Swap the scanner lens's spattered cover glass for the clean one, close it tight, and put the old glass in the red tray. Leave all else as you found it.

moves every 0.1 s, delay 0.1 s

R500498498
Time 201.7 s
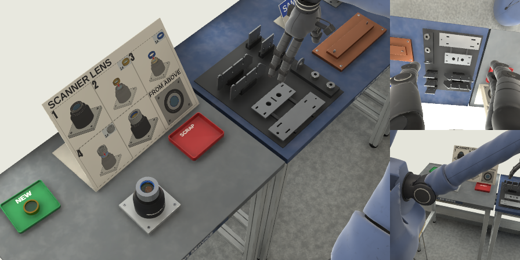C554 R573803529501600499433500425152t500408677i515590678m485590678e635690440

B500504505
B500513519
B499525536
B498535550
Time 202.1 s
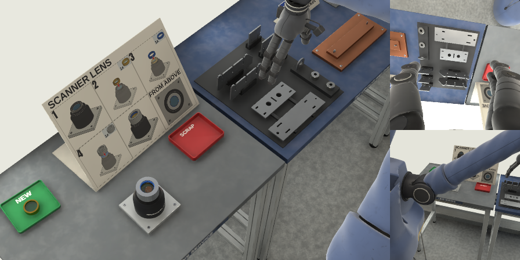C554 R562804527500600499436499423152t500408677i515590678m485590678e630690440

B498541559
B498543562
B498541560
B498535551
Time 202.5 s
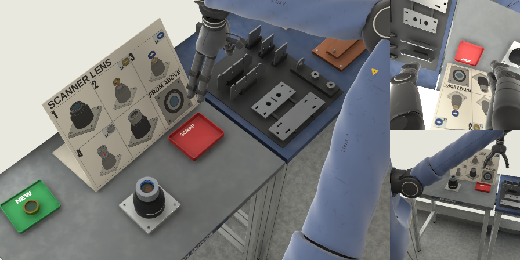C554 R509803511501600499451500413152t500408677i515590678m485590678e594690438

B499525536
B500513518
hold
hold
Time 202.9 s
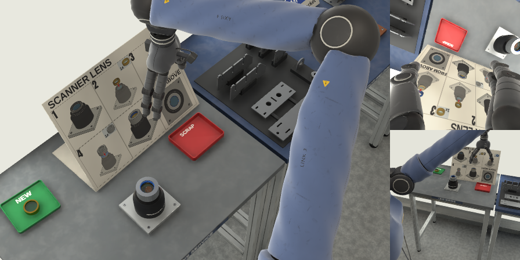C554 R484803500501600500459500409152t500408677i515590678m485590678e571690434

hold
hold
hold
hold
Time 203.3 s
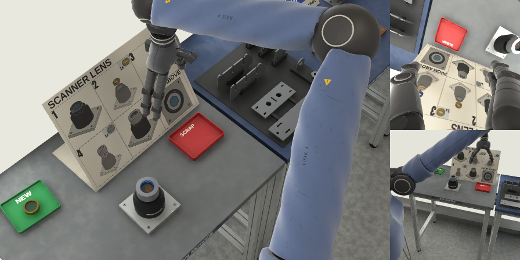C554 R484803500501600499459500409152t500408677i515590678m485590678e570690434

hold
R500499495500502501500t500502500i500498500m500498500
R498499489501505501500t500511500i500489500m500489500
R497500482501509500500t500512500i500488500m500488500
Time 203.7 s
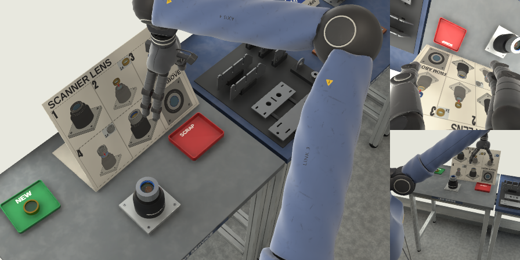C554 R484803499500600499457499410152t500409677i515589678m485589678e571691434

R495501475500513500500t500511499i500489499m500489499
R493502470500515500500t500508499i500490499m500490499e503497497
R493503468500517500500t500507500i500489500m500489500e501493494
R493503466500518500500t500506500i500488500m500488500e504500499
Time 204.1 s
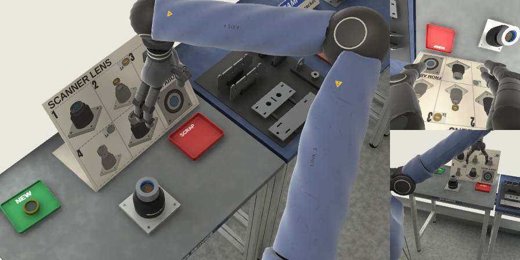C554 R482805489501600501439501420127t500424676i515573678m485573678e575691433

R493504466499518501500t500506500i500488500m500488500e508509504
R493505467499518501500t500507500i500488500m500488500
R493505467499518501500t500508500i500488500m500488500
R493505466499518500500t500508500i500488500m500488500
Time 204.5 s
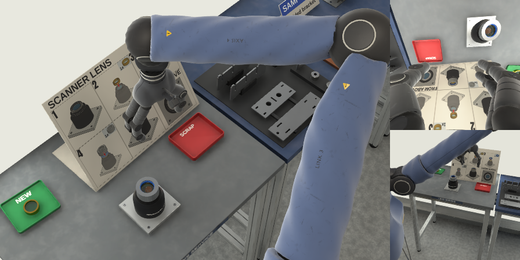C554 R479807474500600501420501440105t500431677i515559678m485559678e578692433

R492505465499517500500t500509500i500495500m500495500
R492506466499518500500t500509500i500495500m500495500
R492507467499518501500t500510500i500496500m500496500
R493509467499518501500t500510500
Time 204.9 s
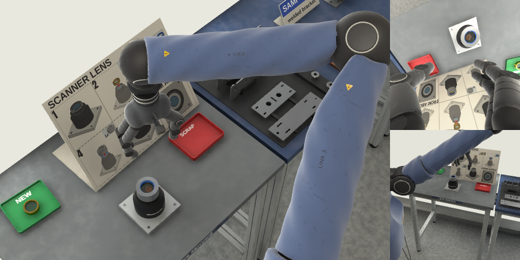C554 R475810460500600501407501464086t500442677i515551678m485551678e579695435

R494510468499518500500t500501500i500497500m500497500
R494512470499517500500t500511499i500489499m500489499
R494514472500517500500t500503500i500498500m500498500
R495515480500514501500t500514498i500491499m500492499
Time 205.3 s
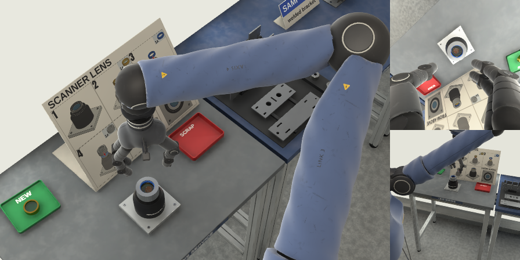C554 R472816447500600500400501490070t500451676i515543678m485543678e578698438

R497516486499511501500t500498500i500505500m500505500
R499513493499507501500
R500510497499504500500m500506501
R501505498
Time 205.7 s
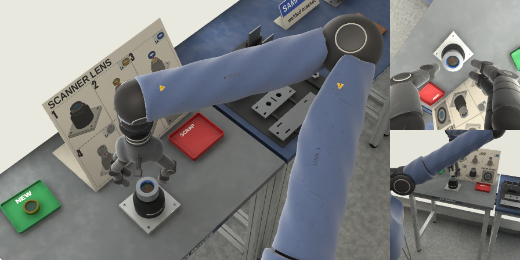C554 R471823442500600500400500505071t500452676i515545678m485546678e576702441

hold
hold
hold
hold
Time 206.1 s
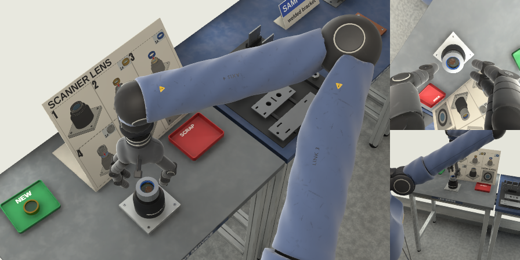C554 R471824442500600500400500506074t500451676i515547678m485548678e575703441

hold
R499498498
R499497497
hold
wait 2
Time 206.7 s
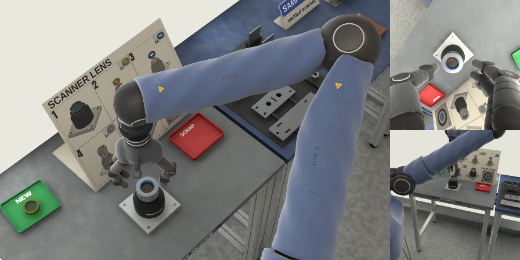C554 R471823442500600500400500506074t500451676i515547678m485548678e575703441

R505501498501500500500t500501501i500500501
R509504497t500508499i500494500m500494499
R507512497t500503500i500497500m500497500
R503520498t500508499i500494499m500493499
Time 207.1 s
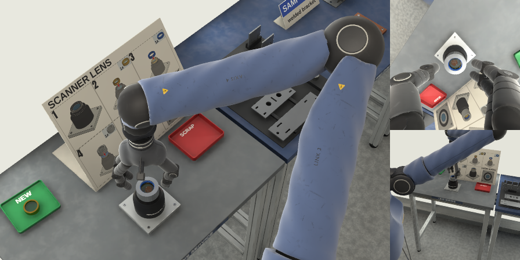C554 R473825442500600500400500506068t500455676i515545678m485545678e577704441

R501520499t500519497i500485498m500485498
R500513499t500504500i500497500m500497500
R500505498t500495501i500503501m500503501
Rt500491501m500506501
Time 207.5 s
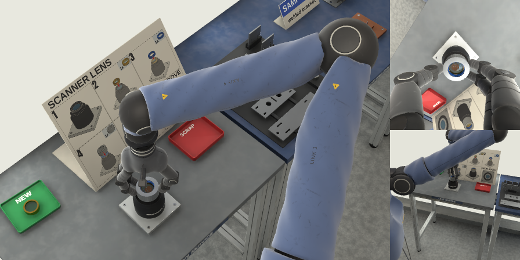C554 R473832442500600500400500506053t500463676i515539677m485538677e576708444

Ri500504501
Rt500498500i500501500m500501500
Rt500504500i500496500m500496500
Rt500512500i500488500m500488500
Rt500512500
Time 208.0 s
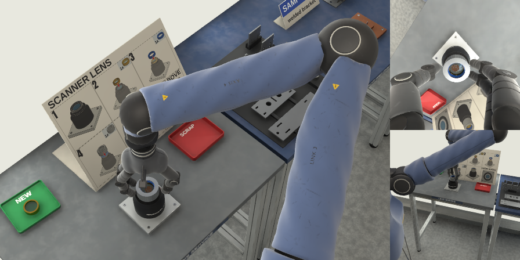C554 R473833441500600500400500506064t500456676i515542678m485542678e576708444

Rt500506499i500495499m500495499
Rt500513496i500489497m500489497
Rt500524491i500480494m500481494
R501498499500497500500t500527491i500478494m500478494
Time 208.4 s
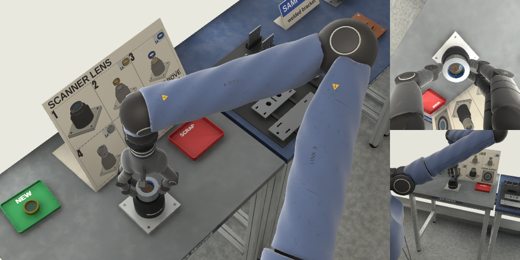C554 R473833441500600500400500506051t500464676i515537678m485537678e576708444

R501498499500481500500t500529490i500474493m500475493e501497498
R500498499501463500500
R500498499501453500500
R500498499500451500500i500475493
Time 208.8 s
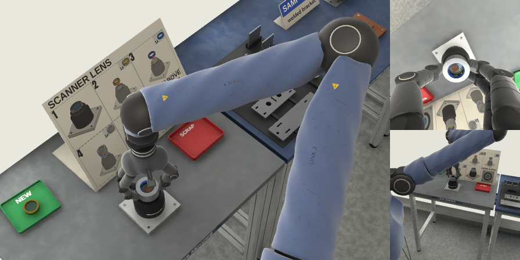C554 R473833442500600501405500470049t500465676i515536678m485536678e575707443

R500498499500451499500
R500498499501451499500
R500498499501451500500
R500498499501451500500
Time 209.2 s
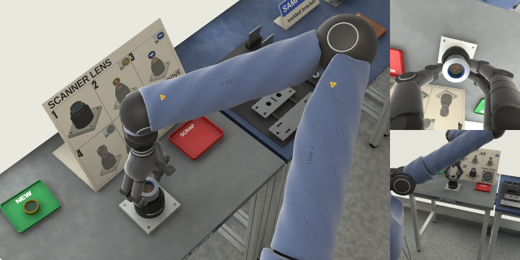C554 R473833442500600500450500413049t500465676i515536678m485536678e574703442

R500498498501452500500e495490496
R500498498501452500500
R500498498501451500500
R500498498501451500500
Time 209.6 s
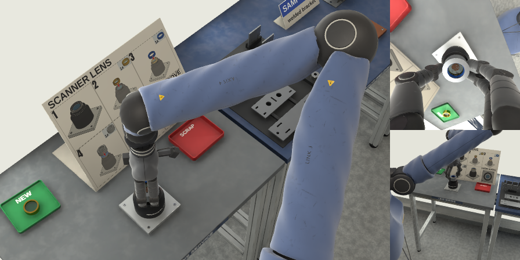C554 R473833442500600500520500402049t500464676i515536678m485536678e572699440

R500498498501451500500
R501498498501451500500
R501498498501451500500
R501498498502452500500
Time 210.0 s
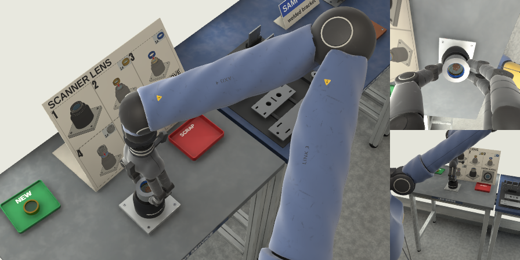C554 R472833442500600499581500442049t500464676i515536678m485536678e570695438

R501498497501452500500e495490494
R501498497501451500500
R501498498501452500500
R501498498501452500500
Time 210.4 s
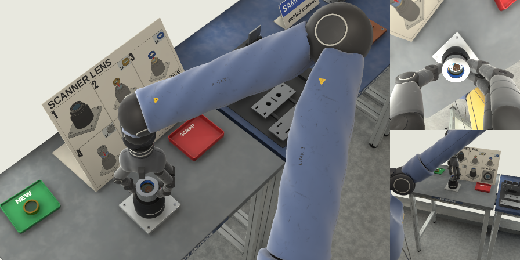C554 R472833442500600500599500511049t500464676i515536678m485535678e567690435

R502498498500452500500
R502498498500451500500
R502498498501451500500
R502498498501452500500e495492494
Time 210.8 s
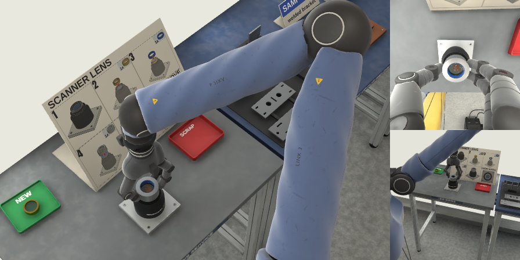C554 R472833441500600500567500574049t500464676i515536678m485535678e565686432

R502498499500452500500
R501498499500466500500
R501498499500486500500
hold
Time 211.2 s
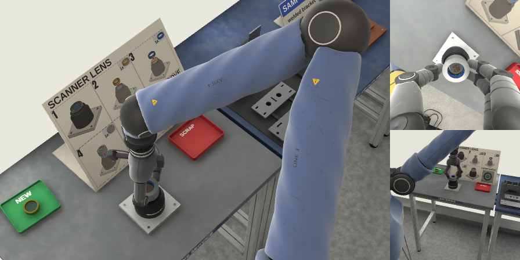C554 R473833441500600500516500599049t500464676i515536678m485536678e564683430

hold
Rt500520495i500484497m500484497
R501498499501502500500t500505499i500496499m500496499
R501498499501503500500t500499500i500501500m500501500
R501499499500507500500t500498500i500502500m500502500
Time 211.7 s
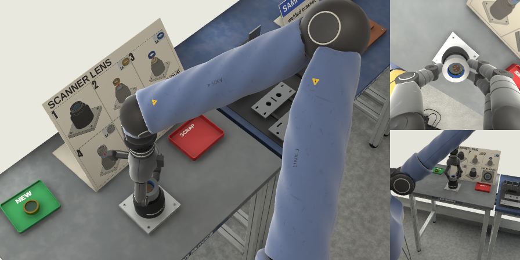C554 R473833441500600500516500599050t500464676i515536678m485536678e563682429

R501499499500522501500t500497500i500503500m500503500
R500498499500538501500t500495500i500505500m500505500
R499498499500547500500t500495500e503510508
R499498499500549500500t500496500
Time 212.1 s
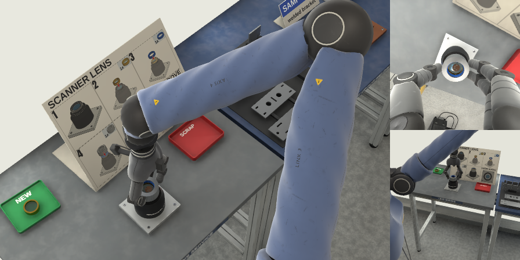C554 R473833441500600500546500589057t500460676i515539678m485539678e565685431

R499499499500549500500
R500499499500549501500
R500499499500548501500e506511507
R501498499499548500500
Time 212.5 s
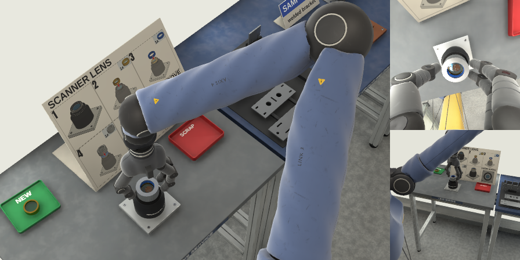C554 R472833441500600501594500533064t500456676i515542678m485542678e567689434

R501498499499549500500
R500499500500549500500
R501499500500549500500
R500498499500549501500
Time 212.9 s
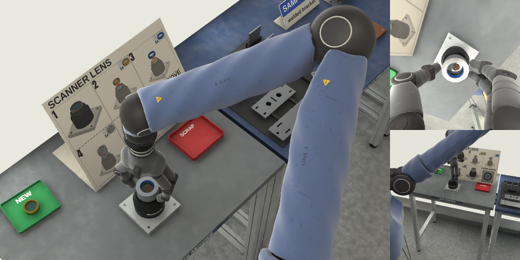C554 R473833442500600500592500461064t500456676i515542678m485542678e569693436

R501498499500549501500e504510506
R501498499500548500500
R501499498499549500500
R501499498499548500500
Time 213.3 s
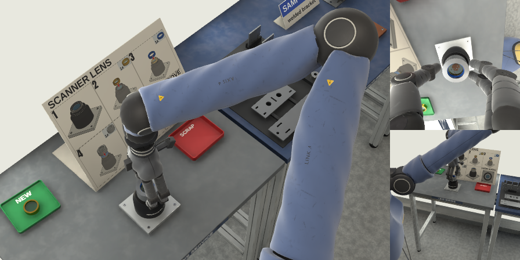C554 R473832442500600501542501409064t500456676i515542678m485542678e571697439

R501499499500547500500
R501499499500547500500
R501499498500547500500
R501498498500546500500
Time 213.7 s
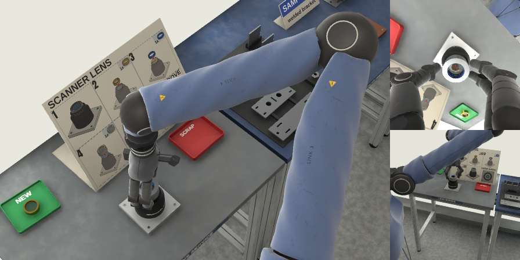C554 R473833442500600500471500404064t500456676i515542678m485542678e573702441

R501498498500546500500
R501498498499547501500e505511504
R501499499499547501500
R501499499500547500500
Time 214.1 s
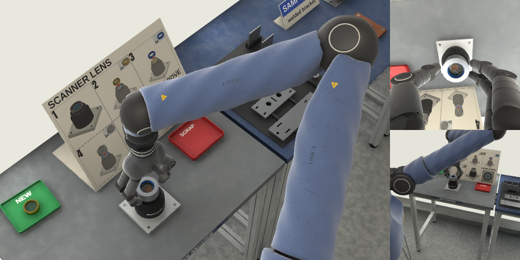C554 R473833442500600500416500446064t500456676i515542678m485542678e575705443

R500498498500547500500
R500498497500546500500
R500499498500546501500
R500499498499544501500
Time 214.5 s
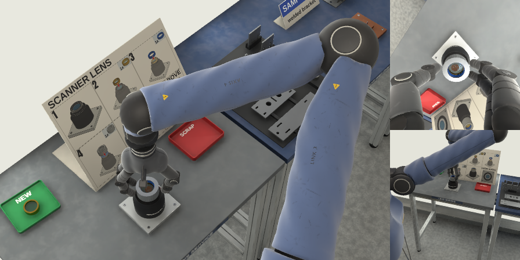C554 R473833442500600501401500513064t500456676i515542678m485542678e576708444

R501499498499527500500
R501498498500509500500
R500498498
hold
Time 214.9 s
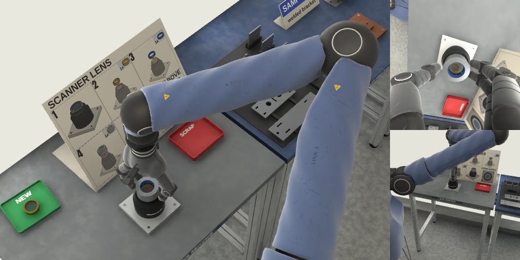C554 R473833441500600500415500553064t500456676i515542678m485542678e577711445

Rt500504500i500496500m500496500
Rt500512500i500488500m500488500
R500499499500498500500t500508500i500493500m500493500
R500499499500497500500t500507499i500494499m500495499
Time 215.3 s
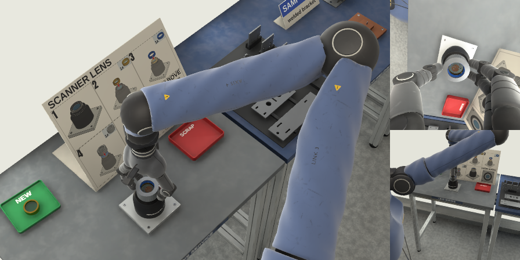C554 R473833441500600500415499552053t500462676i515538678m485537678e577711445

R501498499500493500500t500515496i500488497m500489497
R501498499501478500500t500526491i500479494m500480494
R501498499501462499500t500528490i500478493m500479494
R501498499501455499500t500530490i500475493m500476494e497491496
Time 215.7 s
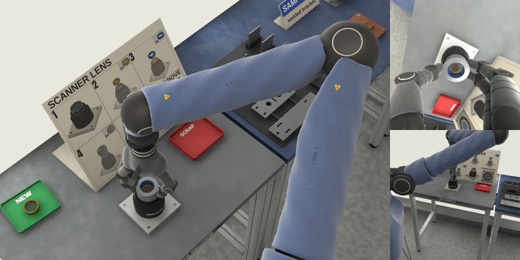C554 R473833442500600500405499530050t500464676i515536678m485536677e577711445

R500498499500453500500
R500498499500453500500
R501498499501453499500
R500498499501453499500
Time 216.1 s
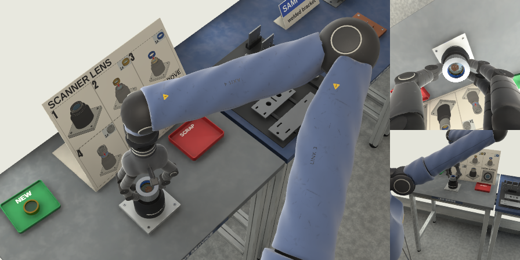C554 R473833442499600500408499462049t500464676i515536678m485535677e576707443

R500498499501453499500
R501498499501452500500
R501498499501453500500
R501498499501453499500e494489496
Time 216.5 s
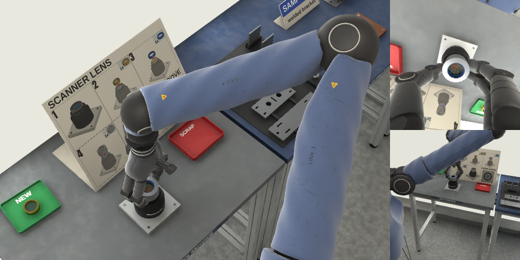C554 R473833442499600500456500410049t500464676i515536678m485535677e575704442

R500498498501454499500
R500498498501453499500
R501498498501452500500
R501498498502452500500
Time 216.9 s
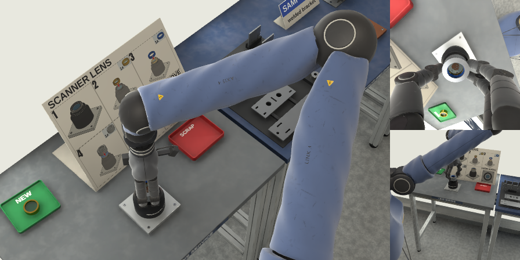C554 R472833442500600499525499403049t500464676i515536678m485535677e572699440

R501498499502451500500
R501498499501451500500
R501498499501450500500e495490494
R501498498502451500500
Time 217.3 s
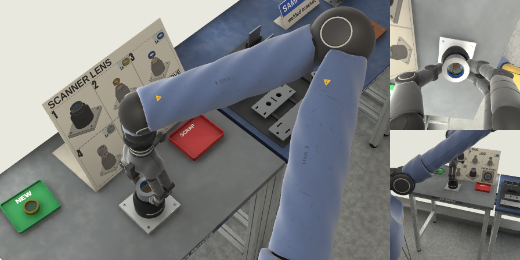C554 R472833442500600499583499445049t500464676i515536678m485535677e570695438

R501498498502451500500
R501498499501451500500
R501498499500450501500
R501498499500451501500
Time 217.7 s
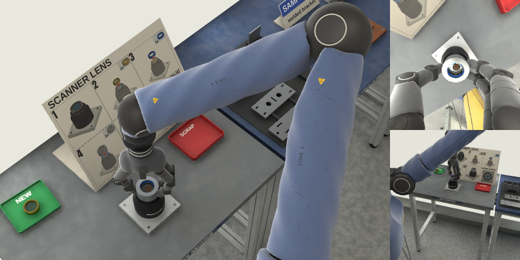C554 R472833441501600500599499516049t500464676i515535678m485535677e567690435

R501498499501451500500
R501498498501452500500e495491494
R501498499501453501500
R501498499500453501500
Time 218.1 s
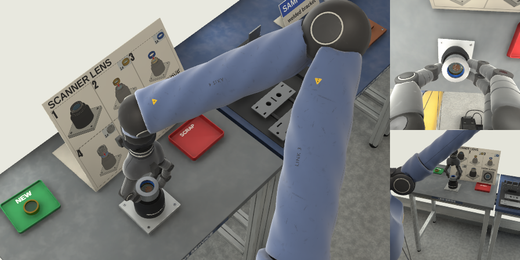C554 R473833441500600500563499578049t500464676i515535678m485535677e565686432

R501498499500456500500
R501498499500471500500
R500498499500489500500
R500498499500498500500
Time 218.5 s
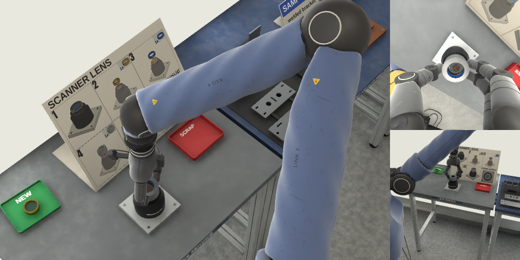C554 R473833441500600500516500599049t500464676i515535678m485535677e564683430

hold
Rt500524493i500481496m500482496
Rt500509498i500493499m500493499
R500498499500502501500t500499500i500501500m500501500
R500498499500503501500t500498500i500502500m500502500
R500498498500506500500t500497500i500503500m500503500
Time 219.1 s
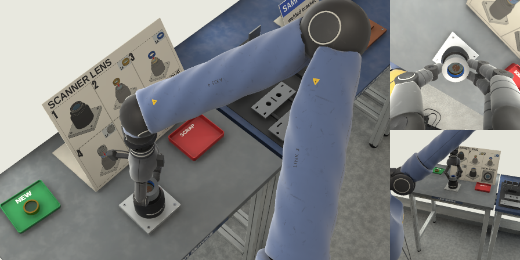C554 R473832441500600500516500599051t500462676i515536678m485535678e564683430

R500499498500520500500t500497500i500504500m500504500
R500499499500537500500t500495500i500505500m500506500e503508506
R500499499500546500500t500496500m500504500
R500498499500548501500
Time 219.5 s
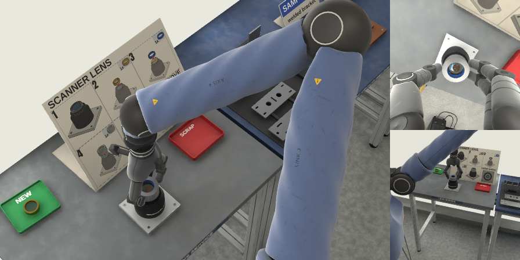C554 R473833441500600500546500589059t500459676i515540678m485540678e565684431

R500498499500549501500i500501500
R500498499500549500500
R500499500500549500500
R500499500500549500500e505511508
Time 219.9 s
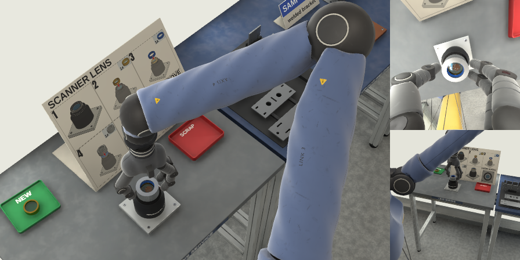C554 R473832441500600500593500536064t500456676i515542678m485542678e567689434

R501499499499549501500
R501498499500549501500
R501498499500549500500e503510506
R500498499499550500500
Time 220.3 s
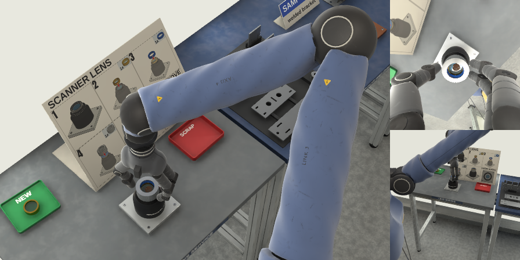C554 R473832442499600500593501464064t500456676i515542678m485542678e570693436

R500499499499549500500
R501499499500548500500
R501499499500547500500
R501498498500547500500e504509505
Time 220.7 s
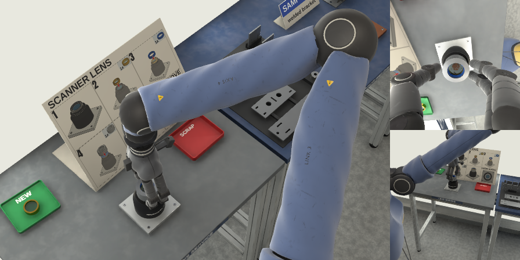C554 R473833442500600500544500410064t500456676i515542678m485542678e572697439

R501498498500547500500
R501499498500546500500
R501499499500546500500
R501499499499547501500
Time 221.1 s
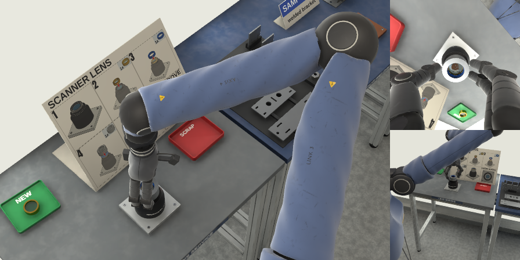C554 R473832442500600501475501403064t500456676i515542678m485542678e573701441

R501498499500547501500
R501498498500547500500
R501498498499546500500e501507504
R501499498499546500500
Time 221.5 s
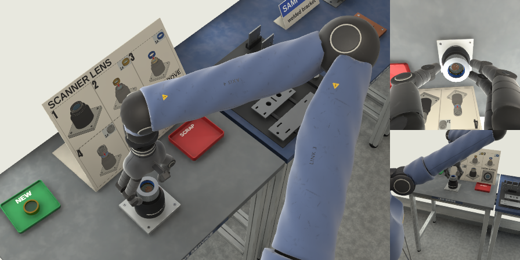C554 R473832442500600501418500443064t500456676i515542678m485542678e575705443

R501499498500546500500
R500499498500547500500
R500499498500547501500
R500499498500545501500
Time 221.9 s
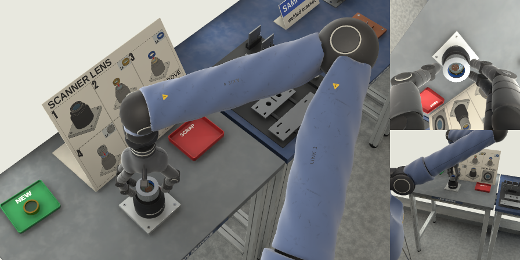C554 R473833442500600500401500510064t500456676i515542678m485542678e576708444

R500498498500531500500
R500498498500512500500
R500498498500502500500
hold
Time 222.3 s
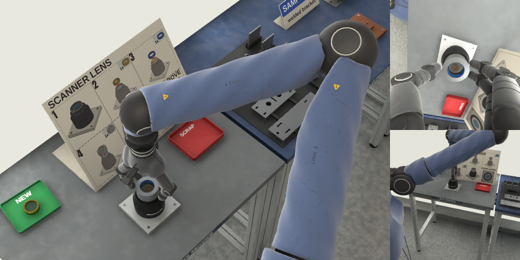C554 R473833441500600501415500553064t500456676i515542678m485542678e576710445

Rt500502500i500498500m500498500
R501499499500499500500t500511500i500489500m500489500
R501499499500498500500t500505500i500497500m500497500
R500498498500497500500t500510499i500492499m500493499
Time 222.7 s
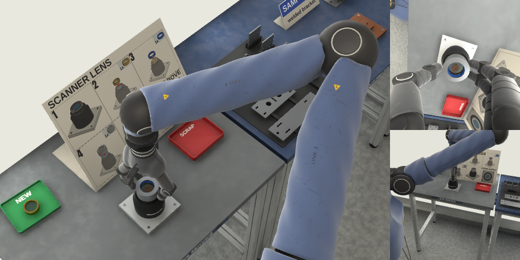C554 R473833442500600500415500552054t500461676i515538678m485537678e576711445

R500498498500496500500t500518495i500485496m500487497
R500498499500482500500t500529490i500476493m500478494
R501498499500464500500m500478494
R501498499501455500500t500529490i500475494m500476494
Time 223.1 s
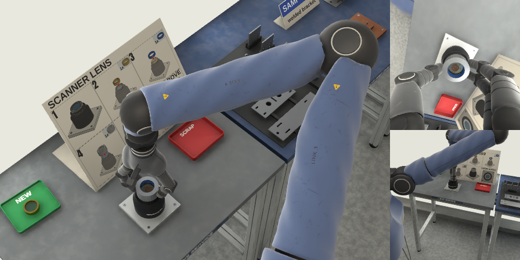C554 R473833442500600500406500534049t500464676i515536677m485535677e576710445

R500498499501453500500
R500497499501453499500
R500498499500453499500e496491496
R500498499500453499500
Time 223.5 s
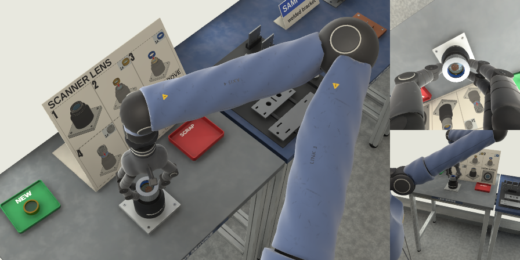C554 R473833442500600500406500465049t500464676i515536678m485535678e575707444

R501498499501453500500
R501498499501453500500
R501498498501453499500
R501498498501453499500
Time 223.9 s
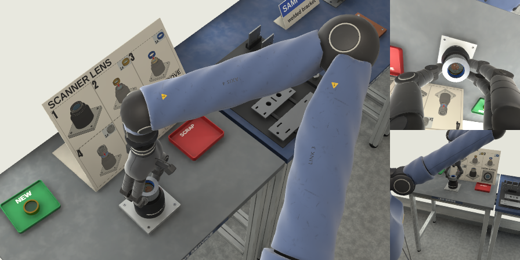C554 R473833442499600500452499412049t500464676i515536678m485535678e575704442

R501498498501453499500
R501498499501453500500e495490495
R501498498501453500500
R501498498502452500500
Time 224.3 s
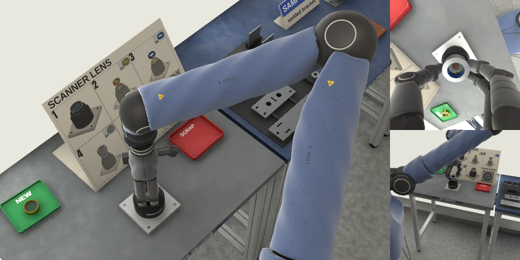C554 R472833442500600499521499402049t500464676i515536678m485535678e572699440

R501498499502451500500
R501498499501451500500
R501498499501451500500
R501498499502451500500
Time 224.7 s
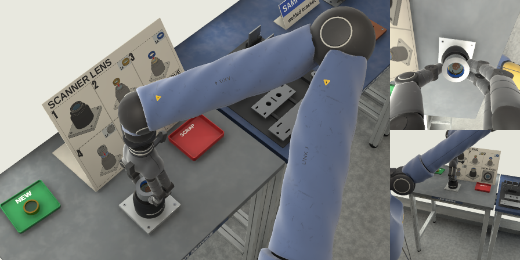C554 R472832442500600499582499442049t500464676i515536678m485535678e570695437

R501498499502451501500
R501498499501451501500
R501498499501451500500e496491494
R501498499501451500500
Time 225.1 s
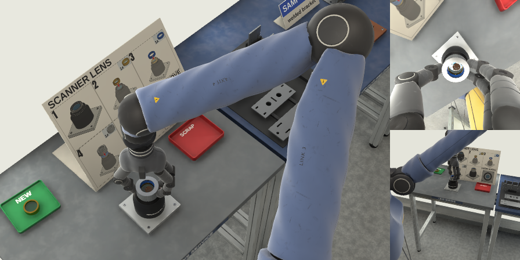C554 R472832441501600500599499512049t500464676i515535678m485534678e568691435

R501498499500450501500
R501498499500451501500
R501498499501452501500
R501498499501452500500e495491494
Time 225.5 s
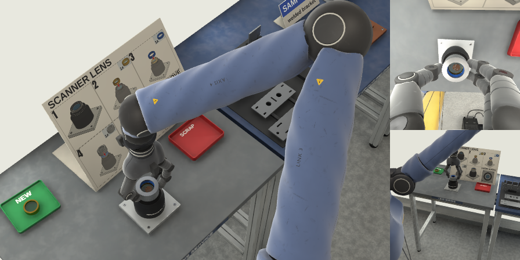C554 R473832441500600500565500576049t500464676i515535678m485534678e566686432

R501498499500454500500
R501498499500469500500
R501498499500488501500
hold
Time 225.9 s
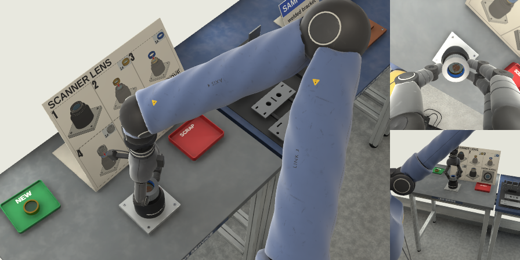C554 R473832441500600501515499599049t500464676i515536678m485535678e563682429

R500498499500500500500
hold
Rt500525492i500480495m500481495
R500498499500501500500t500511497i500491498m500492498
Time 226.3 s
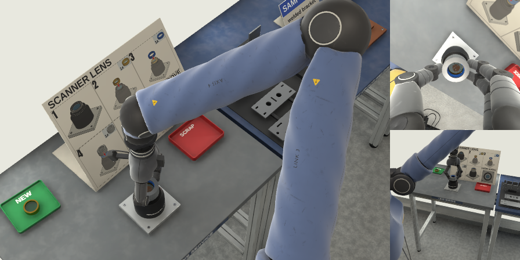C554 R473832441500600501515499599049t500464676i515536678m485535678e563682429

Rt500499500i500501500m500501500
R500498499499503500500t500498500i500502500m500502500
R500498499499505500500t500497500i500503500m500503500
R500498499500518500500t500497500i500504500m500504500
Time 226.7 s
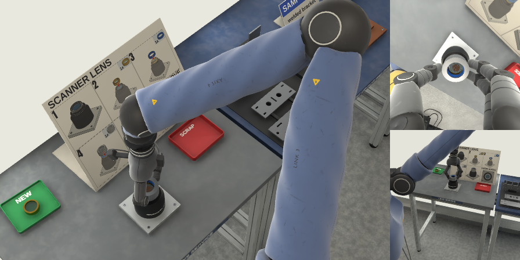C554 R473832441500600500518500598054t500461676i515537678m485537678e563682429

R500498498500535501500t500495500i500505500m500506500
R500499498500545501500
R500499499500547500500m500503500e504510508
R500498500500547500500
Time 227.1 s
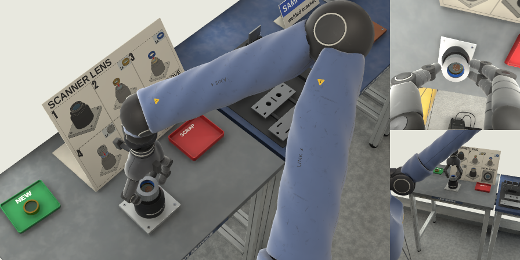C554 R473832441500600500566500576063t500456676i515542678m485542678e566686431

R500499499500548500500
R500499499500549500500
R500498499500549500500
R500498499500549500500e505510507
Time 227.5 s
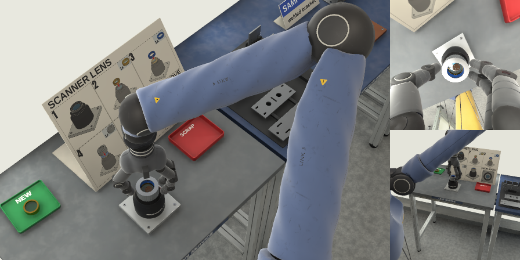C554 R472832442500600500599500512064t500456676i515542678m485542678e568690434

R500499499500549501500
R501499500500549500500
R501498499500549500500
R501498499500549500500
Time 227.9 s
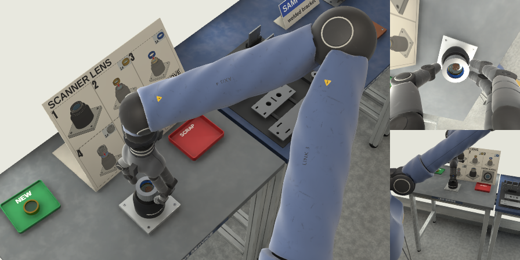C554 R473832442500600500582500442064t500456676i515542678m485542678e570694437

R501499499500549500500e505511507
R501499499499549500500
R501499499499548500500
R501498499500547500500
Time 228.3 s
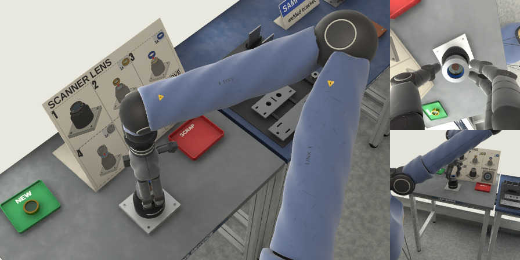C554 R473832442500600500521500402064t500456676i515542678m485542678e572698439

R501498498500546500500e504509505
R501499498500547500500
R501499498500547500500
R501499498500547500500
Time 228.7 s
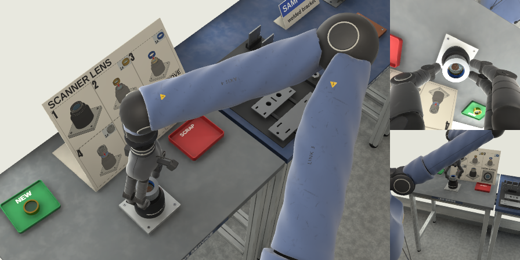C554 R473832442500600500452500412064t500456676i515542678m485542678e574702441

R501498498500547501500
R501499498500546500500
R501499498500547500500
R500498498500547500500e502508504
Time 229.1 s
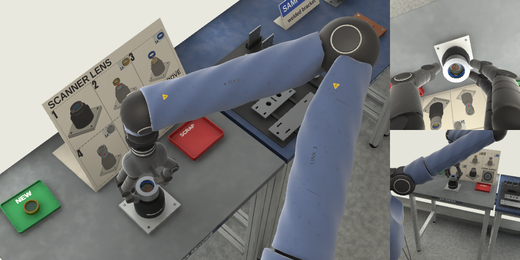C554 R473832442500600500407500464064t500456676i515542678m485542678e575706443

R500498498499547501500
R500498498499546501500
R500499498500546500500
R500499498500533500500
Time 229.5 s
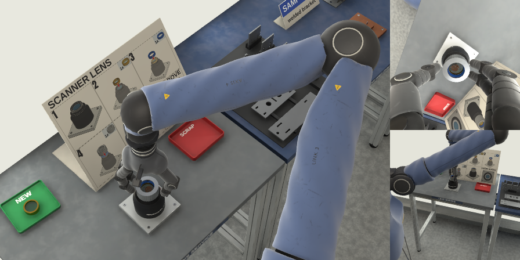C554 R473832441500600500406500534064t500456676i515542678m485542678e577710445

R500499498500514500500
hold
hold
R500498499500499500500t500505500i500494500m500494500
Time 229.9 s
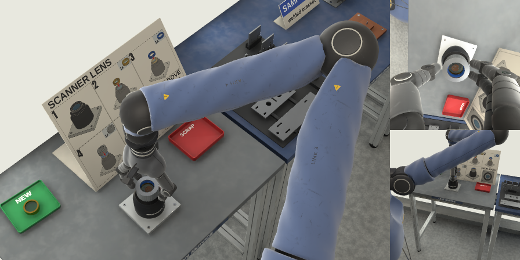C554 R473832441500600500415500553064t500456676i515542678m485542678e576711445

R501498499500498500500t500511500i500488500m500488500
R501499499500497500500t500511500
R500499499500493500500t500506499i500495499m500496499
R501499498500478500500t500515496i500488497m500489497
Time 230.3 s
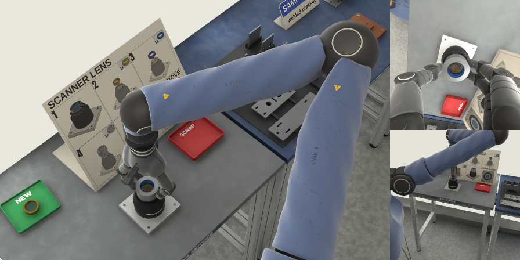C554 R473832442500600500413500550052t500462677i515537679m485536678e577711445

R501499498501462500500t500526491i500480494m500481494
R501498499501454500500t500528490i500478493m500479494e498492496
R501498499501453499500t500529490i500475493m500476494
R500497499501453499500
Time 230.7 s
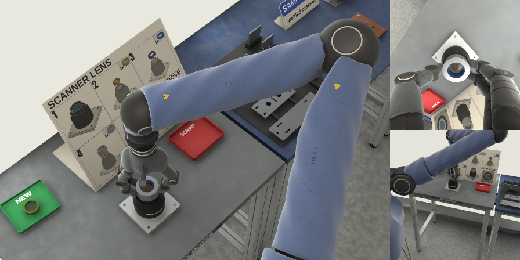C554 R473832442500600500400500496049t500464675i515536678m485535677e576708444

R500497499500453500500
R501497499500453500500
R501497499501454499500
R500497498501453499500
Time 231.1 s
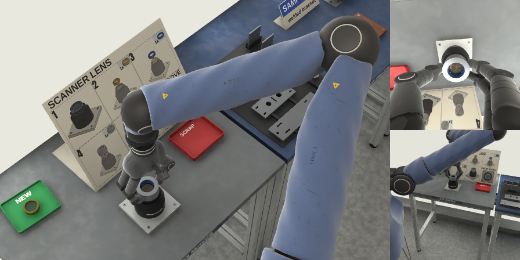C554 R473832442499600500427499432049t500464675i515536678m485535678e575705443

R500497498501452499500
R501497499501451500500
R501497499501451500500e496490495
R501497499501451499500
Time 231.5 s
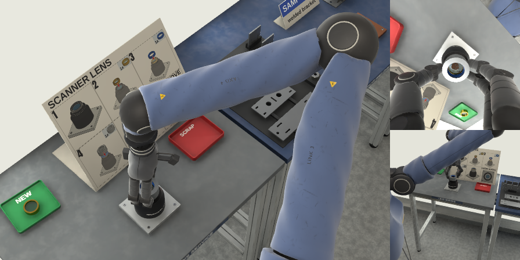C554 R473832442499600499490499400049t500464676i515536678m485535678e574701441

R501496498501451499500
R501496498501451500500
R501496499501451501500
R501496499502451500500
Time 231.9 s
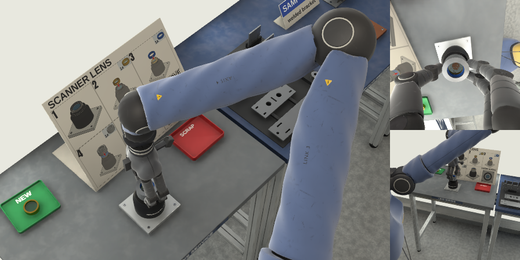C554 R472832442500600499560499420049t500464676i515535678m485535678e571696438

R501496499502451500500
R501496499501451500500
R501496499501451501500e498491493
R501496499501451501500
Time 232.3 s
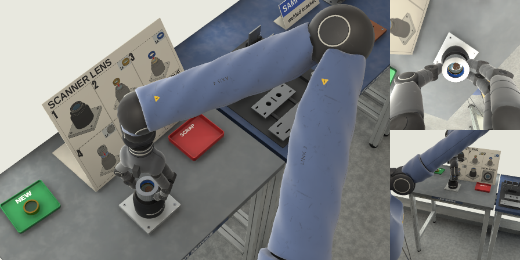C554 R472832441501600499598499481049t500464676i515535678m485534678e569692436

R501496499501451500500
R501496499501451500500
R501495499501451501500
R501496498500452501500
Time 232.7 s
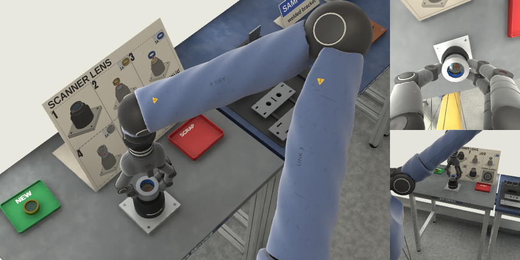C554 R473832441501600500585499552049t500464676i515535678m485534678e566687433

R501498499500460500500
R500498499501480500500
hold
R500498499500500500500
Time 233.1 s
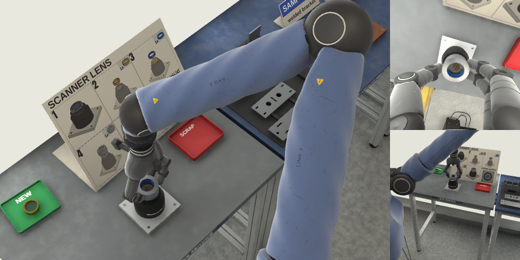C554 R473831441500600500553500585049t500464676i515535678m485534678e565684431

hold
hold
R501494498
R501489498
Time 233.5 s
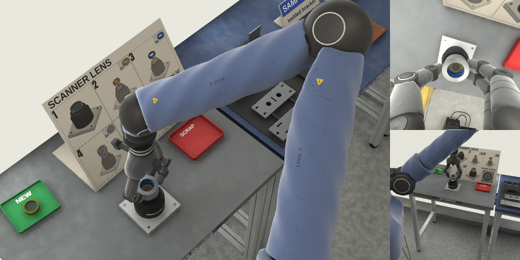C554 R473831441500600500554500584049t500464676i515535678m485534678e565684431

R500482498
R501477499
R508475499
R517477498
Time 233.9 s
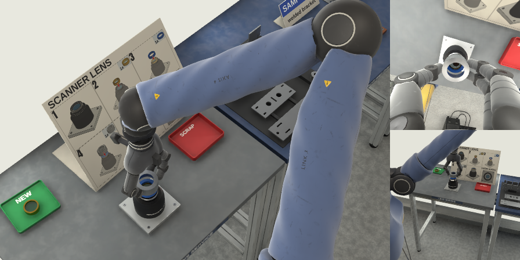C554 R473824441500600500554500584049t500464676i515535678m485534678e568681427

R531488497e530498487
R541500498e536503489
R544513498e536510494
R542522498e531513498
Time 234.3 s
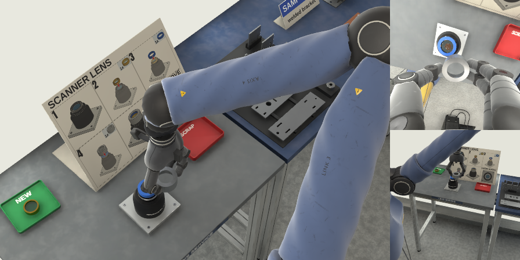C554 R487821441499600500554500584049t500464676i515535678m485534678e581680421

R537531498e523516503
R531537498e516519509
R523541497e508522516
R516541498e501523520
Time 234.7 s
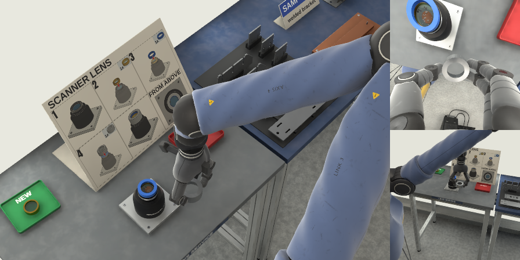C554 R502836441500600500554500584049t500464676i515535678m485534678e592687422

R508535498e497522520
R503528498e496520518
R501520499e497516514
R501513499e498512510
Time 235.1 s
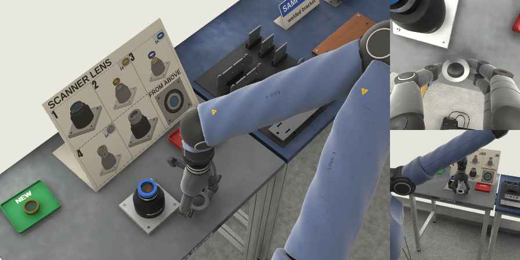C554 R505851440500600500554500584049t500464676i515535678m485534678e591696430

R501505499e500506505
hold
hold
hold
R500499499
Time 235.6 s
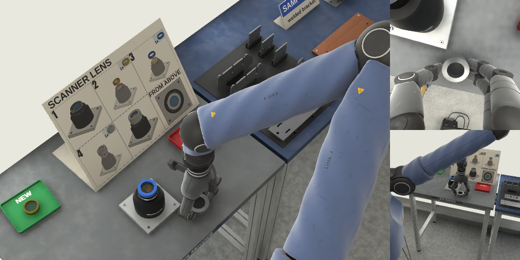C554 R506853441500600500554500584049t500464676i515535678m485534678e590698432

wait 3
Rt500518495i500486497m500486497
R499500498500501501500t500503500i500497500m500497500
Rt500499500i500501500m500501500
R500499498t500497500i500502500m500502500
R500495498t500497500i500503500m500503500
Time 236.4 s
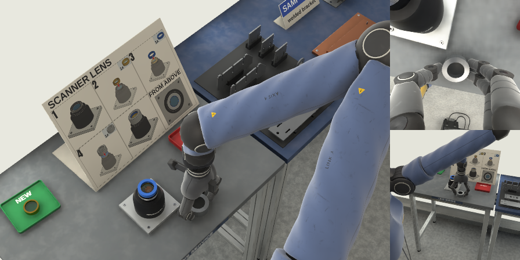C554 R505853440500600500554500584052t500462676i515537678m485536678e591698432

R499488498500499500500t500496500i500504500m500505500
R499477498t500496500i500504500m500505500
R497468496
R487464492
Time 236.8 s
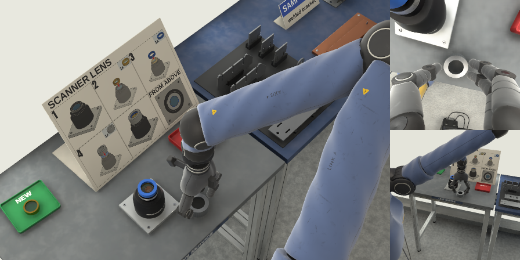C554 R505847440500600500554500584061t500457676i515541678m485541678e592695429

R477463490
R468467490500500499500e479485498
R462470493e472486502
R458474498e469489505
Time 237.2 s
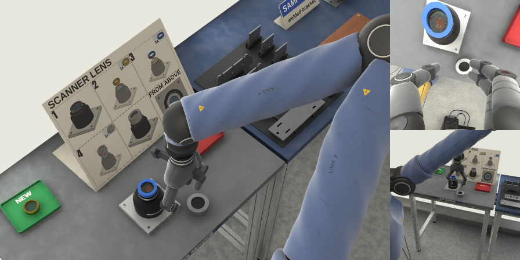C554 R494832437501600501554499584063t500457676i515542678m485542678e587687425

R458478503
R462485508
R468493510
R480504508
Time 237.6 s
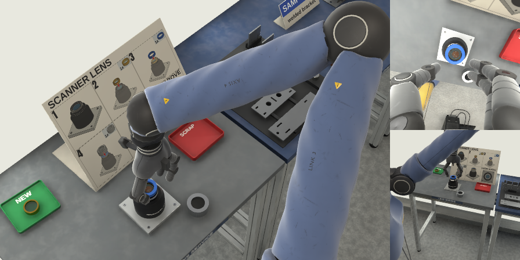C554 R477825439501600501554499584063t500456676i515542678m485542678e572682427

R491513505501500501500
R497514501
R500510499
R501505498
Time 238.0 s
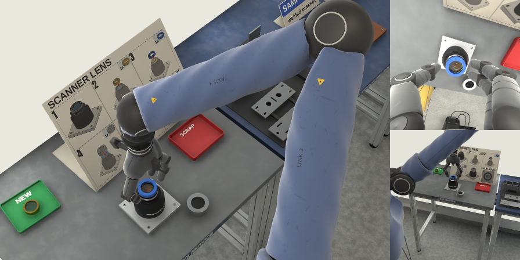C554 R472830441501600501554498584063t500456676i515542678m485542678e565684430

hold
hold
R500498499
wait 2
R501498499
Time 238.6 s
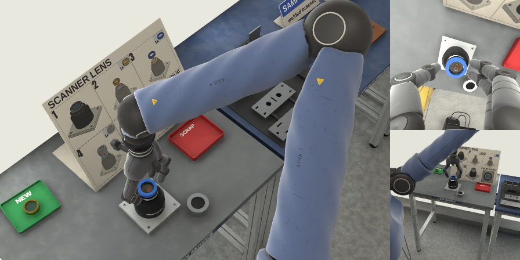C554 R472831441501600501554498584063t500456676i515542678m485542678e565685431

R502498500
hold
hold
hold
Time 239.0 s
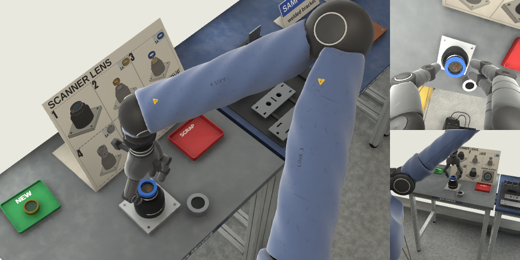C554 R473831441501600501554498584063t500456676i515542678m485542678e566685431

Rt500508500i500492500m500492500
Rt500511500i500488500m500488500
Rt500511500i500488500m500488500
Rt500511500i500489500m500489500
Rt500502500i500499500m500499500
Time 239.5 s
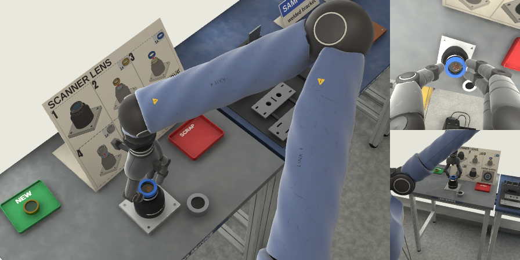C554 R473831441501600502554498584044t500466676i515532678m485532678e566685431

Rt500503499i500498499m500499499
R500497498
R500493498t500507499i500494499m500495499
R504487498t500506499
R511483498
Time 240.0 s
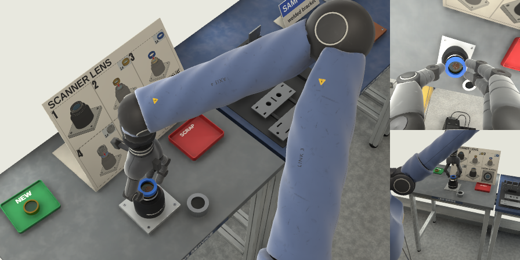C554 R473829441501600502554498584042t500467676i515531678m485532678e566685431

R522486498
R534494499
R544504498e537505490
R548512498
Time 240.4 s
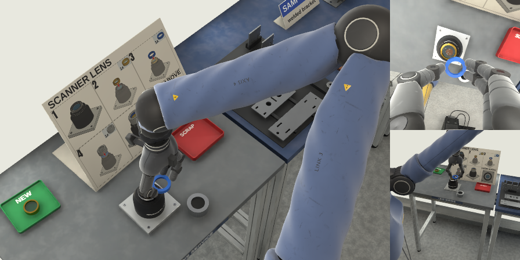C554 R484826441500600501554499584042t500467677i515531678m485531678e577684426

R546521498
R539529498
R528533498
R516532498
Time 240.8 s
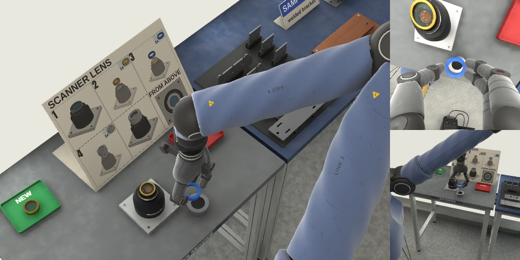C554 R502836441500600501554499584042t500467677i515531678m485531678e592688424

R508526499
R503518499
R501510498
hold
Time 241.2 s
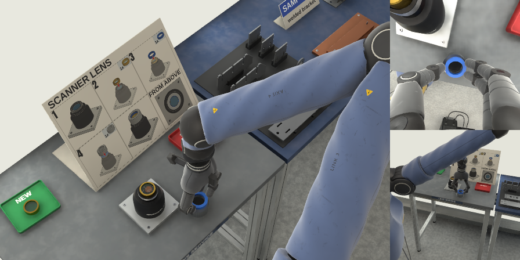C554 R506847441501600501554499584042t500467677i515531678m485531678e593695429

hold
hold
hold
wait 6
Ri500495499
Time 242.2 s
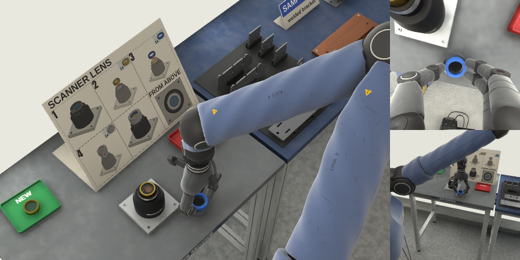C554 R506848441501600501554498584042t500467676i515531678m485531678e593696429

R500499499500499500500t500503500i500498500m500498500
Rt500499500i500501500m500501500
Rt500498500i500502500m500502500
R501498499t500497500i500503500m500503500
R501493499t500496500i500504500m500504500
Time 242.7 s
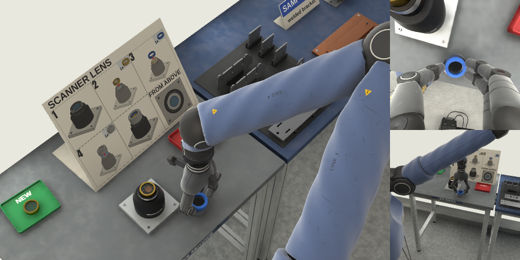C554 R505847441501600501553499585045t500465677i515532679m485532678e592696429

R499486498500501500500m500504500
R492479494i500503500
R484473491
R473471489
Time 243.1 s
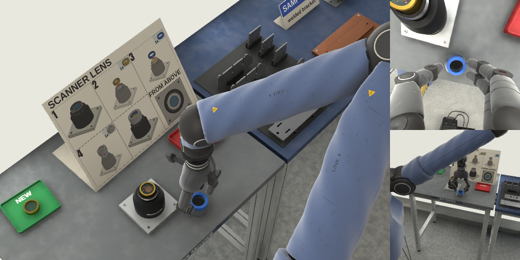C554 R504842440500600501554499584052t500462677i515536679m485537678e593693427

R463472490
R457474495500500499500e465489507
R454477500e461488507
R457483506
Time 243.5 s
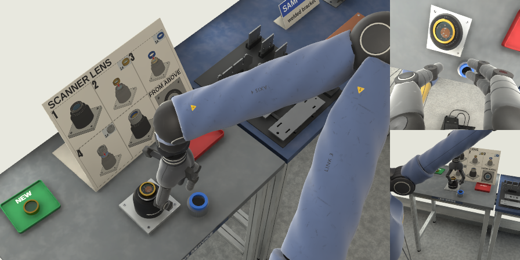C554 R489831437501600502554498584053t500462677i515537679m485537678e582687428

R464490510500500501500
R477502509
R489512506
R496515502
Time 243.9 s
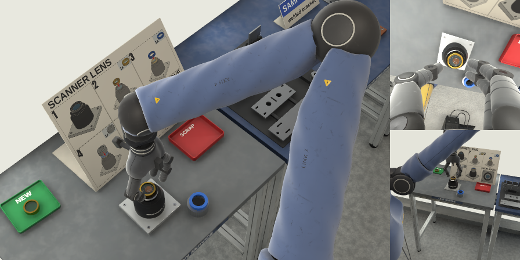C554 R474827440502600502554497584053t500462677i515537679m485537678e567685431

R499512499
R501506498
hold
hold
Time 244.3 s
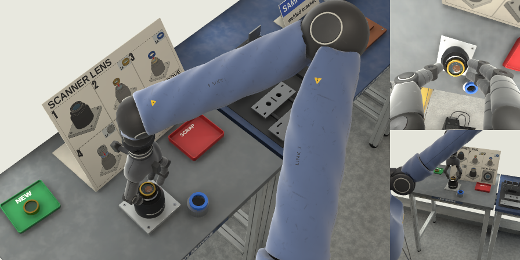C554 R473833441502600502554498584053t500462677i515537679m485537678e565688434

Rt500504500i500495500m500495500
Rt500512500i500487500m500488500
Rt500512500m500488500
Ri500493500m500493500
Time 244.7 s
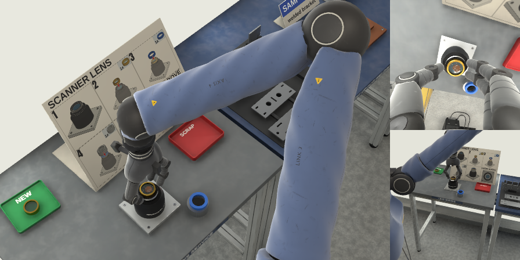C554 R473833441501600502554498584045t500465677i515533679m485533678e565688434

Rt500502498i500498498m500499499
Rt500503498i500497498
Rt500507498i500493498m500494498
hold
hold
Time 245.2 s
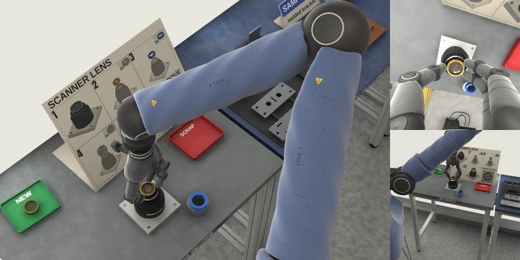C554 R473833441501600502554498584037t500470676i515529678m485529678e565688434

R500499499
R500499499
R501498499t500506498
hold
R500497498t500508498i500494499m500495499
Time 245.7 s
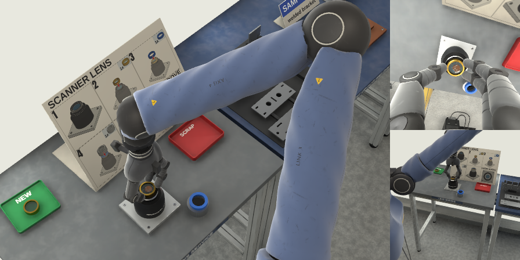C554 R473832441501600502554498584034t500471677i515527678m485527678e565688433

R500496498
Rt500509498i500493498m500494499
hold
Rt500510497i500491497m500492498
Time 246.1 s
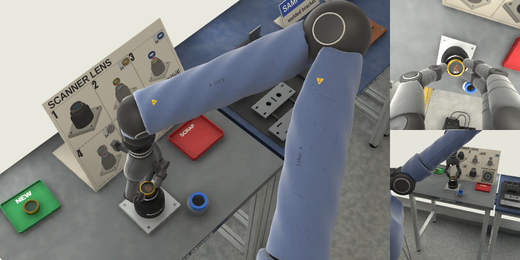C554 R473832441501600502554498584033t500472676i515527678m485527678e565687433

hold
hold
R501496499
R501492499
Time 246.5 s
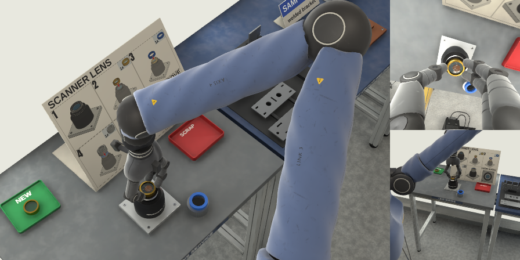C554 R473832441501600502554498584032t500472676i515527678m485527678e565687433

R502489502
R505487507501501500500
R509489514500502500500
R512493520500502500500
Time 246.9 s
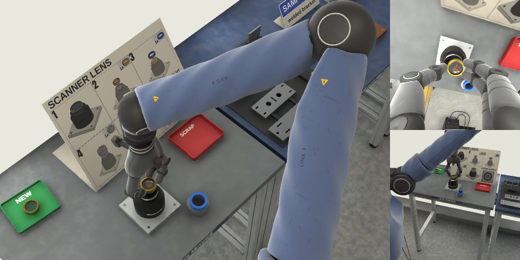C554 R474828443501600502554497584032t500472676i515527678m485526678e568686431

R516497526500502500500
R518498531500503500500
R521500536501504500500
R523502540501504499500
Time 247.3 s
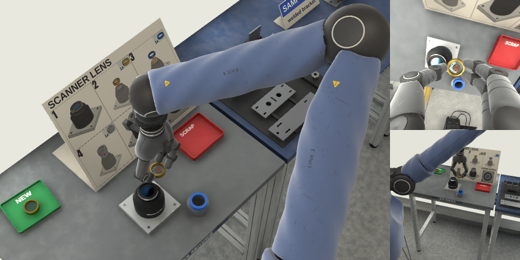C554 R480827454501600501557498582032t500472676i515527678m485526678e574688431

R525504543501504499500
R526506544501504500500e506508504
R526508545501504500500
R525509544501504500500
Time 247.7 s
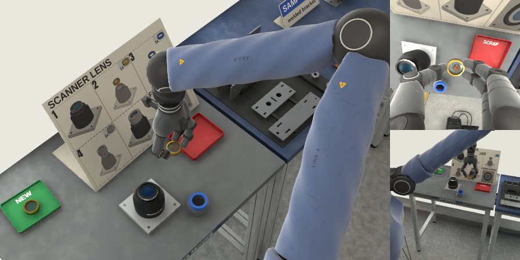C554 R490829473501600501562498578032t500472676i515527678m485526678e579690431

R524512542501504500500
R523515539501504499500
R518518530502504499500
R512519521502503500500
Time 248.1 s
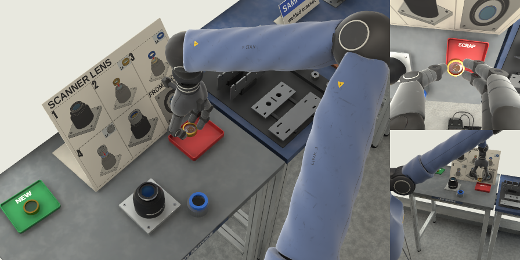C554 R501835492502600501567499574032t500472676i515527678m485526678e580695435

R507516511501502500500
R503512503
R500506499
hold
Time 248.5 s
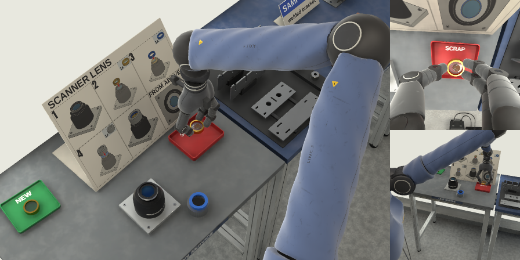C554 R504843499502600501569498572032t500472676i515527678m485526678e579700438

R500498499501500500500
hold
hold
R500502499
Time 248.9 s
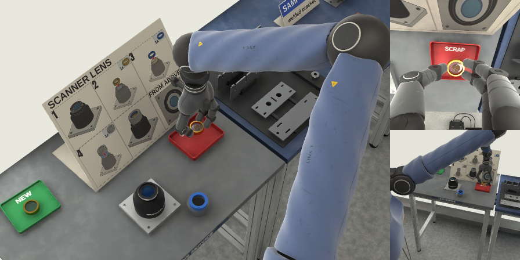C554 R504844499502600502569497572032t500472676i515527678m485526678e579700439

R500507498
R500513498
R501516499
R501515499
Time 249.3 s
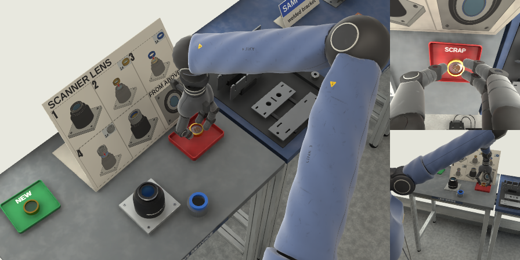C554 R504847498502600502569497572032t500472676i515527678m485526678e579702440

R500509499
R500503499
hold
hold
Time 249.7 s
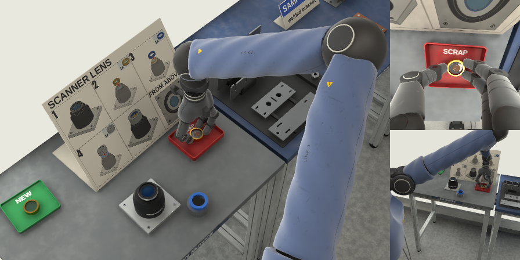C554 R504853499502600502569497572032t500472676i515527678m485526678e578706442

hold
Rt500505499i500496499m500496499
R501498498500499500500t500499500i500499500m500499500
Rt500498500i500501500m500502500
R500496499t500498500i500503500m500503500
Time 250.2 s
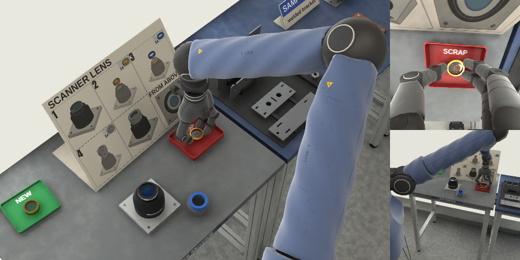C554 R504853499502600502569497573034t500471677i515527678m485527678e579705442

R500491499t500497500i500504500m500505500
R500485498500501500500t500493500i500509500m500509500
R496478492m500507500
R490474484500499500500
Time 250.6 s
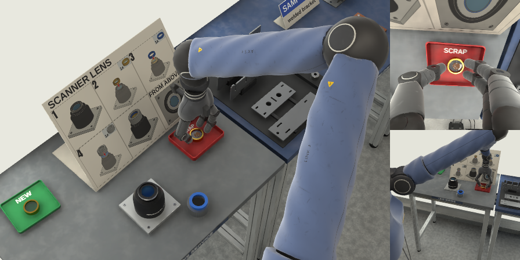C554 R504850498502600502569497572042t500467677i515531678m485532678e579704441

R482475473500498500500i500502500
R474478464500497500500
R467482460500497500500
R465486461499497500500
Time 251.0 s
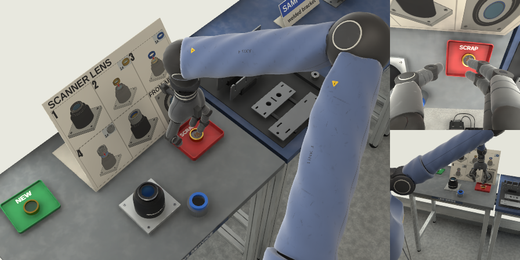C554 R496840488502600503567497574052t500462677i515537678m485536678e578697437

R463488463499497500500
R462488464
R460489465499498501500
R459490467499497501500
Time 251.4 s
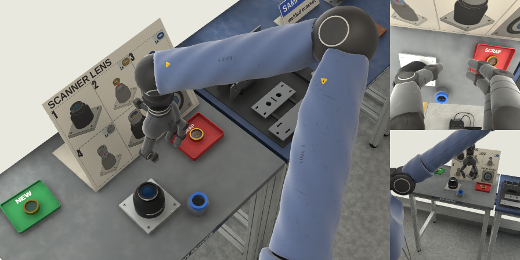C554 R480835472502600503564496576052t500462677i515537678m485536678e569693437

R458491469499497501500
R456491470500497501500
R455492472500497501500
R454493474499497501500
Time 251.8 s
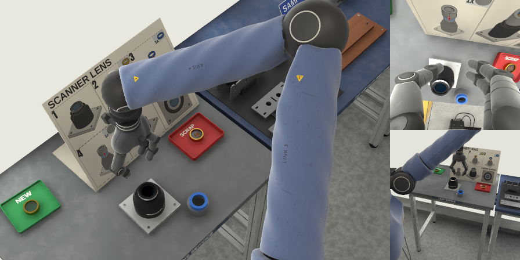C554 R462831459502600503561497579052t500462677i515537678m485536678e555689437

R453494475
R452495477499498501500e456500500
R452497480500497501500e461512508
R450498481500497501500e460516509
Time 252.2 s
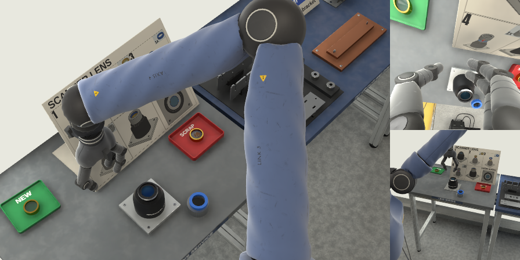C554 R441830448502600502558497581052t500462677i515537678m485536678e535686435

R451500483499497501500e461520510
R450501485500497501500e460525512
R449504488500497501500e458524509
R450507490500497501500e456525506
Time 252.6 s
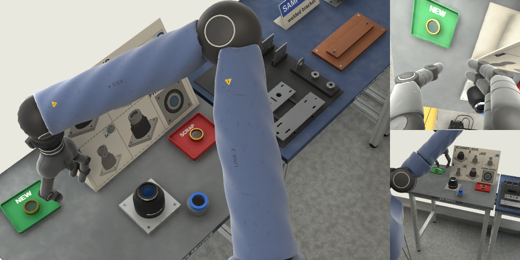C554 R419830441502600503554497584052t500462677i515537678m485536678e517693438

R453512492500498501500e457527506
R458517495500498501500e459523502
R468522497500498501500
R479524498500498501500
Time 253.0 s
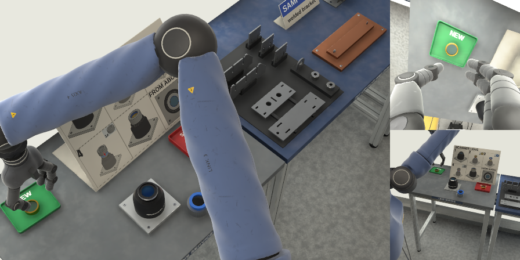C554 R399836438502600502551497586052t500462677i515537678m485536678e497702439

R490520499
R497514499
R500507499
hold
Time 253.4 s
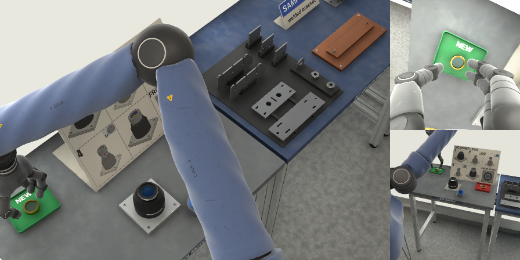C554 R392845438502600502550497587052t500462677i515537678m485536678e489707438

hold
R501498499
Rt500501500i500499500
R502500501t500504499i500497499m500497499
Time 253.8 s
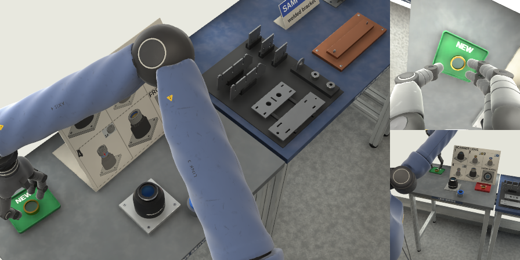C554 R392846438502600502550497587052t500462677i515537678m485536678e489707439

R502503504t500502500i500498500m500498500
R502509503t500504499i500497499m500497499
R501514501t500499500i500499500m500500501
R501513500t500499500
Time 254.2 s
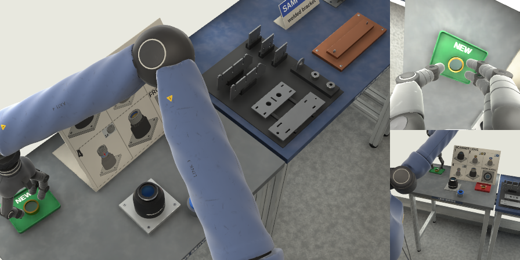C554 R393849439502600502550498587046t500465676i515534678m485534678e489708439

R501509499i500501500e497511505
R501504498
hold
hold
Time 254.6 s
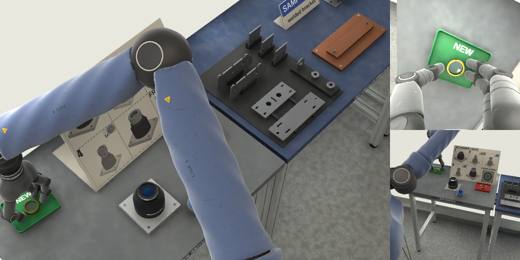C554 R393853439502600502550498587048t500464676i515535678m485535679e488711441

Rt500503500i500497500m500496499
Rt500511500i500489500m500487499
Rt500511500i500489500
Rt500503500i500498500m500498500
Rt500502499i500500499m500499499
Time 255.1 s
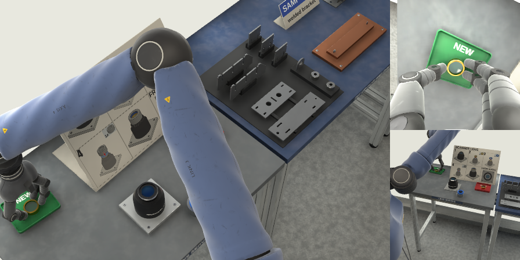C554 R393853439501600502550498587034t500471677i515528678m485527678e488711441

Rt500505498i500498499m500497499
R500498499t500507498i500495499m500494498
R500494499
R501489499t500507498i500494499m500493498
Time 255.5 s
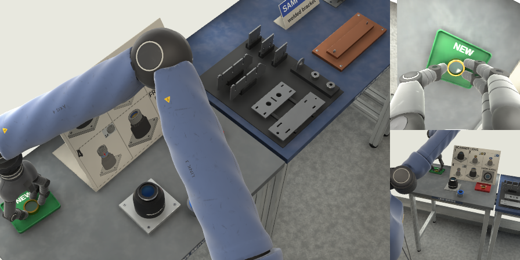C554 R393853439502600502550498587034t500471676i515528678m485527678e488711441

R504482498
R508476498m500494499
R518473499
R530473500e532491506
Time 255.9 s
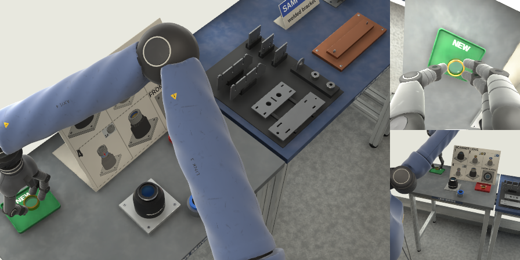C554 R395845439501600502550497587033t500471676i515527678m485527678e492707440

R540475500e541493509
R546477500500501500500e546494509
R548479500e548496509
R549481499500501499500e548499508
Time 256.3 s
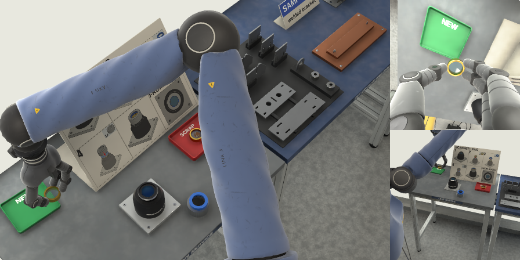C554 R413835440500600502550498586033t500471676i515527678m485527678e510703443

R550483500e548501507
R550484500500501499500e550505507
R551485500e551508506
R552486500500501498500e551511505
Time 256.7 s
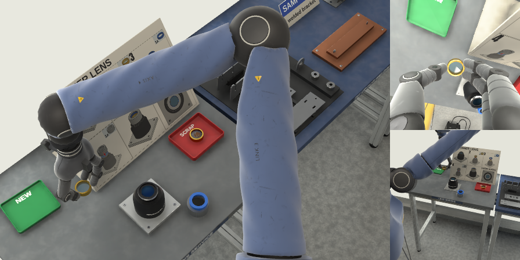C554 R434828440500600502551498586033t500471676i515527678m485527678e534703447

R552488500
R552490500500501498500
R549493500500501499500
R546497500
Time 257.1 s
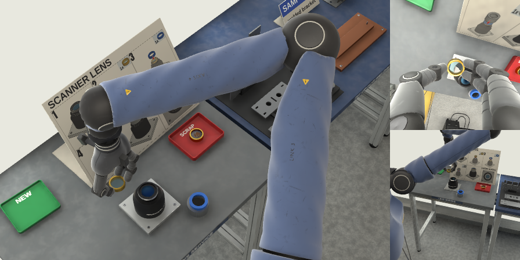C554 R457824441500600502552498585033t500471676i515527678m485527678e558709449

R539503500500501498500e535518500
R530510499e523501494
R518512499501501498500e511491493
R508512499e502491496
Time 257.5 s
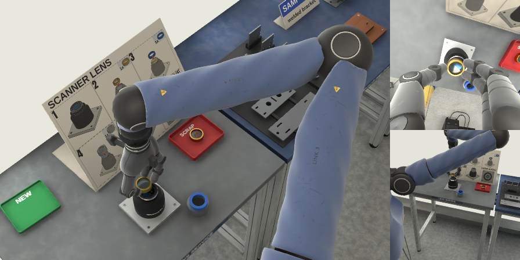C554 R471827441500600502553498585033t500471676i515527678m485527678e576717448

R503508499e498496499
Re500501500
hold
hold
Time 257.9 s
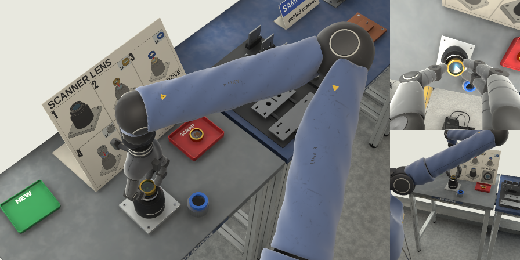C554 R473830441501600502553497584033t500471676i515527678m485527678e575713447

hold
hold
hold
R499499498
hold
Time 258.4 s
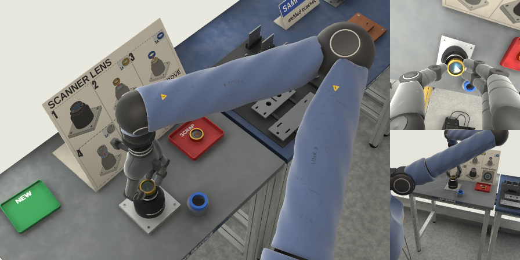C554 R473830441501600502553497584033t500471676i515527678m485527678e576713447

hold
Ri500496499
Rt500505499i500497499m500496499e501500500
R500500498t500504499e499495498
R500502498t500503499i500498499m500497499e497492497
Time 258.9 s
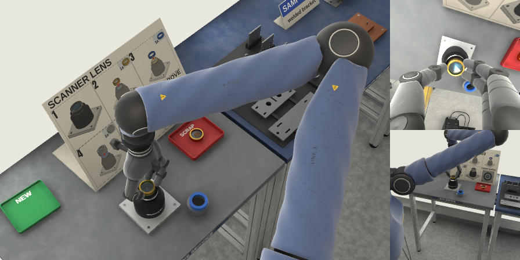C554 R472830441501600502553497584033t500471676i515527678m485527678e575712447

R500503499e497492497
R500502499t500503500i500499500e499496498
R500502499t500503500m500498500e501502501
Rt500502500e502505502
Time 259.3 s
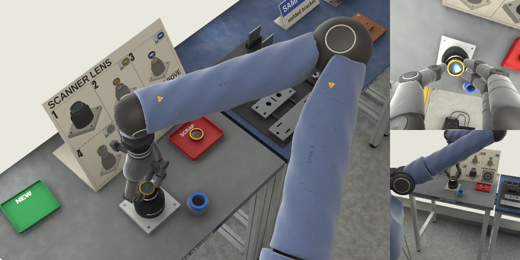C554 R472832441502600502553497584034t500471676i515528678m485527678e573708445

R501498499m500498500
hold
hold
hold
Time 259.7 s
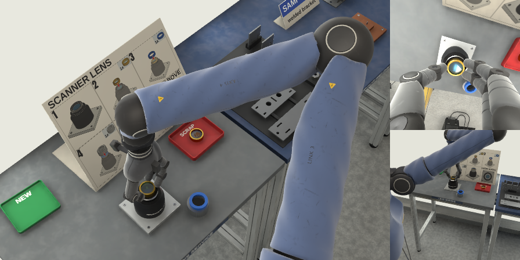C554 R472832441501600502553497584035t500471677i515528678m485527678e573708445

hold
hold
Rt500501500i500499500m500499500
Rt500501500i500499500m500499500
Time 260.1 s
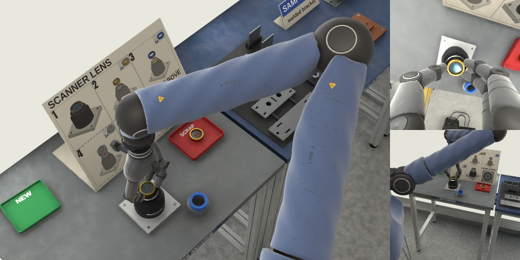C554 R472832441501600502553497584035t500471677i515528678m485527678e573708445

Rt500498500i500502500m500502500
Rt500497500i500503500m500503500
Rt500496500i500505500m500505500
Rt500492500i500508500m500508500
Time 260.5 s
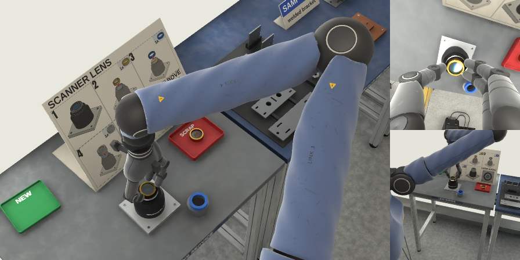C554 R472832441501600502553497584039t500468677i515530678m485530678e574708445

R500499498t500492500i500507500m500508500
hold
Ri500503500
hold
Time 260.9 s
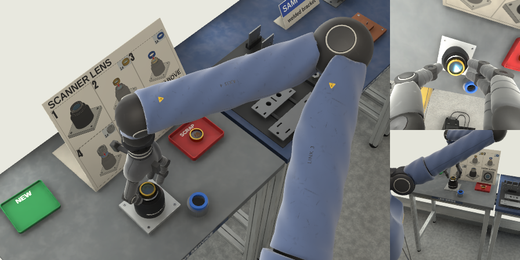C554 R472832441501600502553497584055t500460677i515538678m485538678e573708445

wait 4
R500493499t500498500i500502500m500502500
R501487499
R506483498e508487490
R512483498e511476482
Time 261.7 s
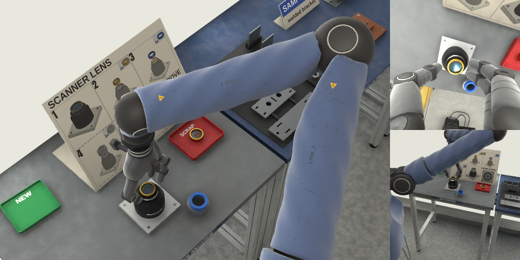C554 R472830441501600502554497584058t500459677i515540678m485539678e574707444

R525488498e518467473
R537496498e528473472
R545503499e538492479
R547510500499500500500e542507486
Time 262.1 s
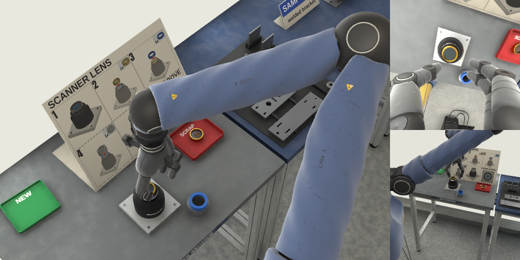C554 R482825441501600503553497584059t500458677i515540678m485540678e582694433

R543517499e537511490
R537520498
R527521498
R517521498
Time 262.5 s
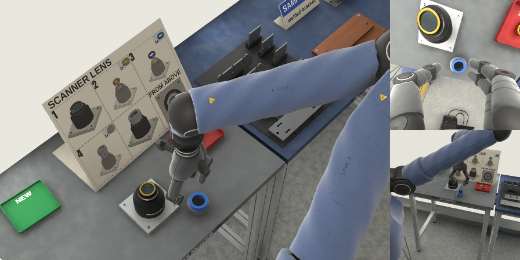C554 R501832441500600501553499585059t500458677i515540678m485540678e598698428

R508518499500500500500
R503512499
R501505499
hold
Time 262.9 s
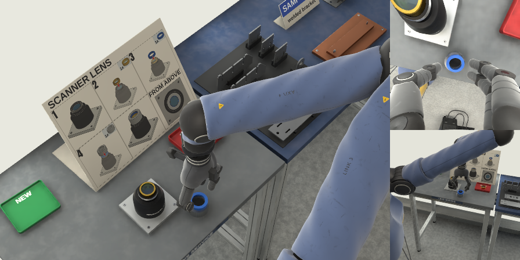C554 R505841441500600501553499585059t500458677i515540678m485540678e601702429

hold
R500501499t500501500m500499500
R500505499t500503499i500498499m500497499
R500510499t500501500i500499500m500499500
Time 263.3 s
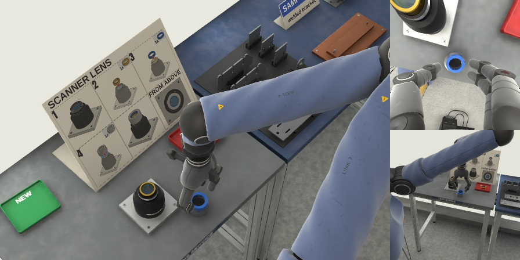C554 R505841441501600501553499585059t500458677i515540678m485540678e600702430

R501512499t500501500i500499500
R501511498
R500507498
hold
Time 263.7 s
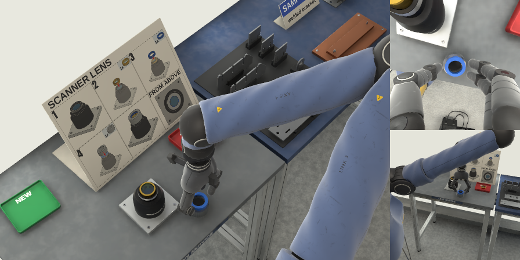C554 R506847441501600501553499585057t500460677i515539678m485539678e599705433

R500499499
hold
hold
Rt500505500i500496500m500495500
Rt500512500i500488500m500487500
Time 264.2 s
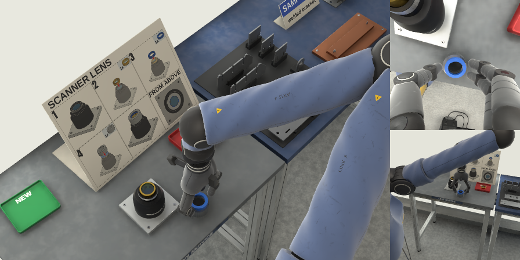C554 R505848441501600501553499585057t500460677i515539678m485539678e599706433

Rt500512500i500488500
Rt500502500i500499500m500498500
Rt500503498i500500499m500498498
Rt500504498
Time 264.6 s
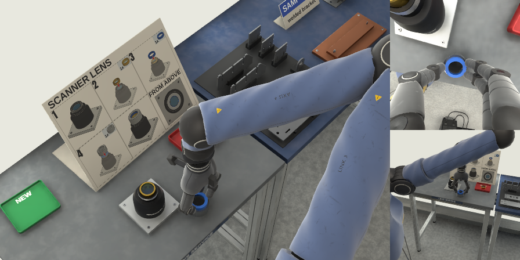C554 R505847441501600501553499585043t500467678i515532679m485532679e599706433

Rt500507498i500495499m500495498
R500495498m500495499
R500490498
R500483499
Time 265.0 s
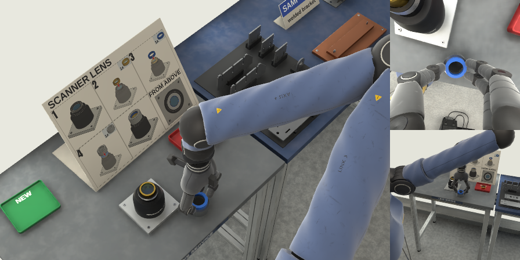C554 R505847441501600501553499585042t500468676i515532678m485532678e599706433

R499476499
R494469499
R487465499
R477465499
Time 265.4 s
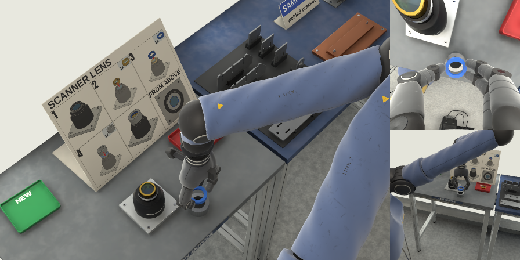C554 R504838441500600501553499585042t500468676i515532678m485532678e600701429

R468467499
R460471500e469488508
R457478499e463488509
R457487499
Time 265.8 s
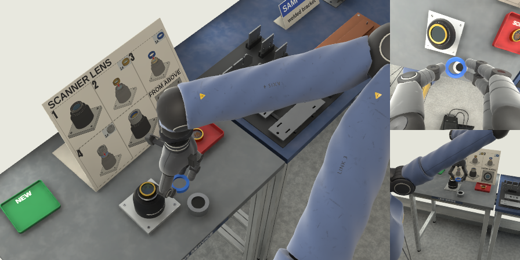C554 R491824441501600502553498585042t500468676i515532678m485532678e591694429

R461496499
R471507500
R483515500
R494515499
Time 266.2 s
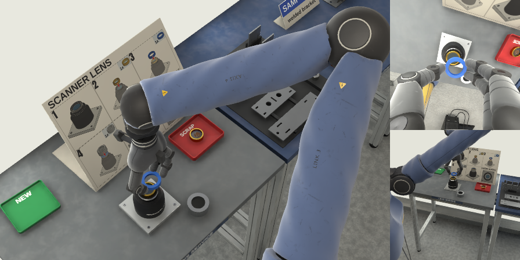C554 R474822441502600501553498584042t500468676i515532678m485532678e574691434

R499511498
R500505498
hold
hold
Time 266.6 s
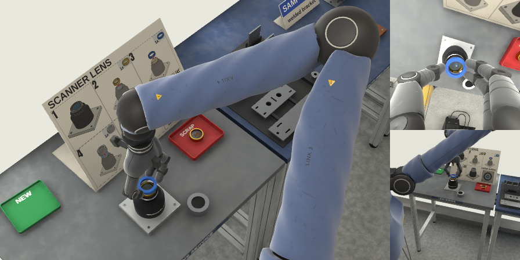C554 R473828441501600501553499584042t500468676i515532678m485532678e571694436

R501499499
hold
R500501498
R500503498
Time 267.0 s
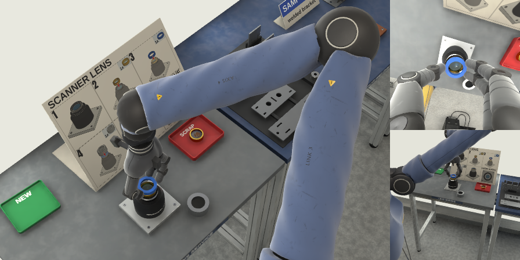C554 R473828441501600501553499584042t500468676i515532678m485532678e571694437

R500503498
R500503499
R500503499
R501502498
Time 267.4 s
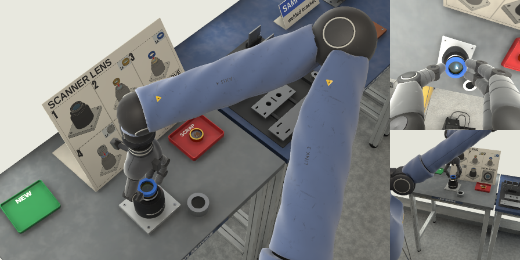C554 R472830441501600501553499585042t500468676i515532678m485532678e570695437

R501501498
hold
hold
Rt500504499i500497499m500496500
R500498499500499500500t500502500i500499500m500499500
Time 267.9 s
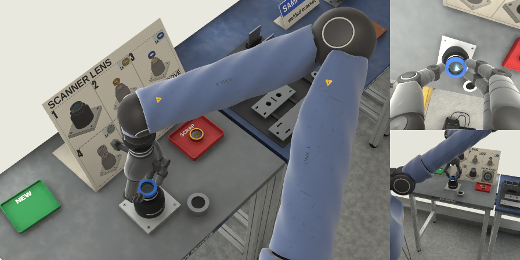C554 R473831441501600501553499585042t500468676i515532678m485532678e570695438

Rt500499500i500501500m500501500
R500497499t500498500i500502500m500502500
R501493498t500497500i500503500m500503500
R502489498500501500500t500496500i500504500m500504500
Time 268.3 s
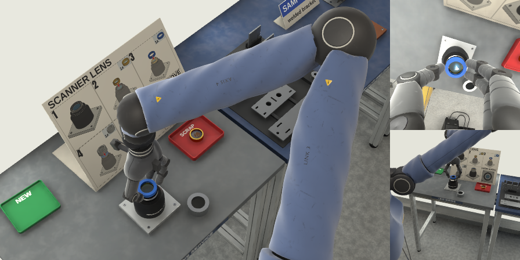C554 R472831441501600501553499585045t500466677i515533678m485534678e570695438

R506486495t500489500i500510500m500511500
R512487492m500509500
R525495489i500507500m500507500
R537506488
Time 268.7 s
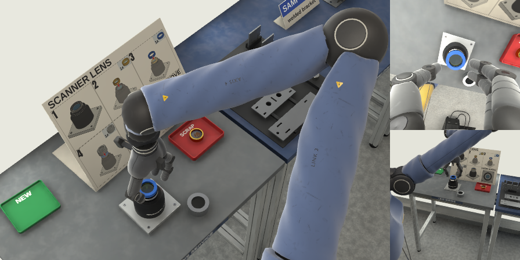C554 R476826439500600501553499584064t500456677i515542678m485543678e575693435

R543513491499500500500i500502500
R542517496e539515493
R540520502e532511492
R535521506e526508493
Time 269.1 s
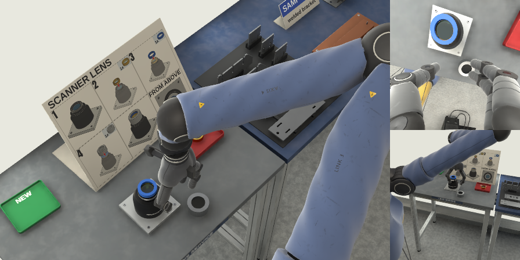C554 R494833437500600500553500585067t500455677i515544678m485544678e592699432

R527520507e518506496
R519518507
R511514505
R505510501
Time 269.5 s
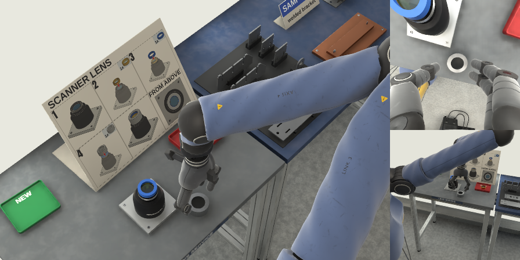C554 R505842440500600500553500585067t500455677i515544678m485544678e600702430

R501504499
hold
hold
R500503499
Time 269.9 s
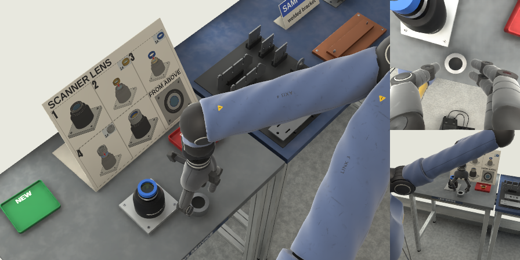C554 R505844441500600500553500585067t500455677i515544678m485544678e600704431

R500508500t500504500i500498500m500497500
R500515500t500501500m500499500
R500518499500500501500t500503500m500497500
R500515499t500499500m500499500
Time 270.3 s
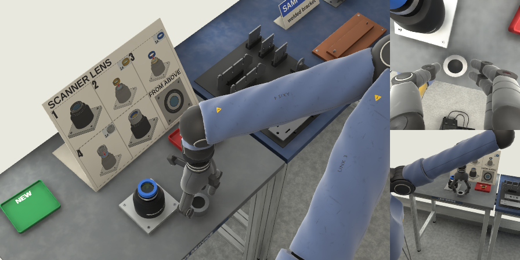C554 R505849441501600500553500585064t500456677i515543678m485543678e599706433

R500510499m500499500
Rt500499500m500501500
R500500498
hold
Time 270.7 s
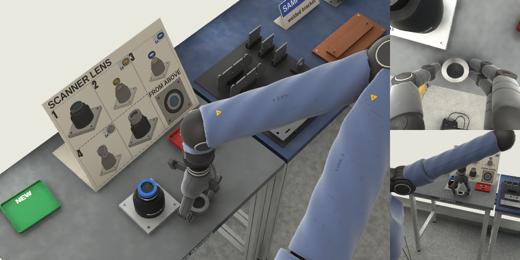C554 R505853441500600500553500585064t500456677i515543678m485542678e598710436

hold
Rt500504500i500496500m500496500
Rt500512500i500488500m500488500
Rt500504500i500498500m500497500
Rt500508498i500494499m500494499
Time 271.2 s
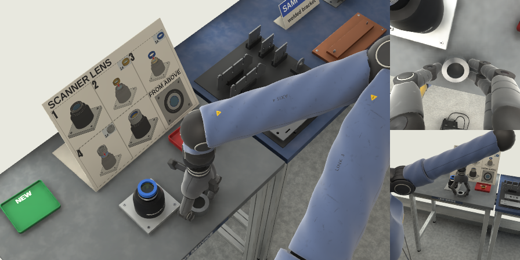C554 R505853441500600500553500585053t500462677i515537678m485537678e598710436

Rt500518495i500487497m500487497
Rt500529491i500477494m500477494
Rt500528491i500477494m500477494
R501494499t500529490i500475493m500475493
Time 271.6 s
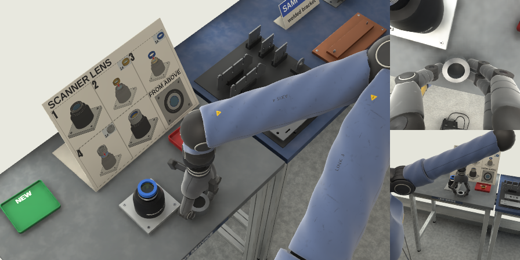C554 R505853441500600500553500585049t500464676i515536678m485536678e598710436

R501488499t500529490
R500480498500497500500
R498473498500494500500
R495464499500490500500
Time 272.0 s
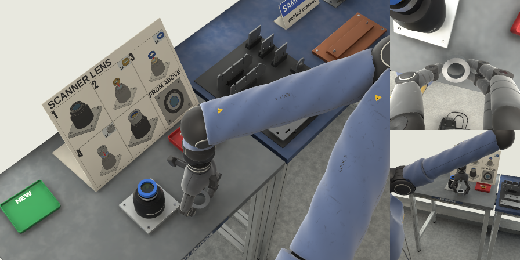C554 R505848441500600500551500586049t500464676i515536678m485536678e599707433

R490458499500486500500
R482455499500484499500
R474456499500483499500
R464460500500483500500
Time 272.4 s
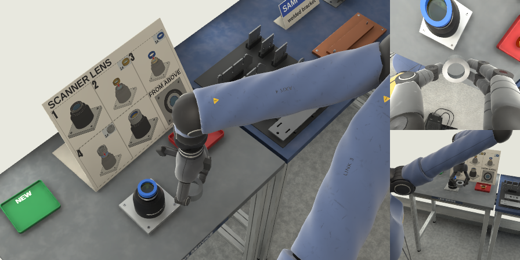C554 R499830441500600500531500595049t500464676i515536678m485536678e599698428

R459468500500483500500e468483504
R456478500500483500500
R456488499500484500500
R466502499499487501500
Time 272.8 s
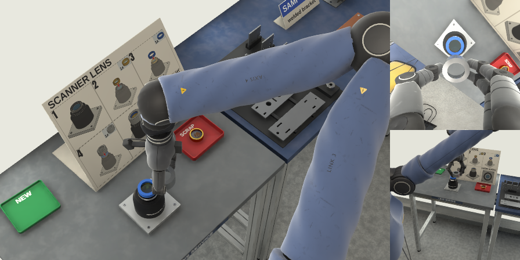C554 R481818441501600501506499600049t500464676i515536678m485536678e584689429

R479513500499490501500
R491516500500494501500
R498513499
R500506498
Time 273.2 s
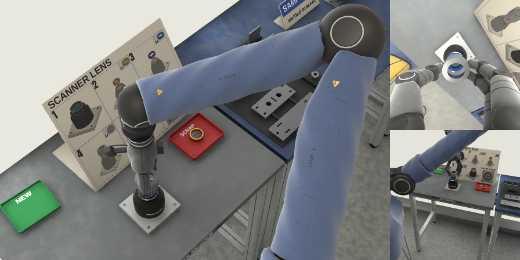C554 R473824441501600500493500600049t500464676i515536678m485536678e572689433

hold
hold
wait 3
R501498499
R502498499
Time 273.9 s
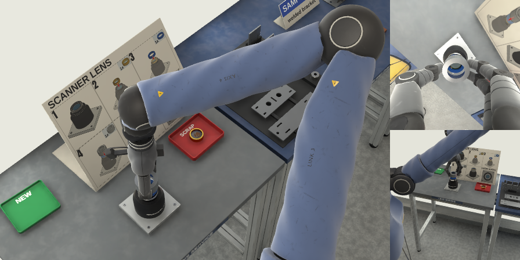C554 R473825441500600500494500600049t500464676i515536678m485536678e572691434

R501499499500499500500
hold
hold
hold
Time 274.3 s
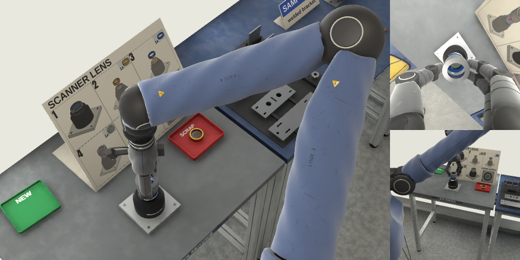C554 R473825441500600500493500600049t500464676i515536678m485536678e572691434

R501499498
R500501498
R499503498
R499504498
R500504499
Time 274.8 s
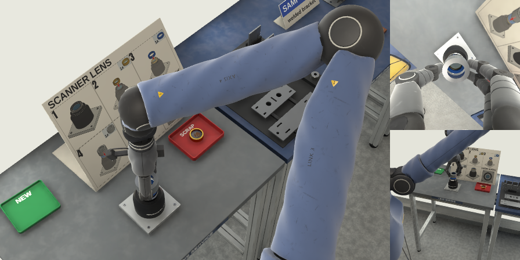C554 R473826441500600500493500600049t500464676i515536678m485536678e572691434

R500503499
R500503499
R500503498
R501503498
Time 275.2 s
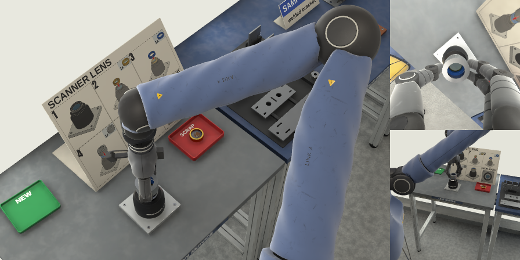C554 R473828441500600500493500600049t500464676i515536678m485536678e571692435

R501503499
R501503499
R500503498
R500503498
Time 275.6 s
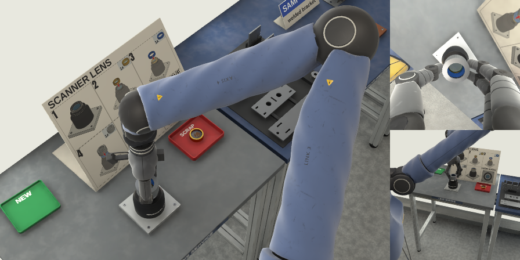C554 R473830441500600500493500600049t500464676i515536678m485536678e571693436

R500503499
R501503499
hold
hold
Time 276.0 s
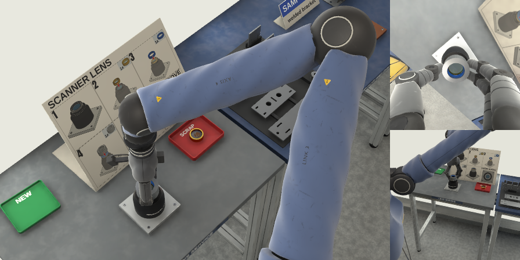C554 R473833441500600500493500600049t500464676i515535677m485535678e570694437

hold
hold
R500498499
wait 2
R500499499500520500500
R500499499500540501500
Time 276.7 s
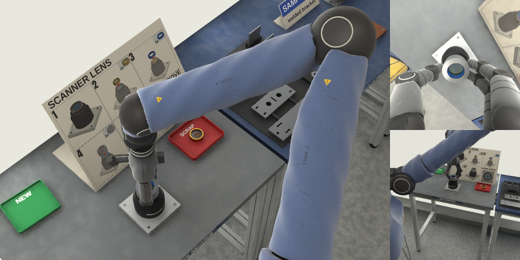C554 R473833441500600500496500600049t500464676i515535678m485535678e570694437

R500499499500547501500
R500499499500546500500
R500499500499547500500
R500499500499548501500
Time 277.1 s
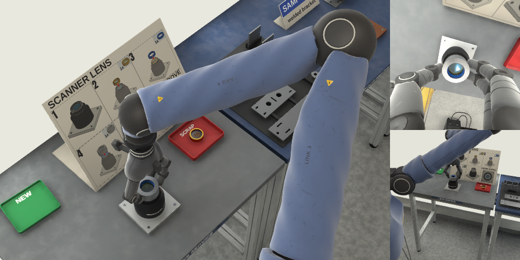C554 R472833441500600500561500579049t500464676i515535677m485535678e571698439

R500499500500549501500
R500499500500549500500
R500499500500549500500
R501499500500549501500
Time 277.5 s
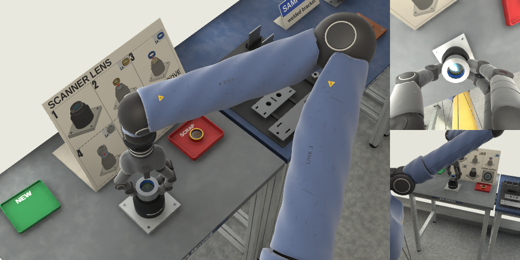C554 R472833441500600500599500517049t500464676i515535677m485535678e572702442

R501499500500549501500
R501499500499549501500
R501499500500549501500
R501499500500548501500
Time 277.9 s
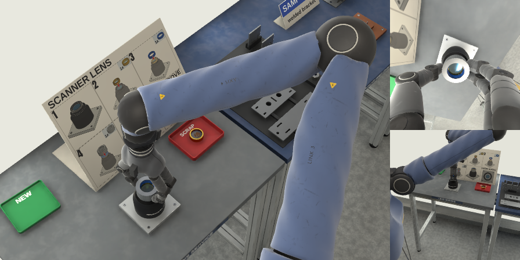C554 R472833442500600500584500446049t500464676i515535677m485535678e574706444

R501499499500547501500
R502499499500547500500
R502499499500547500500
R502499499500547501500
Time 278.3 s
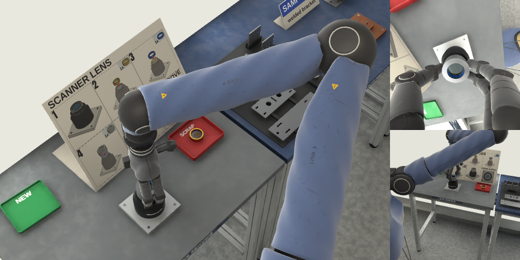C554 R473833442500600500528500404049t500464676i515535677m485535678e575710445

R502499499500546501500
R502499499500547500500
R501499499500547500500
R501499499500547500500
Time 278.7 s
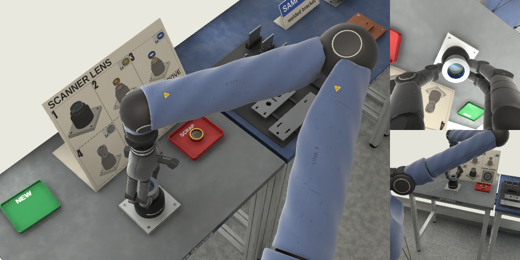C554 R473833442500600500458500409049t500464676i515536677m485535678e577714447

R502499499500546500500
R502499499500547500500
R501499499500547500500
R501499499500546500500
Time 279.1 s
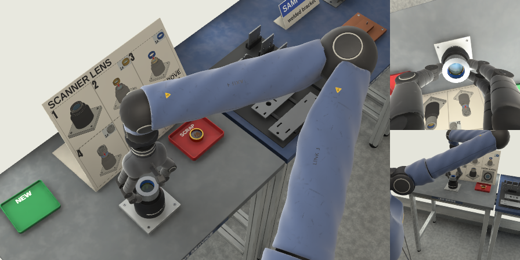C554 R473833442500600500409500458049t500464676i515536677m485535678e578717448

R501499499500545500500e498489496
R501499499500545500500e498486494
R501499499500546500500
R501499499500547501500
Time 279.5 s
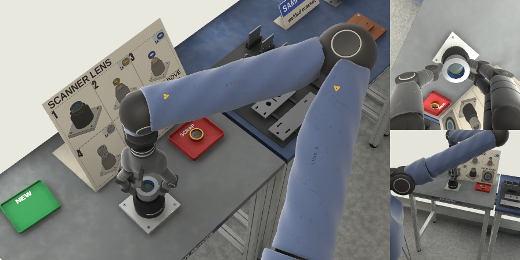C554 R473833441500600500403500525049t500464676i515536678m485535678e577714447

R501499499500547501500
R501499499500542500500
R501499499500525500500
R501499500500509500500
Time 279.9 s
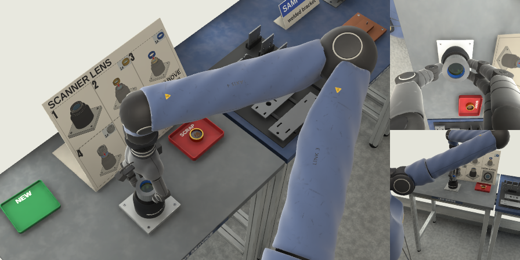C554 R473833441500600500437500578049t500464676i515536678m485535678e578717448

hold
hold
R500498499500500500500
hold
hold
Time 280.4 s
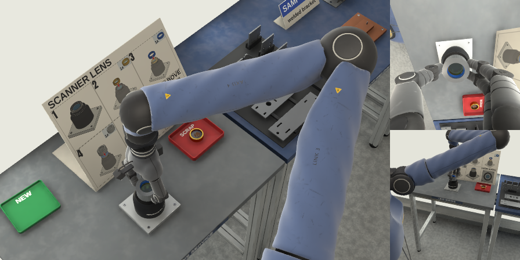C554 R473833441500600500440500580049t500464676i515535678m485535678e578717448

hold
R500498498500500500500
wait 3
R501499499501498500500t500526492i500478494m500478494e500498499
R501499500501497500500t500512497i500490498m500490498e498491496
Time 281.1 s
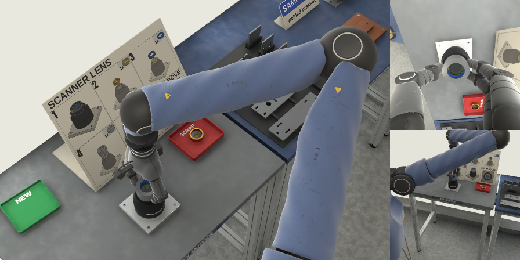C554 R473833441500600499441500581049t500464676i515536678m485535678e578717448

R501499500500496500500t500499500i500501500m500501500e497487494
R501499500500493500500t500498500i500502500m500502500e498489495
R502499499501478500500t500498500i500503500m500503500
R501499499501461500500t500497500i500504500m500504500
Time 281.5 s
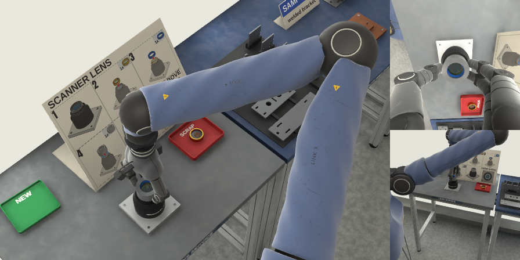C554 R473833441500600500435500576053t500462676i515537678m485537678e576711446

R501499499500452500500t500495500i500505500m500506500
R501498499500451499500
R500497499501452500500m500503500
R500498499501452500500
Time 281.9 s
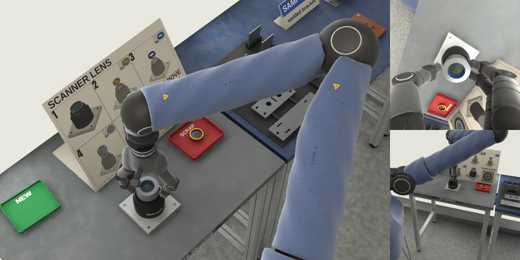C554 R473833442500600500402500521062t500457676i515542678m485542678e575708444

R501499500500452500500e497492496
R500498500500452500500
R500497499501452500500
R500498499501454500500e500503501
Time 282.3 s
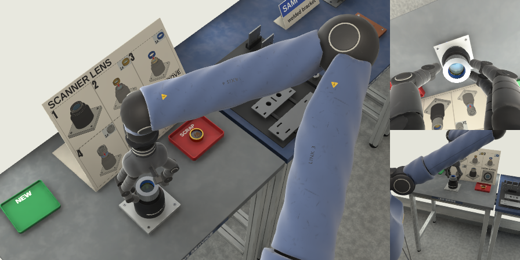C554 R473833442500600500413500450064t500456676i515543678m485543678e574703442

R500499499501455500500e501506503
R500499499500454500500
R499498499501453500500
R499498499501452500500
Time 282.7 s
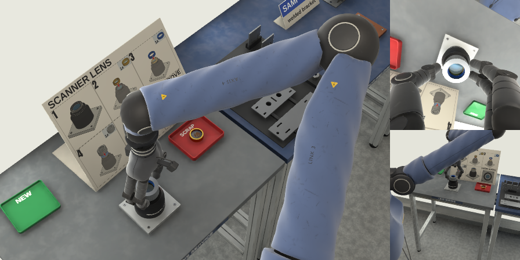C554 R473833442500600500465500406064t500456676i515543678m485543678e574703442

R500498498501452499500
R500498498501452499500
R500498498500451500500
R500497499500451500500
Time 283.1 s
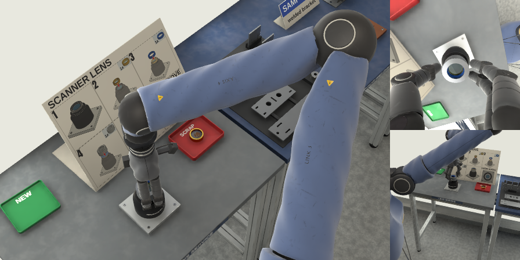C554 R473833442500600500536500407064t500456676i515543678m485543678e571698440

R500497499500452500500
R500498498501452500500
R500499498501452500500
R500498498500452500500e496492495
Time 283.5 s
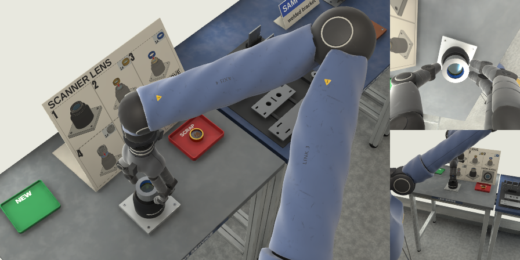C554 R473832442500600500590500456064t500456676i515543678m485543678e570695438

R500498498500452500500
R500498498500452500500
R501498498501452500500
R501498498500452500500
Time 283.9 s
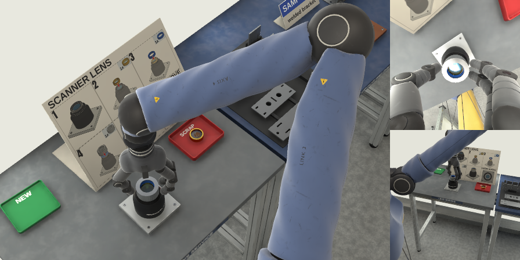C554 R472832442500600500596500527064t500456676i515543678m485543678e568690435

R501498498500452500500
R501498498500452500500
R501498498501458500500e496492495
R501498499500476500500
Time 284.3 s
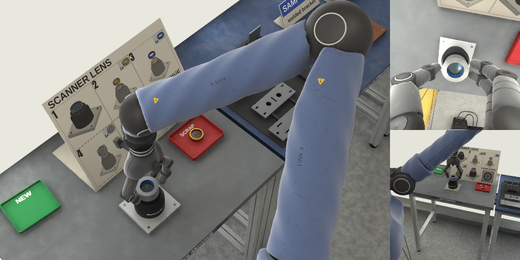C554 R473832441500600500554500584064t500456676i515543678m485543678e566686432

R500498499500493500500
hold
hold
Rt500505500i500495500m500494500
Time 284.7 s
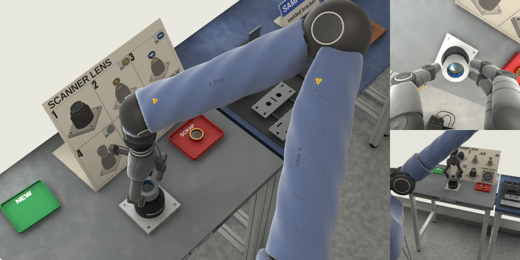C554 R473832441500600500535500594064t500456676i515543678m485543678e565685431

R501498498500502500500t500512500i500488500m500488500
R501498498500503500500
R500499499500507500500t500506499i500496499m500496499
R500499499500522501500t500516495i500490497m500490497
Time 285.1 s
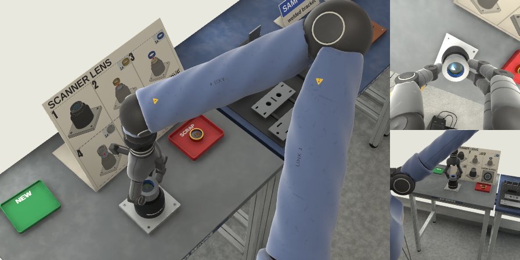C554 R473832441500600500538500592051t500462677i515536678m485536678e565685431

R500499499500539501500t500527491i500481495m500481495
R500499500500547500500t500528490i500479494m500479494
R500498500500549500500t500530490i500476494m500477494
R500498500500549500500i500477494e504510506
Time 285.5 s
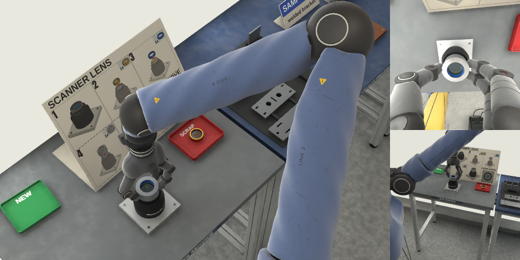C554 R473832441500600500582500557049t500464676i515535677m485535677e567688433

R500498500500549500500
R500498500500548500500
R501498500500548501500
R501498500500548501500
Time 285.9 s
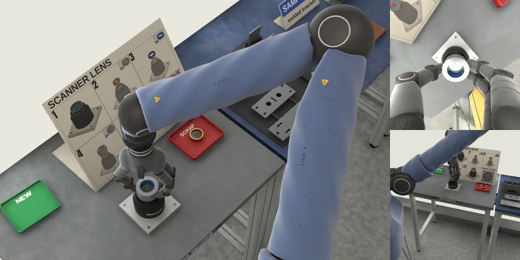C554 R472832441500600500599500487049t500464676i515535677m485534678e569692436

R501498500500548500500
R501498500500548500500
R501498500500549501500e506511506
R502498500500549501500
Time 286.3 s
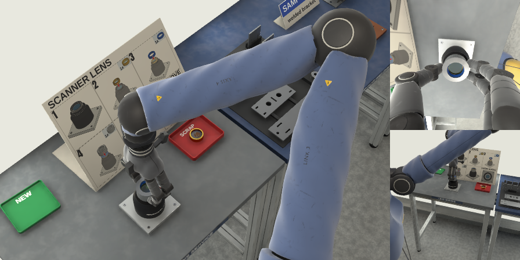C554 R472832442500600500565500424049t500464676i515535677m485535678e571697438

R502498500500548500500
R502498499500548500500
R502498499500548500500
R502498499500548500500
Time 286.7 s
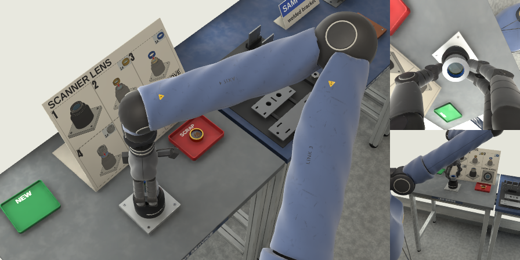C554 R473832442500600500497500400049t500464676i515535677m485535678e573701441

R502498498500548500500
R502498498500549500500
R502498498500549500500e504509504
R502498498500548500500
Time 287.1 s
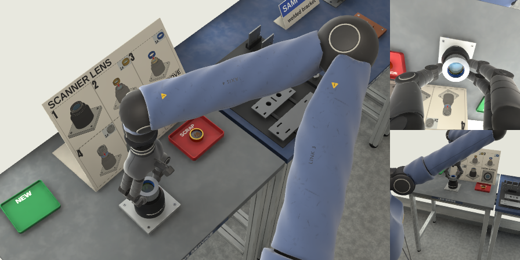C554 R473832442500600500431500428049t500464676i515536678m485535678e575705443

R502498498500548500500
R501498498500548500500
R501498497500548500500
R501498497500548500500
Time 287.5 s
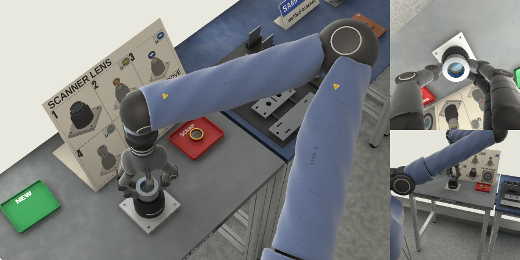C554 R473832442500600500400500492049t500464676i515536678m485535678e576708444

R501498498500549500500
R500498498500549500500
R500498498500548501500
R500498498500539501500
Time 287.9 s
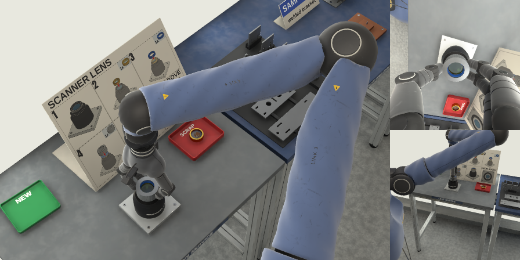C554 R473832441500600500421500561049t500464676i515536678m485535678e576712446

R500498498500520500500
hold
R500498499
hold
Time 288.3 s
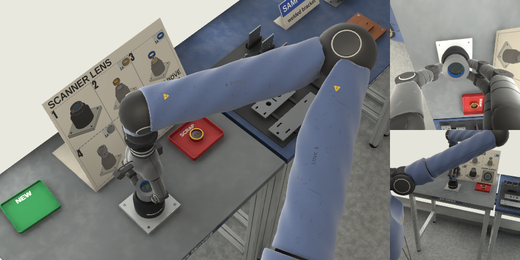C554 R473832441500600500440500580049t500464676i515536678m485535678e577714447

Rt500517495i500487497m500487497
R501498499500499500500t500502500i500499500m500499500
R501498499500498500500t500499500i500501500m500501500
R501498499500497500500t500498500i500502500m500503500
R500499499500487500500t500497500i500503500m500503500
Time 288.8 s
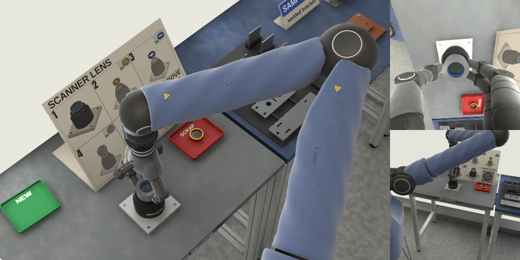C554 R473832441500600500438500579053t500462676i515538678m485537678e577714447

R500499499501470500500t500495500i500505500m500506500
R501498499501457500500t500494500i500505500e500493497
R501498499501452500500t500496500i500503500
R501498499500451500500m500501500
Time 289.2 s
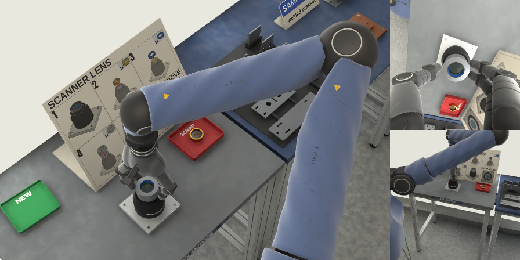C554 R473832442500600500409500541063t500457676i515542678m485542678e577711446

R501499499500451499500
R500499499501452500500
R500498499501452500500
R500498499500451500500
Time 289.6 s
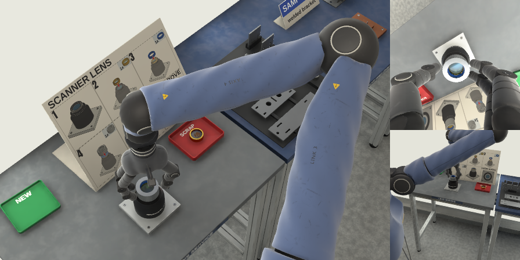C554 R473833442500600500405500469064t500456676i515543678m485542678e576708444

R500498499500452500500
R500499500501452500500
R500498500501452500500
R500498499501452500500e495491495
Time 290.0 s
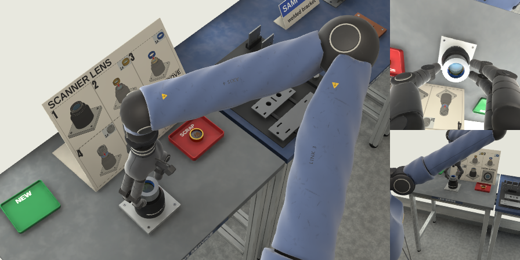C554 R473832442500600500450500413064t500456676i515543678m485542678e575705443

R499498498501452500500
R499498498501452500500
R500498499500452500500
R500499499500451500500
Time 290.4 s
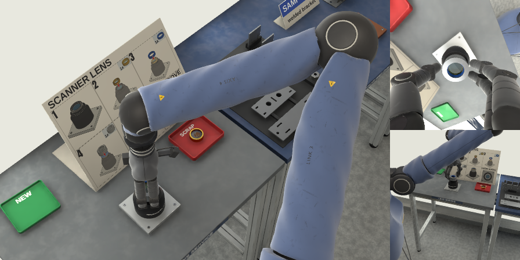C554 R473832442500600500520500402064t500456676i515543678m485542678e573700440

R500499498501451500500
R500498498501452500500
R500497498501452500500
R500498498500452500500e495491495
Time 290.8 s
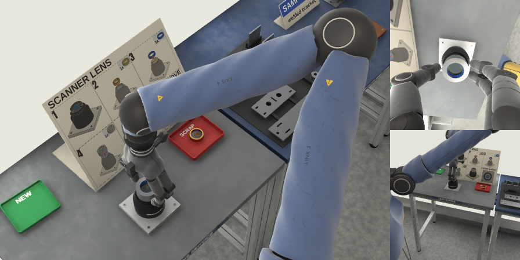C554 R473832442500600500581500441064t500456676i515543678m485542678e571696438

R500499498500452500500
R500498498501452500500
R500498498501452500500
R501498498501451500500
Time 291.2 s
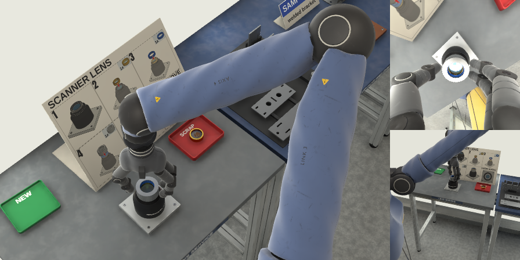C554 R472832441500600500599500510064t500456676i515543678m485542678e569692436

R501499498500451500500
R501499498500452500500
R501498499501452500500
R501498498501453500500
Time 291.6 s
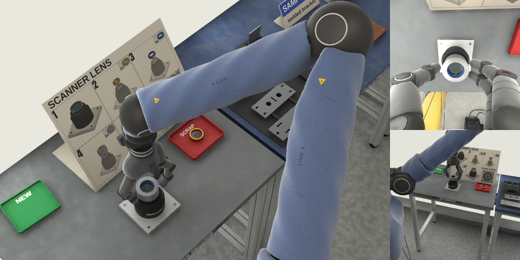C554 R473832441500600500567500574064t500456676i515543678m485542678e567688433

R501498498500468500500
R500498499500488500500
hold
hold
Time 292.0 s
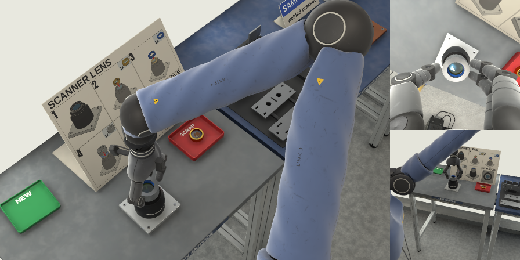C554 R473832441500600500534500594064t500456676i515543678m485542678e566685432

R501499498500501500500t500502500i500498500m500497500
R501499498500502500500t500511500i500489500m500489500
R500498499500503500500t500512500i500488500m500488500
R500498499500507500500t500507499i500495499m500495499e499501501
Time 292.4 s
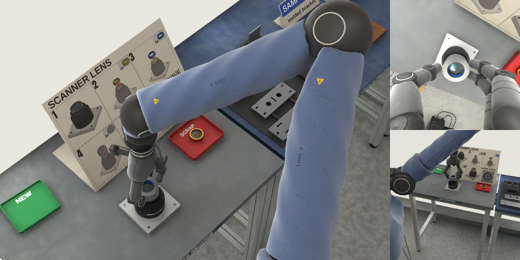C554 R473832441500600500536500593054t500461676i515538678m485537678e566686432

R500498499500523500500t500515496i500489497m500488497
R500498499500539500500t500526491i500480494m500480494
R500498499500547501500t500529490i500478494m500478494
R500498499500548501500t500530490i500476494m500476494
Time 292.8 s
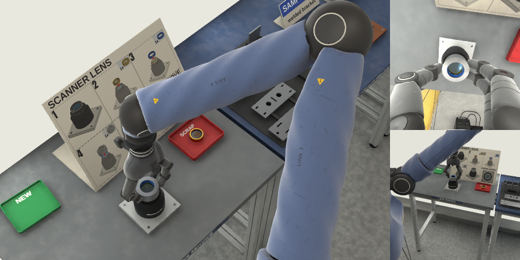C554 R473832441500600500571500570050t500463676i515536677m485535678e566687433

R500498500500548500500t500530490
R500498500500548500500
R500498500500549500500
R500498500500548501500e505510506
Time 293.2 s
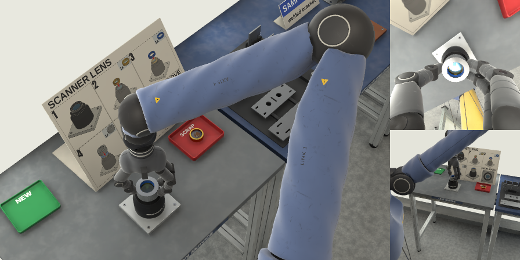C554 R472833441500600500600500505049t500463676i515535678m485535678e568692436

R500498500500548501500
R501498500500549501500
R501498500500549501500
R501498500500548500500
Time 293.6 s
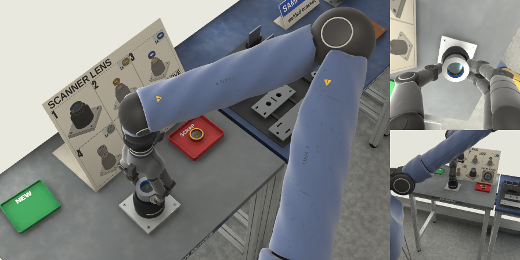C554 R472833442500600500577500437049t500463676i515535678m485535678e570695438

R502498500500548500500
R502498499500548501500
R502498499500549501500
R502498499500549500500
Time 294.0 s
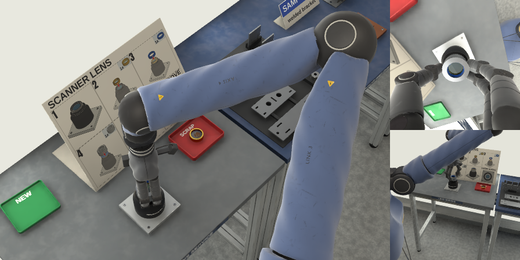C554 R472833442500600500515500401049t500464676i515535678m485535678e572700440

R502498499500548500500e503508504
R502498498500548500500
R502498498500548500500
R502498498500548500500
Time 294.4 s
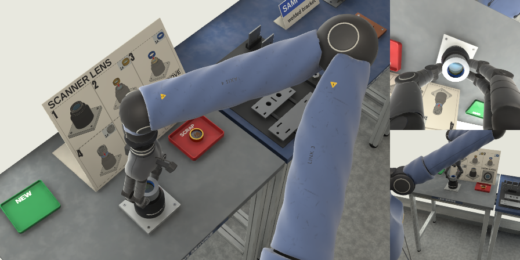C554 R473833442500600500445500416049t500464676i515536678m485535678e574704442

R502498498500548500500
R502498497500549500500
R501498497500549500500
R501498497500548500500
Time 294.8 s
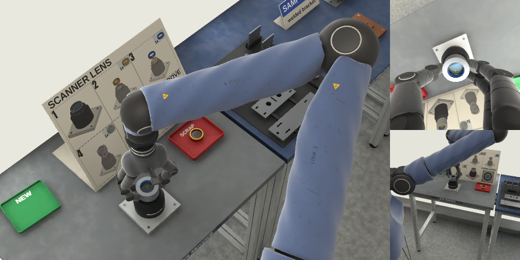C554 R473833442500600500403500474049t500464676i515536678m485535678e576708444

R501498497500548500500
R501498497499548500500
R500498498499548500500
R500498498500549500500
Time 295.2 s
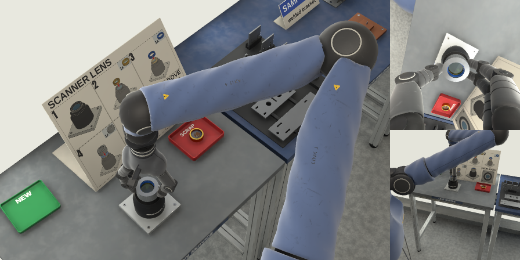C554 R473833441500600500411500545049t500464676i515536678m485535678e576712446

R500498498500540500500
R500498498500520500500
hold
hold
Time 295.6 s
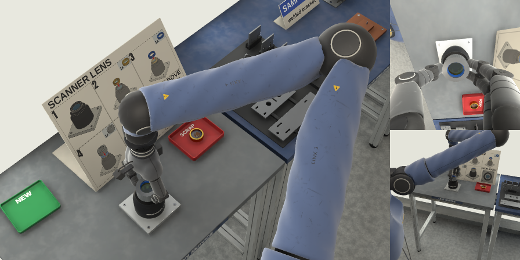C554 R473833441500600500440500580049t500464676i515536678m485535678e576714447

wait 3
R500497498
hold
Rm500476492
hold
hold
R500497498500499501500t500517496i500486497m500486497
R500497498500498501500t500502500i500499500m500499500
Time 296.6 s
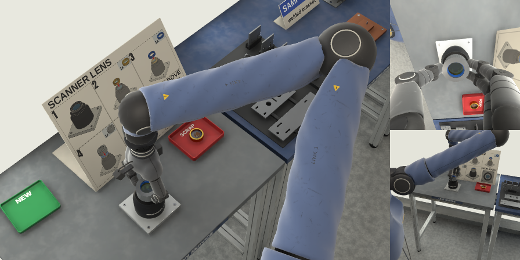C554 R473833441500600500440500580049t500464676i515536678m485535678e576714447

R500497498500497500500t500499500i500501500m500501500
R500498498500493500500t500498500i500502500m500502500
R500498498500477500500t500497500i500503500m500503500e500497498
R501498499501461500500t500495500i500505500m500506500
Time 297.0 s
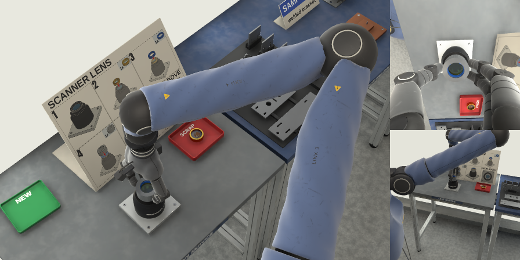C554 R473832441500600500432500573054t500461677i515538678m485538679e577714447

R501498500501453499500t500495500i500504500
R501499500500452499500m500503500
R501499499500451500500
R501498499501452500500
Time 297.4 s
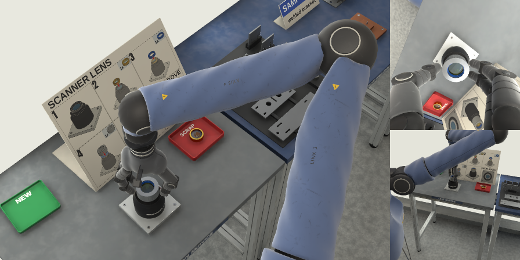C554 R473833441500600500401500512063t500457676i515542678m485543678e576710445

R500498500501452500500
R500498499500451500500
R500499499500452500500
R500499500501452500500
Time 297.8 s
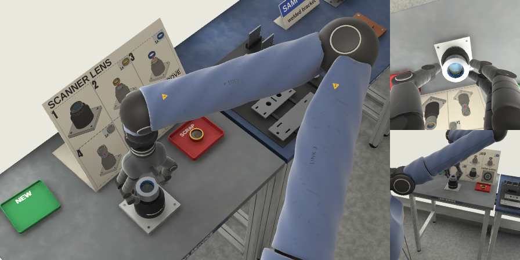C554 R473832442500600500418500442064t500456676i515542678m485543678e575707444

R500498499501452500500
R500498499501452500500e496491495
R500498499501452500500
R499498498500452500500
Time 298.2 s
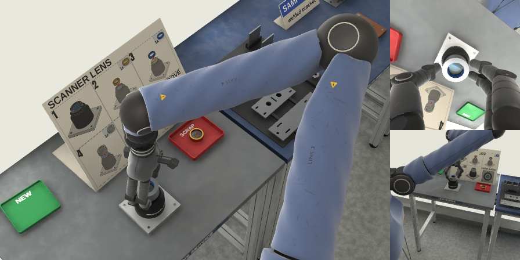C554 R473832442500600500477500403064t500456676i515542678m485543678e574703442

R500498499500452500500
R500499499501451500500
R500499498501452500500
R500498498501452500500
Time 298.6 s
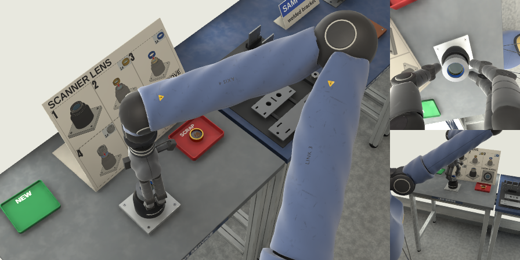C554 R473833442500600500549500413064t500456676i515542678m485543678e572699440

R499498498500452500500
R500498498500452500500
R500498498501451500500e495490495
R500498498501451500500
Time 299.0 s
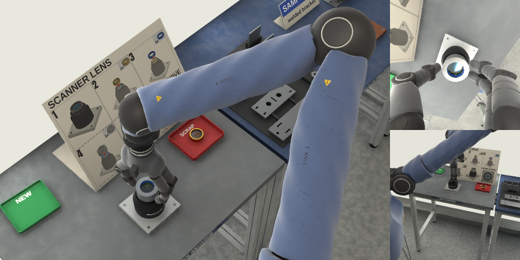C554 R472833442500600500594500467064t500456676i515542678m485543678e570695438

R500498498501452500500
R501499498500452500500
R501498498500452500500
R501498498500452500500
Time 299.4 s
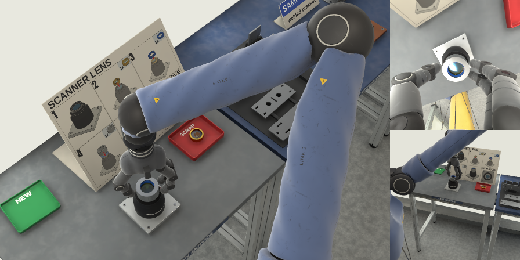C554 R472832441500600500592500538064t500456676i515542678m485543678e568690435

R501498498501451500500
R501498498501451500500e495491494
R500498499500461500500
R501499499500481500500
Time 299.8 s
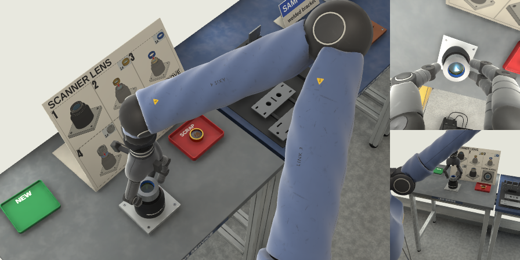C554 R473832441500600500544500590064t500456676i515542678m485543678e566686432

R501499499500495500500
hold
hold
R500498499500501500500t500507500i500492500m500492500
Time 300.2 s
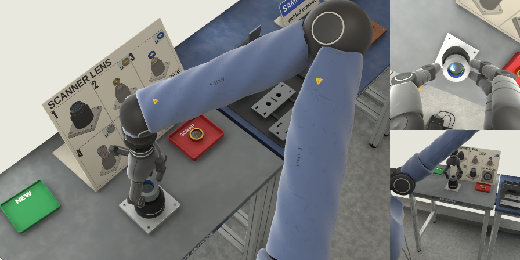C554 R473832441500600500535500594064t500456676i515542678m485543678e565685431

R500498499500502500500t500503500i500498500m500497500
R500499498500503500500t500512498i500491498m500490498
R501499498500507500500t500505500i500495500m500494500
R501498499500522500500t500504500i500499500m500499500
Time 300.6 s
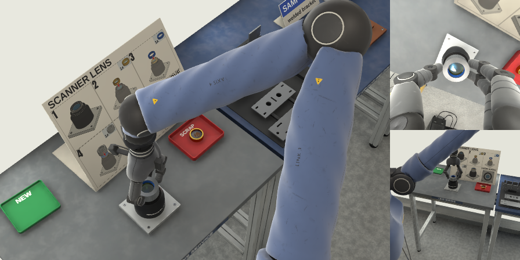C554 R472832441500600500538500592052t500463676i515537678m485538678e565685432

R500498499500538500500t500507499i500494499m500493499
R500499499500546501500t500520494i500485496m500484496
R500499499500547501500t500530489i500476493m500476493
R500498499500547500500
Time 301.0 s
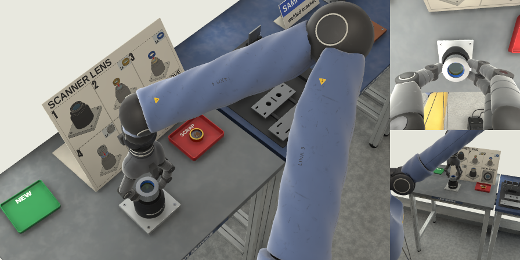C554 R472833441500600500582500558049t500464676i515536678m485536678e567689434

R500498499500547500500t500530490i500476494m500476494e502509506
R500498499500547500500
R501498499500547500500
R501498499500547500500
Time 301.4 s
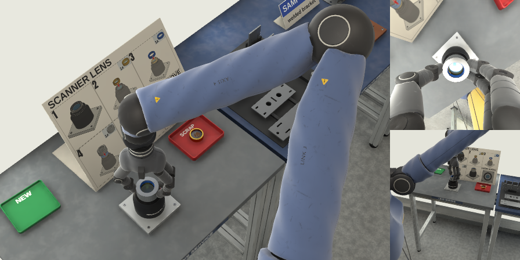C554 R472833442500600500600500491048t500464676i515535678m485535678e568692436

R501498499500547501500
R501498499500547501500
R501498498500547501500
R501498498500546500500
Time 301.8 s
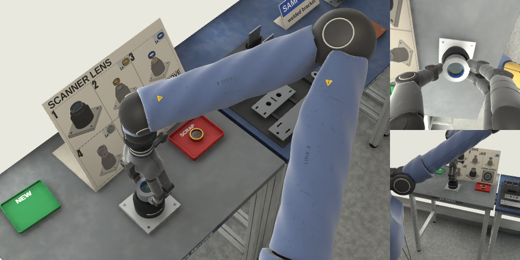C554 R472833442500600500569500428048t500464676i515535678m485535678e571697439

R501498498499547500500e504509505
R501498498500547501500
R501498498500541501500
R501498498500533500500
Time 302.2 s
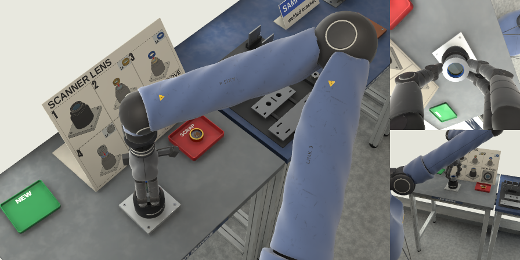C554 R473833442500600500507500400048t500464676i515535678m485535678e573700440

R501498498500527500500
R501498498500525500500
R501498498500525500500
R501498498500525500500
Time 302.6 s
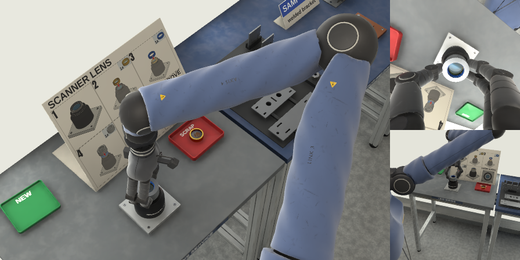C554 R473833442500600500465500406048t500464676i515535678m485535678e574703442

R501498498500525500500
R501498498500525500500
R501498498500525500500
R501498498500526501500
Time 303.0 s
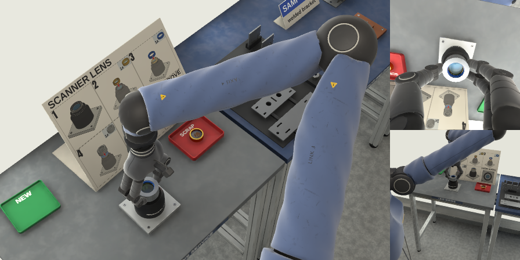C554 R473833442500600500433500426048t500464676i515535678m485535678e574705443

R501498498500526501500
R501498498500525500500
R500498498500525500500
R500498498500526500500
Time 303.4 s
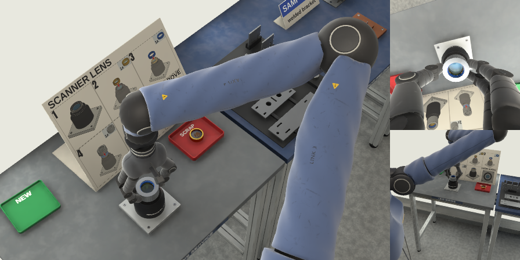C554 R473833442500600500410500456048t500464676i515535678m485535678e575707444

R501498498499526501500
R501498498499526501500
R501498498500522500500
R500498498500516500500
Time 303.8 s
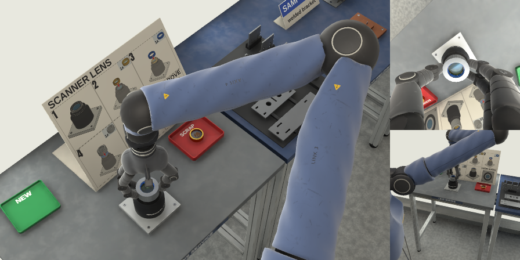C554 R473833442500600500400500491048t500465676i515535678m485536678e576710445

R500498498500499500500
hold
hold
hold
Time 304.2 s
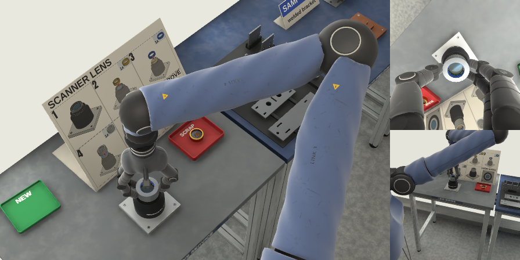C554 R473833442500600500400500493048t500465676i515535678m485535678e576710445

hold
R500498498500499500500t500526492i500480495m500479494
R500498498501498501500t500511497i500492498m500491498
Rt500499500i500501500m500501500
R501497498500499500500t500498500i500502500m500502500
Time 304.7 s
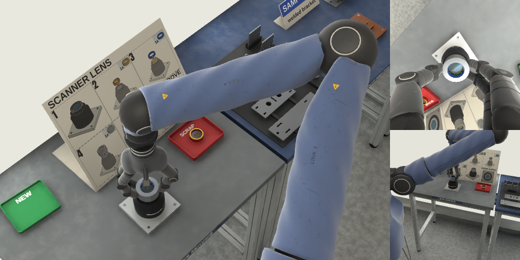C554 R473833442500600500400500492049t500464676i515535678m485536678e576710445

R501492499500500500500t500497500i500503500m500503500
R500485499500501500500t500497500i500503500m500504500
R501472498t500490500i500510500m500510500e505484489
R501463498t500489500i500510500m500510499e503465478
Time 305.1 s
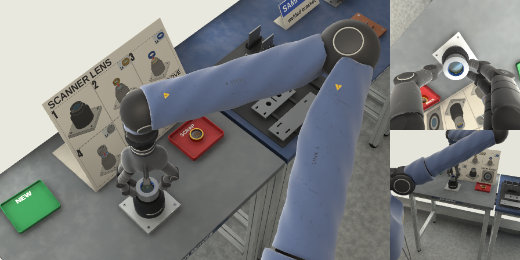C554 R473830441500600500400500493056t500461676i515539678m485539679e577709444

R500461498e503466478
R500464499e505478484
R500474500m500501500
R500483500
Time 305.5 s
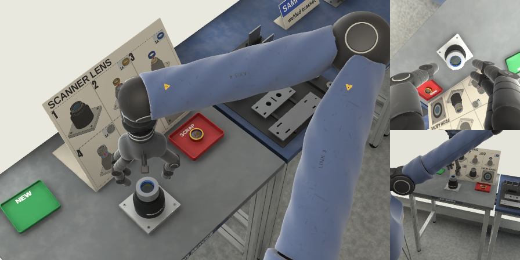C554 R473814441500600500400500493075t500450676i515548678m485548678e579695435

R500491499
hold
R501498498
R501498498
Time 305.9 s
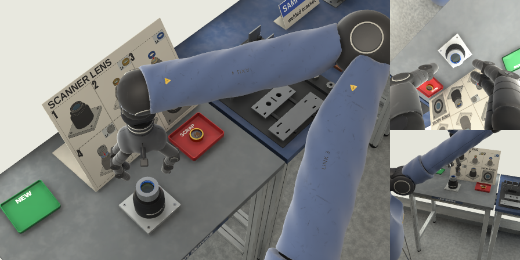C554 R473810442500600500400500493076t500450676i515548678m485549678e579693433

hold
hold
hold
hold
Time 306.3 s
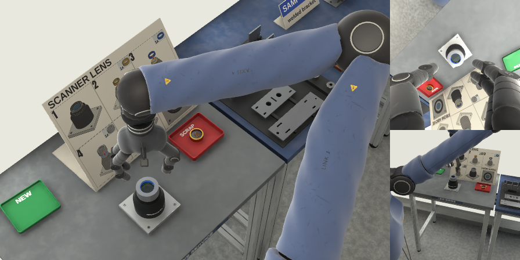C554 R473810441500600500400500493076t500450676i515548678m485549678e579693433

hold
hold
hold
hold
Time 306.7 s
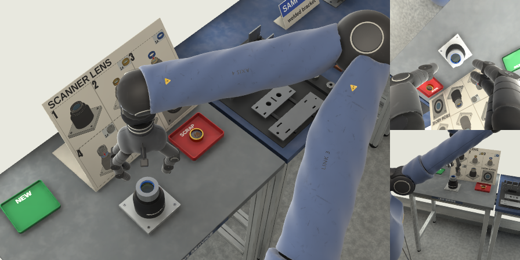C554 R473810441500600500400500493076t500450676i515548678m485549678e579693433

done
